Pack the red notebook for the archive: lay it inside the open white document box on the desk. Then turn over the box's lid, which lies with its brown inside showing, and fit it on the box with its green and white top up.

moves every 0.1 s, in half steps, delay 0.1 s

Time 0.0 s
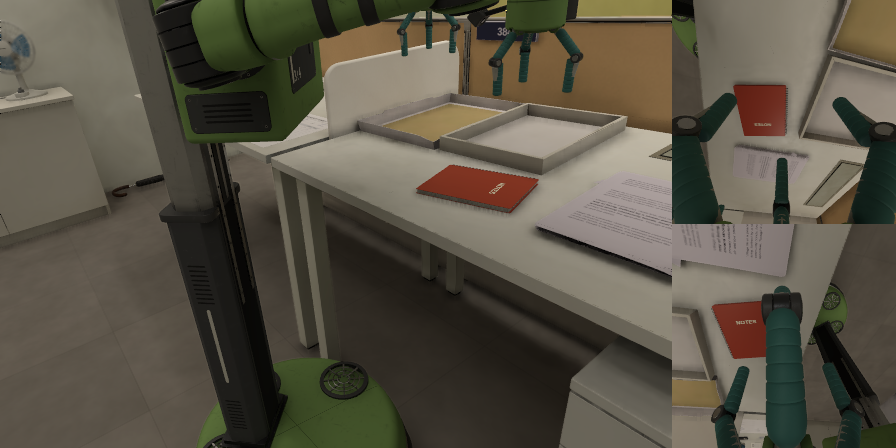C527 R573544441500600500481500402102e534498384 L548539524500600500518500598102e499488574

hold
R500498500
R500492500e500492500 L500502500e501498502
R500484500e500484500 Le501496504
R500476500e500476500 Le504492505
R500468500e500468500 Le504488505
R500462500e500460500 Le505484507
R500454500e500454500 Le505482507
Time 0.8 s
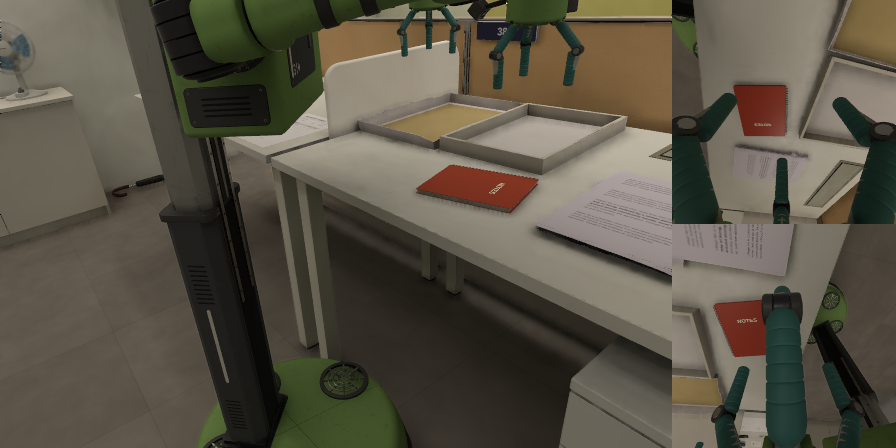C527 R573541441500600500481500402102e534493384 L548539524500600500518500598102e500487574

R500448500e500448500 Le505482507
R500444500e500446500 Le505480507
R500442500e500444500 Le507480506
R500442500e500442500 Le507476506
R500444500e500442500 Le506474504
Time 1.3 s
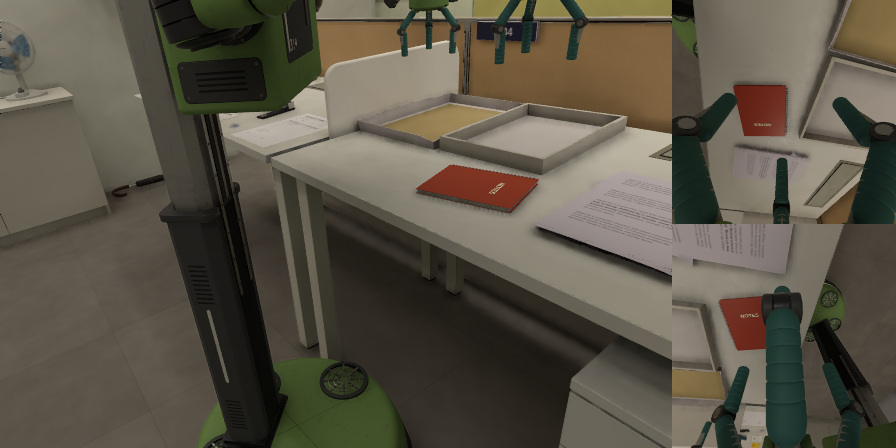C527 R573530441500600500481500402102e534483384 L548539524500600500518500598102e501483575

R500448500e500446500 Le504472505
R500454500e500452500 Le503474503
R500458500e500458500 L500498500e503476503
R500466500e500466500 Le503480501
R500474500e500474500
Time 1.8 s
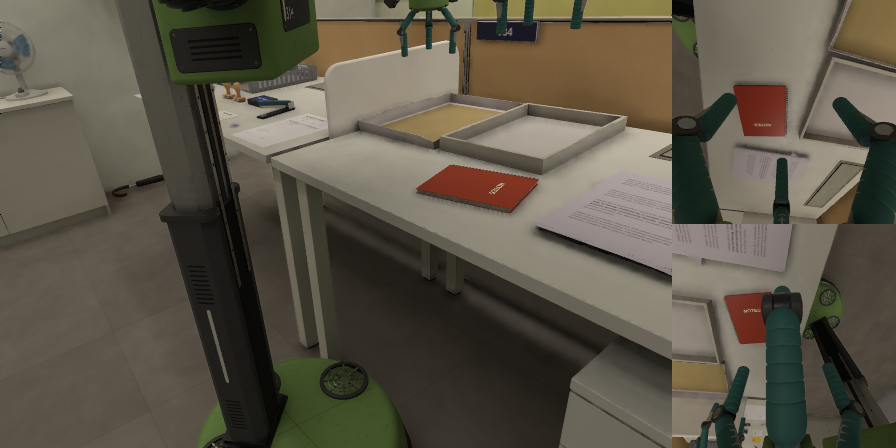C527 R573521441500600500481500402102e534474384 L548539524500600500518500598102e502478576

hold
hold
hold
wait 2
L500500500500502500500
L503502501500504500500
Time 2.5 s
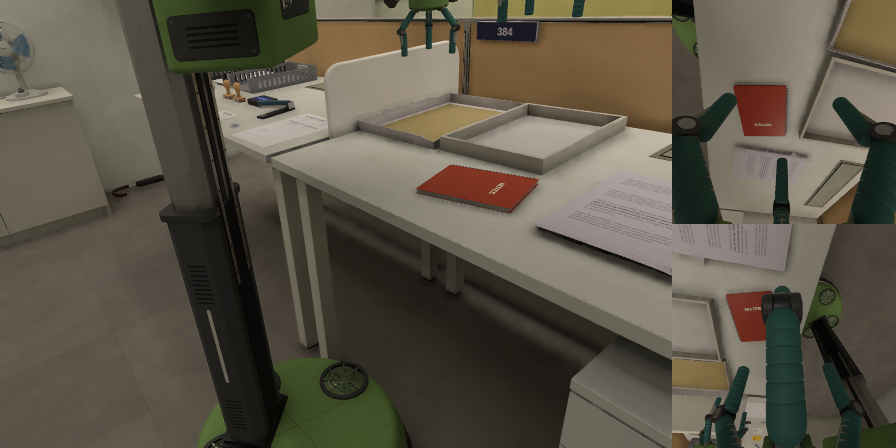C527 R573518441500600500481500402102e534472384 L548539524500600500519500598102e502477576

L505506502497510499500
L508510505497516499500
L510516505496524500500
L513522506496530500500
L516528507495538498500e501534502
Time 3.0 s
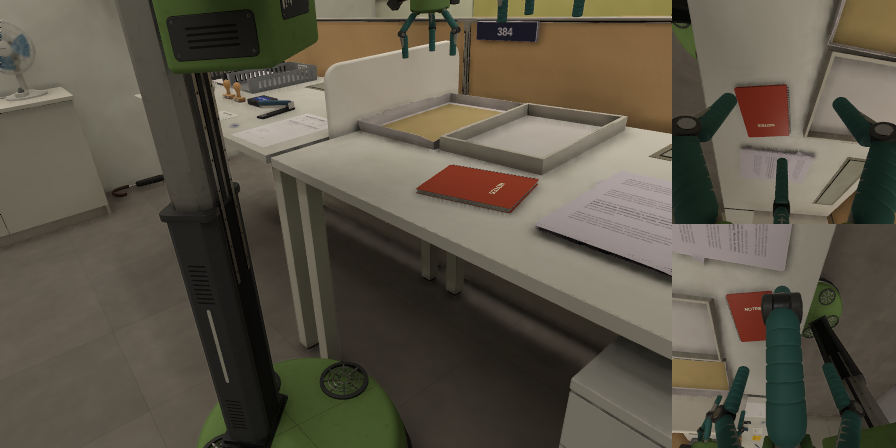C527 R573518441500600500481500402102e534472384 L549541524500600498529502596102e502480577

Re500500500 L519532505495544498500e501546502
L520538503494552496500e501556497
L522542500494558496500e505562496
L521550498494564496500e506566493
L523554493494570496500e511570489
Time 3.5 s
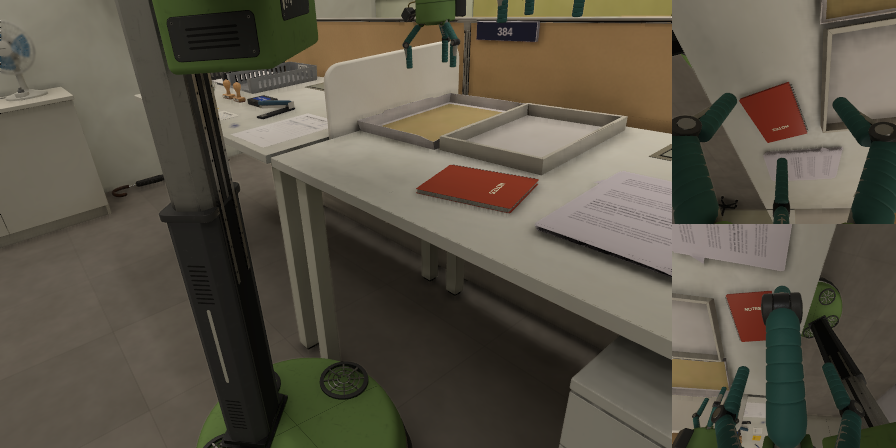C527 R573518441500600500481500402102e534472384 L553548525501600494560504580102e502490576

L523560487494578496500e514572486
L524562480494584496500e519574482
L523564472493590494500
L524568463493594494500
L524568456495598491500
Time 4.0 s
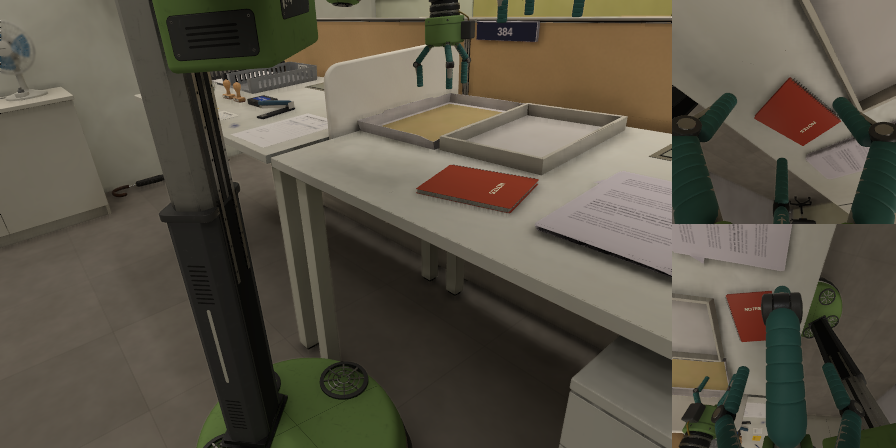C527 R573518441500600500481500402102e534472384 L557560521499599490593505537102e505505573

L524568450495602491500
L523566444496604491500e538564455
L523564438496606491500
L523560431498608490500
L522554429498608490500
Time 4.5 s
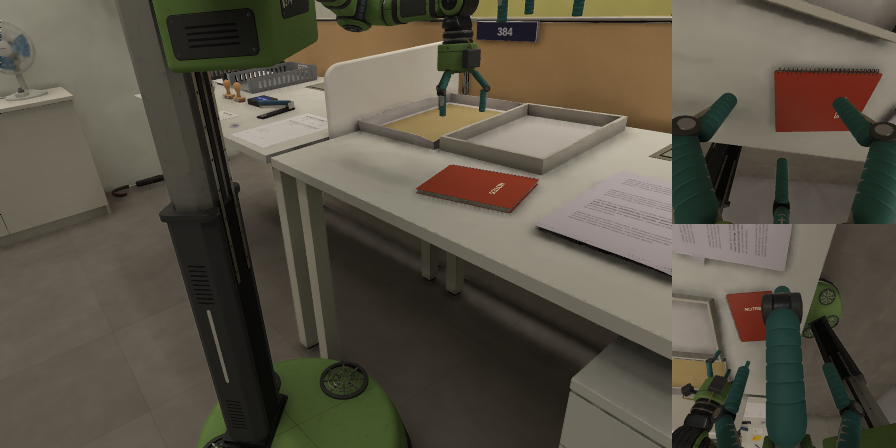C527 R573518441500600500481500402102e534472384 L562573511496599489595500469102e512518564

L519550426500606489500
L519544426502604489500
L518538429503602490500
L518532431503598490500
L517528433505592490500
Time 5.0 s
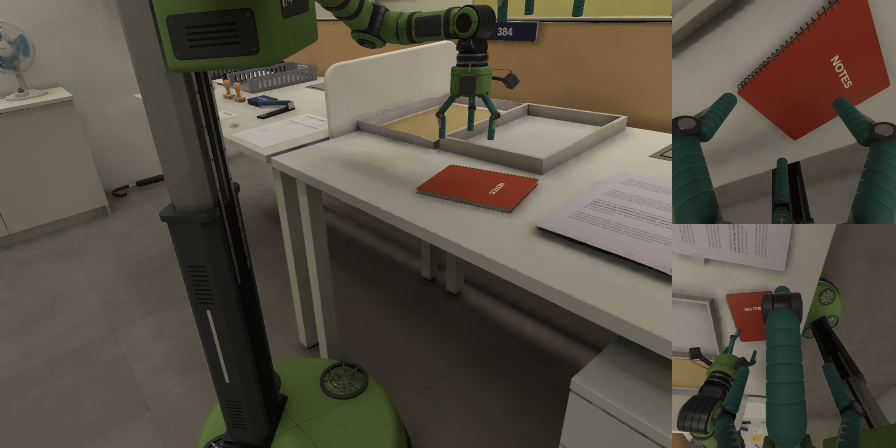C527 R573518441500600500481500402102e534472384 L566582497495600492553496416102e521526553

L515524439505584492500
L513520444505576492500
L513514450506568493500
L511510457504560494500e524512461
L510508464504550494500
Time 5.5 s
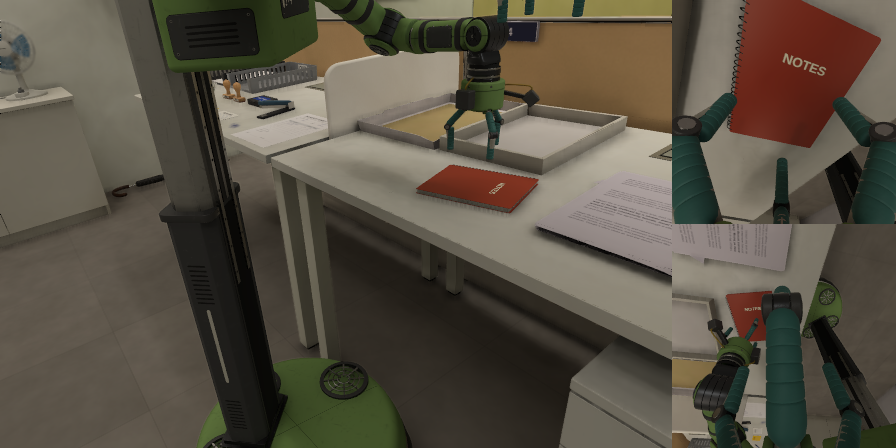C527 R573518441500600500481500402102e534472384 L568586486498600498505498400102e528529544

L507506474504540494500
L505504481503528497500
L504502488501518497500
hold
L501500497500504500500
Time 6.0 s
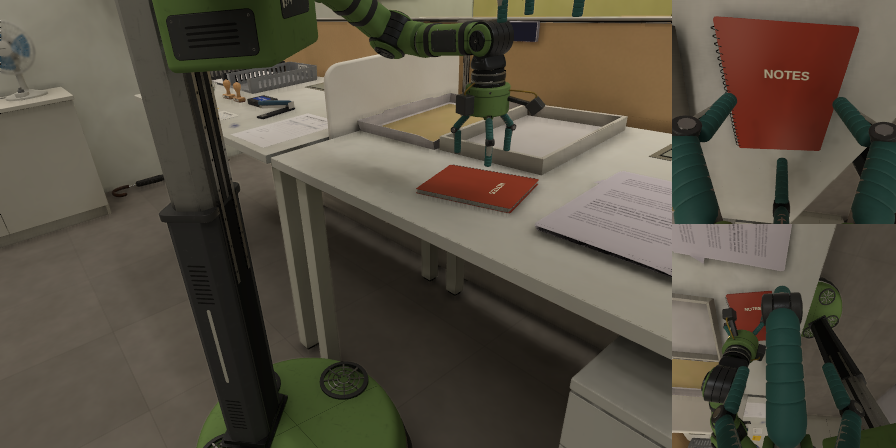C527 R573518441500600500481500402102e534472384 L569586482500600500485500401102e530530540

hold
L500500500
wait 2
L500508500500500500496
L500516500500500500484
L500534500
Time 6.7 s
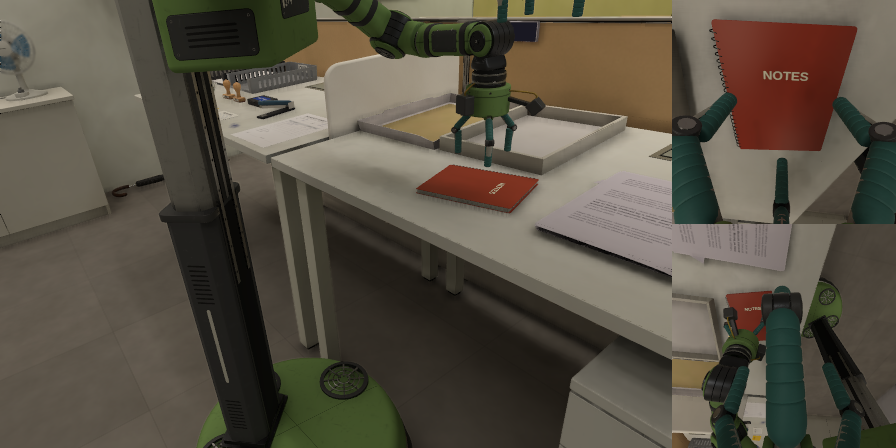C527 R573518441500600500481500402102e534472384 L569587482500600500485500401093e530530540

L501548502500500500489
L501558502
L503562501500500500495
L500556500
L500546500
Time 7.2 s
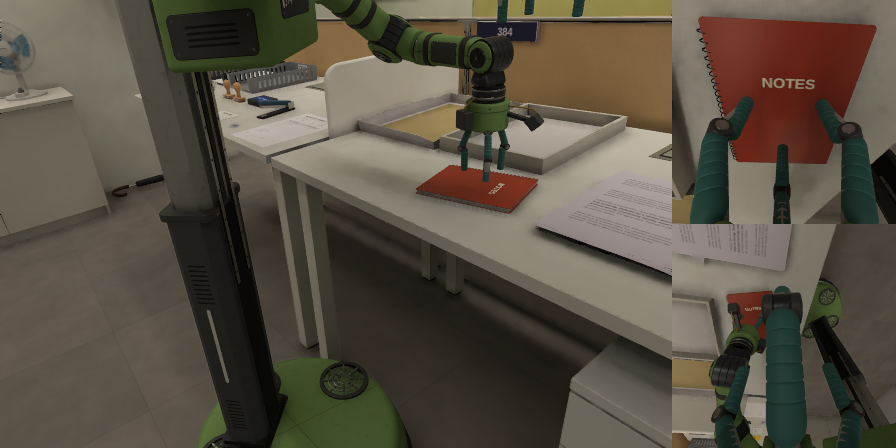C527 R573518441500600500481500402102e534472384 L570596482499600500485500401071e529533538

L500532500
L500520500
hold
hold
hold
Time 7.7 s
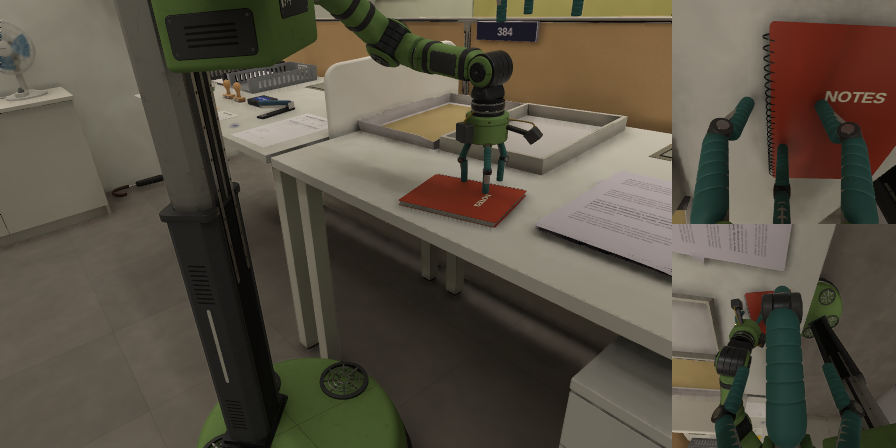C527 R573518441500600500481500402102e534472384 L570600482499600500485500401072e528534537

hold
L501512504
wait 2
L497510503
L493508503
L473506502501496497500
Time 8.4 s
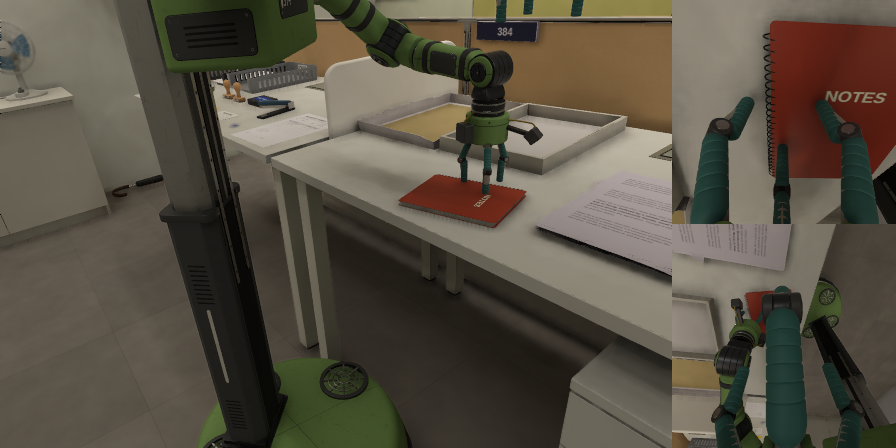C527 R573518441500600500481500402102e534472384 L570600482499600500485500401072e528534537

L451506500
L428506498499492498500
L415506496500492500500
L410506494500490500500
L407506493500490500500
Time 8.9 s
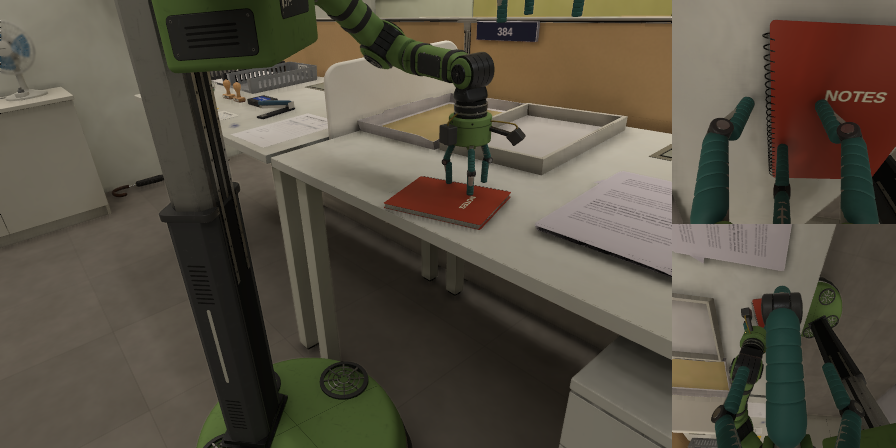C527 R573518441500600500481500402102e534472384 L558600481500600500489500401071e523535541

L408506495500490500500
L406506495500490500500
L406506495500490500500
L406506495500490500500e456518515
L405506494500490500500
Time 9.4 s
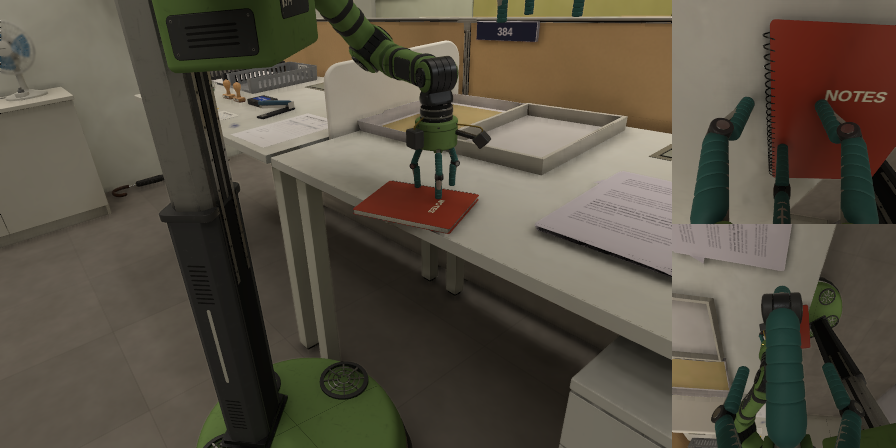C527 R573518441500600500481500402102e534472384 L541600480500600500496500400072e517537545

L407506493500490500500
L408506495500490500500
L411506496500490500500
L421506496500492500500
L439506498500494500500
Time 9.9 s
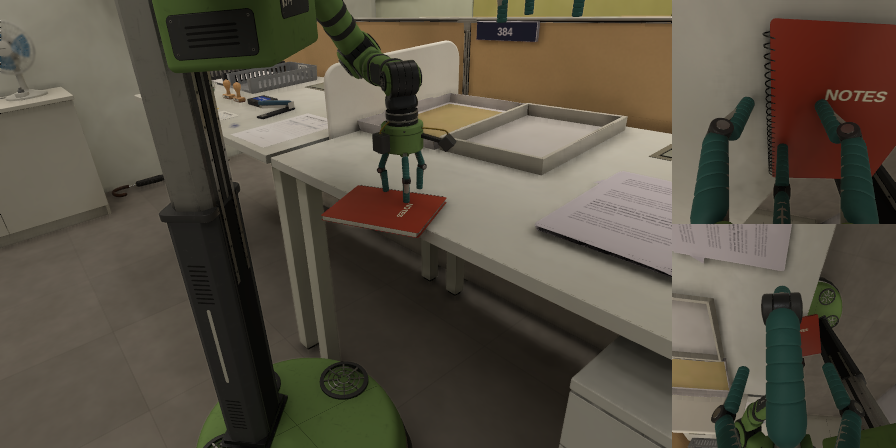C527 R573518441500600500481500402102e534472384 L524600479500600500502500400071e509540547

L461506498
hold
hold
hold
hold
L496498501
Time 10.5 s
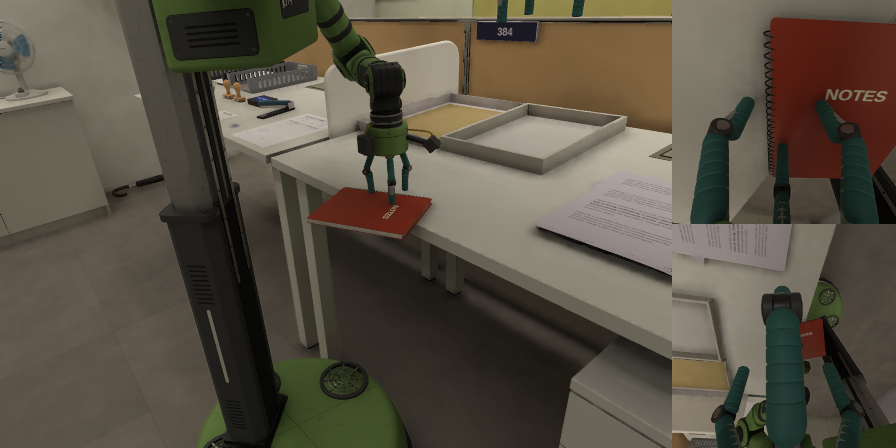C527 R573518441500600500481500402102e534472384 L520600478500600499503500400071e507541547

L498488501501498497495
L506474498496498489500
L517462494489494476494
L531460490480492459500
L536462488473488442500
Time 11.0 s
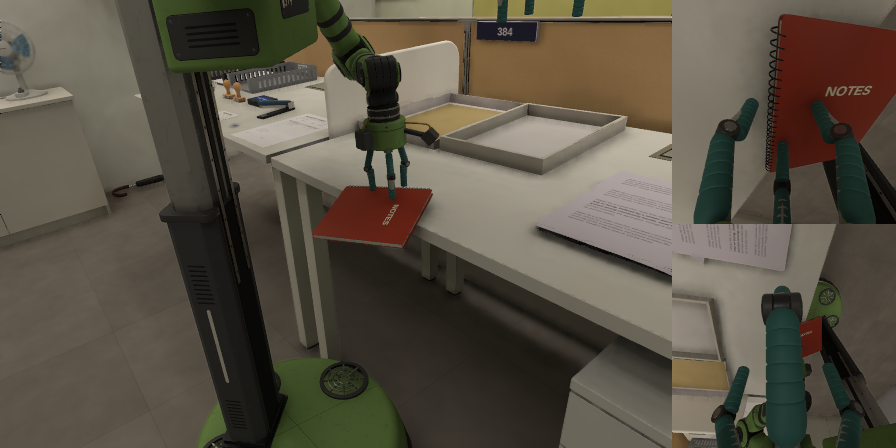C527 R573518441500600500481500402102e534472384 L521596477509600496505495400063e506540549

L529468491468488429500
L514472497464490424500
L491478505464494422500
L475482512465498421497
L462486517468502422497
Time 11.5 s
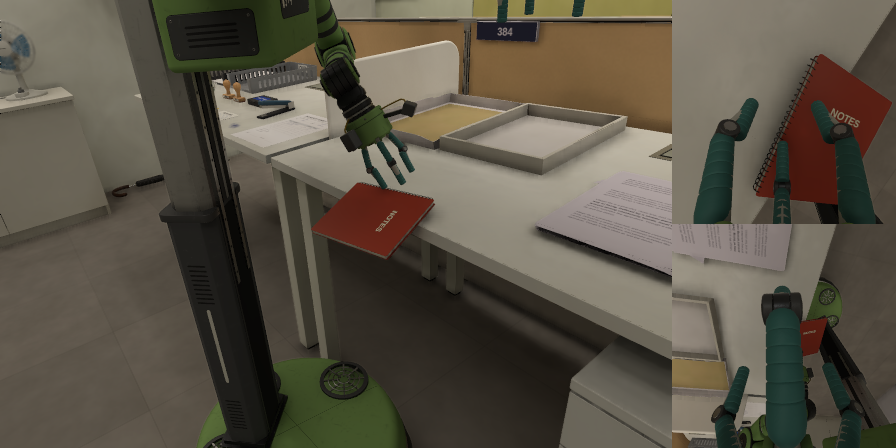C527 R573518441500600500481500402102e534472384 L523591477554581477504471405063e492536559

L452488521469502426497
L437492524472504432500
L420494531474504439500
L401498538477502447500
L386500544480502454500
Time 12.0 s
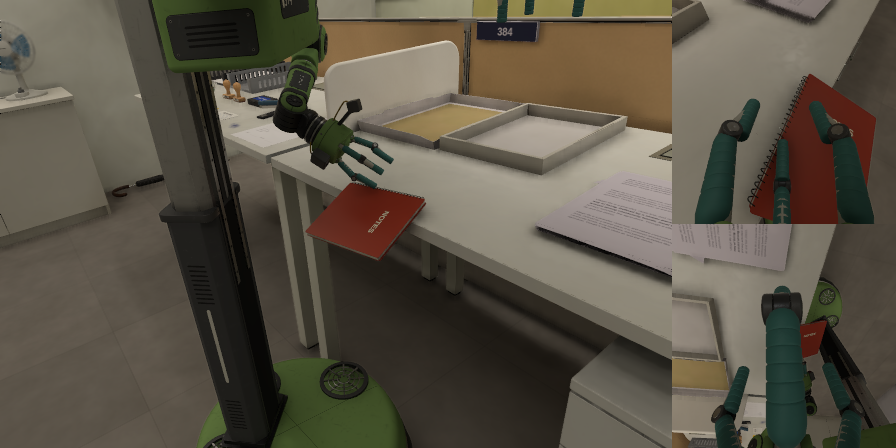C527 R573518441500600500481500402102e534472384 L511589482582545465486456412060e477532563

L378502549482500458500
L376504552483500462500
L389514547484498463500
L405528537484500465500
L433548526485500467500
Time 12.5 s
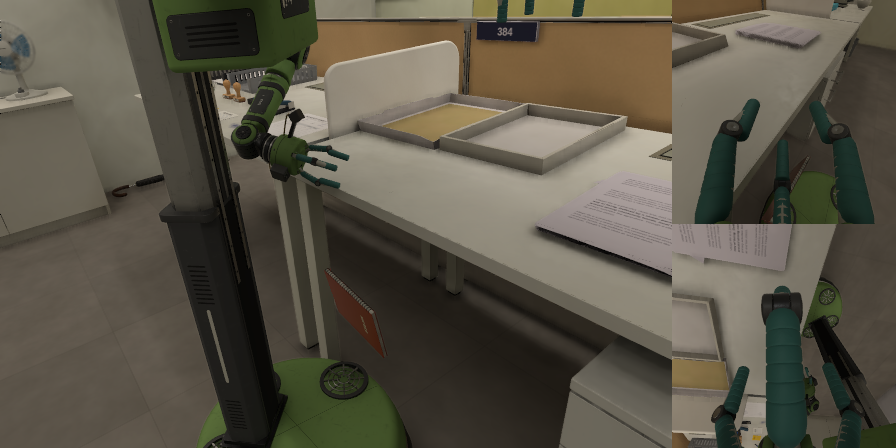C527 R573518441500600500481500402102e534472384 L489591491590518461473451417060e465535559

L459568516489500470500
L481568507491500476500
L495558504494498483500
L498538501
L500520500499498496500
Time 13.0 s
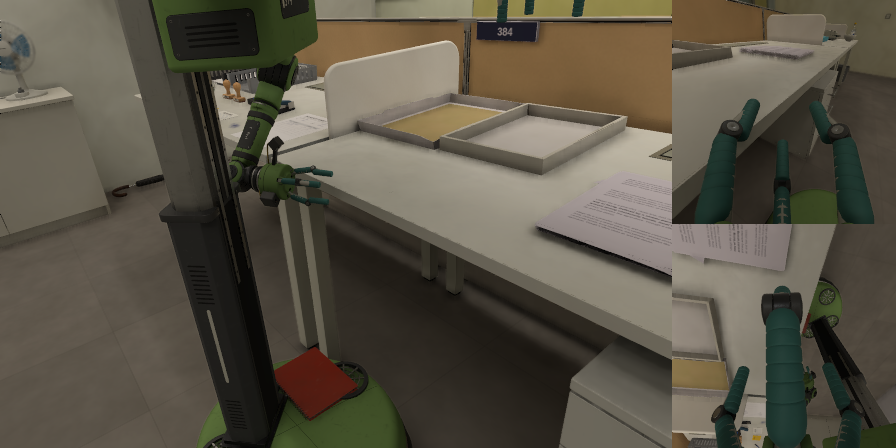C527 R573518441500600500481500402102e534472384 L484602493591501460465450421060e460545546

hold
hold
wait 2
L507500497
L515500494500500500496
L530500489
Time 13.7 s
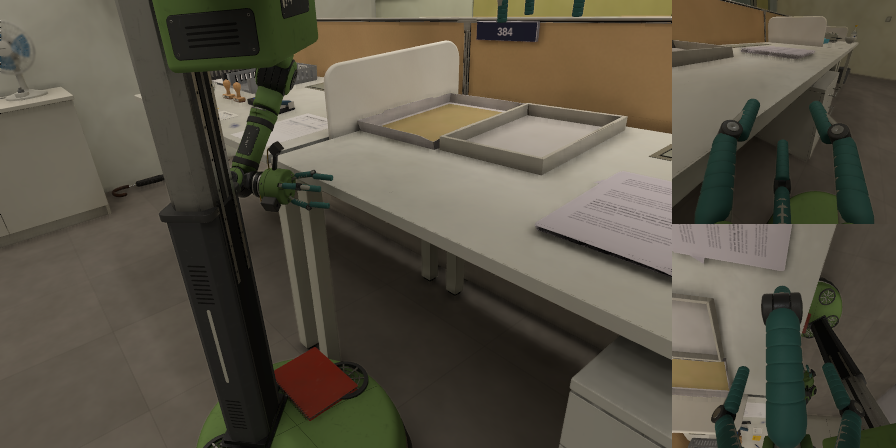C527 R573518441500600500481500402102e534472384 L484603493592500460465450421060e460546545

L543500483500500500493
L548500479e529506504
L544500481500500500497e527506504
L533500485
L522500490
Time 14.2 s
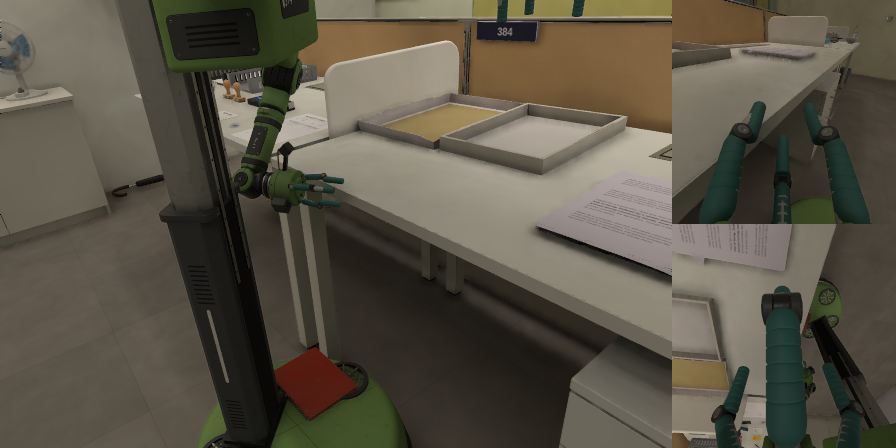C527 R573518441500600500481500402102e534472384 L492603489592500460466450420046e464547545

hold
L506500498
hold
L500500500500500500460
L500500500500500500460
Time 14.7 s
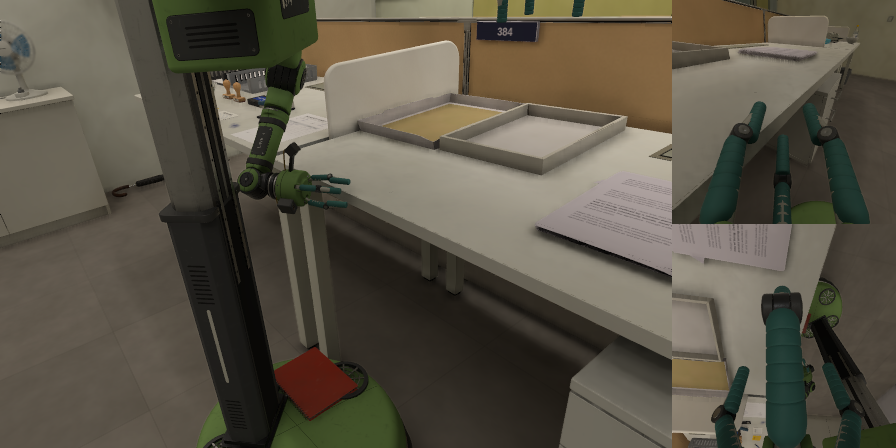C527 R573518441500600500481500402102e534472384 L494603489592500460466450420046e465547546

L500500500500500500460
L500500500500500500467
hold
hold
hold
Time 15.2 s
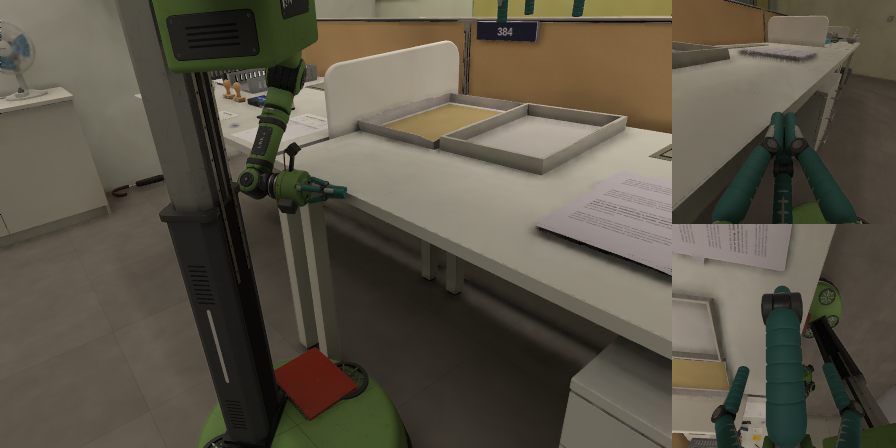C527 R573518441500600500481500402102e534472384 L494603489592500460466450420002e465547546

hold
hold
hold
L494498502502502506510
L487498505506504510527
L474496510510506522500
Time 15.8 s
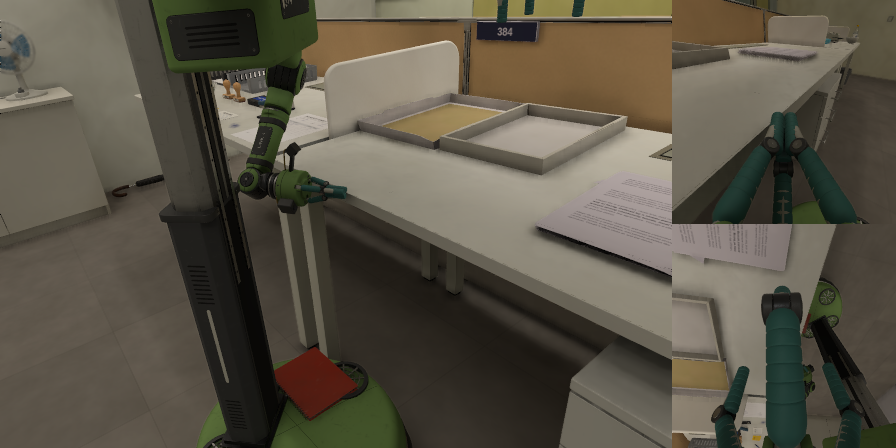C527 R573518441500600500481500402102e534472384 L494603489592501460466450420009e465546547

L464494512516508530533
L454492515520510540500
L451490517523512543534
L447490518524514545500
L448490520524514545532
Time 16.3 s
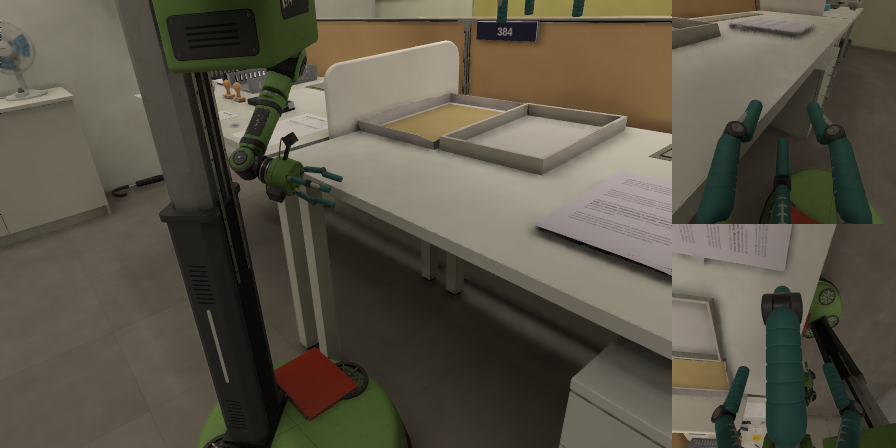C527 R573518441500600500481500402102e534472384 L486602491586525456472453416072e466536558

L448490520524514545500
L450490519523512543519
L458490514518510536500
L468492510513508527500
hold
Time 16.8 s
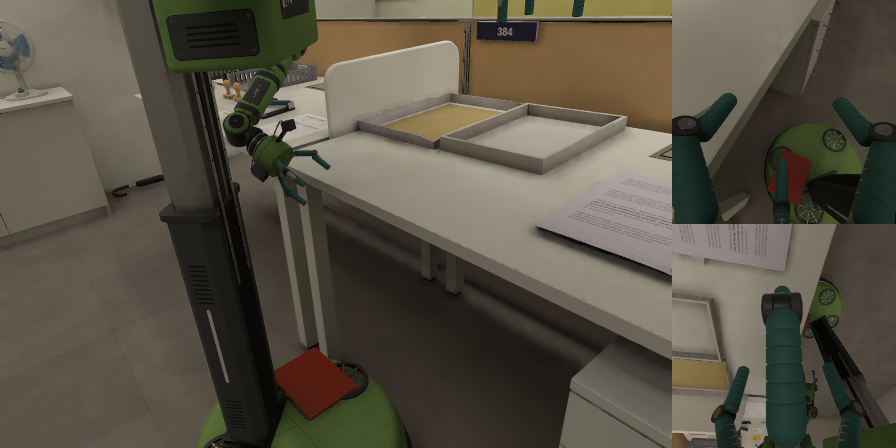C527 R573518441500600500481500402102e534472384 L477600495571555456477459412102e468526566

hold
hold
hold
R500492500 L492508507503502501500
R500484500 L481520518503506501500
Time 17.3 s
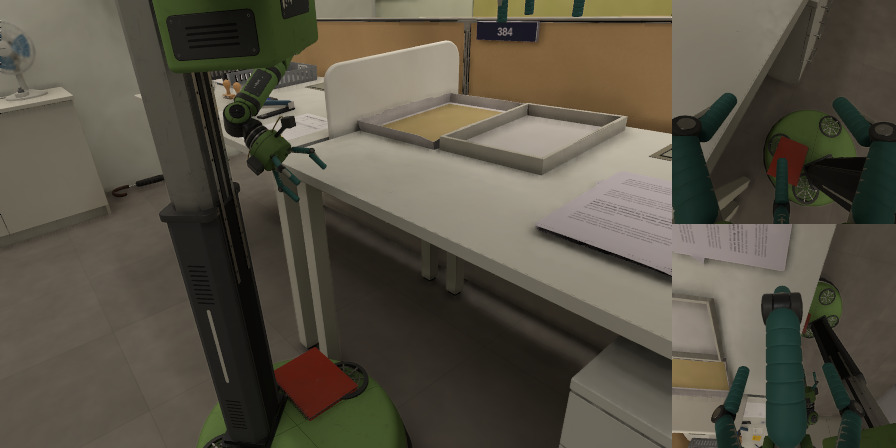C527 R573518441500600500481500402102e534472384 L475599495568559456478459411102e469525567

R500470500 L462540536506510504500
R500456500 L447558551507516506500
R500446500 L434572562507520508500
R498438501 L426578569508522510500
R500436500 L423582573508522510500
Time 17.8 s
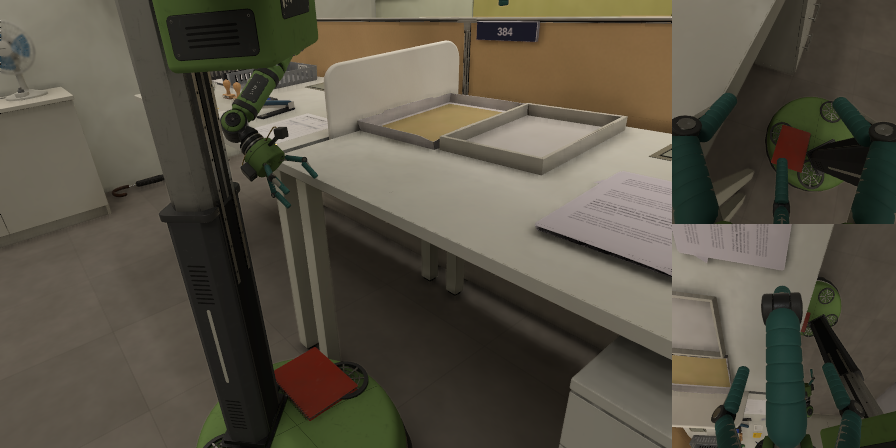C527 R573510441500600500481500402102e533468385 L466610504561563452470462412102e468526567

R498436501e491456514 L421582573509522512500
R500436500e487448516 L421584573511522511500
R500436500e485448517 L424584574511522511500
R500436500e483448517 L425582572511522511500
R500440500e483450517 L428576568508522510500
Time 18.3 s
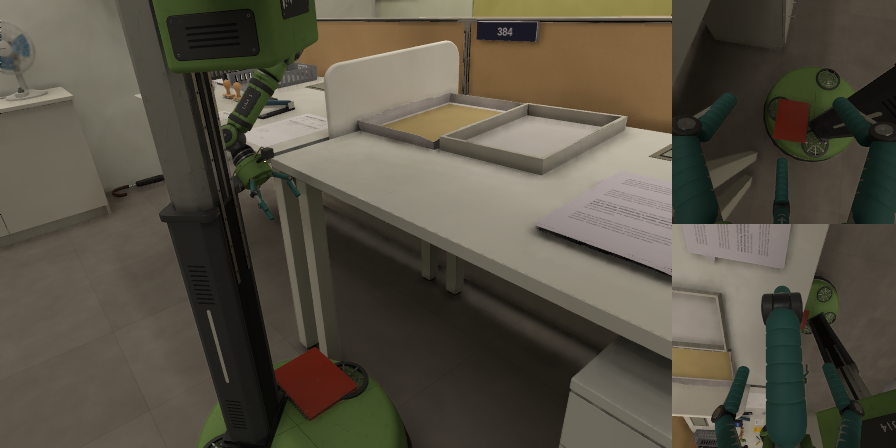C527 R573498441500600500481500402102e531459388 L451626518550569448460464415102e464531562

R500450500 L441562557507518508500
R500464500 L456548543507514506500
R500478500 L476530526
hold
hold
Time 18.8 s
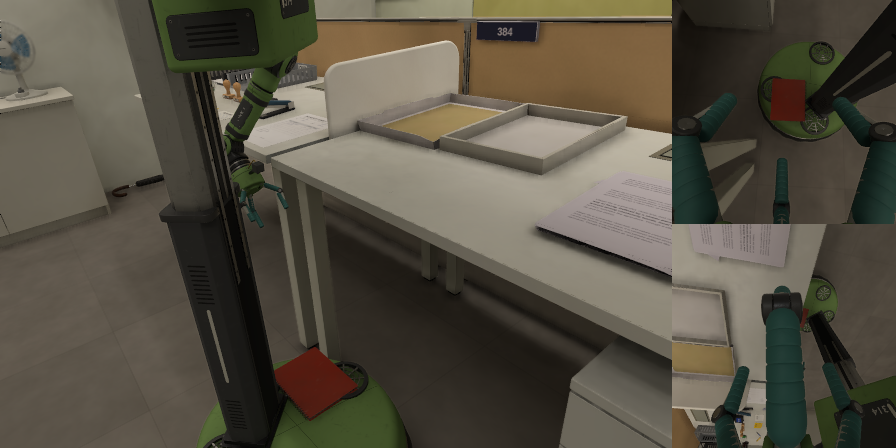C527 R573491441500600500481500402102e529453390 L442635526542573446454466418102e459537555

hold
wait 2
L498502501
L497506499503500501500
L495512498508498503500
L492520497513496506500
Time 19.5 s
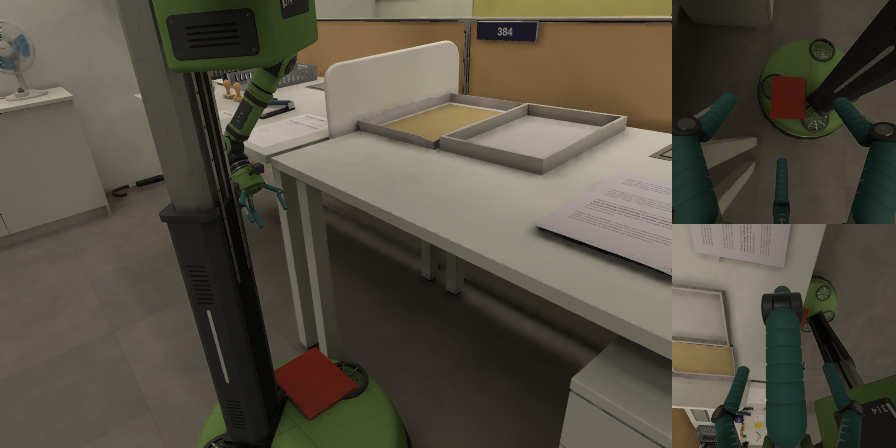C527 R573491441500600500481500402102e529453390 L442636526542574447454467418102e459537555

L488526496518496508500
L484534498521494511500e483498496
L480540497525494514500e478496493
L475544497526494518500e471494492
L470546494528492522500e470494490
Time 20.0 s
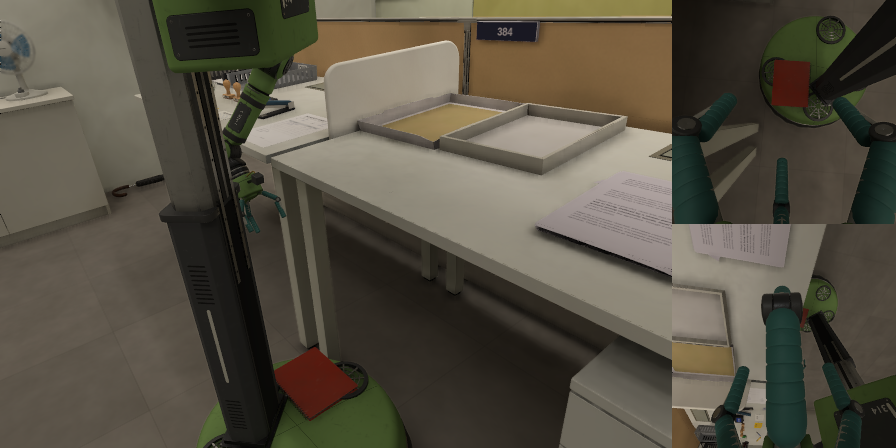C527 R573491441500600500481500402102e529453390 L439642526538583459459475412102e456537554

L463544493527492526500e467492491
L457542489525490531500e464492490
L454538488523490536500e462488491
L452532482517490538500e460486490
L452526476511490541500e457482489
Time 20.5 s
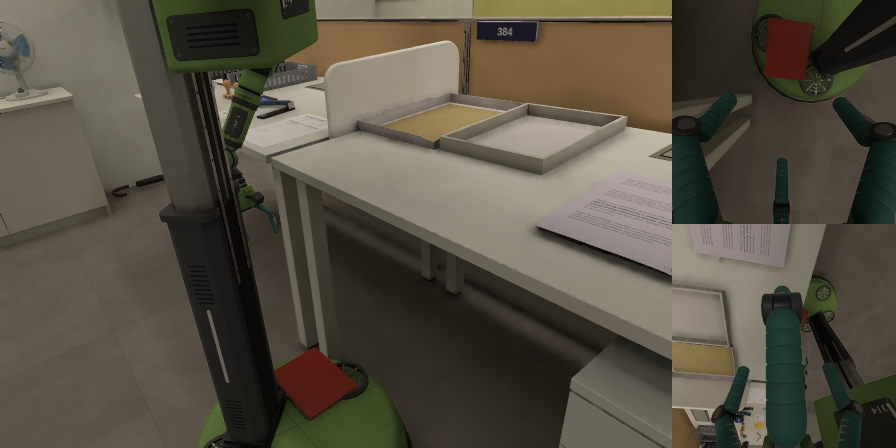C527 R573491441500600500481500402102e529453390 L431650524522595476469483406102e449535552

L456516470503490542500e455480489
L465508464496490540500e454478488
L477500462488490537500e454476488
L491494461482492531500e455476483
L509490462478494521500e455480479
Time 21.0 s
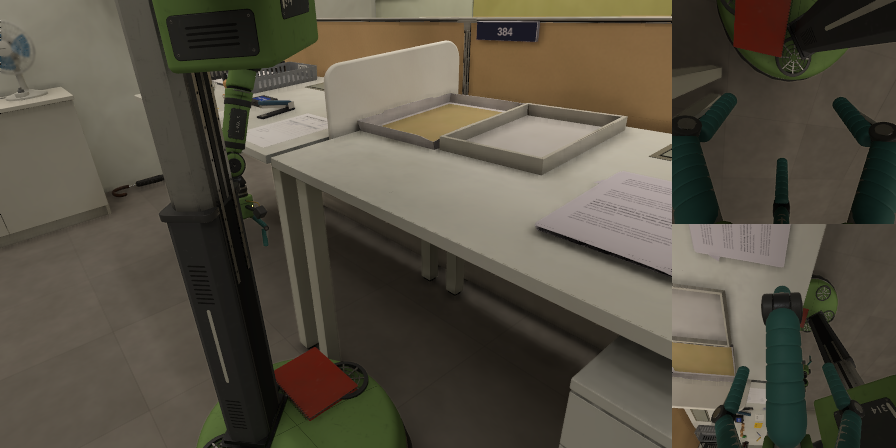C527 R573491441500600500481500402102e529453390 L425652517499597475480475405102e441531550

L526490468475498512500e458484473
L541490473475502501500e457490465
L555492481473504491500e458496458
L558492489476508481500e459500449
L554492501480508476500e461504444
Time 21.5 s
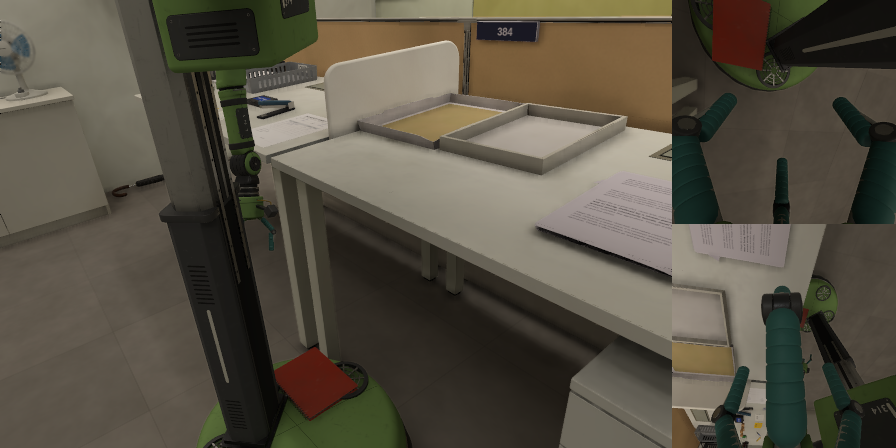C527 R573491441500600500481500402102e529453390 L432651512496591459480459411102e433529543

L550490507481508469500e464506441
L540486510484506465500e466506440
L534482515488504464500e469506441
L527476515492504462500e471504442
L522474517496502463500e475502445
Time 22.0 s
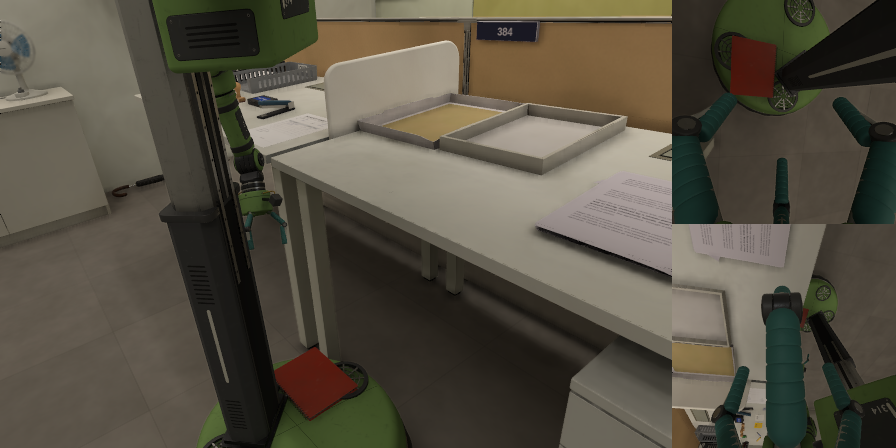C527 R573491441500600500481500402102e529453390 L440648514513586450467456416102e426530532

L515472518499502464500e479500450
L509472518500500468500e483500455
L505472518502500471500e485500461
L502474516503500475500e487498466
L501476513504500477500e489498472
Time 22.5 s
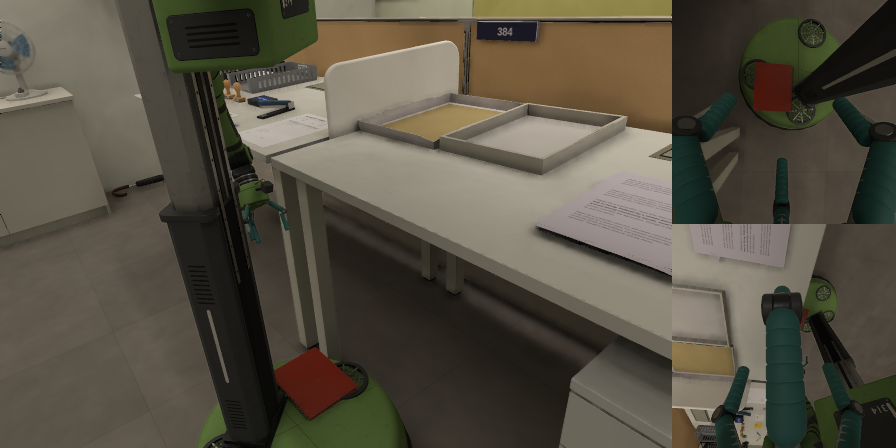C527 R573491441500600500481500402102e529453390 L442642518531581450458464417102e423530524

L500480511504498481500e491498478
L498486507
L500492504502498493500
hold
hold
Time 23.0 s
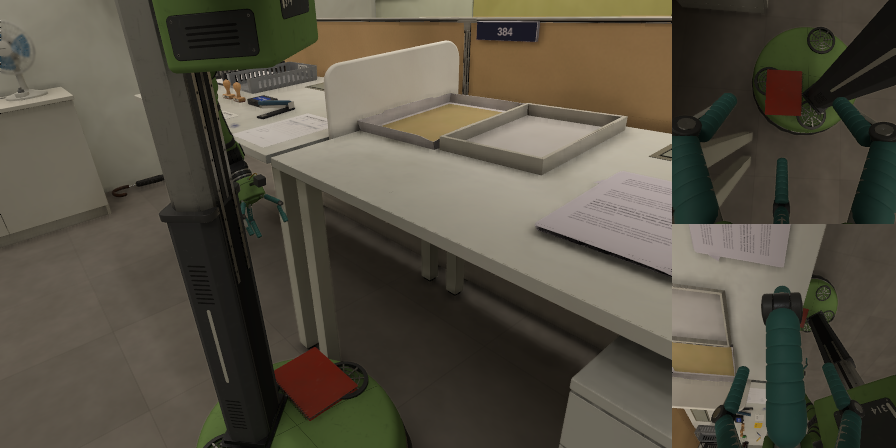C527 R573491441500600500481500402102e529453390 L442640519538579451456469416102e421530521

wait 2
R500502500 L500502500
R500506500 L500506500
R500514500e500512500 L500514500e500514500
R500524500e500524500 L500524500e500524500
R500534500e498534501 L500534500e497534499
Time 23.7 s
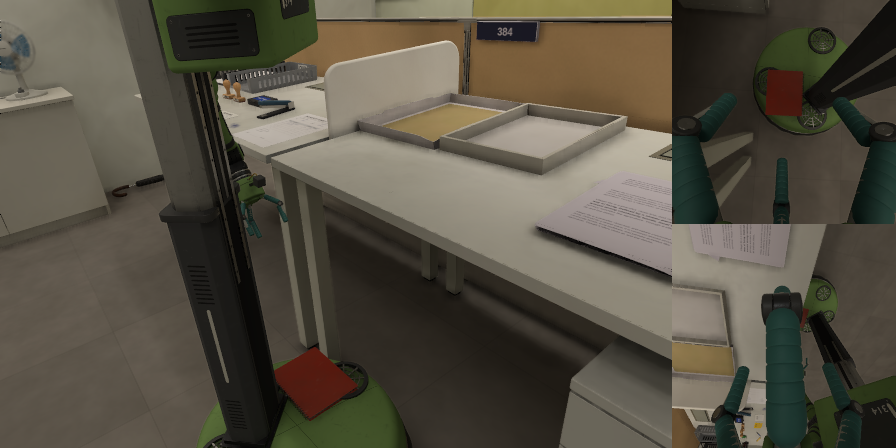C527 R573492441500600500481500402102e529455390 L442641519538579451456469416102e422531521

R500542500e498544501 L500542500e497542499
R500550500e500550500 L498552501e499552498
R500560500e502558499 L500560500e503560501
R500568500e501562497 L500568500e509568501
R500568500e501564497 L500568500e507568502
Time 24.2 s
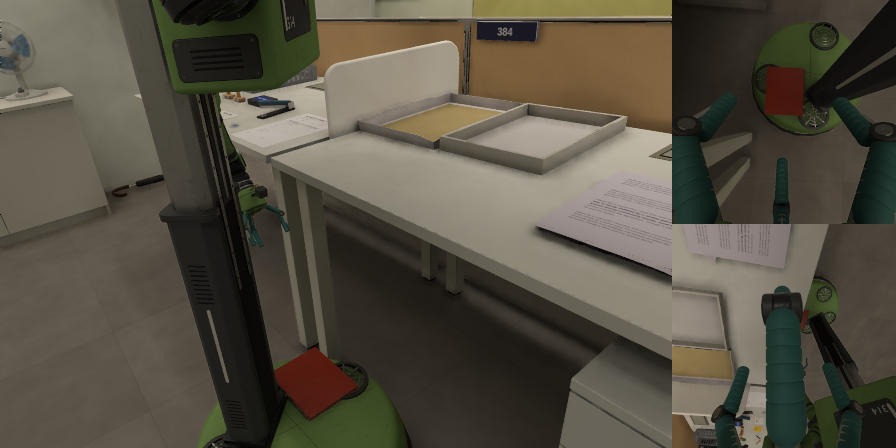C527 R573501441500600500481500402102e529464390 L442650519538579451456469416102e422541521

R500566500e501562497 L500566500e504566500
R500564500e501562497 L500564500e503564501
R500562500e500560500 L500562500e502560499
R500560500e500560500 L500560500e500560500
R500560500e500560500 L500560500e500560500
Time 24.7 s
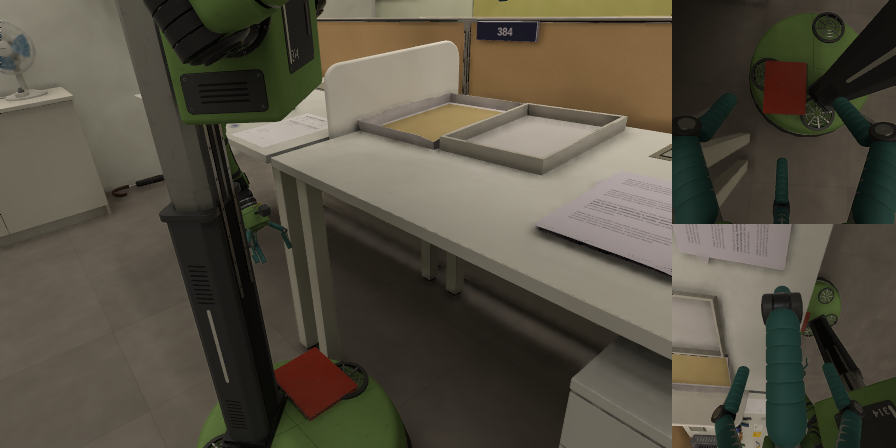C527 R573514441500600500481500402102e529476390 L442663519538579451456469416102e423554521

R500558500e500560500 L500558500e498556501
R500558500e500560500 L500558500e500558500
R500558500e500558500 L500558500e500556500
R500556500e500556500 L500556500e500556500
R500556500e500556500 L500556500e500556500
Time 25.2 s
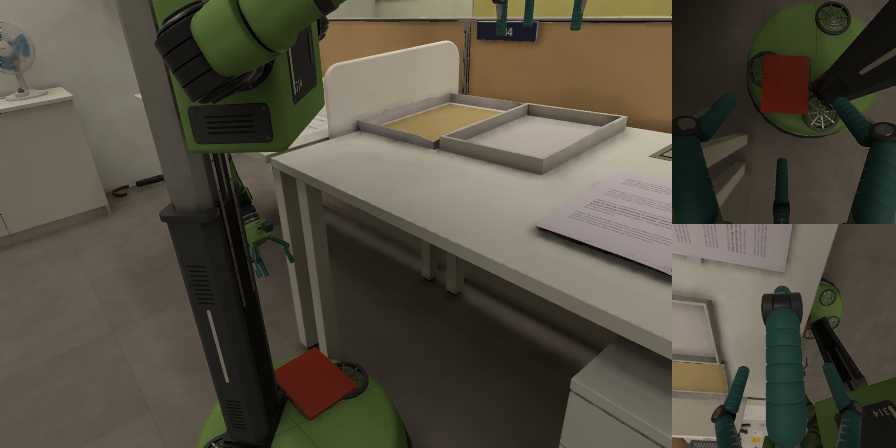C527 R573525441500600500481500402102e529488390 L442674519538579451456469416102e423565521

R500554500e500556500 L500554500e497554499
R500554500e500556500 L500556500e497556499
R500558500e500558500 L500558500e500558500
R500560500e500558500 L500560500e500558500
R500560500e500558500 L500558500e500558500
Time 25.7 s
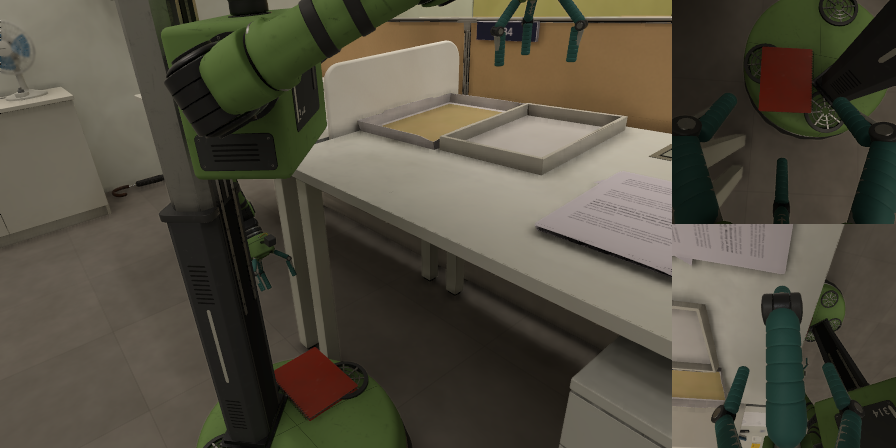C527 R573536441500600500481500402102e529498390 L442685519538579451456469416102e423576521

R500558500e500558500 L500556500e498556501
R500554500e500556500 L500556500e497556499
R500558500e500558500 L498558501e500558500
R500558500e500558500 L500558500e500558500
R500560500e500558500 L500560500e502560499
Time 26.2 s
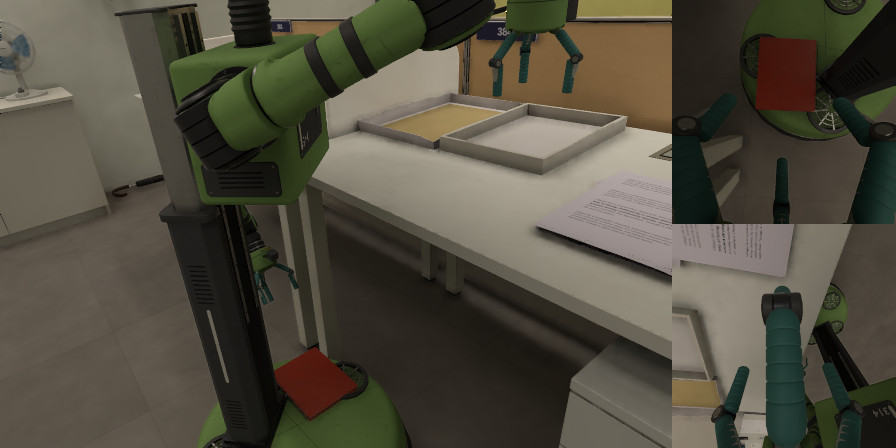C527 R573547441500600500481500402102e529510390 L442696519538579451456469416102e423587521

R500558500e500558500 L500558500e500558500
R500558500e500558500 L500558500e500558500
R500558500e500558500 L500558500e500558500
R500558500e500558500 L500558500e500558500
R500558500e500558500 L500558500e500558500
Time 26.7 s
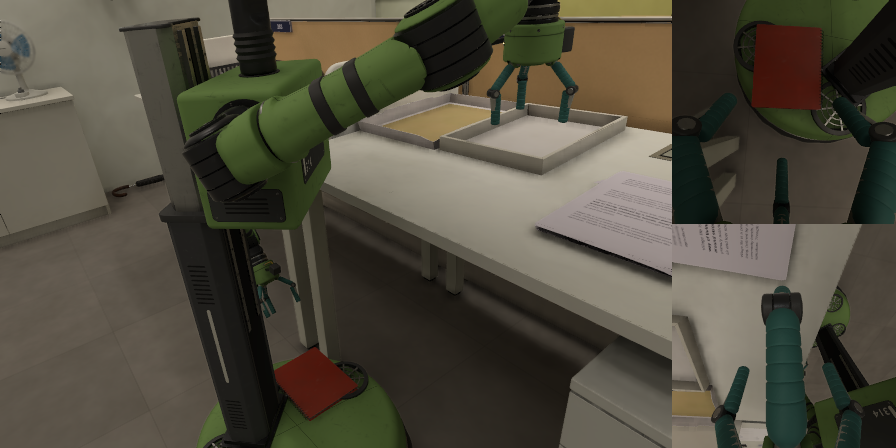C527 R573558441500600500481500402102e529521390 L442707519538579451456469416102e423598521

R500556500e500558500 L500556500e498556501
R500556500e500558500 L500556500e498556501
R500556500e500558500 L500556500e498556501
R500558500e500558500 L500558500e500558500
R500558500e500556500 L500558500e500558500
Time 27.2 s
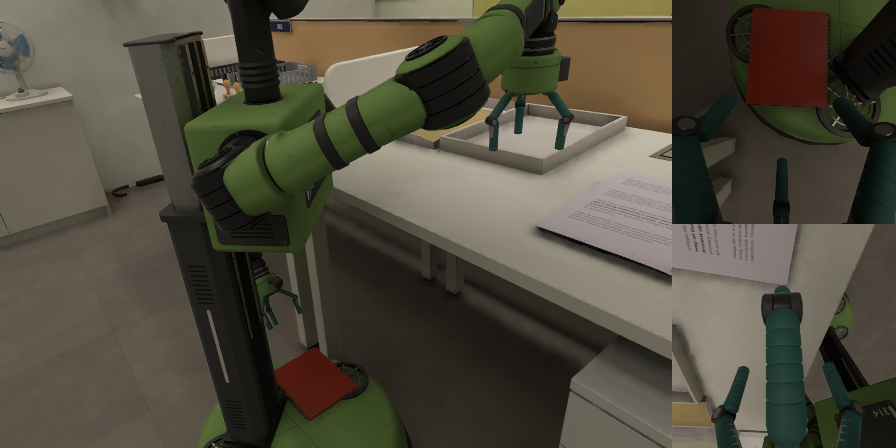C527 R573569441500600500481500402102e529532390 L442718519538579451456469416102e423609521

R500556500e500556500 L500556500e500556500
R500554500e500554500 L500554500e498554501
R500550500e499554503 L500550500e496550500
R500544500e498550505 L500544500e489544500
R500536500e498542505 L500536500e491536499
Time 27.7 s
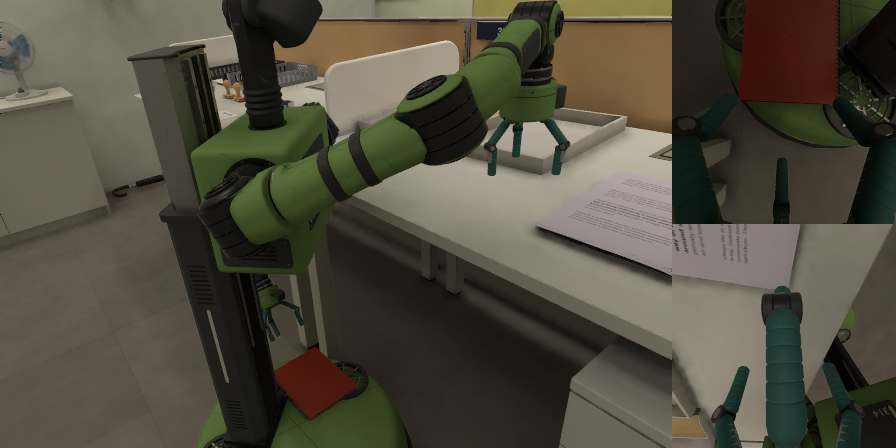C527 R573580441500600500481500402102e529542390 L442729519538579451456469416102e422619521

R500526500e499530503 L500526500e493526498
L500516500
hold
hold
hold
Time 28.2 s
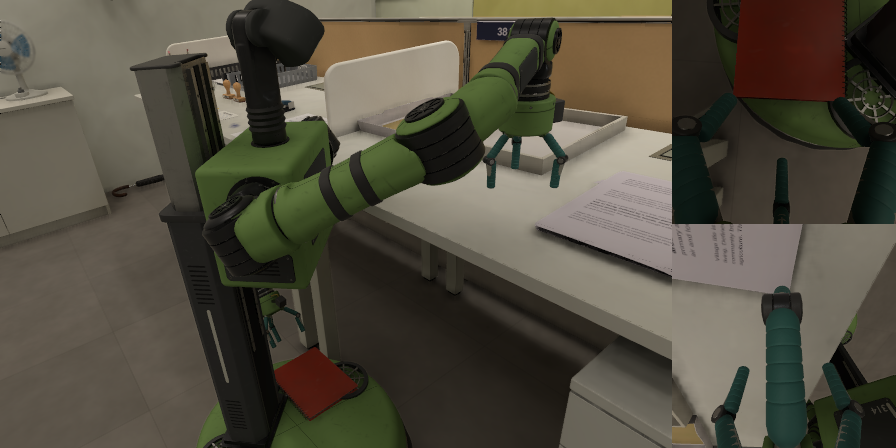C527 R573584441500600500481500402102e529546390 L442733519538579451456469416102e422623521

hold
L505498492
L514494482
L528490461500502500500
L541486446
L553490430
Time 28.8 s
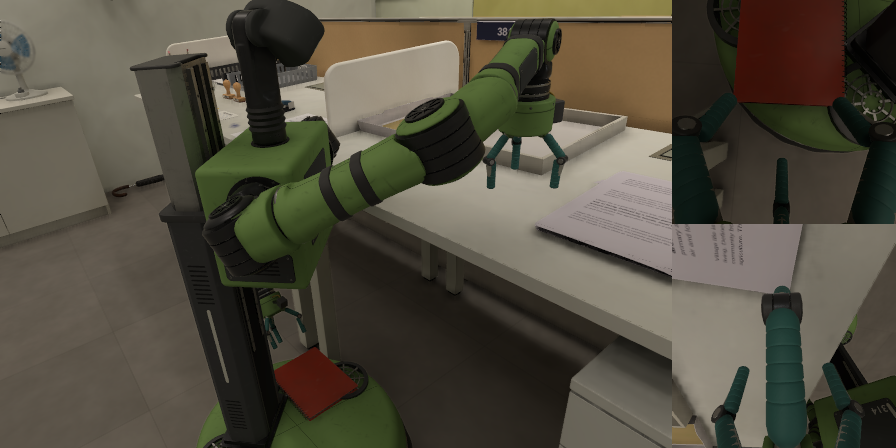C527 R573584441500600500481500402102e529546390 L444732516538579451456469416102e420621519

L559492424
L563498418
L565502417
L565504417
L563506418
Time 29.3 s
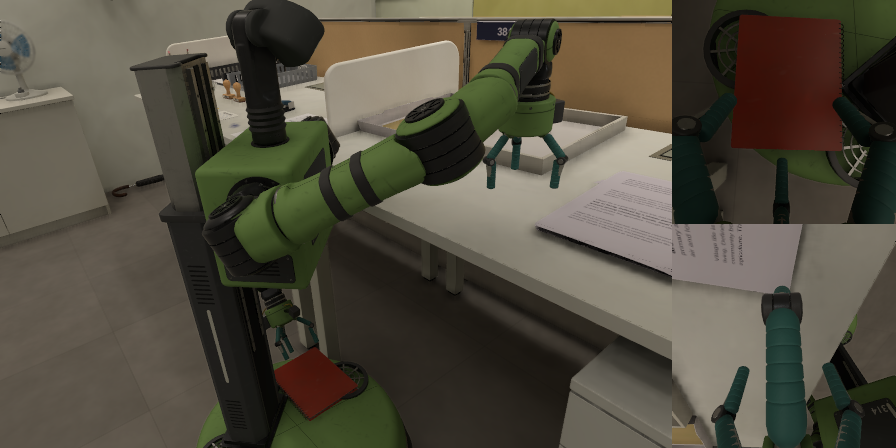C527 R573584441500600500481500402102e529546390 L455731501537579451455469416102e418619515

L557508426
L549510438
L533516457
L520518475
L508518488
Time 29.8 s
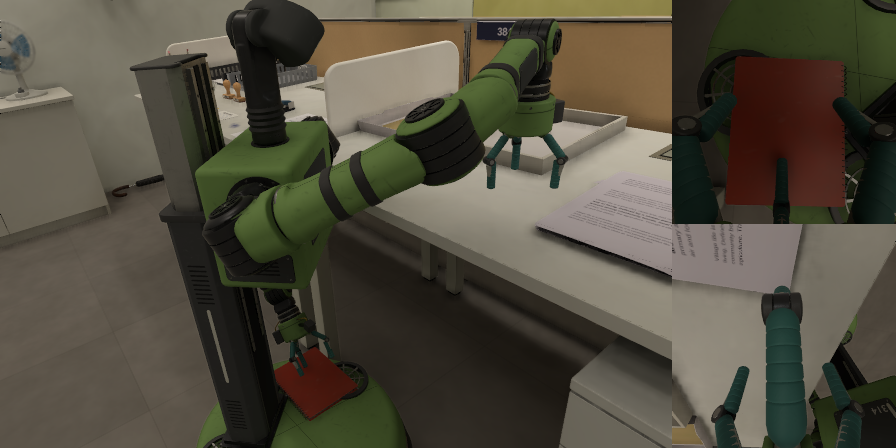C527 R573584441500600500481500402102e529546390 L465733489538579451455469416102e420623512

L503516497
hold
hold
hold
hold
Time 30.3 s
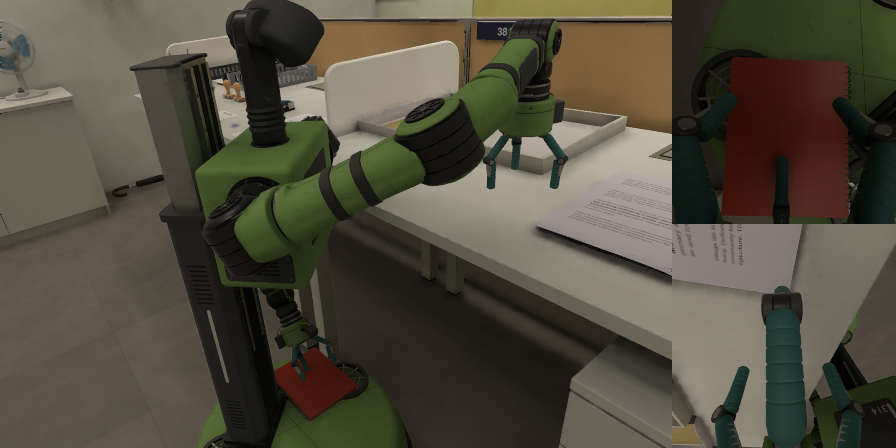C527 R573584441500600500481500402102e529546390 L465735488537579452456470416102e421624512

hold
L503500497
hold
L502502499
L501504502
L497506508
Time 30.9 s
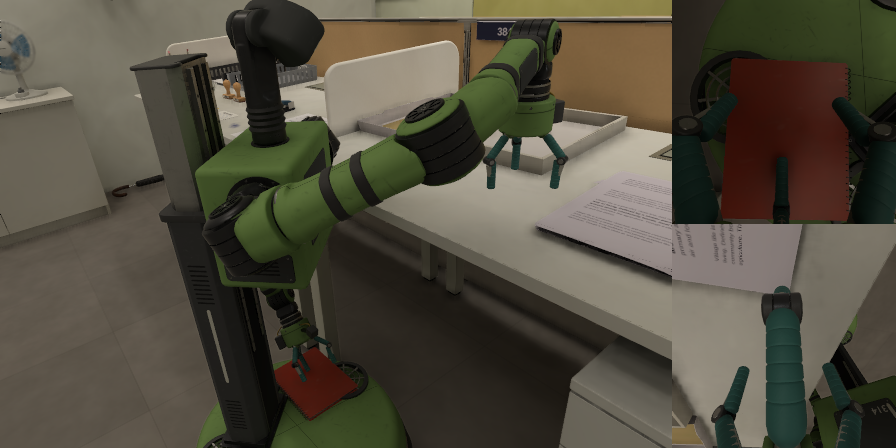C527 R573584441500600500481500402102e529546390 L465735488537579452456470416101e421624512

L492508518
L486506531
L480504542
L476502550
L473502551
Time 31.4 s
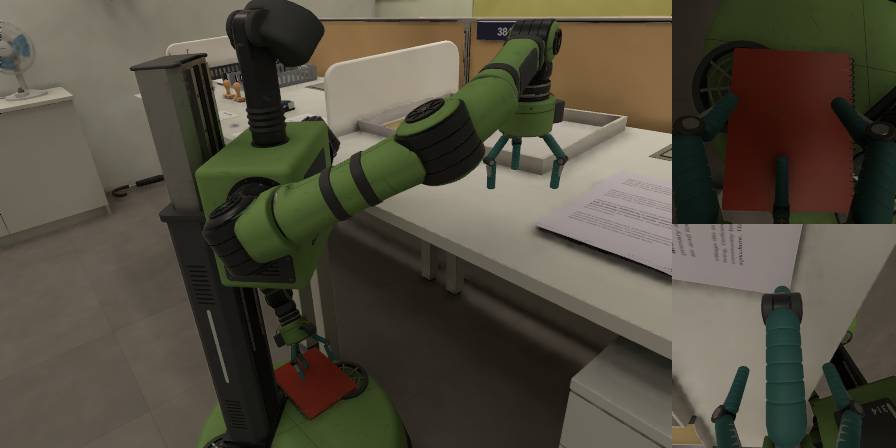C527 R573584441500600500481500402102e529546390 L463736493538579451455469416099e421625513

L473500553
L473500551
L473500551
L474502549
L479502540
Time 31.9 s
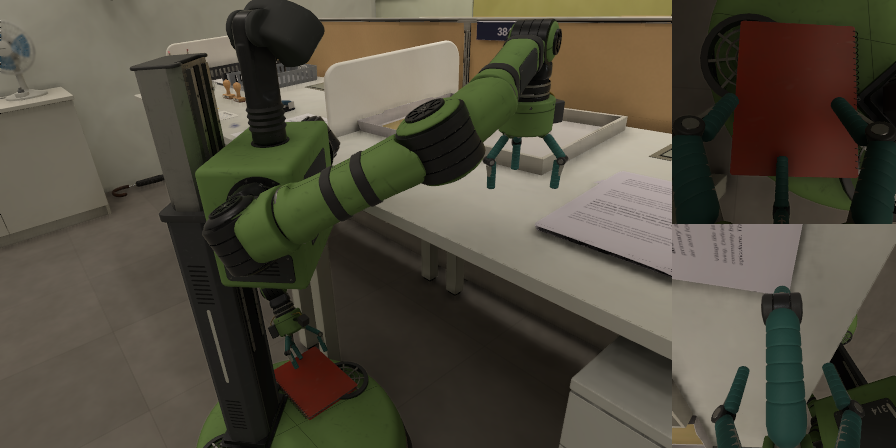C527 R573584441500600500481500402102e529546390 L458736503538579451455469416099e422624516

L485502529
L492500518
hold
hold
hold
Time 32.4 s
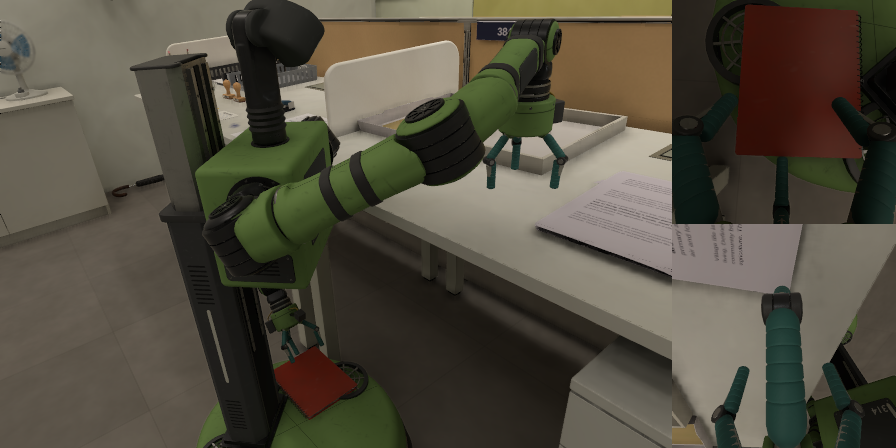C527 R573584441500600500481500402102e529546390 L456736507538579451455469416101e422624518

hold
hold
Le499498509
Le500494523
Le504492537
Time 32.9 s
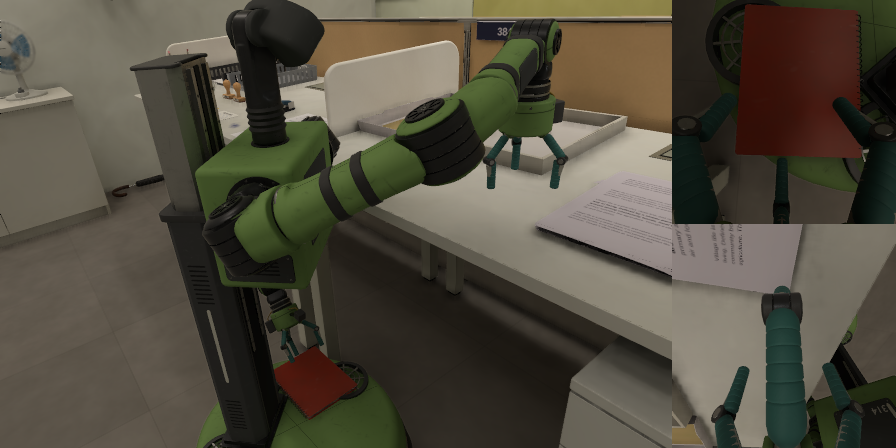C527 R573584441500600500481500402102e529546390 L456736507538579451455469416102e422624519

Le506490545
L499494498
L499486498501498502500
L508480486498492505500
L518478469494484511500
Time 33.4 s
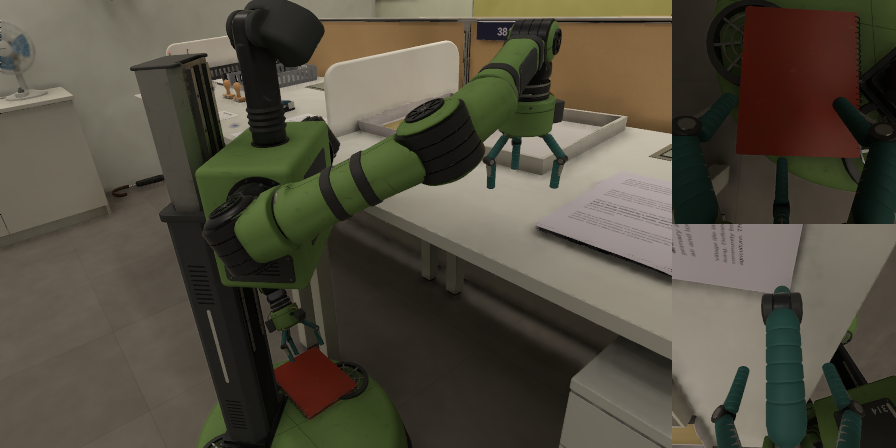C527 R573584441500600500481500402102e529546390 L456734506537579452456469415102e422621525

L532484449489474515500
L543492432484466521500
L549498421483460524500
L553502415482456526500
L554504413483456528500
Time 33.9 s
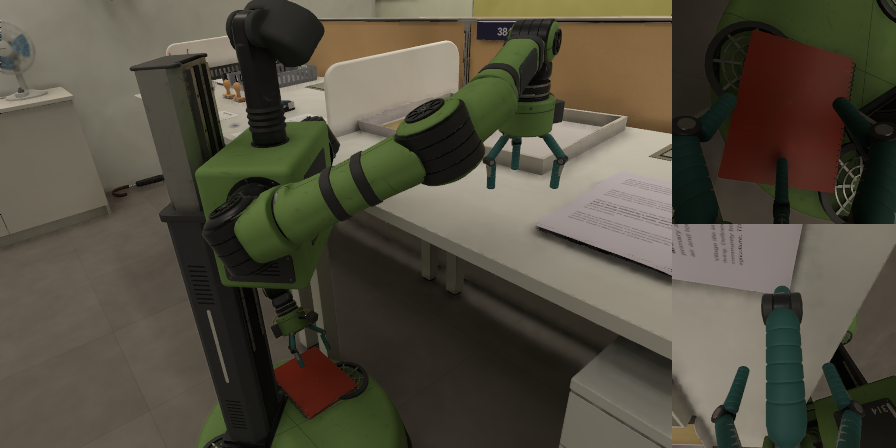C527 R573584441500600500481500402102e529546390 L464733494537580453480457412102e422621527

L554504413481456529500
L554504413481456529500
L552502413480456527500
L551502414481454529500
L549504417483454528500e574554519
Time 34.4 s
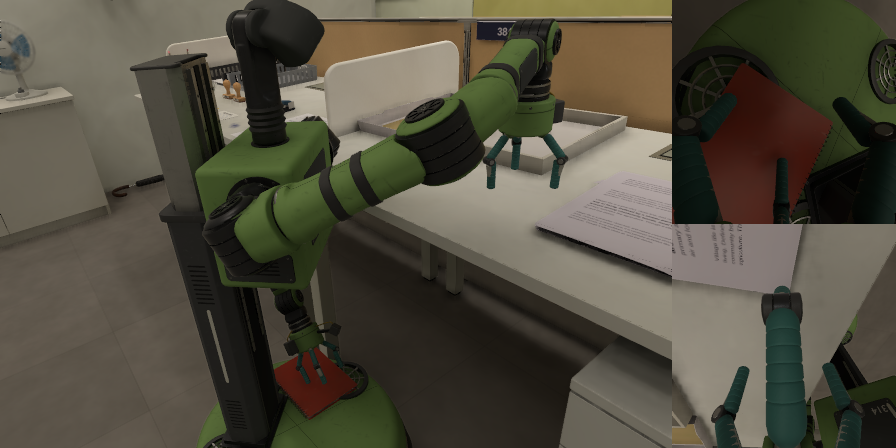C527 R573584441500600500481500402102e529546390 L474734477537581453515446417102e433628535

L549504417483456528500e565554501
L548504417483458528500e553550482
L542504426483464524500
L533502440486472520500
L522506464492482514500
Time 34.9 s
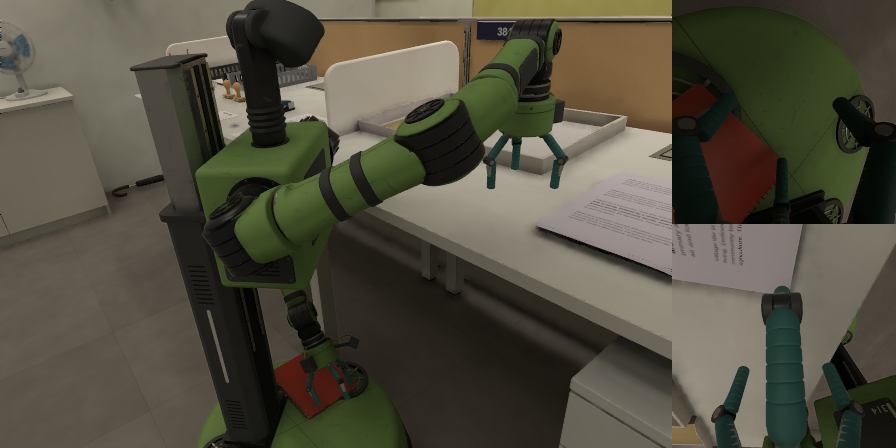C527 R573584441500600500481500402102e529546390 L483734462535582455545443432102e443638533

L512506480
L504514494499496503500
L499520498
L498526501
L499530503
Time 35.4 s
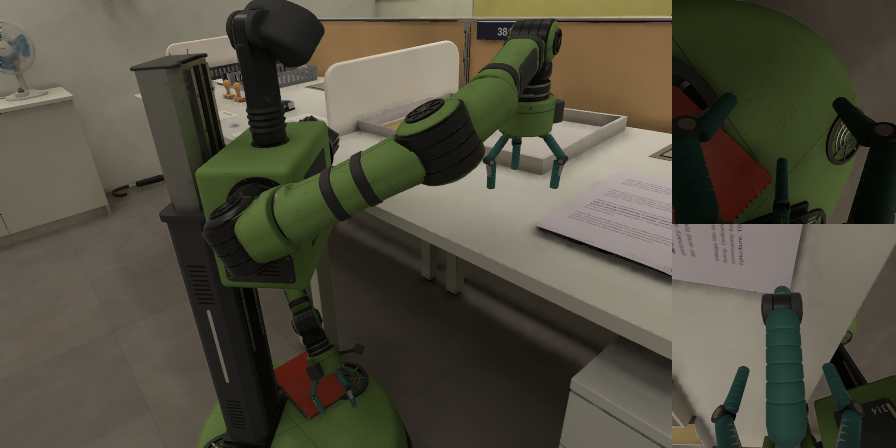C527 R573584441500600500481500402102e529546390 L484737460535582455550443435102e445640530

L501524502
L501516502
L500508500
hold
L500502500
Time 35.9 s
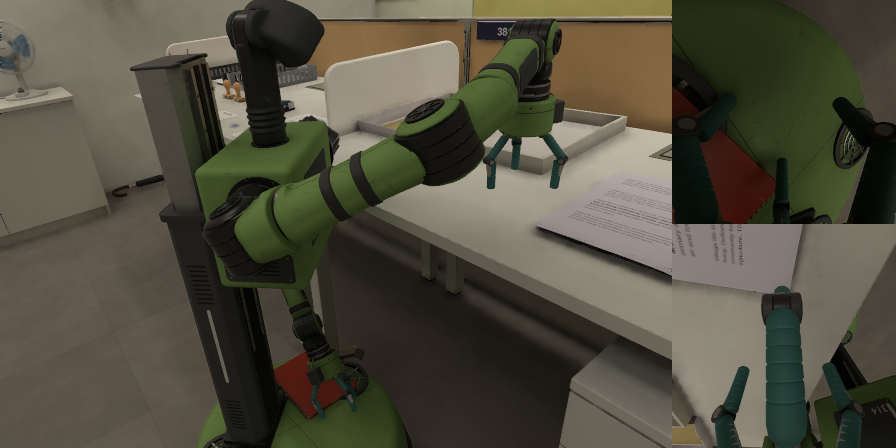C527 R573584441500600500481500402102e529546390 L484740460535582455550443435102e445641528

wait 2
L497500503
L494500507
L491500514
L486500520
L483500528
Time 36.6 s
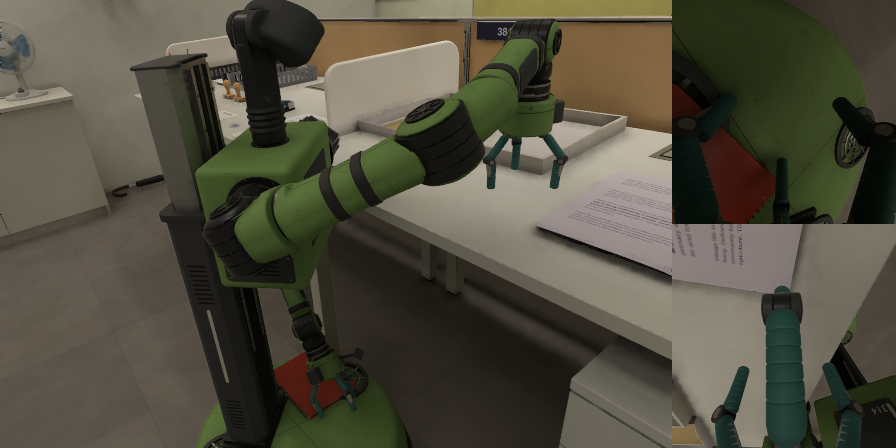C527 R573584441500600500481500402102e529546390 L484740461535582455550443435102e444640528

L479500536
L479500540
L476502548
L474504551
L473506553
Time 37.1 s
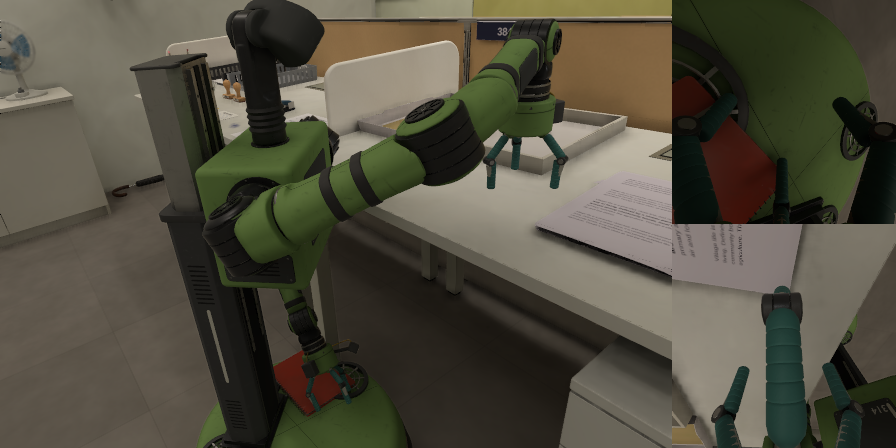C527 R573584441500600500481500402102e529546390 L480740467535581454550442435102e440637531

L474506555
L473508558
L473508558
L474510555
L478510549
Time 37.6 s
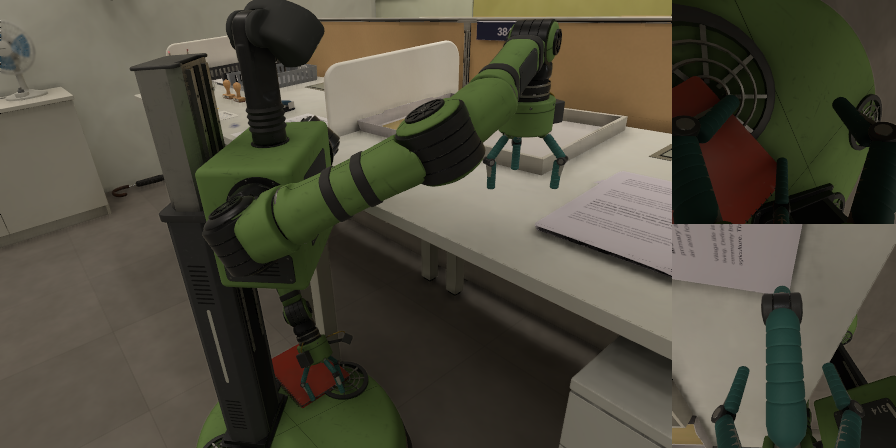C527 R573584441500600500481500402102e529546390 L476739475535581453549441436102e436633533

L482510541
L487506528
L491500521
L495488510
L499476503
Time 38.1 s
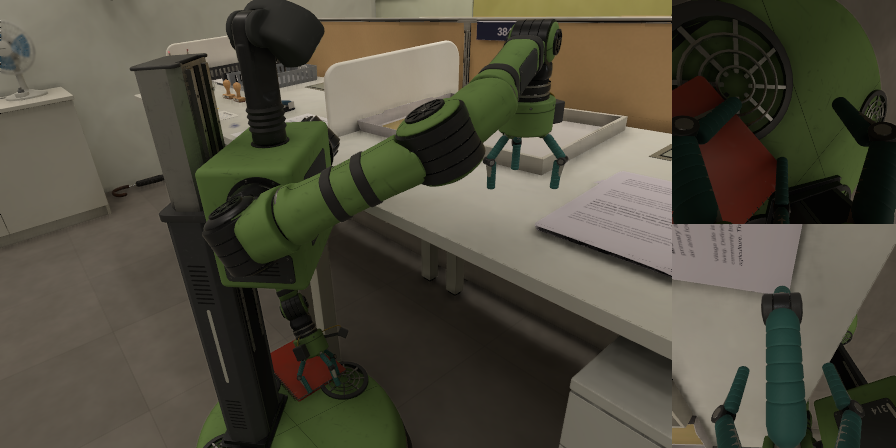C527 R573584441500600500481500402102e529546390 L474739480535582454550442435101e435631534

L503472497
L504474494
L503484497
hold
hold
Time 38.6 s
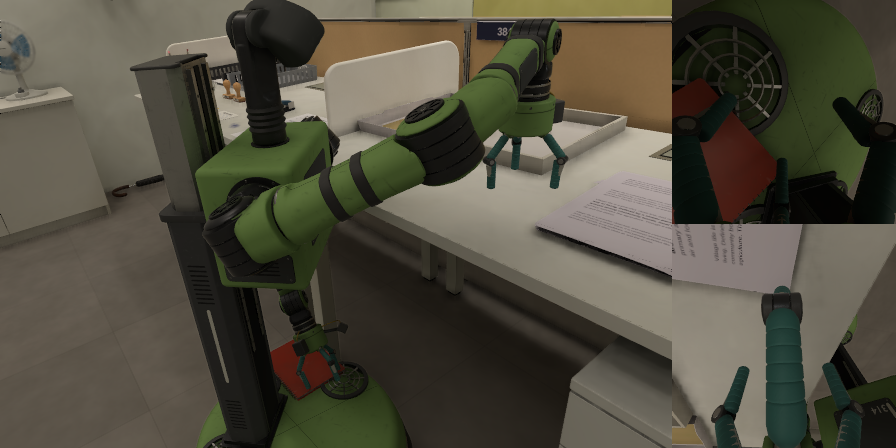C527 R573584441500600500481500402102e529546390 L474735480535582455550443435102e435628538

hold
hold
L497496508501504497500
L489494517502508495500
L479488536505518492500
L468484551508526486500
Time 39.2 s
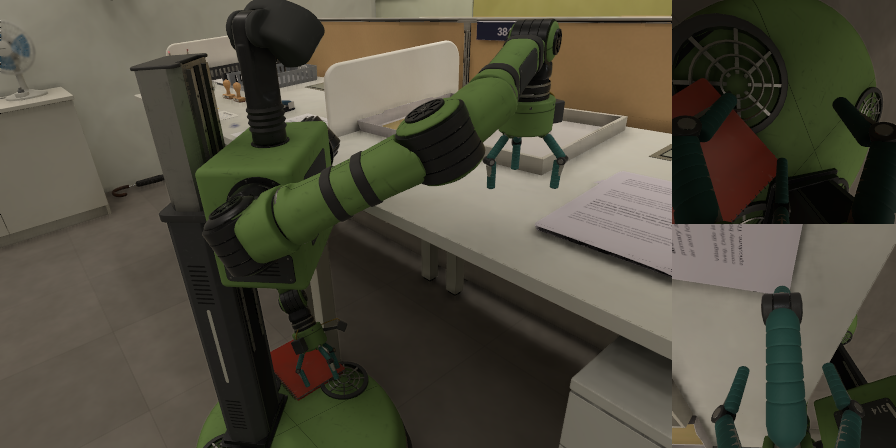C527 R573584441500600500481500402102e529546390 L473734482535582454546443432102e434627539

L459484567512536480500
L454488576513540478500
L449494580516544475500
L445496581515544473500
L444498584517544472500
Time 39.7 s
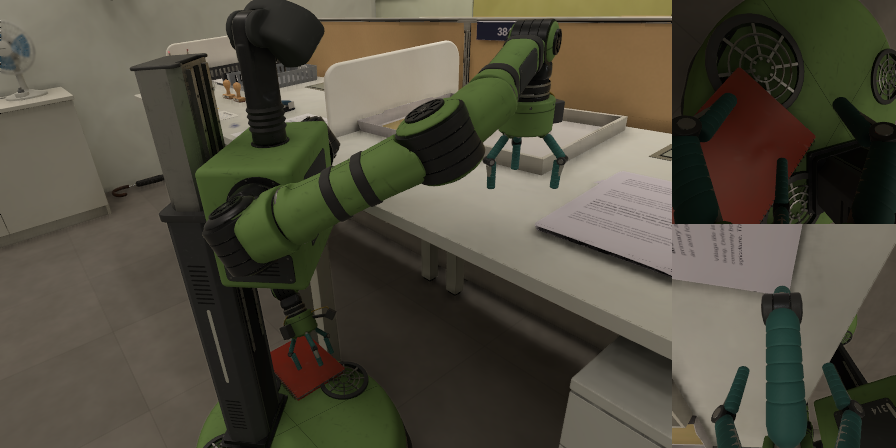C527 R573584441500600500481500402102e529546390 L465731496534581452519444419102e426619537

L444498584517544472500
L446500583519544471500
L446500583519544471500
L448500582519544471500
L448500582517544472500
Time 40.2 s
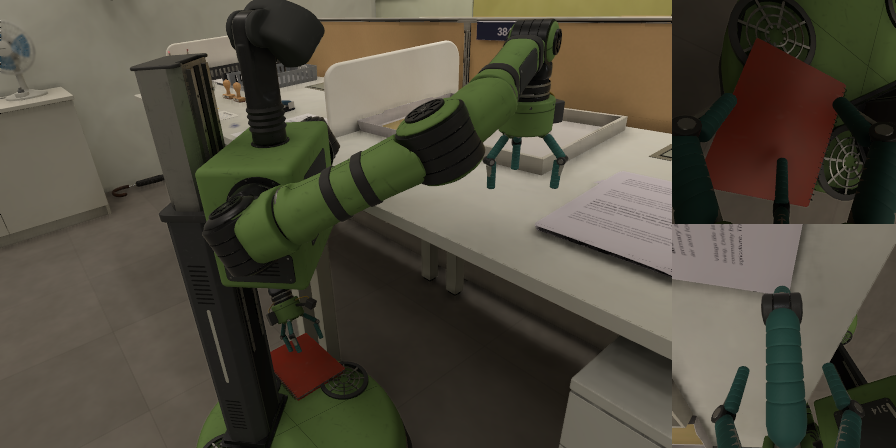C527 R573584441500600500481500402102e529546390 L454731512535580451484454413102e422617532

L449500580517542472500
L453500574515540473500
L461500560513532478500
L472500545509524484500
L483500528505514492500
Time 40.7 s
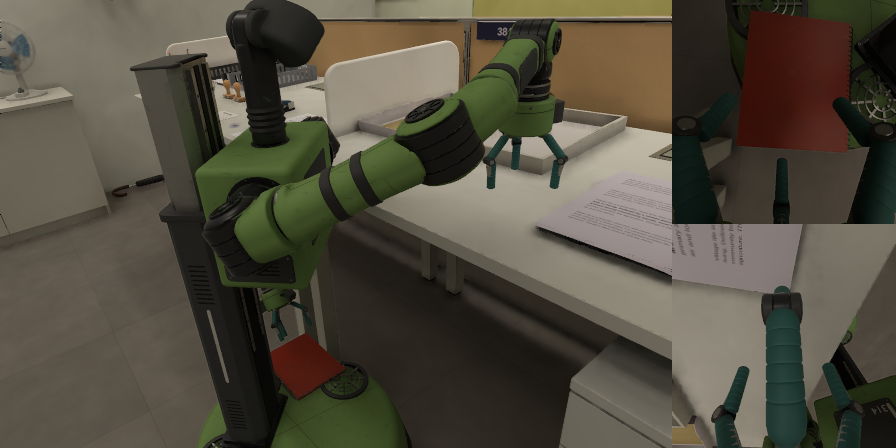C527 R573584441500600500481500402102e529546390 L446731525536579450456467416102e424620532

hold
L496500506502504499500
hold
hold
hold
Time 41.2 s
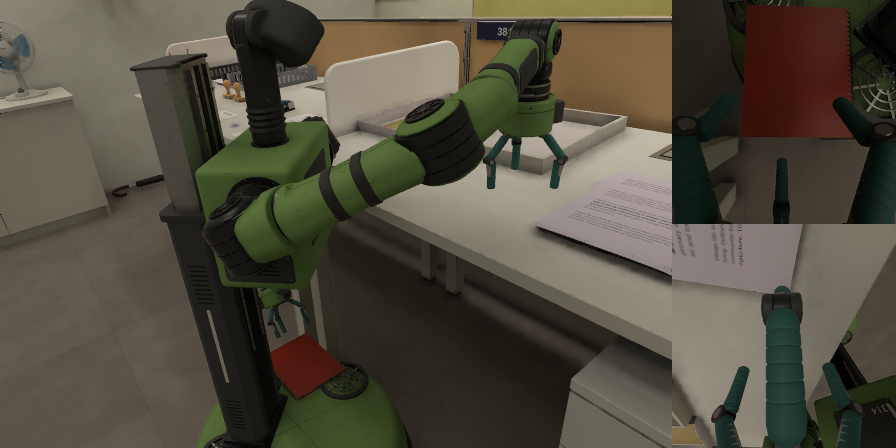C527 R573584441500600500481500402102e529546390 L445731527536579450452469418102e424620533

L502508499
L506516498499498498497
L509532496497498499500
L513546495497496497494
L515552494497496497500
L515552494497496497496
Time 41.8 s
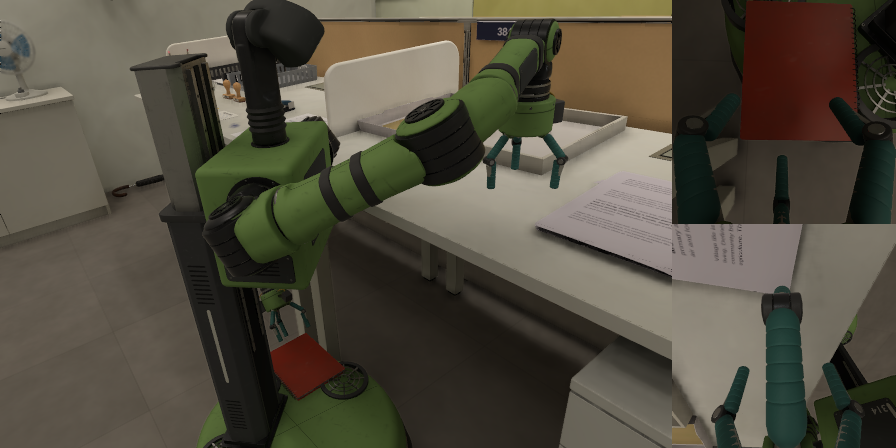C527 R573584441500600500481500402102e529546390 L446736527537578449453469418095e430627531

L512546493
L510536494
L507526495
L505518496
hold
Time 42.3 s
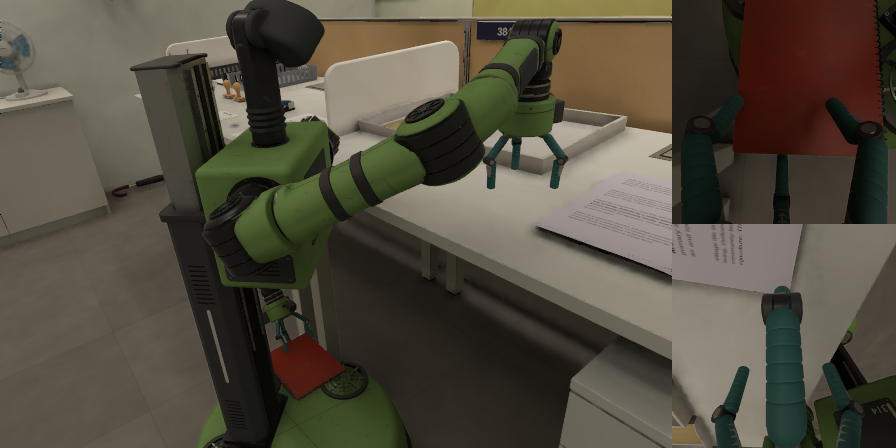C527 R573584441500600500481500402102e529546390 L448744526539577449454468417091e439636530

hold
hold
L500500500500500500471
hold
hold
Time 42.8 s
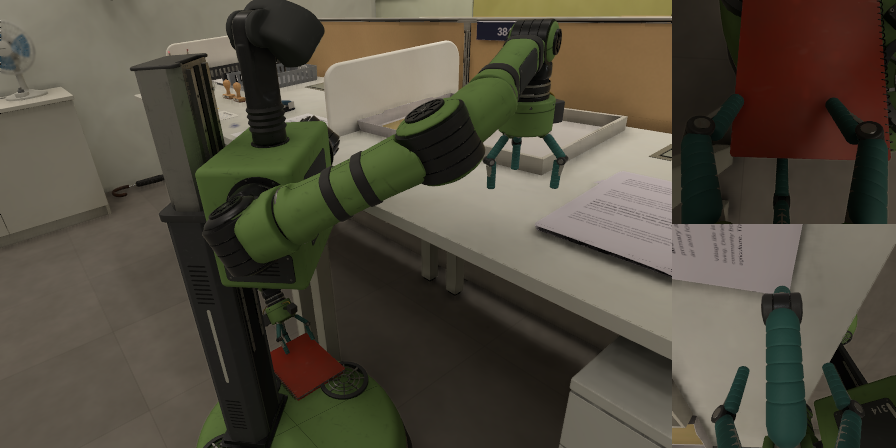C527 R573584441500600500481500402102e529546390 L448744525539577449454468417085e439636530

hold
hold
L505506496500500500500
hold
L505506496500500500497
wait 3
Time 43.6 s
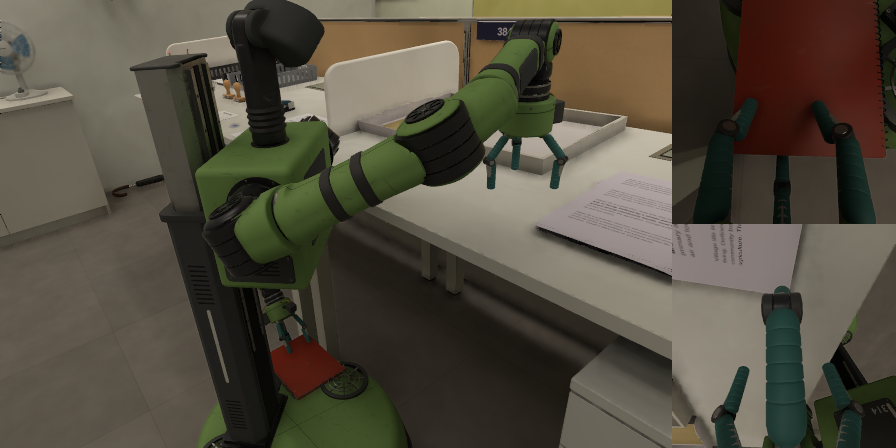C527 R573584441500600500481500402102e529546390 L448744526538577448454468417064e439636530

hold
L503502497500500500490
L504500499500500500490
L504494499500500500490
L502488499502500499490
L502480499500500500490
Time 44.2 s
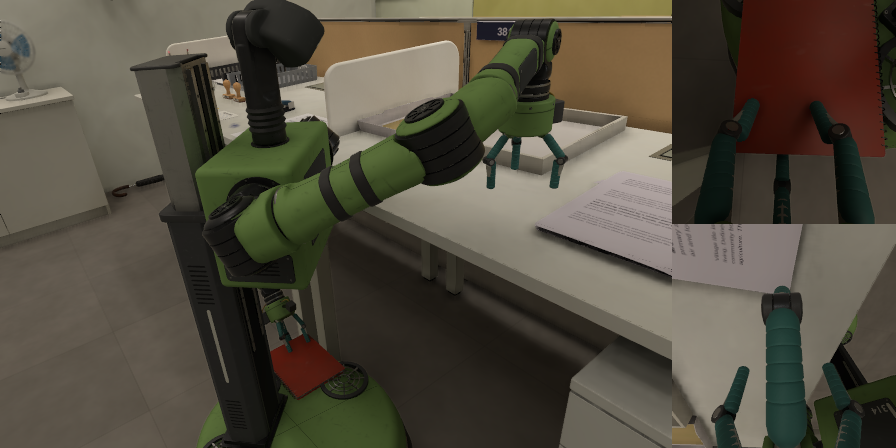C527 R573584441500600500481500402102e529546390 L448743526539576448453467418060e439635531

L500470496499498498490
L500462494497500497490
L500454494494498496490
L499448492491500493490
L497448499491500493490
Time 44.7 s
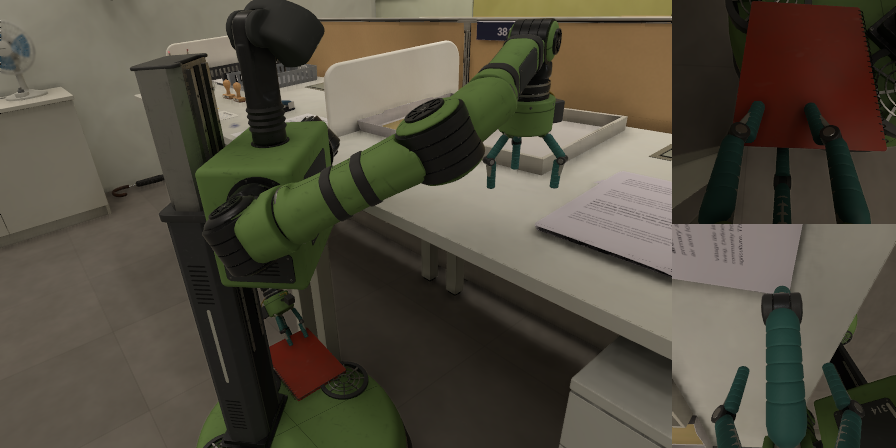C527 R573584441500600500481500402102e529546390 L448736526541573446453466419045e432629532

L498446501488500492460
L498456501491500493490
L498474501494500496490
L499490503497500499490
L499498503500500500490
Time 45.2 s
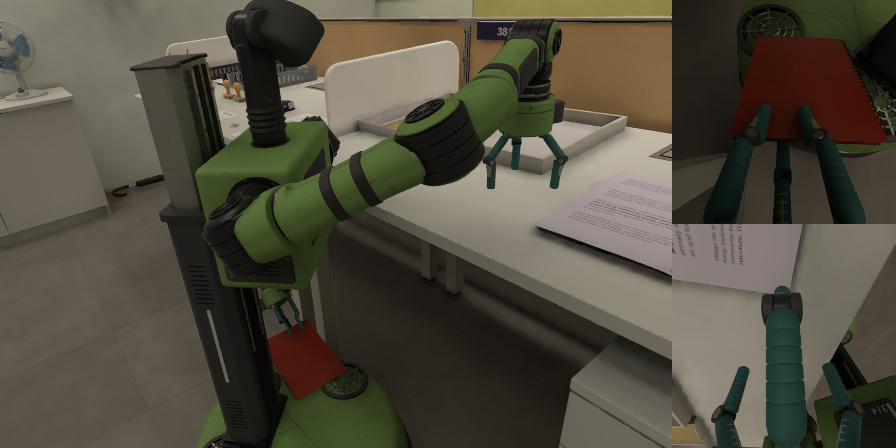C527 R573584441500600500481500402102e529546390 L448728526544567441451463421033e429625533

L501502502503500501490
L501502502503500503490
hold
L500504500
hold
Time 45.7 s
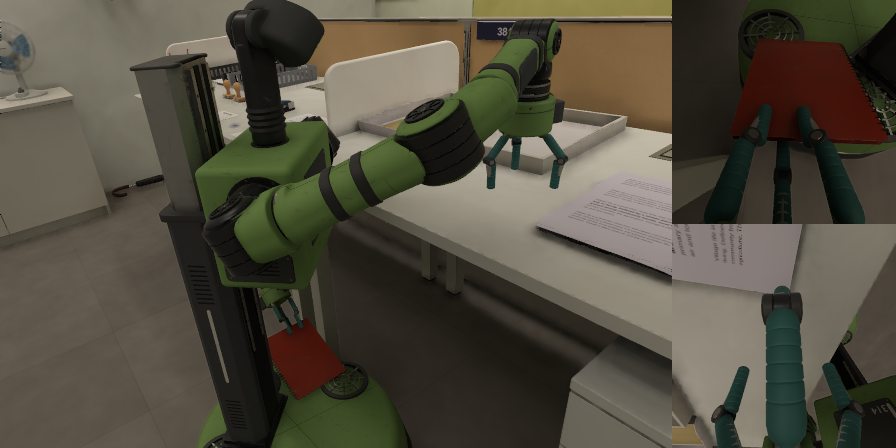C527 R573584441500600500481500402102e529546390 L448727526545566440450463422032e429625534

L500500500500500500500
hold
hold
hold
hold
L502498499503500501500
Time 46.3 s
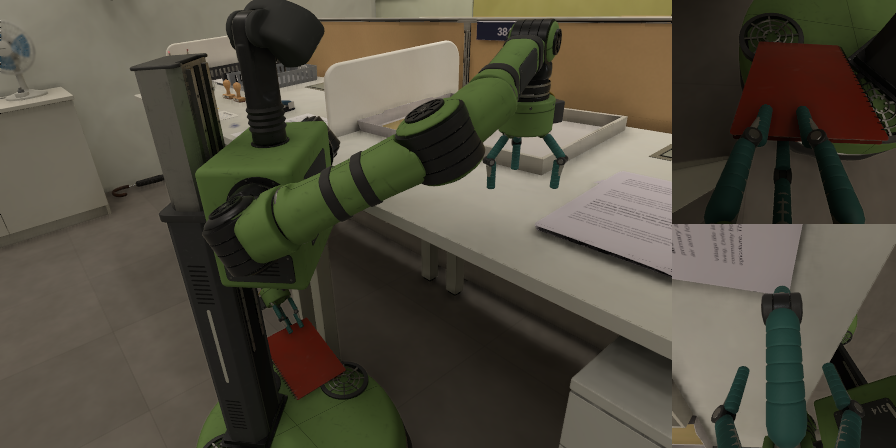C527 R573584441500600500481500402102e529546390 L448727526546565439450462422031e429626534

L501492497500500500500
L501476497497500497490
L500462496492498495500
L501450497488498492500
L500444500486498491472
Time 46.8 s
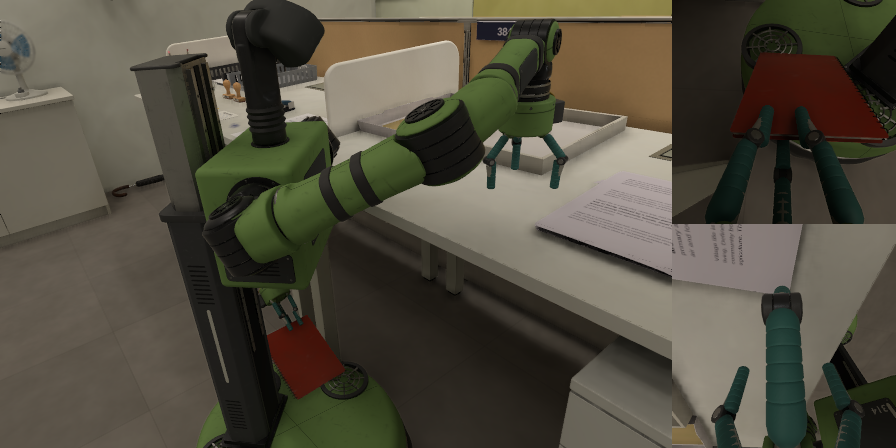C527 R573584441500600500481500402102e529546390 L448722525548561437449461423026e427623534

L500438500486500491500
L499438503486500491500
L499436503486500491500
L500438500486500491500
L498446501488500492500
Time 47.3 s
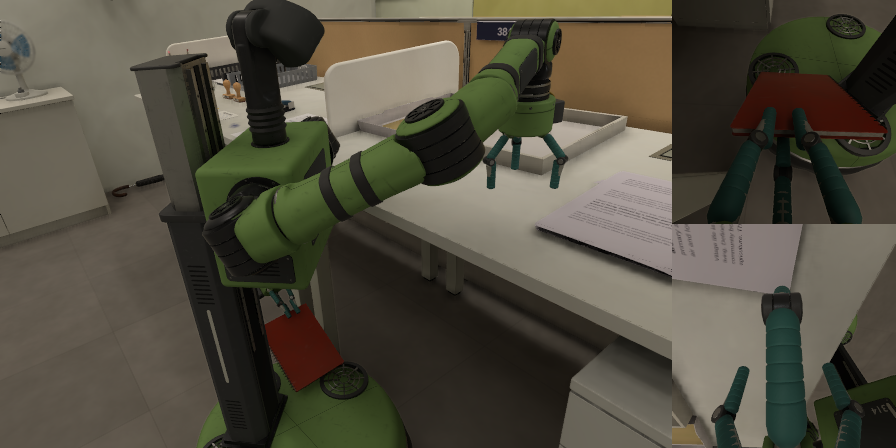C527 R573584441500600500481500402102e529546390 L448710526552552432446457427021e424617536

L498460501491500493500
L498476501
L500488500
hold
L502498499497500499500
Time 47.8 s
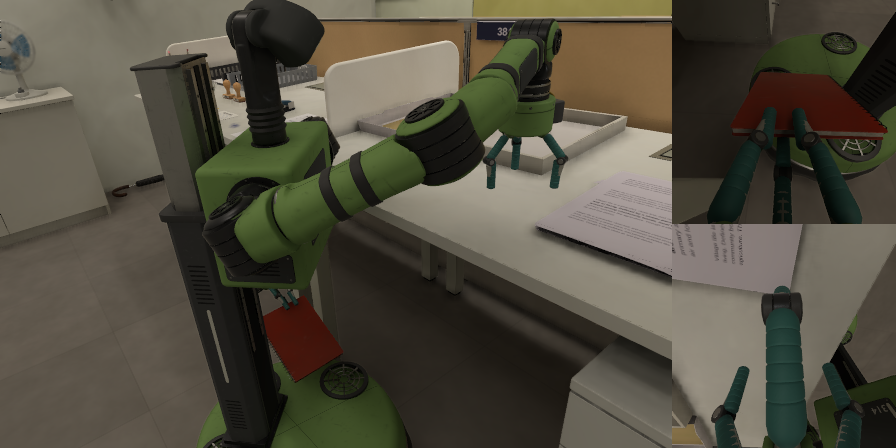C527 R573584441500600500481500402102e529546390 L448705526553548430445456429021e423615536

L500498500
L500498500496500500500
hold
hold
L500500500497500499500
hold
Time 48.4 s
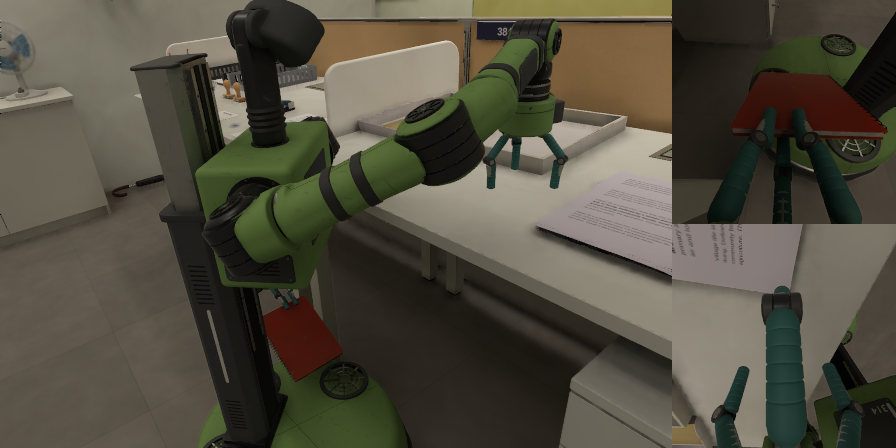C527 R573584441500600500481500402102e529546390 L448705526553547429445456429021e423615537

hold
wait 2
R500496500 L500494500
R500490500e500490500 L500488500e497488499
R500480500e500480500 L500478500e497478499
R500472500e500470500 L500470500e499470498
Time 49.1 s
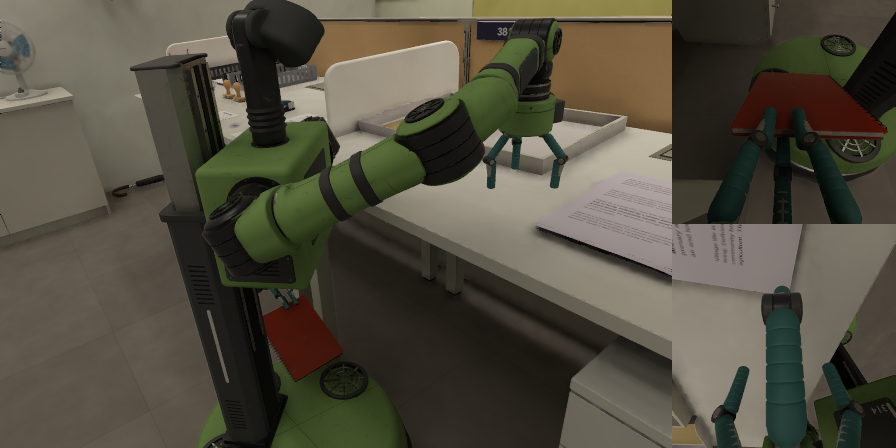C527 R573583441500600500481500402102e529545391 L448705526553547429445456429021e423614537

R500462500e502462499 L500460500e502462499
R500454500e502454499 L500452500e502454499
R500444500e500446500 L500442500e498444501
R500436500e499442503 L499434498e494434500
R500436500e499440503 L500434500e494434500
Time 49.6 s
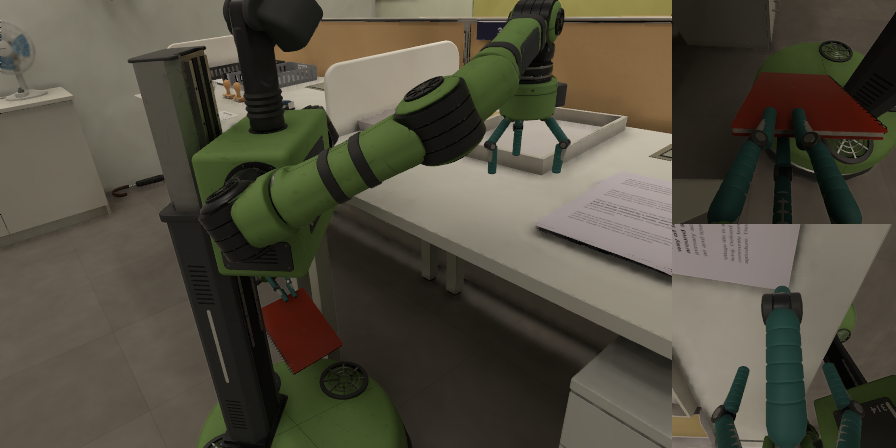C527 R573575441500600500481500402102e529536391 L448696526553547429445456429021e422605537

R500440500e499442503 L500438500e496438500
R500448500e500448500 L500446500e500448500
R500450500e500450500 L502448499e500450500
R500454500e502452499 L502452499e503454501
R500450500e502450499 L502448499e500450500
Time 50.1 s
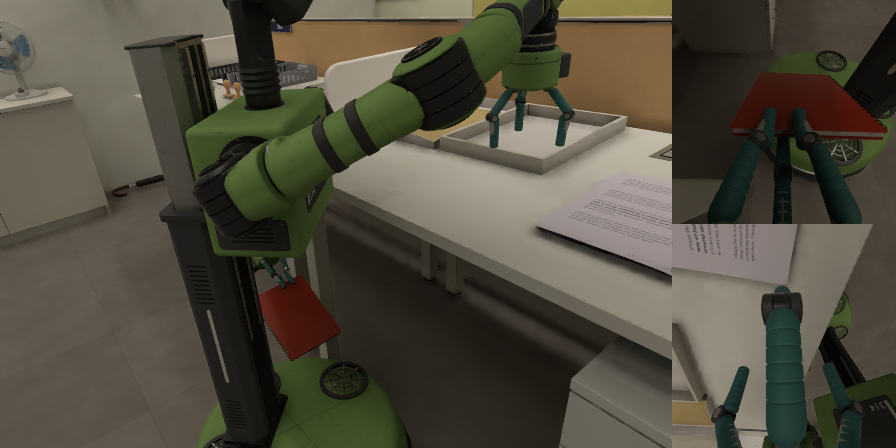C527 R573564441500600500481500402102e528526391 L448685526553547430445456429021e422594537

R500450500e502450499 L500448500e502450499
R500448500e502448499 L500448500e502448499
R500448500e502448499 L499448498e502448499
R500448500e500446500 L499448498e503448501
R500448500e500446500 L500446500e501446502
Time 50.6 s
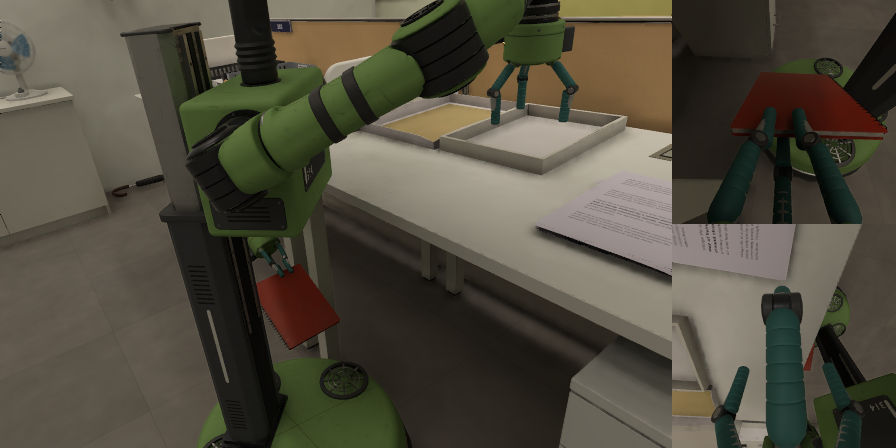C527 R573554441500600500481500402102e528516391 L448675526553547430445456429021e422584536

R500450500e500448500 L500448500e503450501
R500450500e502448499 L500448500e502450499
R500448500e502448499 L500446500e502448499
R500446500e502446499 L500444500e502446499
R500444500e502444499 L500444500e500444500
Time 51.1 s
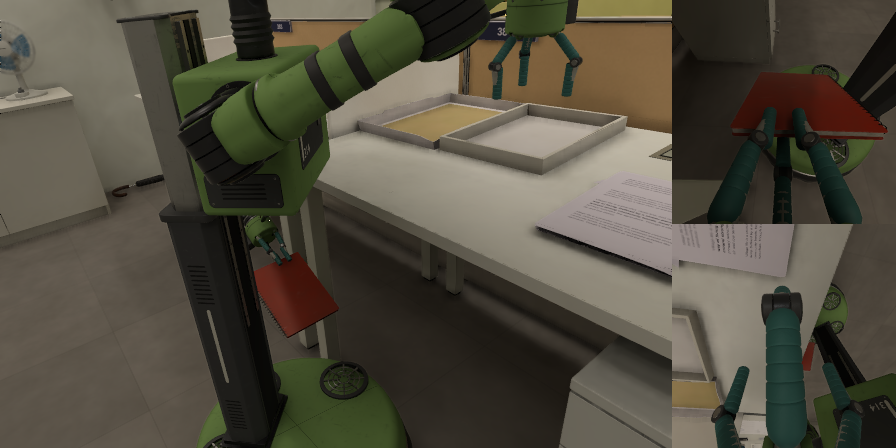C527 R573544441500600500481500402102e528506391 L448666526553547429445456429021e422574537

R500444500e500444500 L500444500e500444500
R500448500e500448500 L500448500e502448499
R500448500e500448500 L500446500e500448500
R500452500e502450499 L500448500e502450499
R500450500e502448499 L500448500e502448499
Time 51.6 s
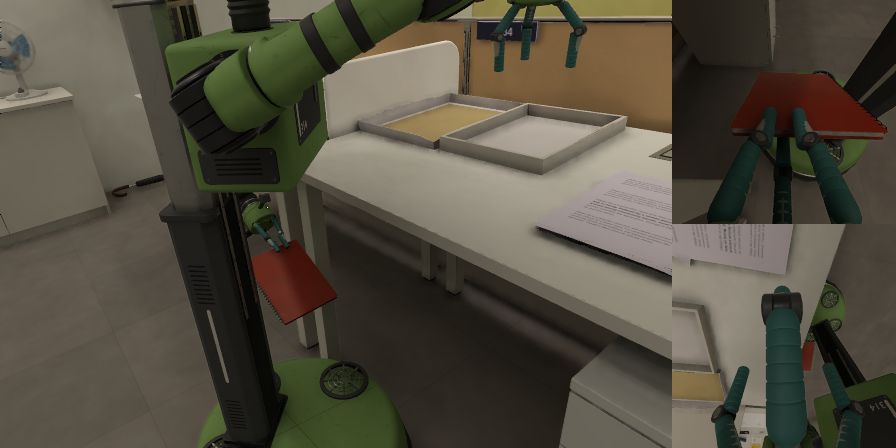C527 R573534441500600500481500402102e528496391 L448655526553547430445456429021e422564537

R500448500e502448499 L500446500e502448499
R500446500e501446497 L500446500e503446501
R500446500e501446497 L500444500e503446501
R500444500e500444500 L500442500e501444502
R500446500e500444500 L500444500e500444500
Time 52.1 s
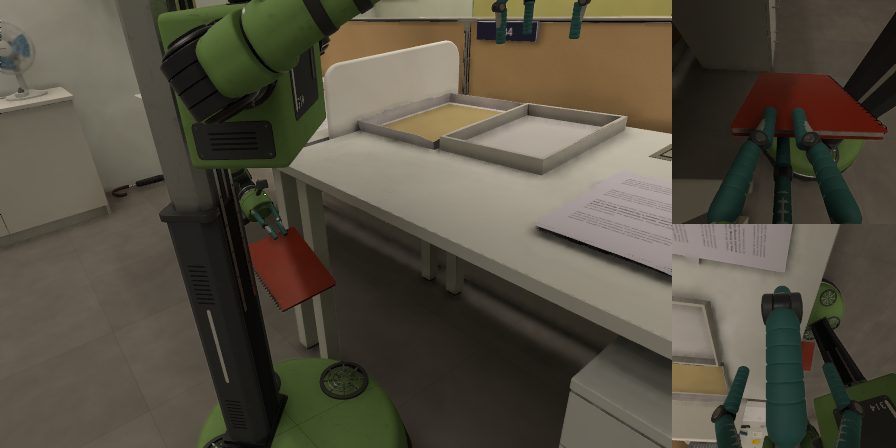C527 R573524441500600500481500402102e529486391 L448645526553547430445456429021e422554537

R500446500e500446500 L500444500e500446500
R500448500e502446499 L500448500e502448499
R500448500e502446499 L500446500e502448499
R500446500e501446497 L500446500e502448499
R499444498e500444500 L500442500e500444500
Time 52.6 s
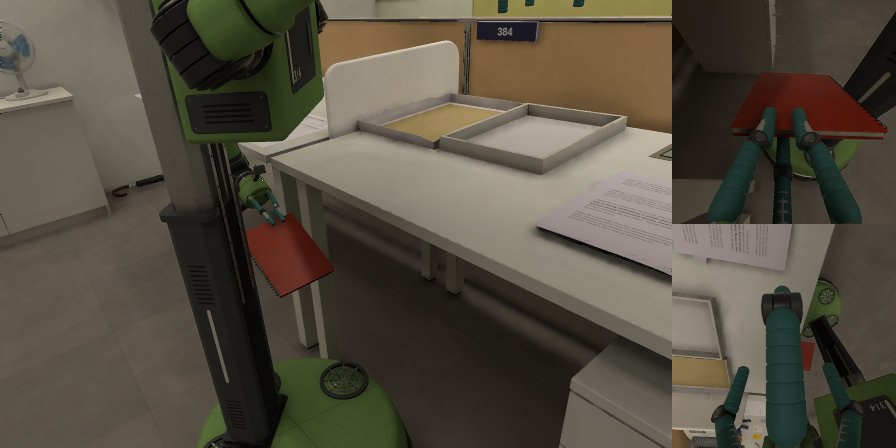C527 R573513441500600500481500402102e528476391 L448635526553547430445456429021e422544537

R499444498e500446500 L500444500e500444500
R499448498e500448500 L499446498e500446500
R500452500e502450499 L499450498e503450501
R502450499e502450499 L500450500e503450501
R502450499e502450499 L502450499e503450501
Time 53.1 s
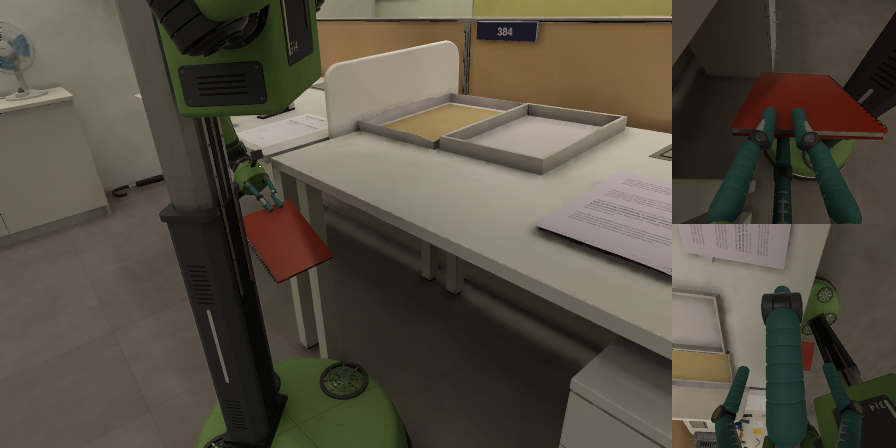C527 R573503441500600500481500402102e528466391 L448625526553547430445456429021e422534537

R500448500e500448500 L503448501e502448499
R500450500e502448499 L500448500e502450499
R500456500e501450497 L500454500e506456500
R500464500e502456495 L500462500e508464499
R500474500e502468495 L500472500e508474499
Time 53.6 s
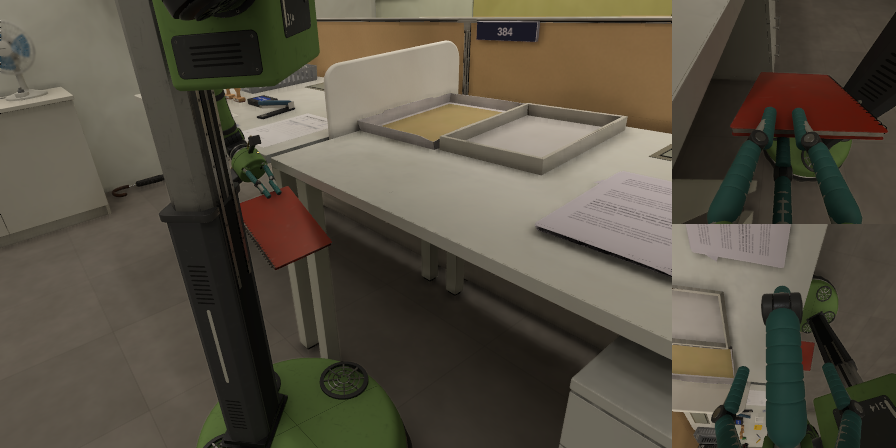C527 R573494441500600500481500402102e529456391 L448615526553547430445456429021e422525537

R500484500e503480497 L500482500e506484500
hold
hold
hold
L500494500
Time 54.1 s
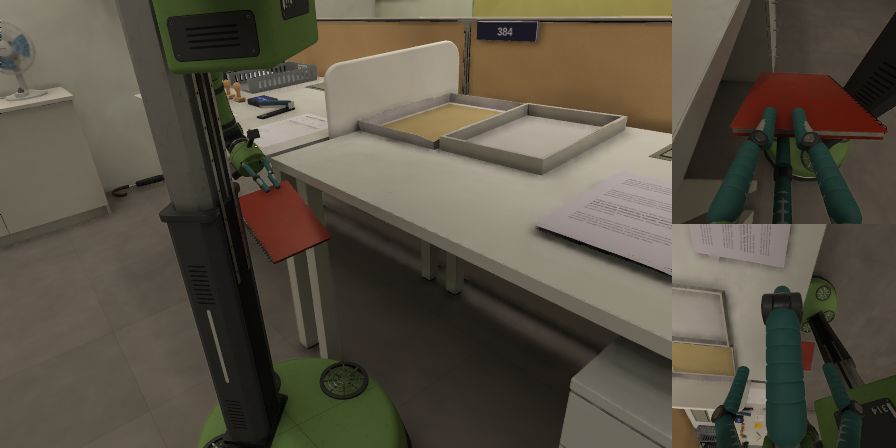C527 R573491441500600500481500402102e529454390 L448613526553547430445456429021e423523537

L500486500497500499500
L502472499495500498500e488486490
L504450499493500494500e473488457
L503432497491500493500e464492428
L501414497490500491500e461496410
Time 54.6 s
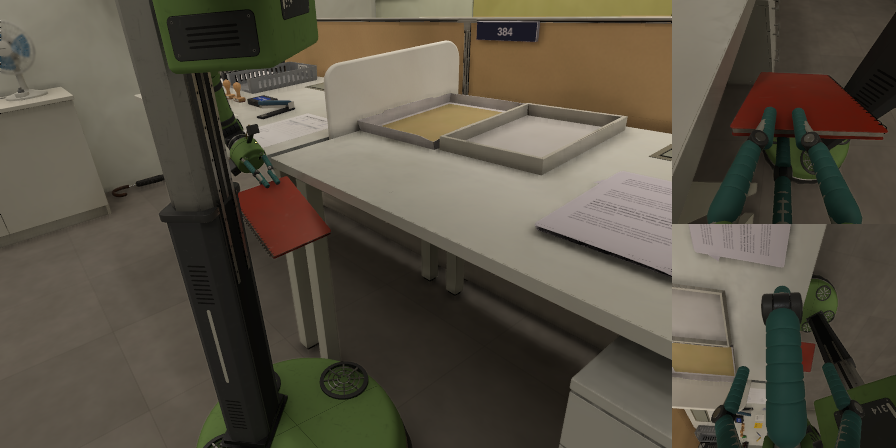C527 R573491441500600500481500402102e529454390 L449607526554544428444455430021e420521532

L497402497488498492500e466496410
L497396499488498492500e472494416
L499394498486498491500e480494426
L509398501486498491500e486494441
L521404505486498491500e491496454
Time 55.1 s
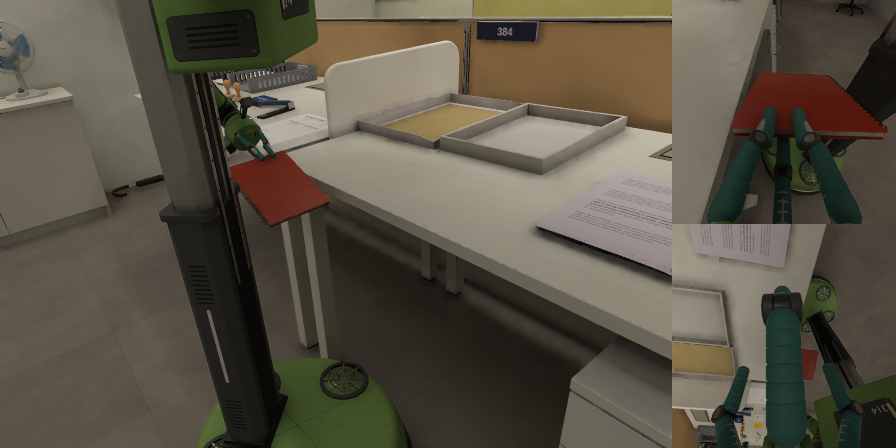C527 R573491441500600500481500402102e529453390 L449588526556537426442453433021e414520517

L550420513488494490500
L579438521488490490500
L607454532488484490500e515528494
L623462536488482490500
L633468539489480489500
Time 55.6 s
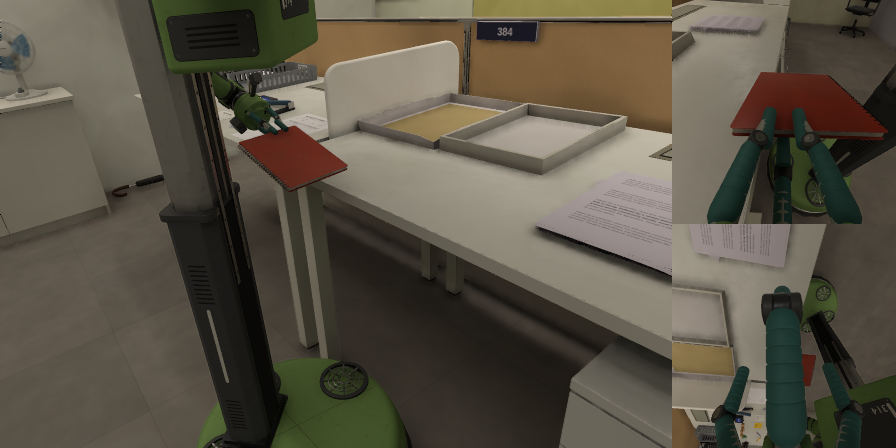C527 R573491441500600500481500402102e529453390 L463576530563528428444452432021e415522513

L636472536489480489500
L636478531492480490500
L639482526493478492500
L641488521493478494500
L642490518493478494500
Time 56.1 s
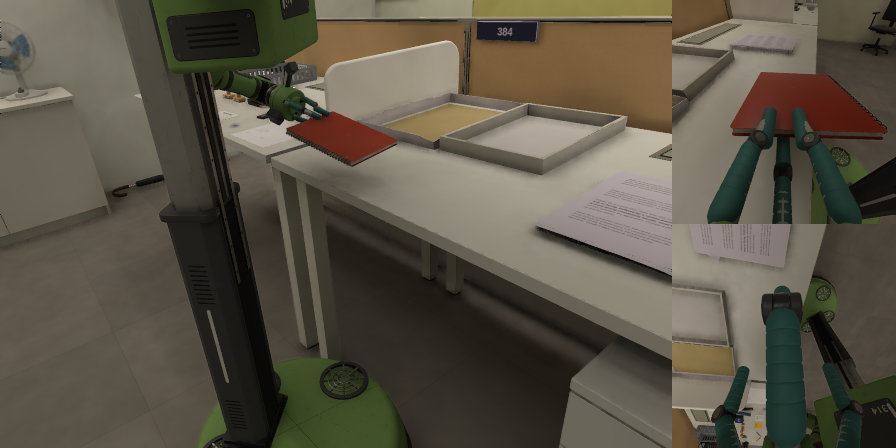C527 R573491441500600500481500402102e529453390 L489572536574522436451451427021e420530515

L639494515495478493500
L634494515495480493500
L614496512496482495500
L587496509496488495500
L554498507497492497500
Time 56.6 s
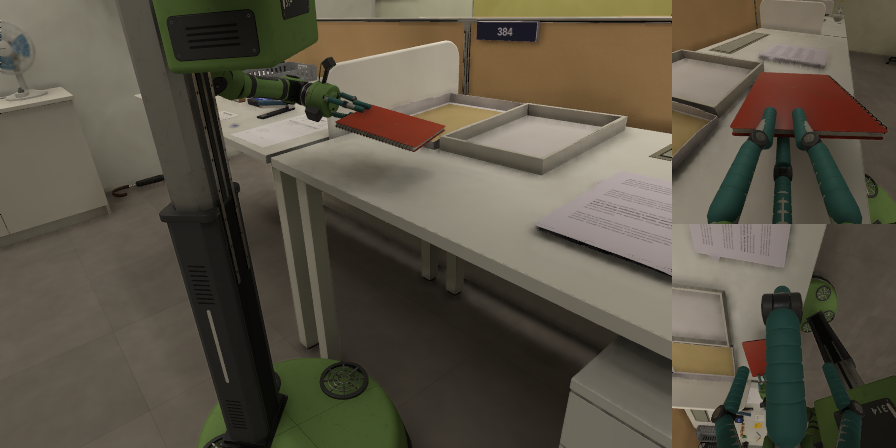C527 R573491441500600500481500402102e529453390 L513571538582518445459451423021e427538516

L527498504
L511498502499498498500
hold
hold
hold
hold
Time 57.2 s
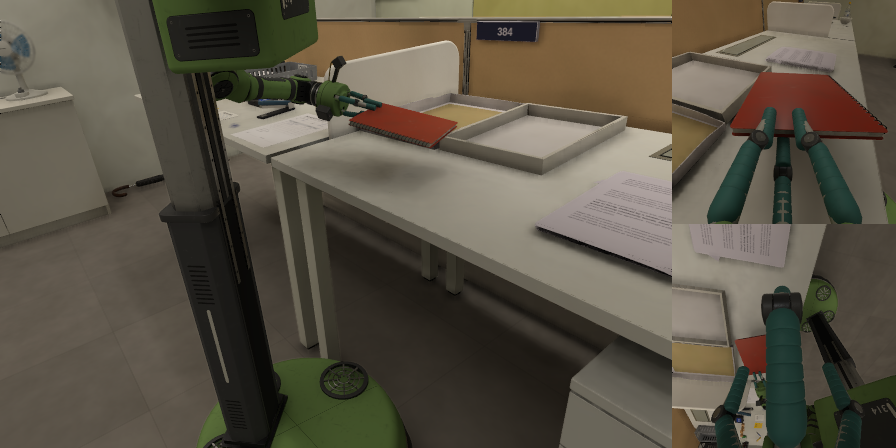C527 R573491441500600500481500402102e529453390 L517571539583517447460451422021e429539517

L504500499
L513500499499498498500
L526502501499496498500
L541502501499494498500
L556502502497490499500e515512511
L569502501497488499500e515510518
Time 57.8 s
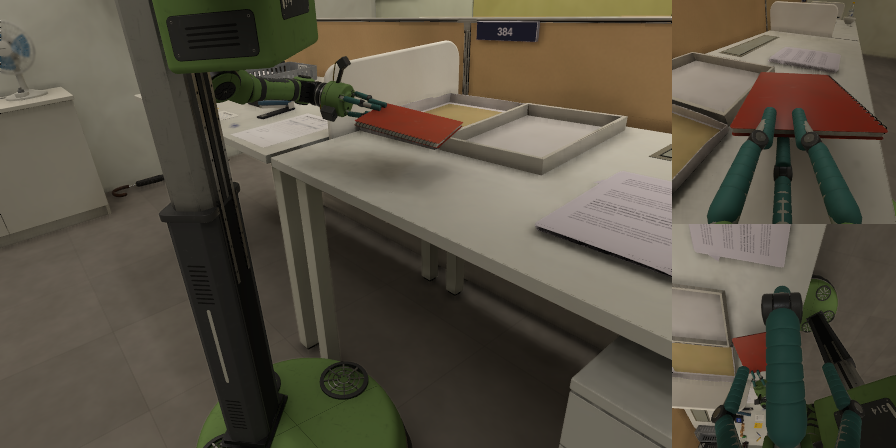C527 R573491441500600500481500402102e529453390 L522572539584517449462451421021e431541517

L582502501497486499500e518510523
L592500499499486498500e523512527
L602498497499484498500e529514532
L609498494499482498500e531514537
L615496492497480499500e535512542
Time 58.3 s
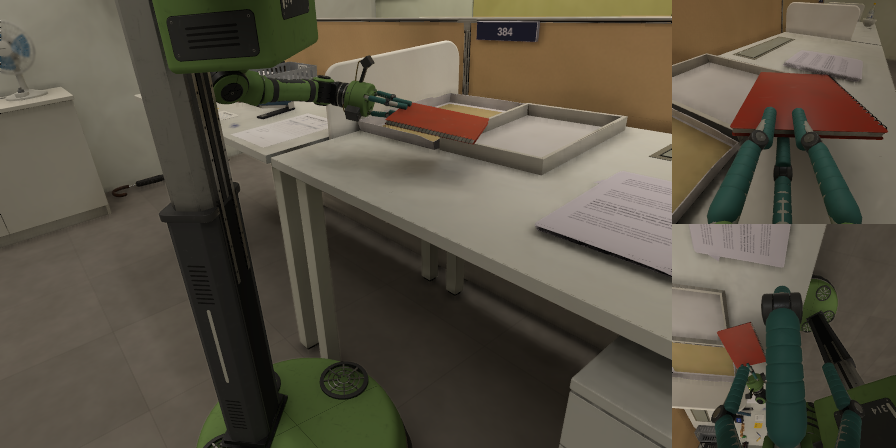C527 R573491441500600500481500402102e529453390 L540572539589517458471451418021e435543523

L619494491497480499500e541512551
L620492488499478498500e546510557
L617492487499478498500e552506563
L614490484499478496500e556502568
L609488482499478496500e564498576
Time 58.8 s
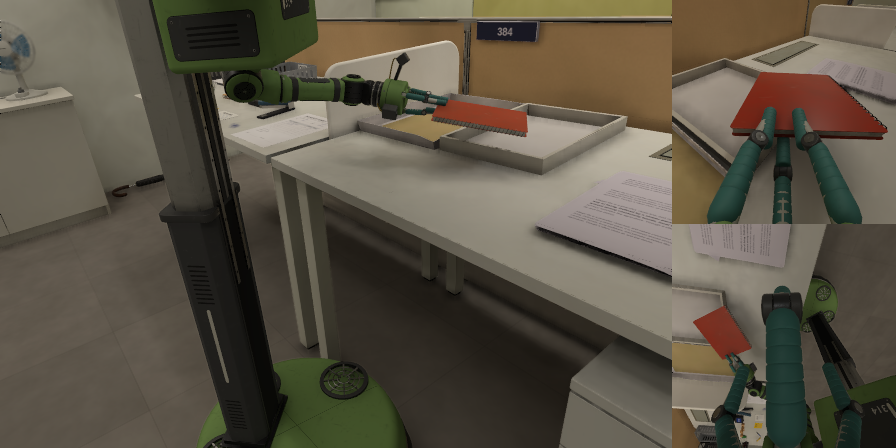C527 R573491441500600500481500402102e529453390 L563571537594517472483451414021e443544534

L604488479497478499500e571492580
L599490479497478499500e580490581
L598490475499476498500e593490574
L600492475499472498500e604498559
L603492471499466498500e612512530
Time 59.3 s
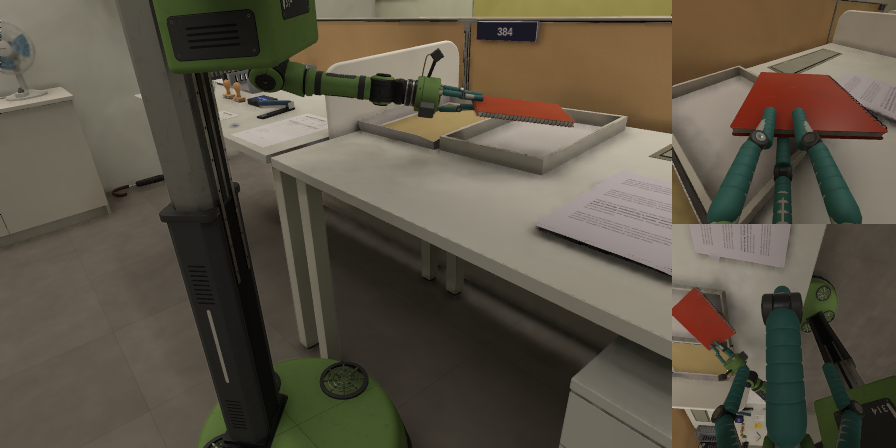C527 R573491441500600500481500402102e529454390 L582570532598517487497451413021e459543549

L604486471499460496500e616532494
L594494472499456498500
L575498478500452500500e596546448
L551500487500452500500e585534459
L528500500499454498500e576514479
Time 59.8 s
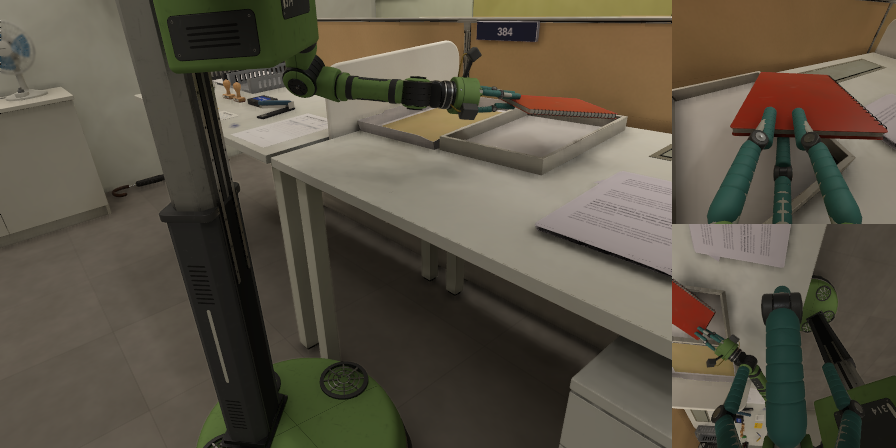C527 R574491441500600500481500402102e529453390 L599570528597517517523451416021e479549545

L507498512499458498500e565498501
L494498524500462496500e556486513
L484496530501464497500e551480521
L479494534501466497500e545478521
L473492536501468497500e541478523
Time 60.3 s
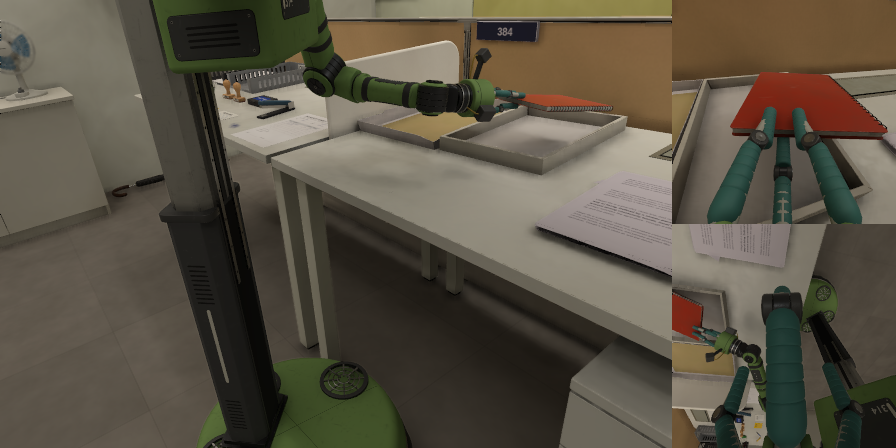C527 R573491441500600500481500402102e529453390 L599570532589516542544450425021e491548546

L471490535501470497500e534478521
L471488535501474497500e529478521
L472488532501476497500e524480519
L475490529499480498500e520484514
L481490522499484498500e517488511
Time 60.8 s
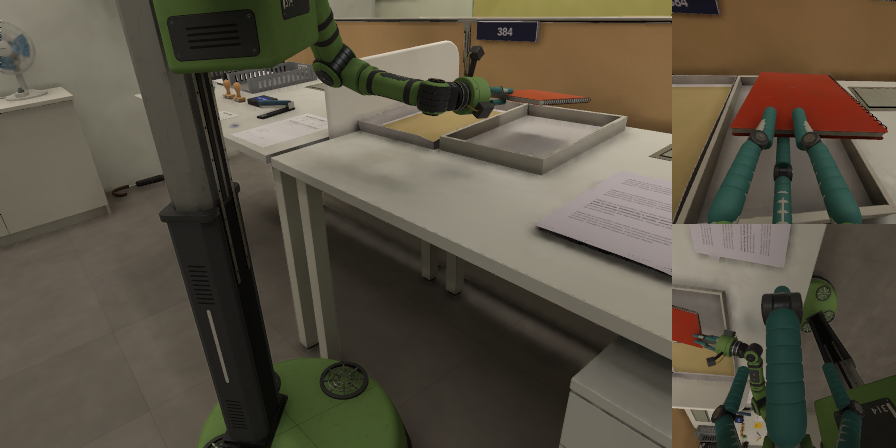C527 R573491441500600500481500402102e529454390 L593568538580516557557450434021e496544550

L485492517499488498500e511490506
Le508494503
L495496504501496497500
hold
L498498501
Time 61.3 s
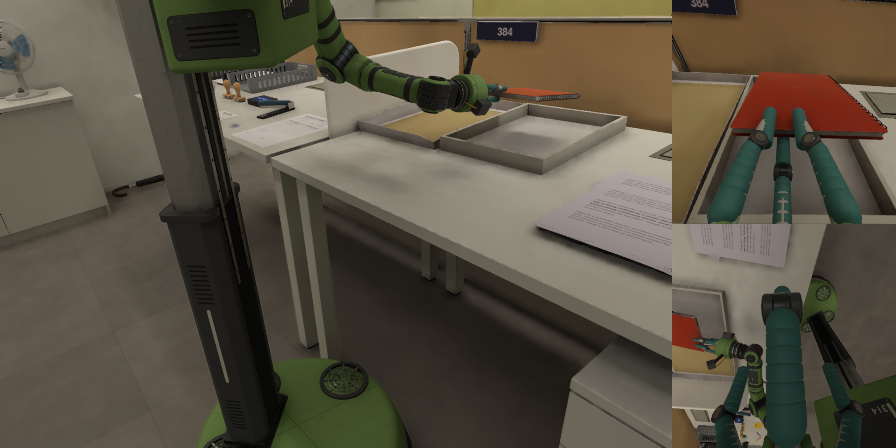C527 R573491441500600500481500402102e529453390 L592567540577516562560450438021e497542551

hold
L498498501504500499500
hold
L501502502502500499500
L507510506
L518522514496500501500
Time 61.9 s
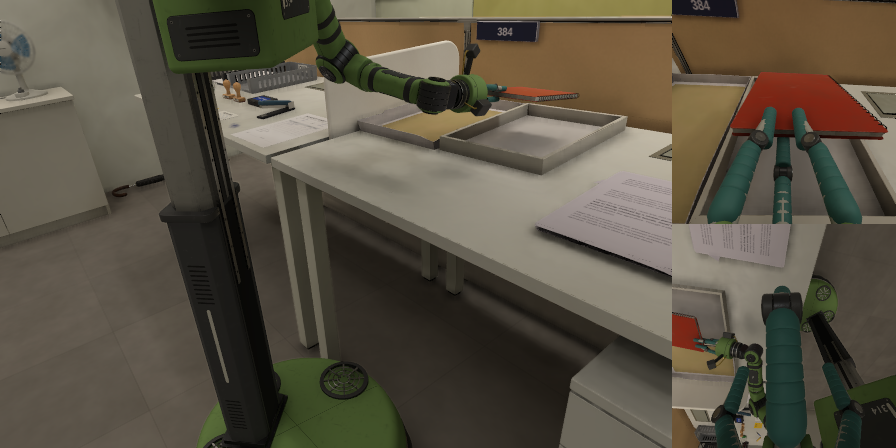C527 R573491441500600500481500402102e529453390 L592568540577516562561451437021e497542551

L531538525495500504500
L543552533493500509500
L550562541491500510500
L549562539491500510500
L541552534492500507500
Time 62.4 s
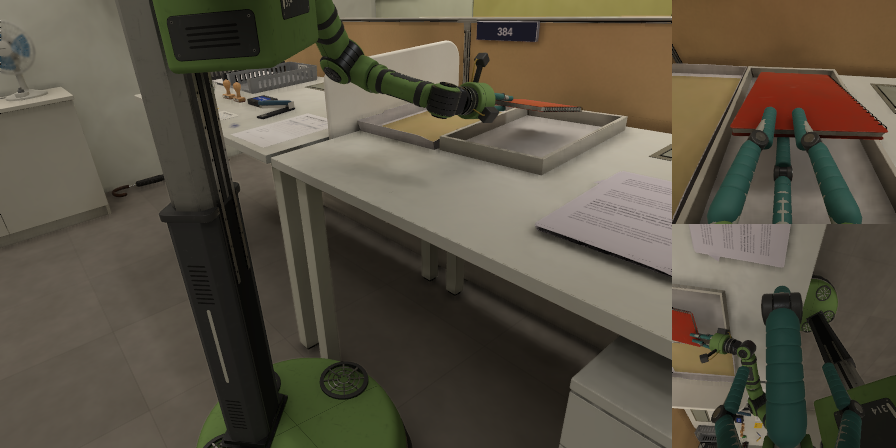C527 R573491441500600500481500402102e529453390 L599577547576523561563451440021e501543549

L528536522493500505500
L513520512497500503500
hold
hold
L500498500
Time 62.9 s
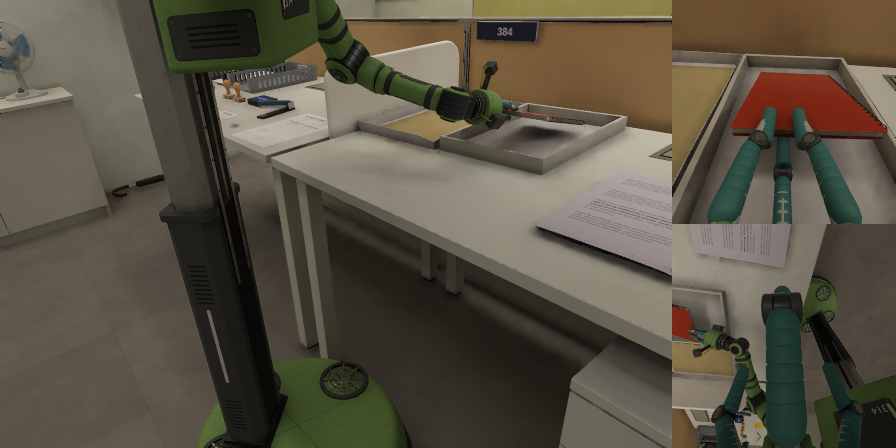C527 R573491441500600500481500402102e529453390 L603582549575528560565452441021e503543548

hold
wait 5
L500502500
L503508501
L506520504
L508528505
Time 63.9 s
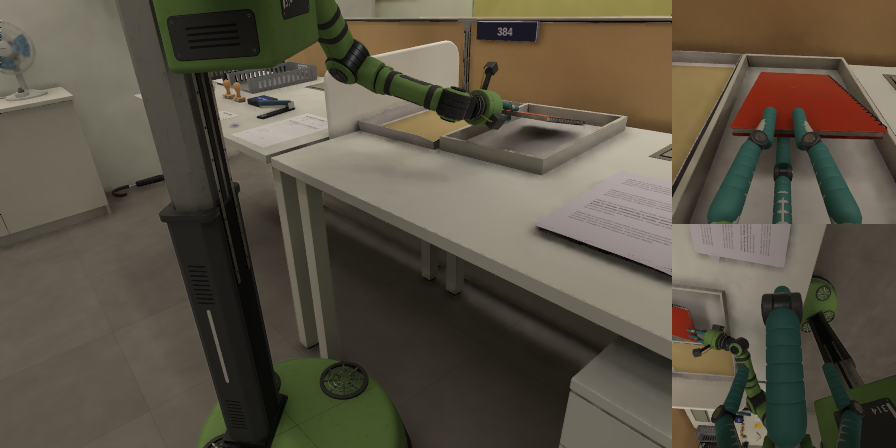C527 R573491441500600500481500402102e529453390 L603583550575528560565452441021e503543548

L508528505
L506524504500500500510
L503514503500500500507
L501510502498500501513
L501504502497500503500
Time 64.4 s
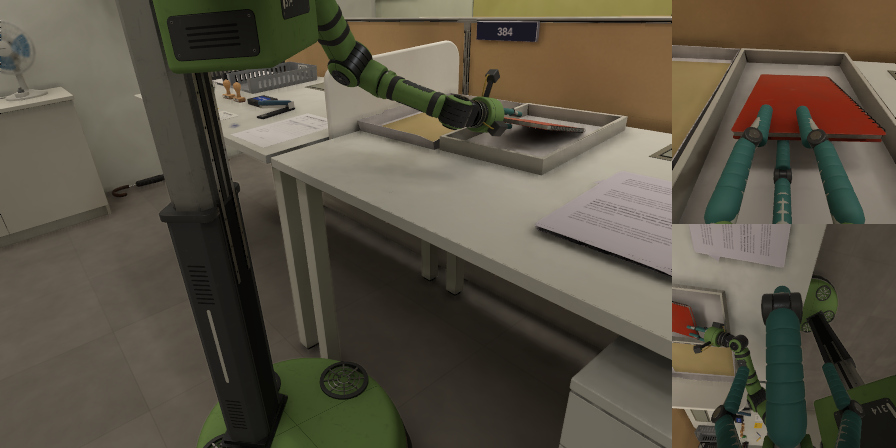C527 R573491441500600500481500402102e529453390 L605588551575528560565452441028e505544545

L503502501496500506519
L505502502490500512500
L506506504486500518507
L507512508478500528500
L507516508472500534507
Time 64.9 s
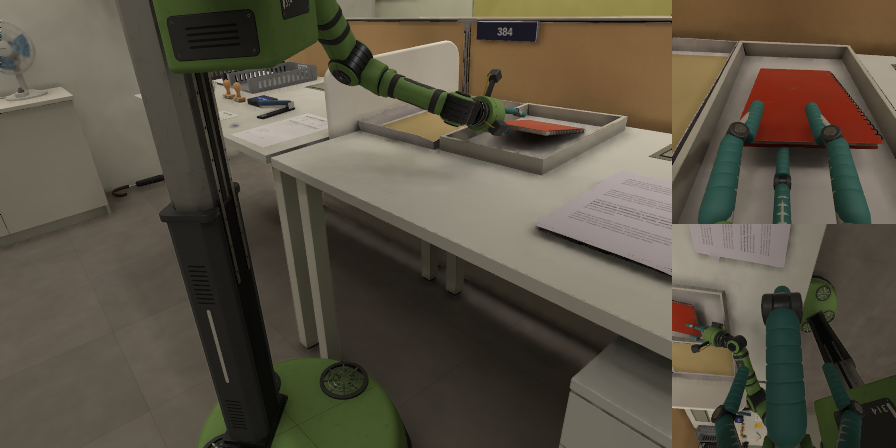C527 R573491441500600500481500402102e529453390 L605589551573536559568453444055e505543547

L509520507468500538500
L508522505465500541505
L508524505466500541500
L506522504468500540500
L502518499474500532500
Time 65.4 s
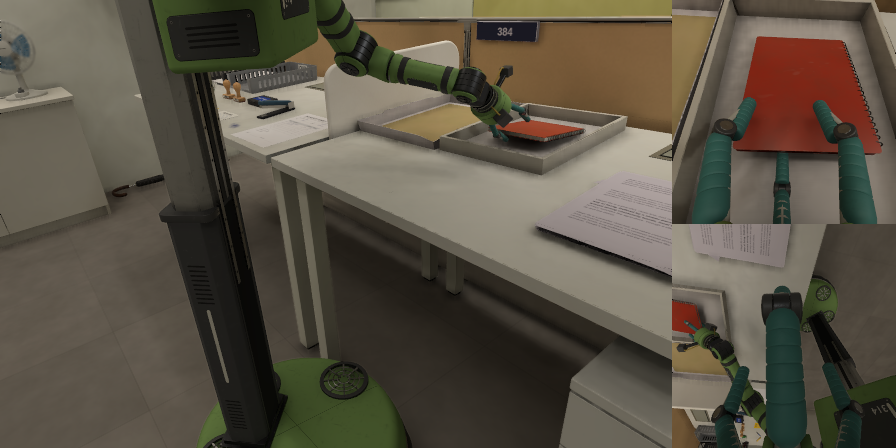C527 R573491441500600500481500402102e529453390 L607593553559564548580462453068e511538550

L493512494479500523500
L486508486
L482502486494500507503
L484500487
L488500490
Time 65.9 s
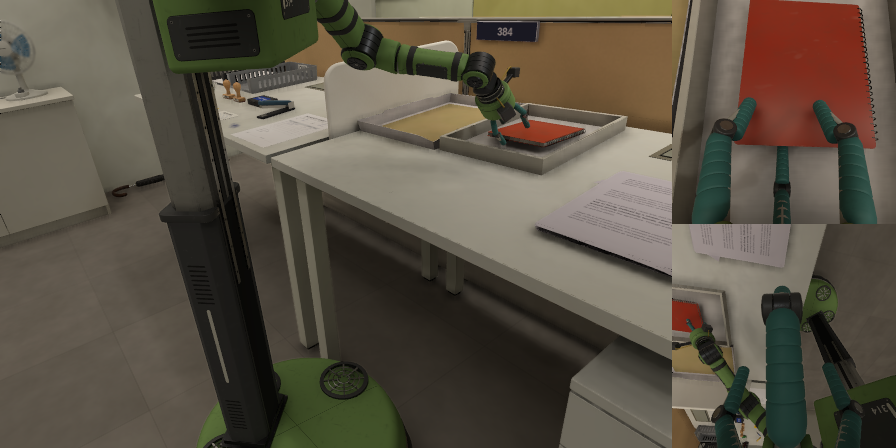C527 R573491441500600500481500402102e529453390 L605595551550576540584467457071e512536551

hold
L495502498
hold
hold
hold
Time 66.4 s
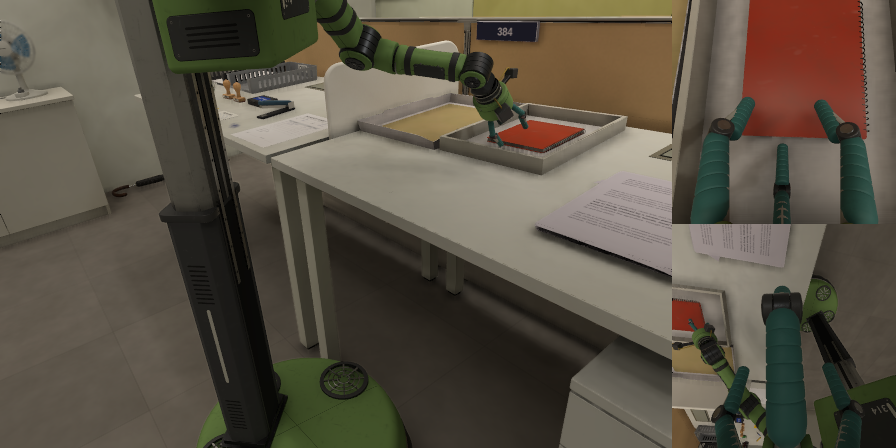C527 R573491441500600500481500402102e529453390 L604595550550576541584468457071e511536551

hold
hold
hold
hold
L500502500
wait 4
L499488498494494502500
L496472495486488503500
L489446494474474504500
L477428496464460505496
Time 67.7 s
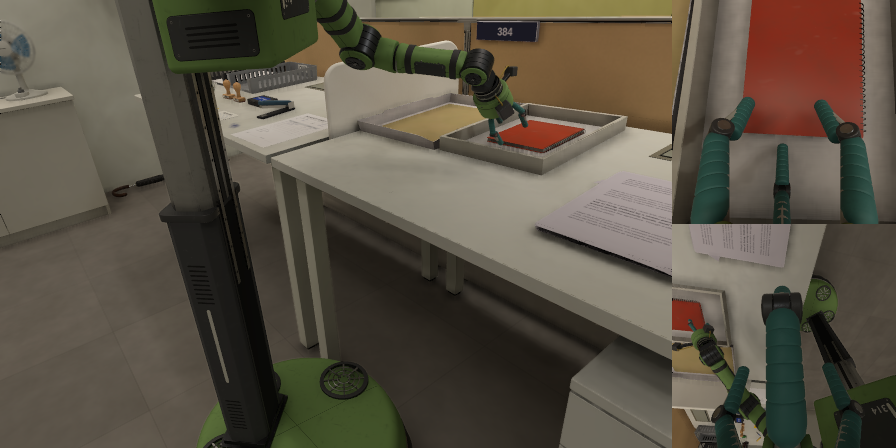C527 R573491441500600500481500402102e529453390 L603592550547579539587467463071e512535552

L455428506456442504500
L431440522454424503495
L401464543453408501500
L378484556455394500495
L362498566455386500500
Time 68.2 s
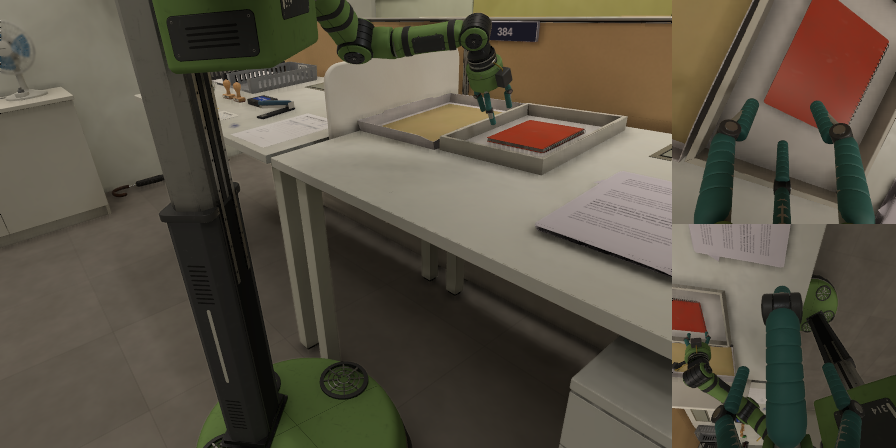C527 R573491441500600500481500402102e529454390 L590582554529590532592464518057e507533557

L358504570458382501496e413516519
L356506571458380501500e409522509
L356506571458380501496e407530497
L357508568458380501500
L359508567458382501500
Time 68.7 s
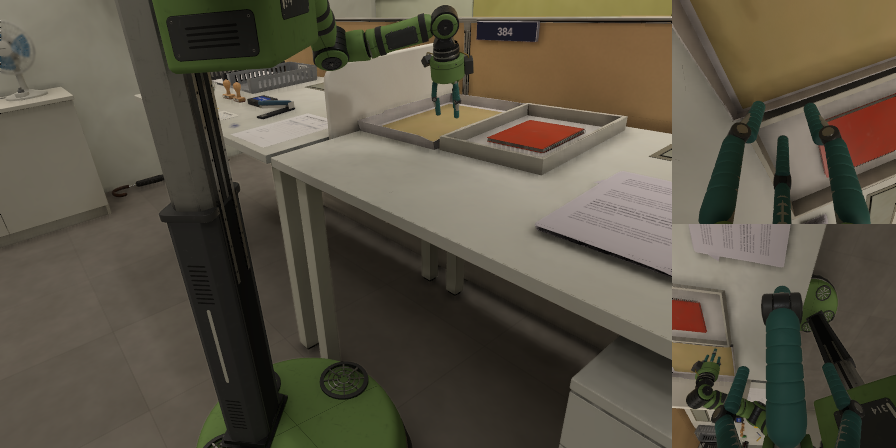C527 R573491441500600500481500402102e529454390 L564582567509598518549479585048e489537559

L366514564463394504500e412516489
L377518560469408503500e420508492
L395526551481430505500e431502494
L413530542487450505497
L437528531493468505500
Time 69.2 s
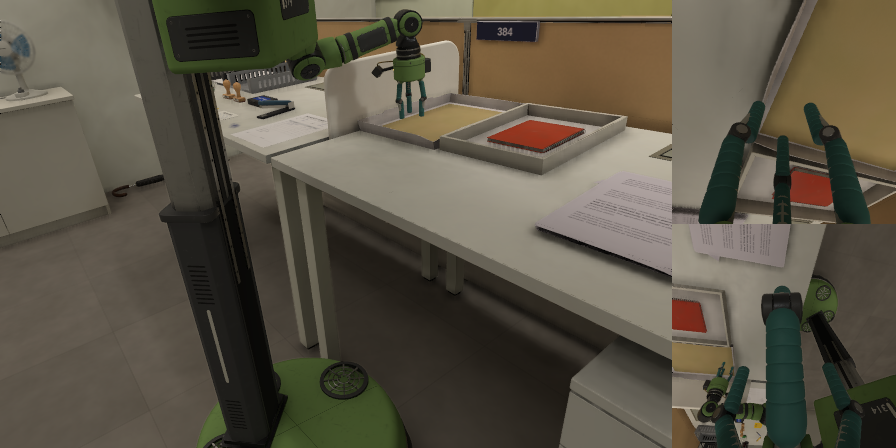C527 R573491441500600500481500402102e529454390 L541586578502600501494499600045e474540556

L455522524497480503500
L473514515499488503500
hold
hold
hold
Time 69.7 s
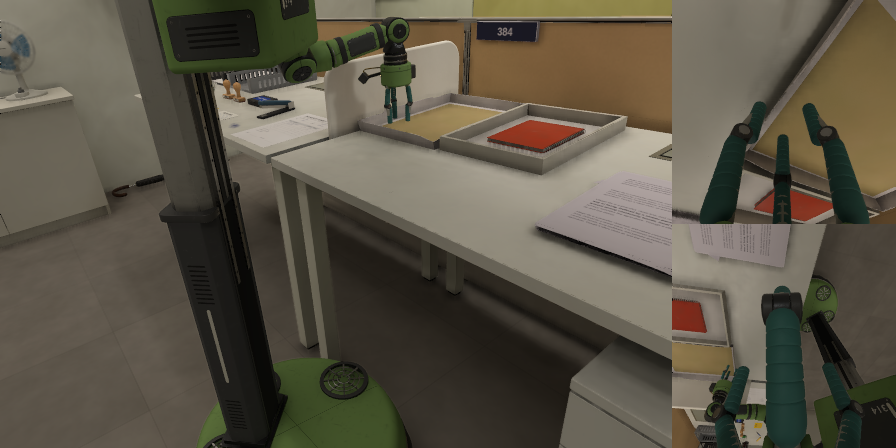C527 R573491441500600500481500402102e529454390 L535588581500600500484500599045e471540555

hold
L500510500
L500520500
L498538501500502500500
L497550503500502500496
L494556502
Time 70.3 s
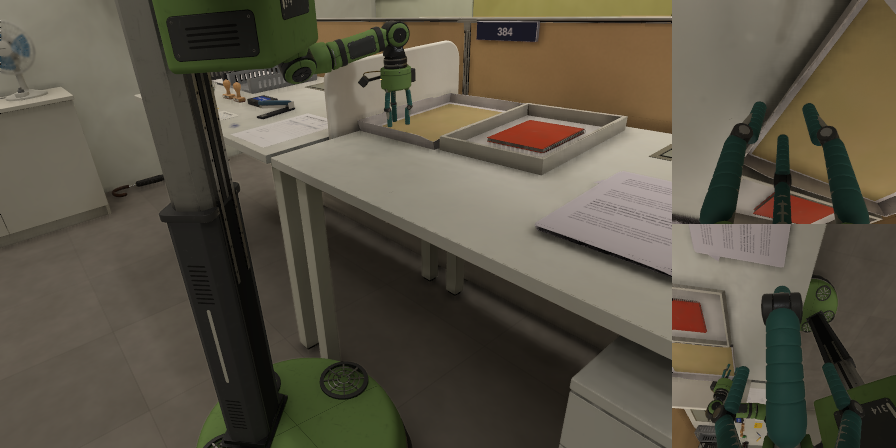C527 R573491441500600500481500402102e529454390 L535593581500600500485500599045e471541555

L494552502500502500493
L496542500
L495530498
hold
hold
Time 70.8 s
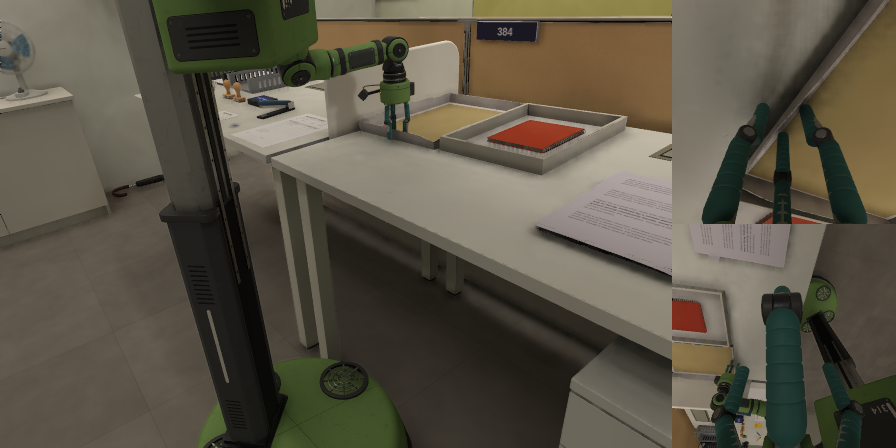C527 R573491441500600500481500402102e529454390 L534601581500600500486500599038e470543553

hold
hold
L500500500500500500462
L497500499
hold
hold
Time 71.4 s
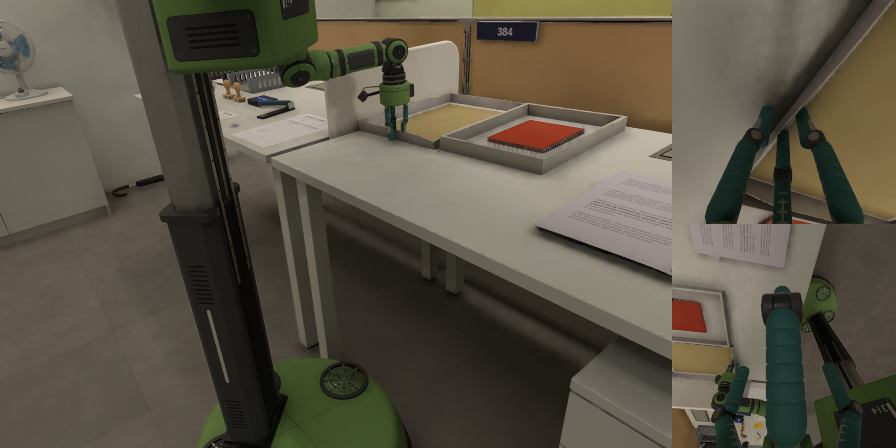C527 R573491441500600500481500402102e529454390 L534601581500600500486500599015e470543552

hold
L497502499
L497492497499500503500
L497478497502500499500
L494456496506498493500
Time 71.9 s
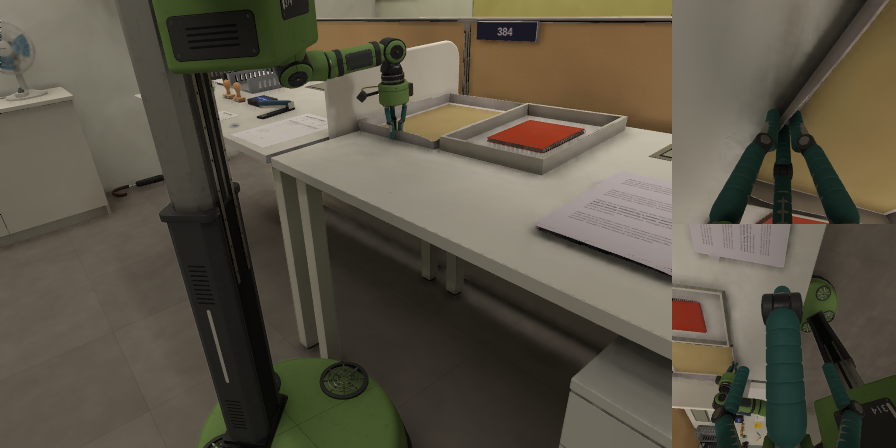C527 R573491441500600500481500402102e529454390 L534600581503600502486498599012e468543552

L492436495508498488500
L491420493511500485500
L491412493511500485500
L491424493510500488500
L496436495509500490500
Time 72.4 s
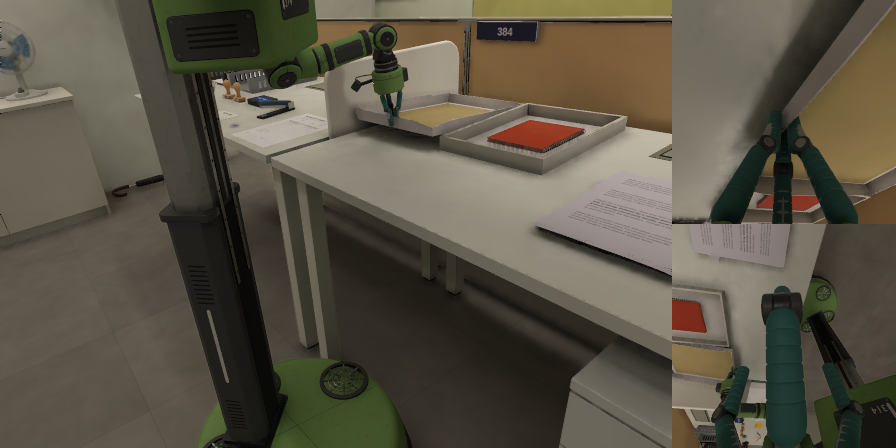C527 R573491441500600500481500402102e529454390 L533587580513599510485492599007e460542550

L497462497506500493500
L499480498
hold
hold
hold
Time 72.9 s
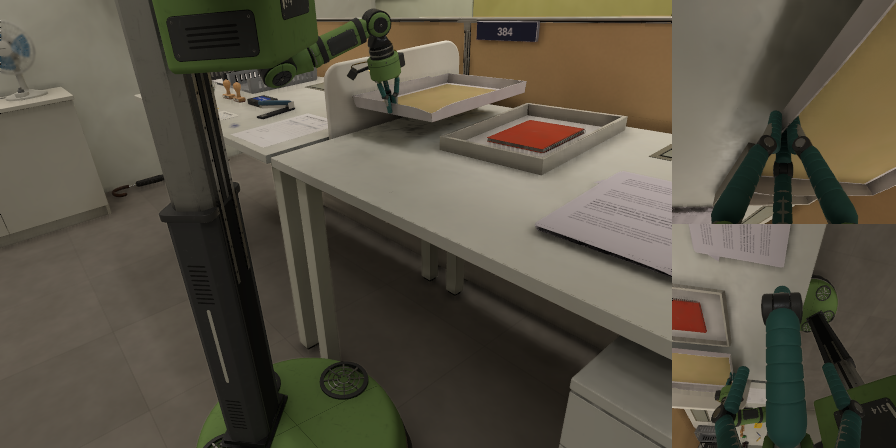C527 R573491441500600500481500402102e529454390 L532581579516598513485490598007e458541550

L508498499501508497500
L516498498501516497500
L533496496502534499500
L545496495502548499500
L557494493502560499500
L564496493501566497500
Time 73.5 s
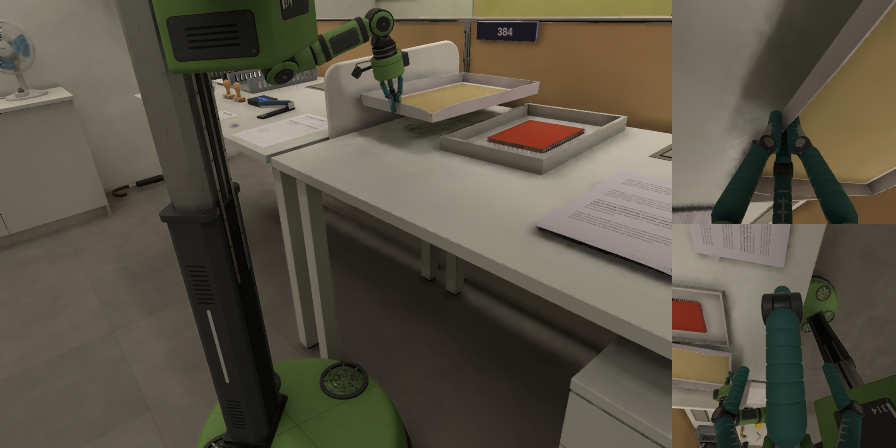C527 R573491441500600500481500402102e529454390 L537581579518598510502490599007e462539554

L567496491501568497500
L567496491501570497500
L567494489501570497500
L565496490501568497500
L563508491500560500500
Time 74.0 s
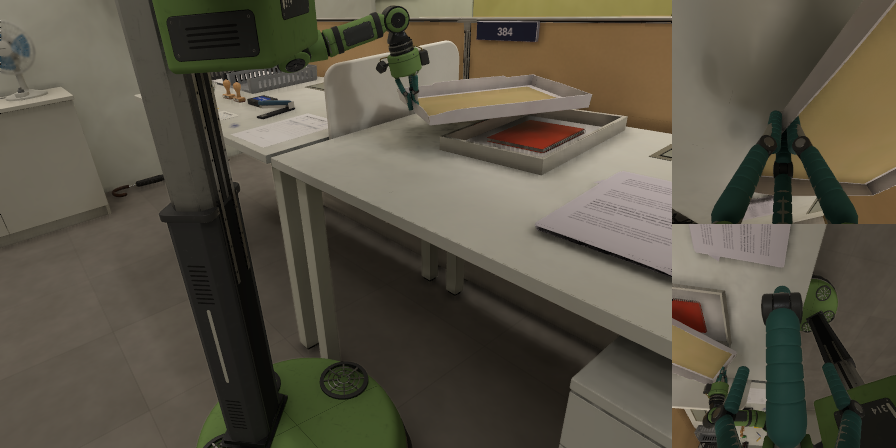C527 R573491441500600500481500402102e529454390 L549580577521598501546489588007e471533562

L559522492500550500500
L549538494501536504500
L537548496502524506500
L523548498504514509500
L511542500506506515500
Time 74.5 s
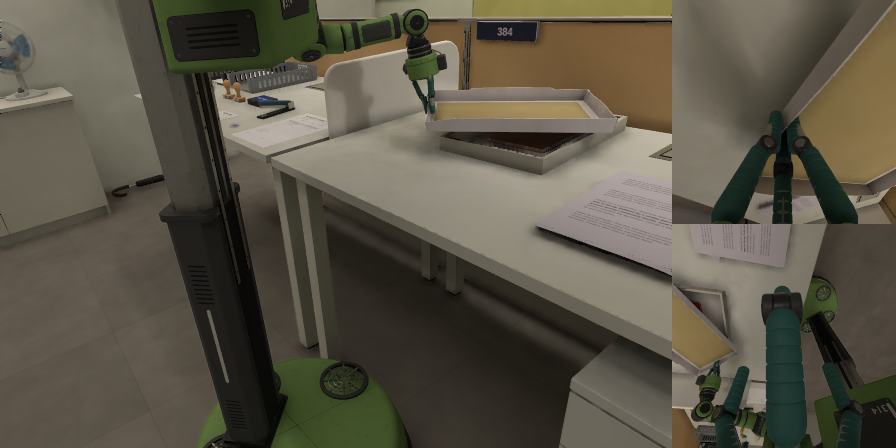C527 R573491441500600500481500402102e529454390 L559586576517598496570491571007e482530565

L502532499505502519500
L494524500508500527500
L490520502508500533500
L490514502511500534500
hold
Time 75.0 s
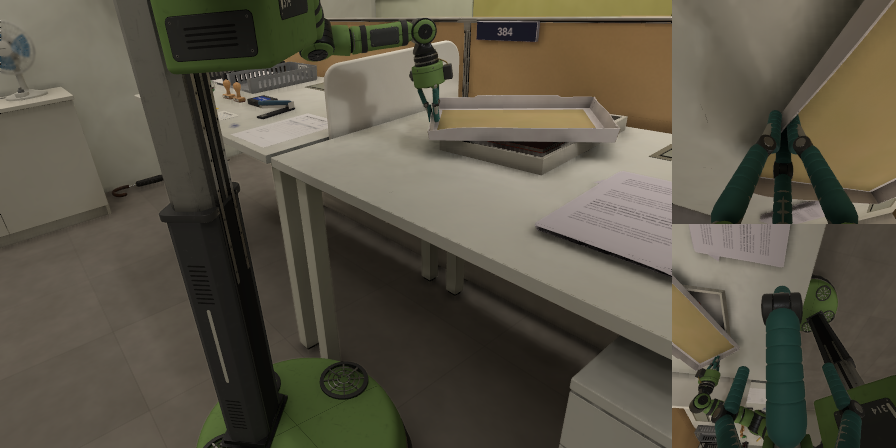C527 R573491441500600500481500402102e529454390 L561590575512599497571494570009e487530565

hold
hold
L488508502505500518500
hold
hold
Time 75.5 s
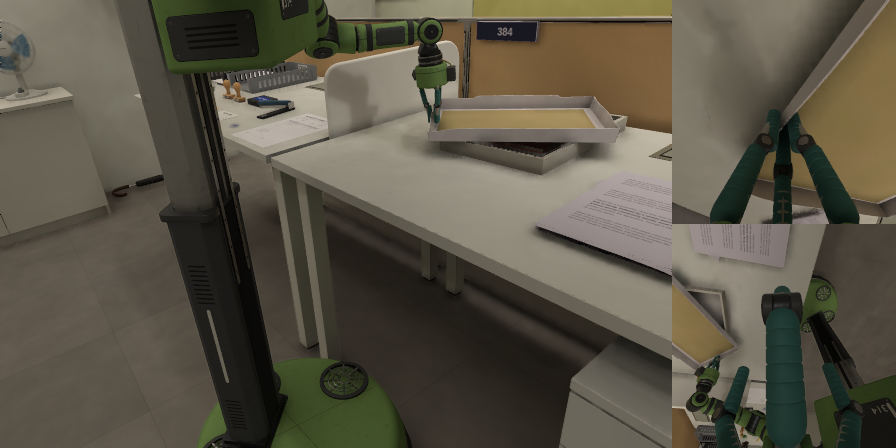C527 R573491441500600500481500402102e529454390 L561590576508600498572495570011e488529565

hold
L487508501505500518530
hold
hold
hold
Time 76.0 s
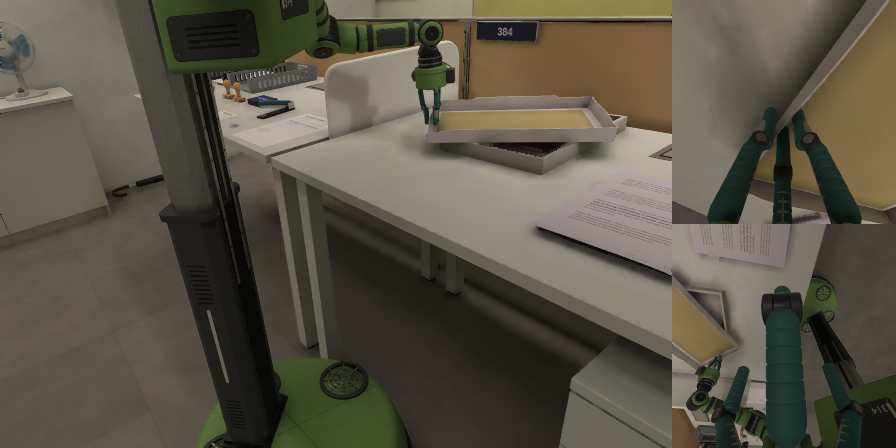C527 R573491441500600500481500402102e529454390 L560591576503600499572498569040e489529565

L500496500
L500490500
L502480499
L500462496499496498500
L498448490497492493509
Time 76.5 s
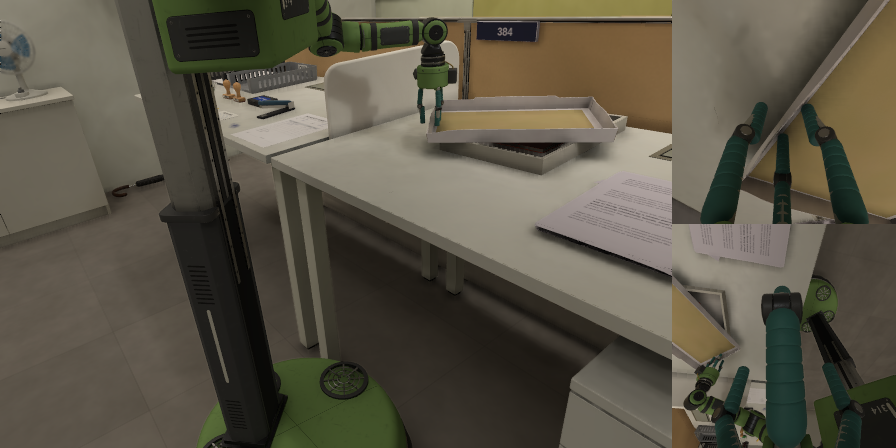C527 R573491441500600500481500402102e529454390 L560590576500600500572499569042e490528566

L485446478497480480500e445512497
L470452467496468467518e409534481
L455462455495456455500e376556456
L448466449496448446507e355568429
L448470438500446440500e349574402
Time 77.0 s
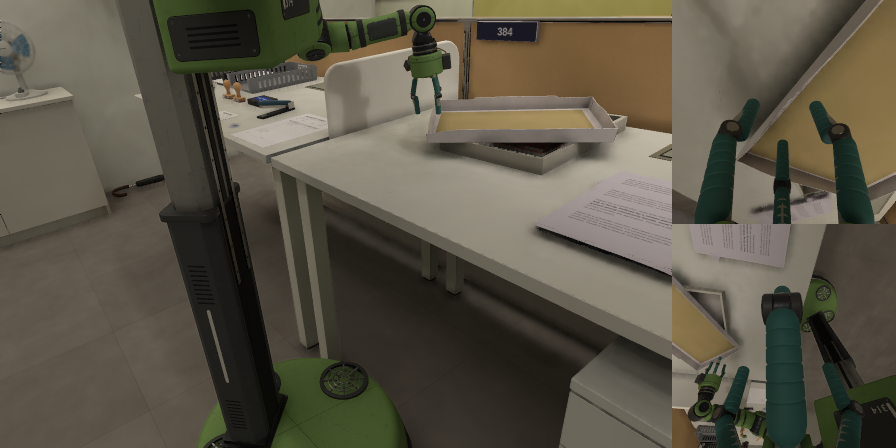C527 R573491441500600500481500402102e529454391 L556581570518598499559490580063e474534562

L454470430505444436505
L461472421509446434500
L467472419512448436500
L478476438509462451500e403522387
L488482462506478470500e435484465
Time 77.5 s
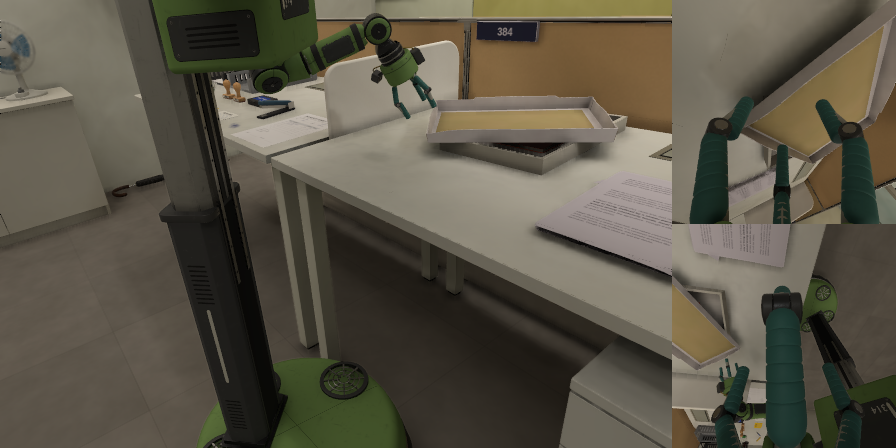C527 R573491441500600500481500402102e529454391 L548576557554583516519470593073e448546536

Le462454540
L499500498e477438575
Le488432586
L498504490502496493503e484448553
L493504464508486476500e461496466
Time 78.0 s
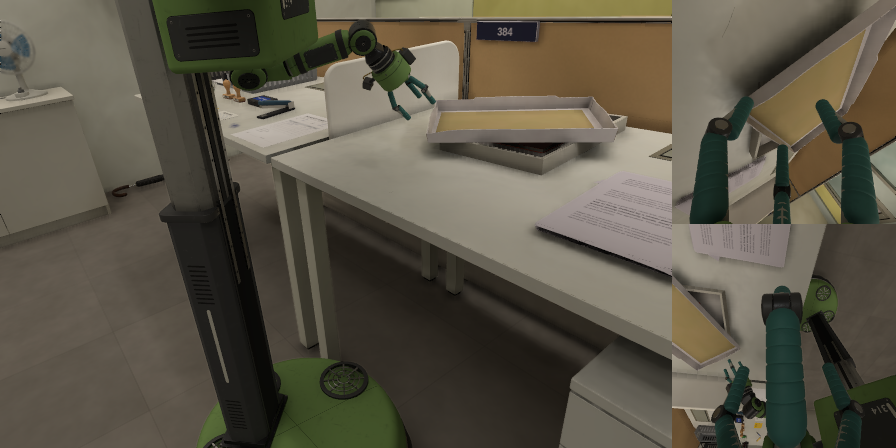C527 R573491441500600500481500402102e529453390 L547574554560577521510467594073e443536546

L490506440515476456500e439538365
L490512424521472443500e432558284
L493512421523476444500e445548256
L498514432523482453500e469528285
L500512449518488468500e485510345
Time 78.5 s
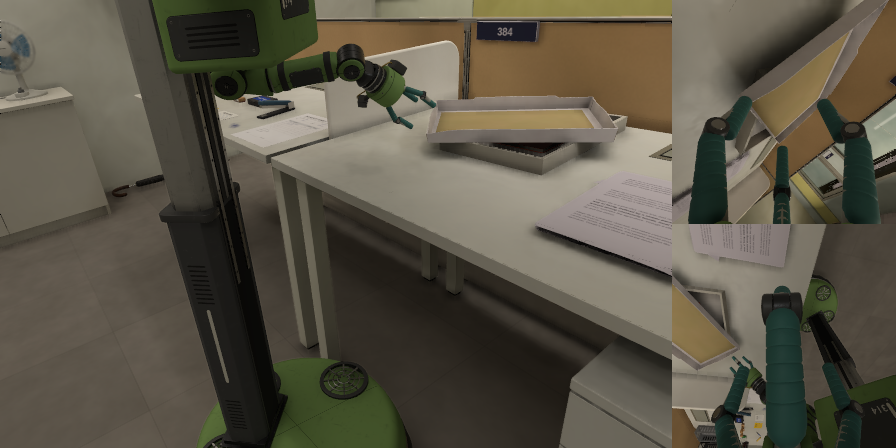C527 R573491441500600500481500402102e529453391 L545576543575555538485458590076e432543513

Le496502412
L501504487
hold
hold
hold
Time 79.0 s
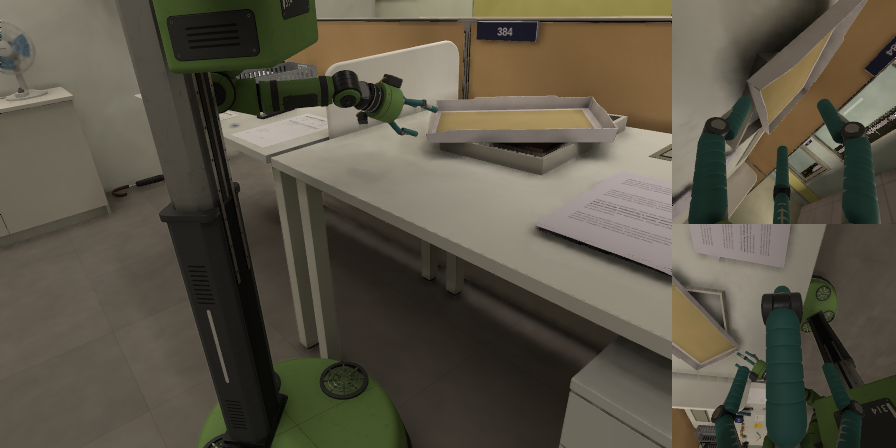C527 R573491441500600500481500402102e529453390 L545577538578544544477455586076e432544502

hold
Le498498511
Le495496532
Le494494556
Le494492573
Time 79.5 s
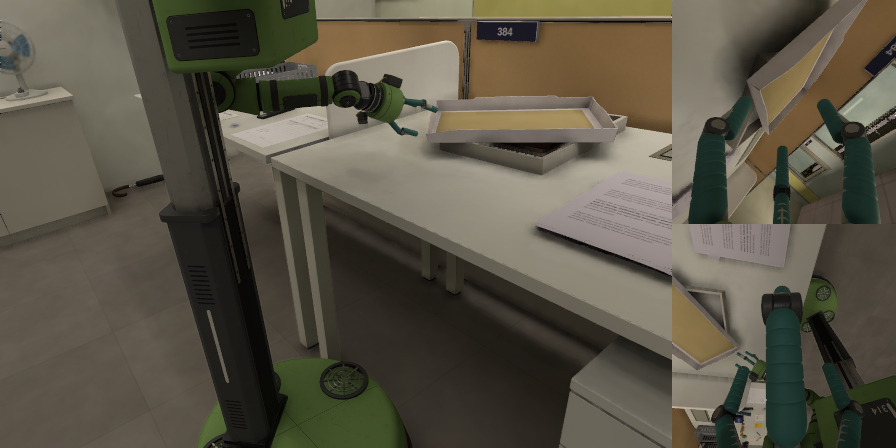C527 R573491441500600500481500402102e529453390 L545577538578544544477455586076e432543505

Le498490584
Le502486589
Le506484594
L500502500501500497500e510484588
L499512503505500492500e506492545
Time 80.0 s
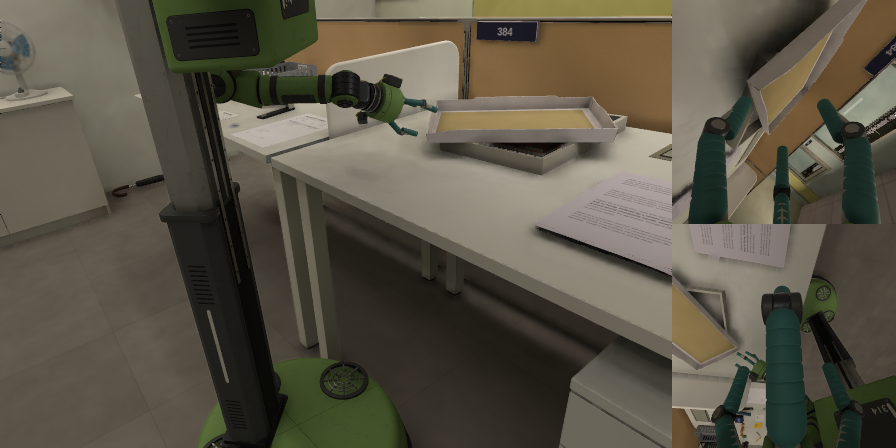C527 R573491441500600500481500402102e529453390 L545577538578544544477455586076e432541522

L500526504509498484500e502502499
L501540508514498475500e501516446
L505552507518498468500e510528432
L517552511518500469500
L532546516515502473500
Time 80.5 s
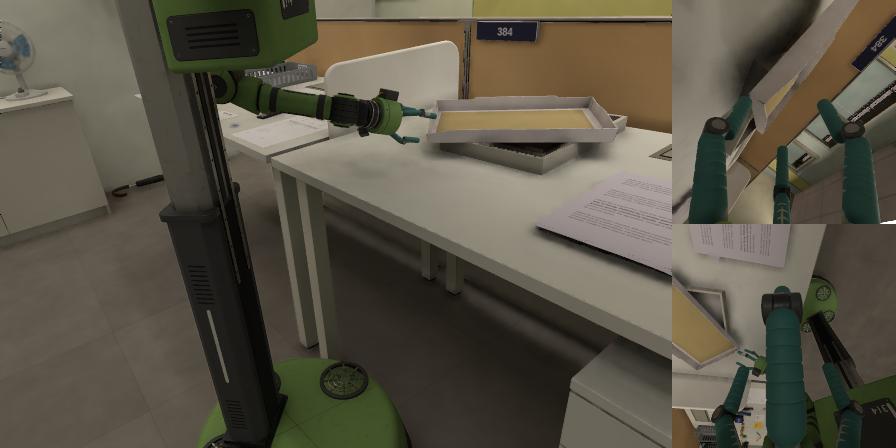C527 R573491441500600500481500402102e529454390 L546584540583527549468452582076e433544517

L545530521510502481500
L551520527506500489500
L547512527
L538508522
L525504514
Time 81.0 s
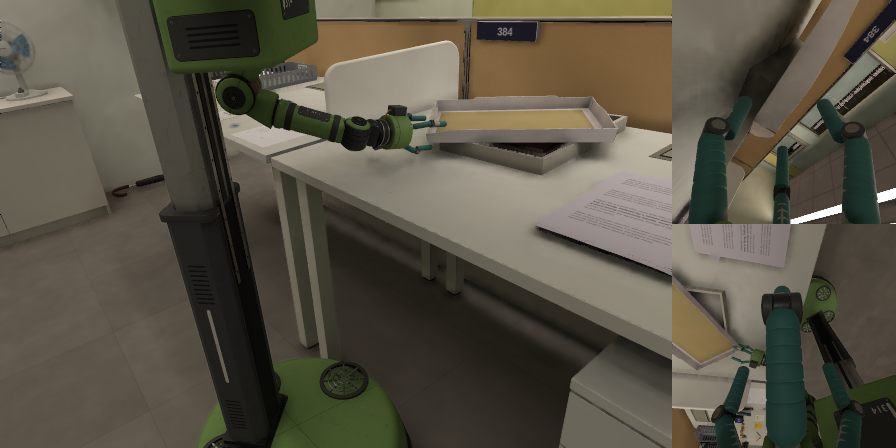C527 R573491441500600500481500402102e529454390 L555589544585517549464451579076e442550518

L514502508
hold
hold
hold
L500498500499500498497
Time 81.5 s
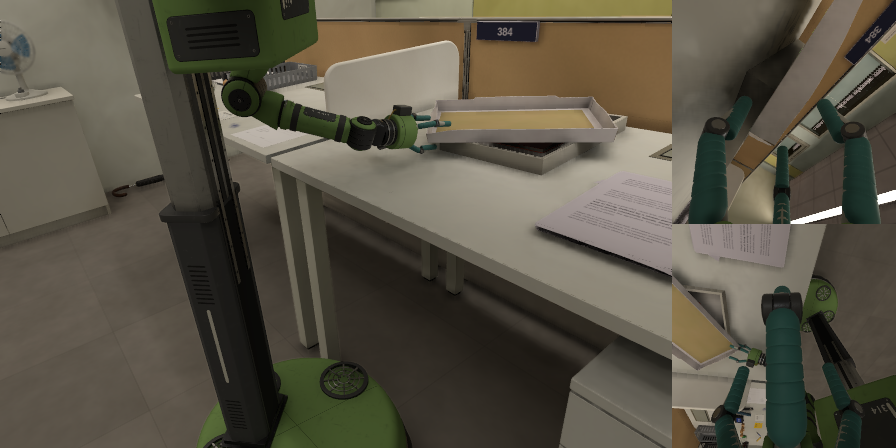C527 R573491441500600500481500402102e529454390 L556589545585517549464451579076e444550519

L499496498501500497491
L497492497
L495490498502500495494
L494486496503500492500
L494484496505500490495
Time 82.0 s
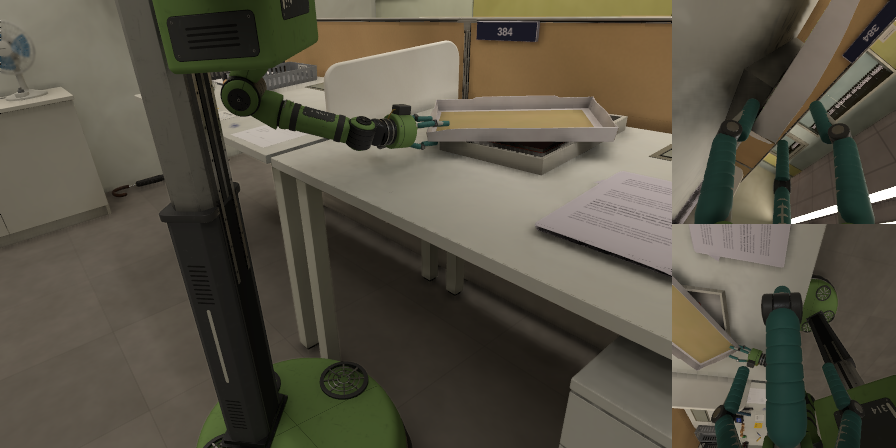C527 R573491441500600500481500402102e529454390 L556588545586515549463451579061e443550519

L494482496506500489500
L495482498506500489500
L495484498507500491500
L495488498505500492460
L495496498504500494460
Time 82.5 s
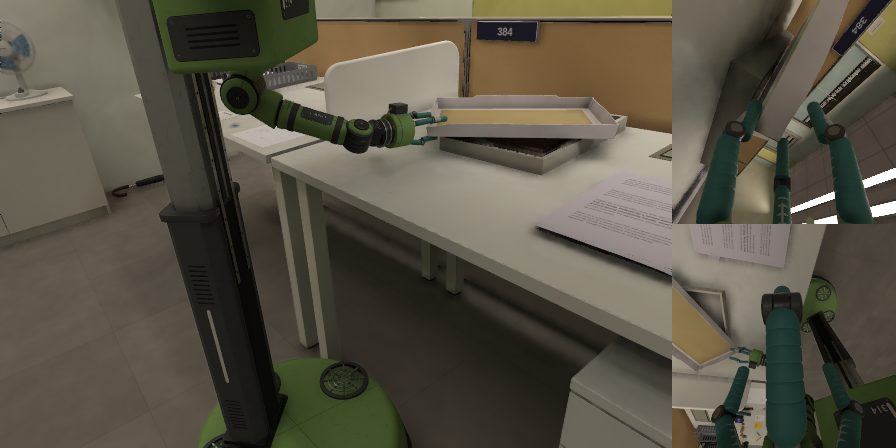C527 R573491441500600500481500402102e529454390 L555585544586507550460450577045e443549521

L497504499501500497460
L498506501502500499490
L500504500500500500490
L500502500500500500490
hold
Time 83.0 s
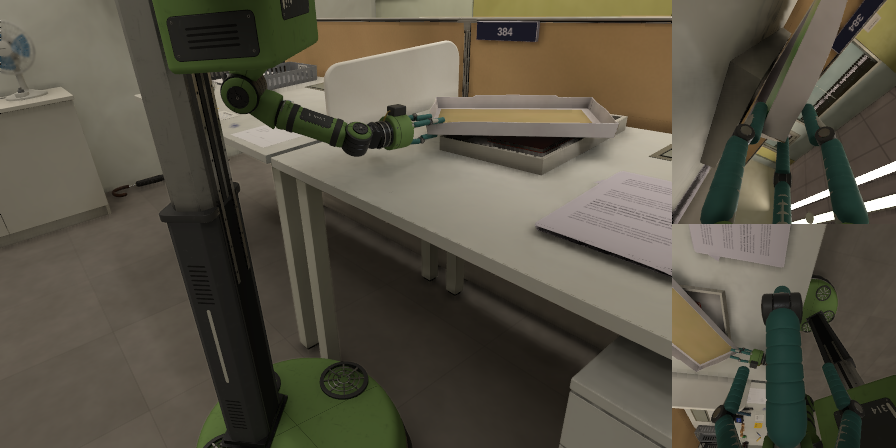C527 R573491441500600500481500402102e529454390 L554585544586506550459450576042e443549521

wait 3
L500486500503500497500
L500470500507500491500
L502438499520500484500
L504408499532502477500
L509384496548502475500
L514372497564502477500
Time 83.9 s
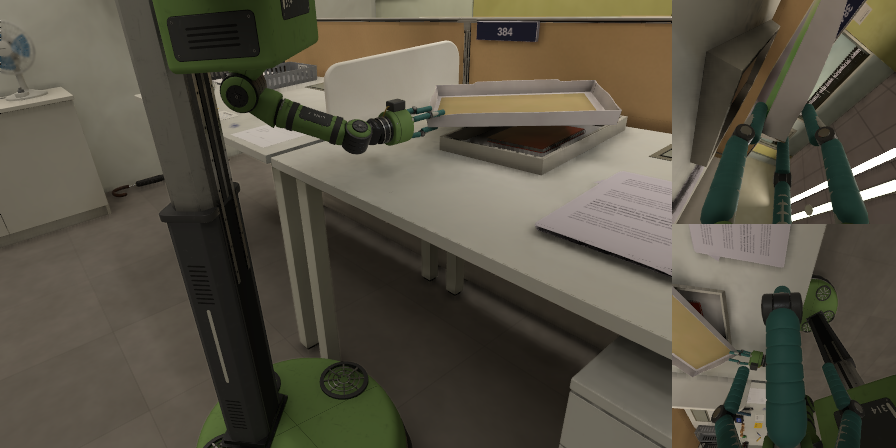C527 R573491441500600500481500402102e529454390 L555576544587494550456446571042e443548524

L518372495578500485500e511498524
L521378494590496493500
L523392493600488504500
L523406493608480512500
L525426493612474519500
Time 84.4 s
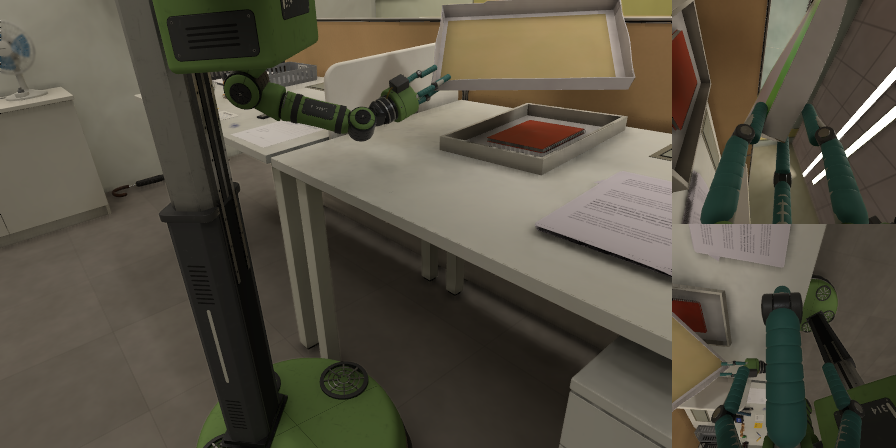C527 R573491441500600500481500402102e529453390 L558553543585465539452419533042e445548528

L525446493612470523500e512508498
L525466493611468528500e512510491
L525484493610466530500e511510485
L525494493610464530500e511506502
L525502493611464532500e512498519
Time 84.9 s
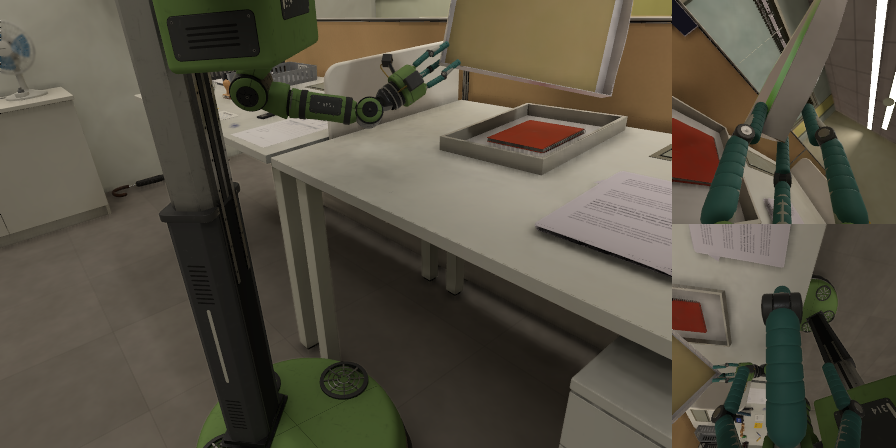C527 R573491441500600500481500402102e529453390 L563544542586456525468414459042e447550526

L526506494609466533500e510492537
L524508495609470533500e506488538
L524512495607472534500e504486539
L523518493608476536500e503486535
L523532493607478538500e500484532
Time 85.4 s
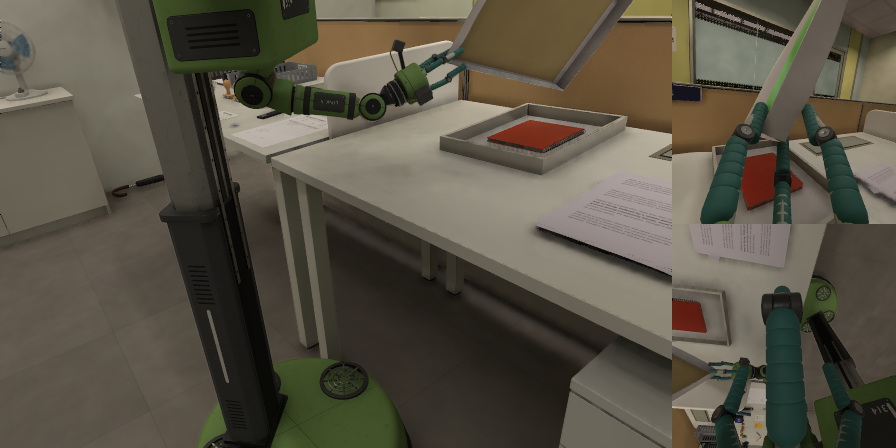C527 R573491441500600500481500402102e529453390 L568546540591462514498461408042e448548533

L521546494606484543500e499484530
L519562495603488546500e498488522
L518568495597492546500e498492511
L514562497580494540500e497500499
L509548496559496531500e499504492
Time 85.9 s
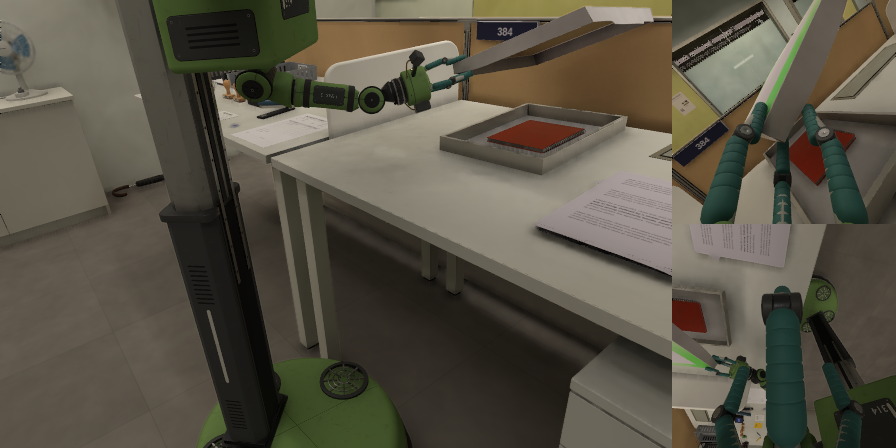C527 R573491441500600500481500402102e529453390 L572556539599484504508530405042e448546536

L506530498535496519500e499506492
L502514499518498508500
hold
hold
hold
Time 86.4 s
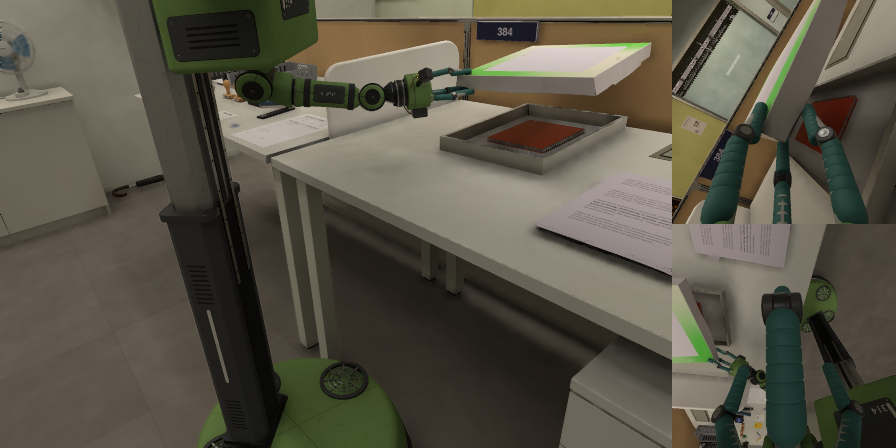C527 R573491441500600500481500402102e529454390 L573561539600495503505550413042e448546536

hold
L495506510501504504500
L488516524504508509500
L479530545505516518500
L474540559507522523500
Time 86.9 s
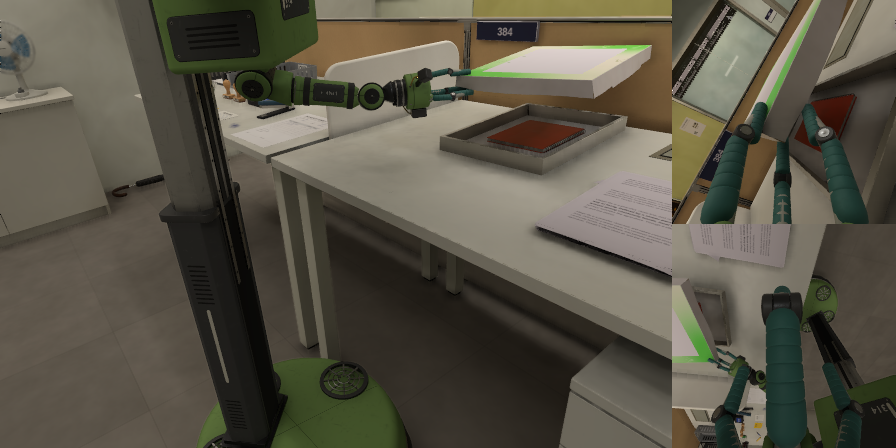C527 R573491441500600500481500402102e529454390 L572562541600498501502551414042e448543542

L474552559505522524500
L480560548505518519500
L487564528502510512500
L494562513
L497558503
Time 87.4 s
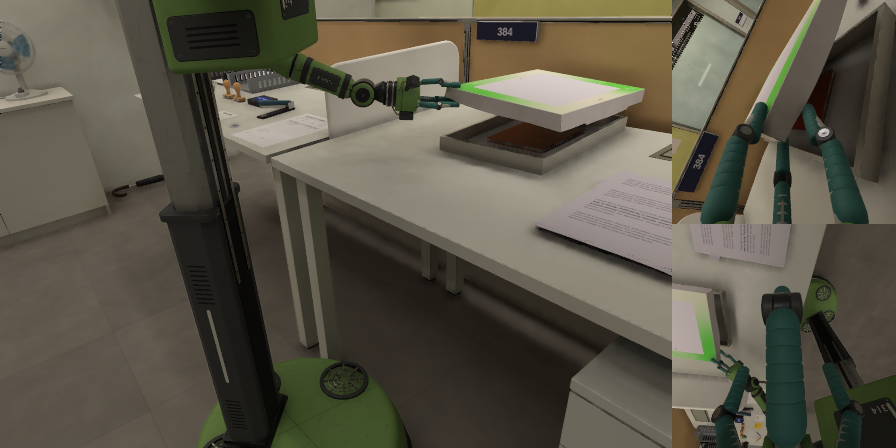C527 R573491441500600500481500402102e529454390 L568572550599511489484552416042e452530559

L498550501
L500542500
L500532500
L496520500
L489510500
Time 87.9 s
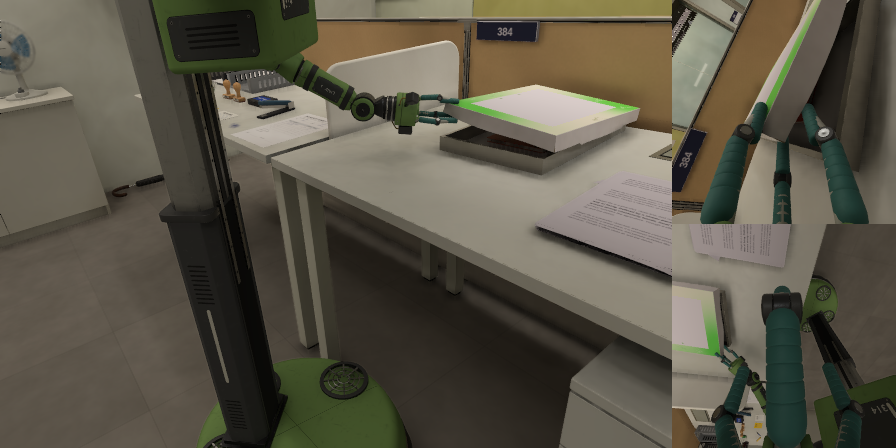C527 R573491441500600500481500402102e529454390 L568581550599512489484552416042e456532558

L481504501
L475502501
L474502504
L475504503497500499500
L482508503495500498500
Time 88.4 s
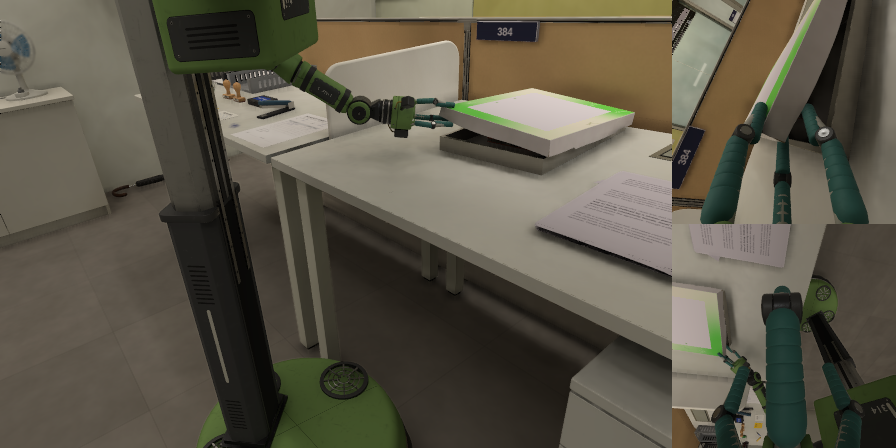C527 R573491441500600500481500402102e529454390 L564583551599512489484552416042e454531558

L488512502492500497500
L492516501492500495500
L494518500490498495500
L496518500490498495500
L496518500490498495500
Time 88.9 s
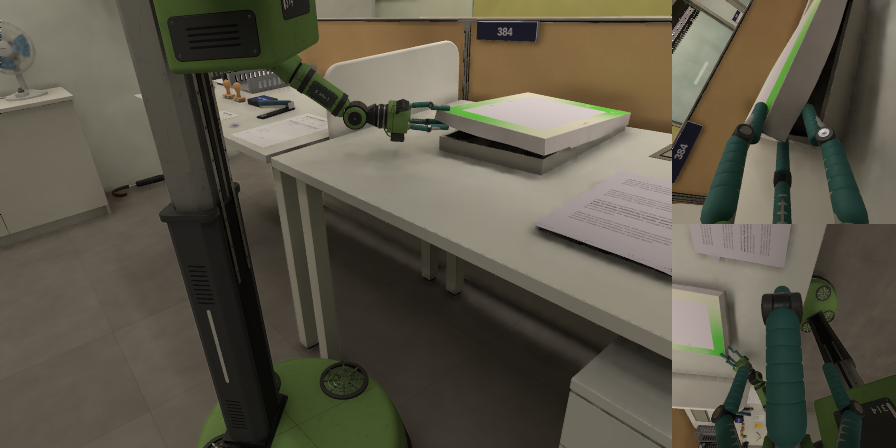C527 R574491441500600500481500402102e529454390 L562585551599509488485548414042e455532558

L497514499490500497500
L497512499492500497500
hold
L499504498497500499500
hold
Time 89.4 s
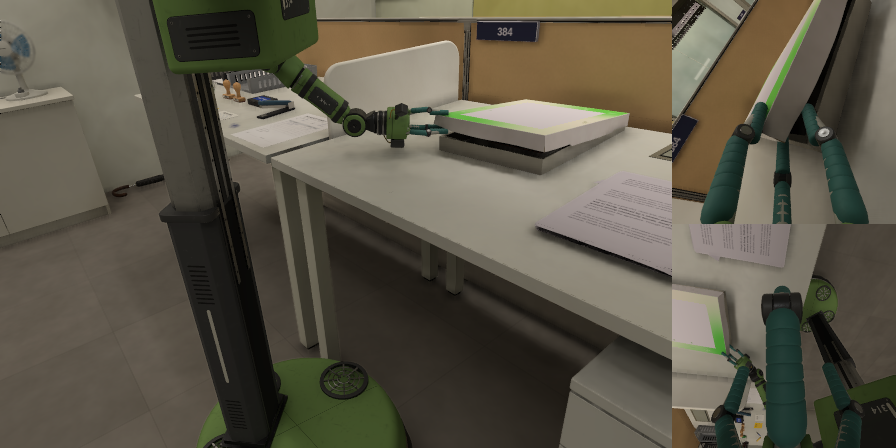C527 R573491441500600500481500402102e529454390 L562588551599507489487544411042e456534557

hold
hold
hold
L500500500501500502510
hold
L498498501498498501503
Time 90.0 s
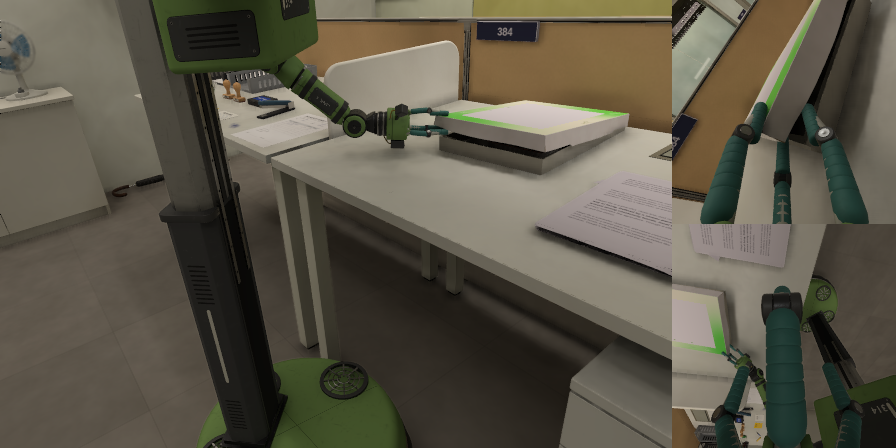C527 R573491441500600500481500402102e529454390 L562588551599507489487544411053e456534557

L499498503497496499500
L497498503496490500495e482514477
L498500505496484500504
L495500504494476500506
L491504505494466500500
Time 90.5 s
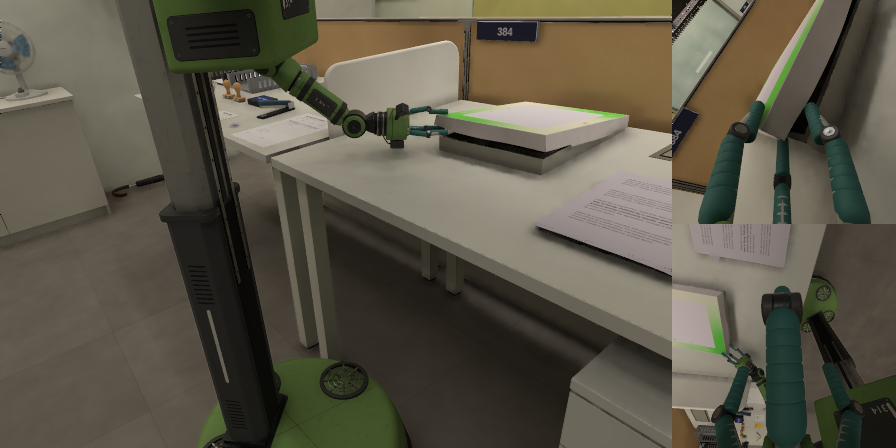C527 R573491441500600500481500402102e529453390 L562588552600507496493541409053e453536553

L489506504494460500503
L489508504496456500500
L490512502497458503500
L492518501502466510500
L497524499503478520500
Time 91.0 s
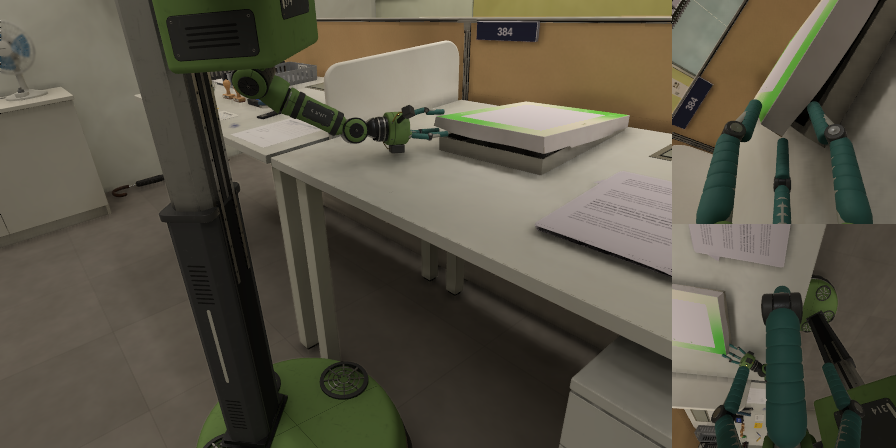C527 R573491441500600500481500402102e529453390 L560589552597508522517539410056e446546533

L500530500505490530500
L504534500504498537500
L506538500502502540500
L506536500502504538500
L506532498502504533500
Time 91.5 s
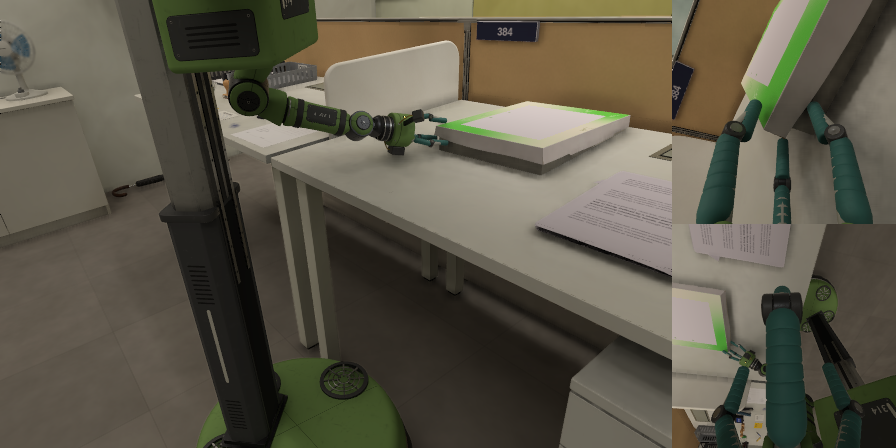C527 R573491441500600500481500402102e529453390 L561596552592529526511545411056e447552518

L502524499501502525500
hold
hold
hold
hold
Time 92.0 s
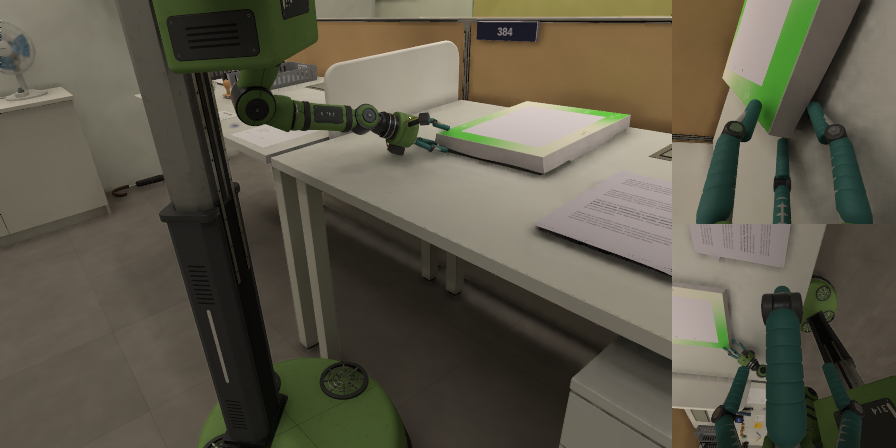C527 R573491441500600500481500402102e529453390 L561599552589539525505546411056e449554512

hold
L495500498
L489498494
L481492490
L479482489500502500500
L481458490499502503500
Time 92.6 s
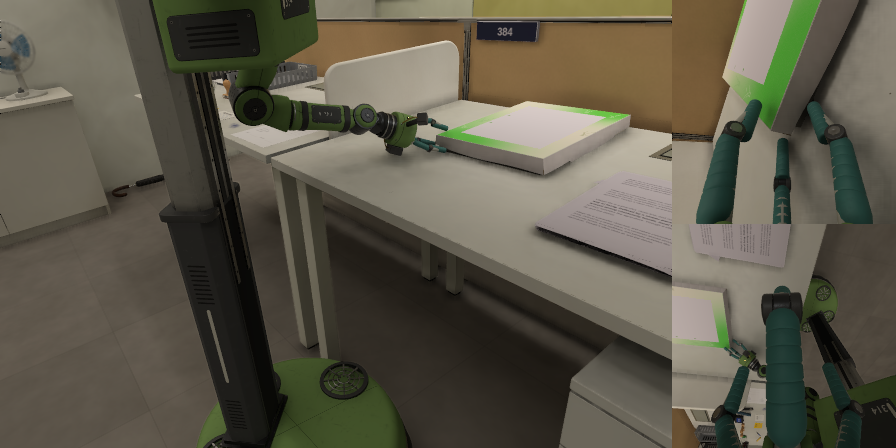C527 R573491441500600500481500402102e529453390 L559598551589539525505546411056e447553510

L493438494497504508497
L516432498497504514500
L543440501496504519494
L572458504495504521500
L595476506493502522497
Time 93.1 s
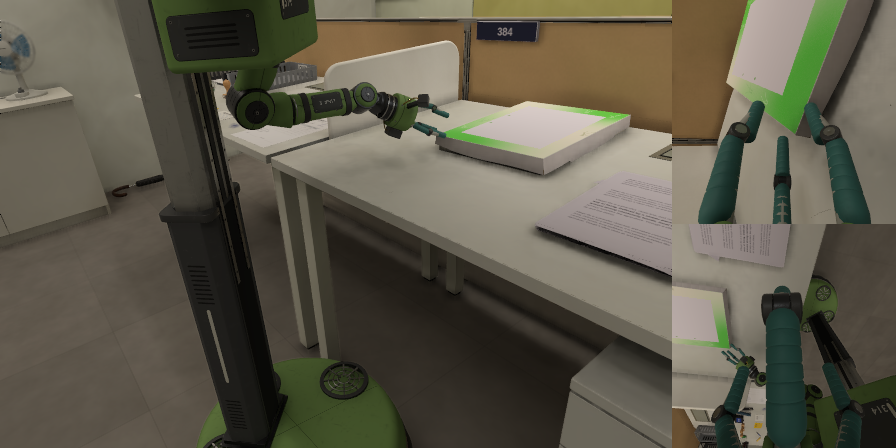C527 R573491441500600500481500402102e529453390 L562587550586546522499544410050e452556504

L602488510493502522500
L598498509495500519500
L575508505497500514500
L548520501
L525526499500500504500
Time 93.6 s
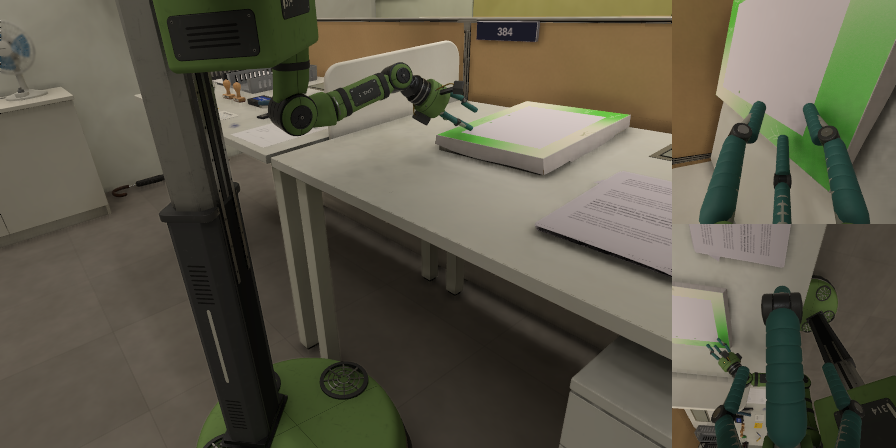C527 R573491441500600500481500402102e529453390 L579587552580557520493541409047e473561506

L512524498
L506516500
hold
hold
hold
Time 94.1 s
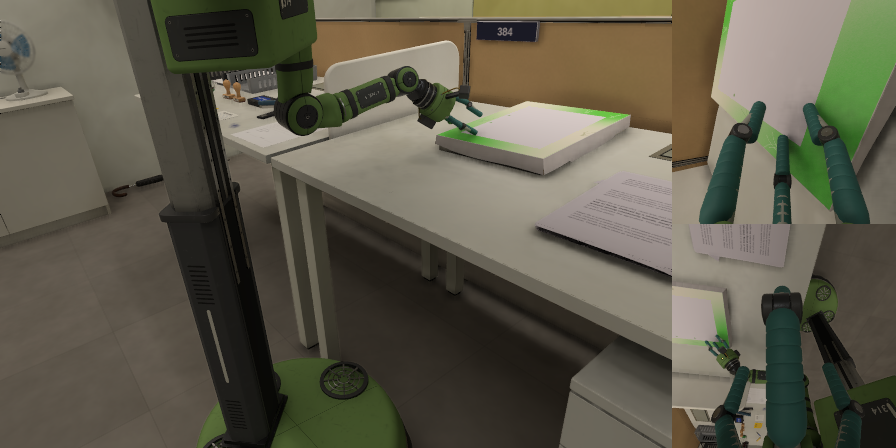C527 R573491441500600500481500402102e529453390 L580589552580557520493541409047e474561506

L500500500
L497488497498500501505
L484470493
L469450486500500500520
L443438475
L420436464500500500523
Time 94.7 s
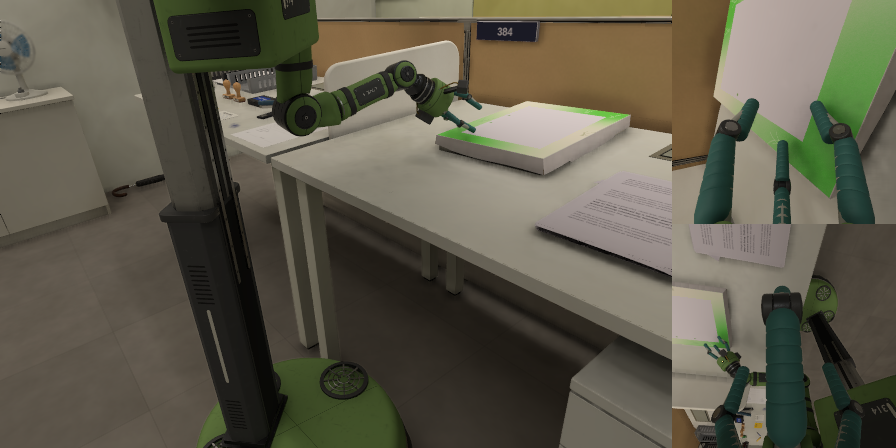C527 R573491441500600500481500402102e529453390 L577583550579557520493541409067e471561505

L405442459500500500500
L402448458500500500515
L417458463
L437468471e432478483
L463482482
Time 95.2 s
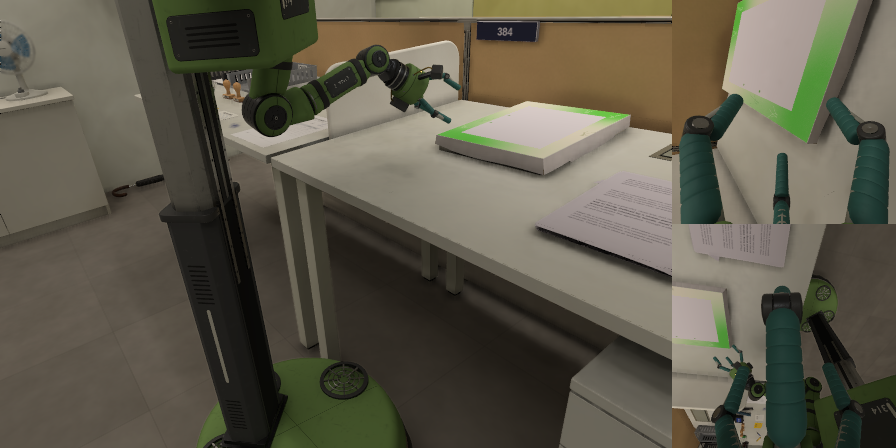C527 R573491441500600500481500402102e529453390 L560574543579558520493541409092e456557497

L482492492
hold
hold
hold
hold
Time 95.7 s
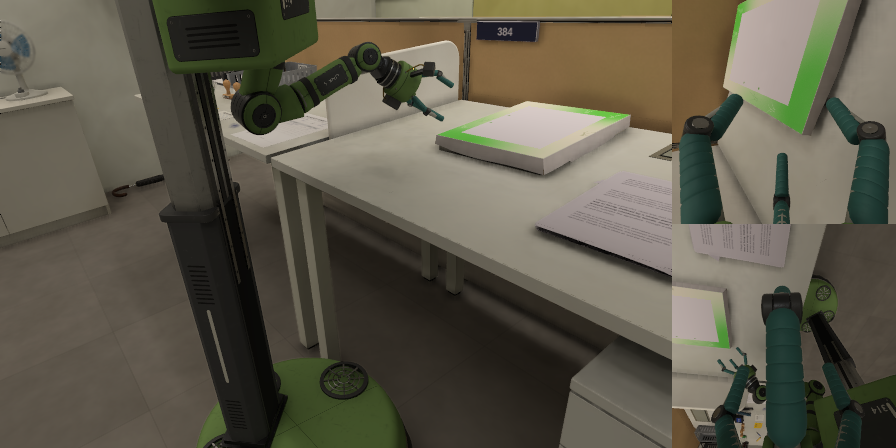C527 R573491441500600500481500402102e529454390 L558573542579557520493541409092e453556498

hold
hold
L500500500
hold
hold
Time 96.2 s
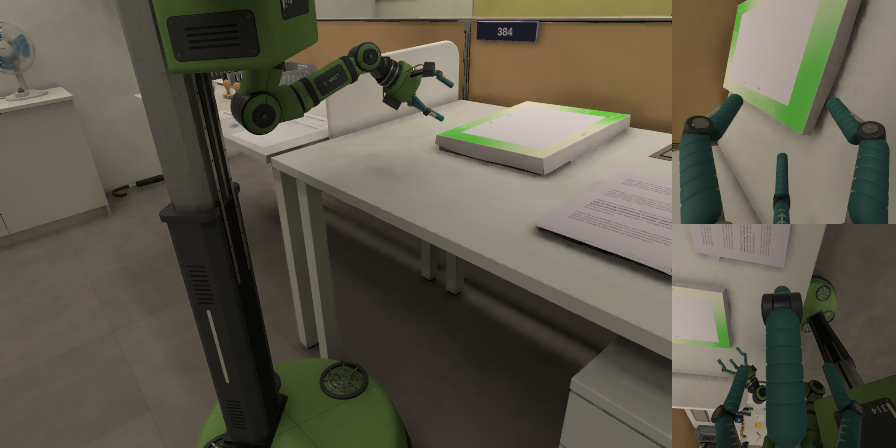C527 R573491441500600500481500402102e529454390 L558573542579558520493541409092e453556498

hold
hold
hold
hold
hold
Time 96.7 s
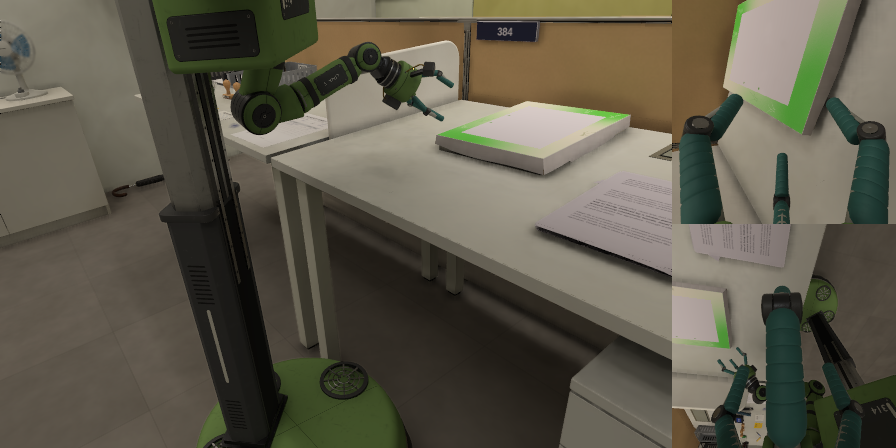C527 R573491441500600500481500402102e529454390 L558573542579558520493541409092e453556498

done
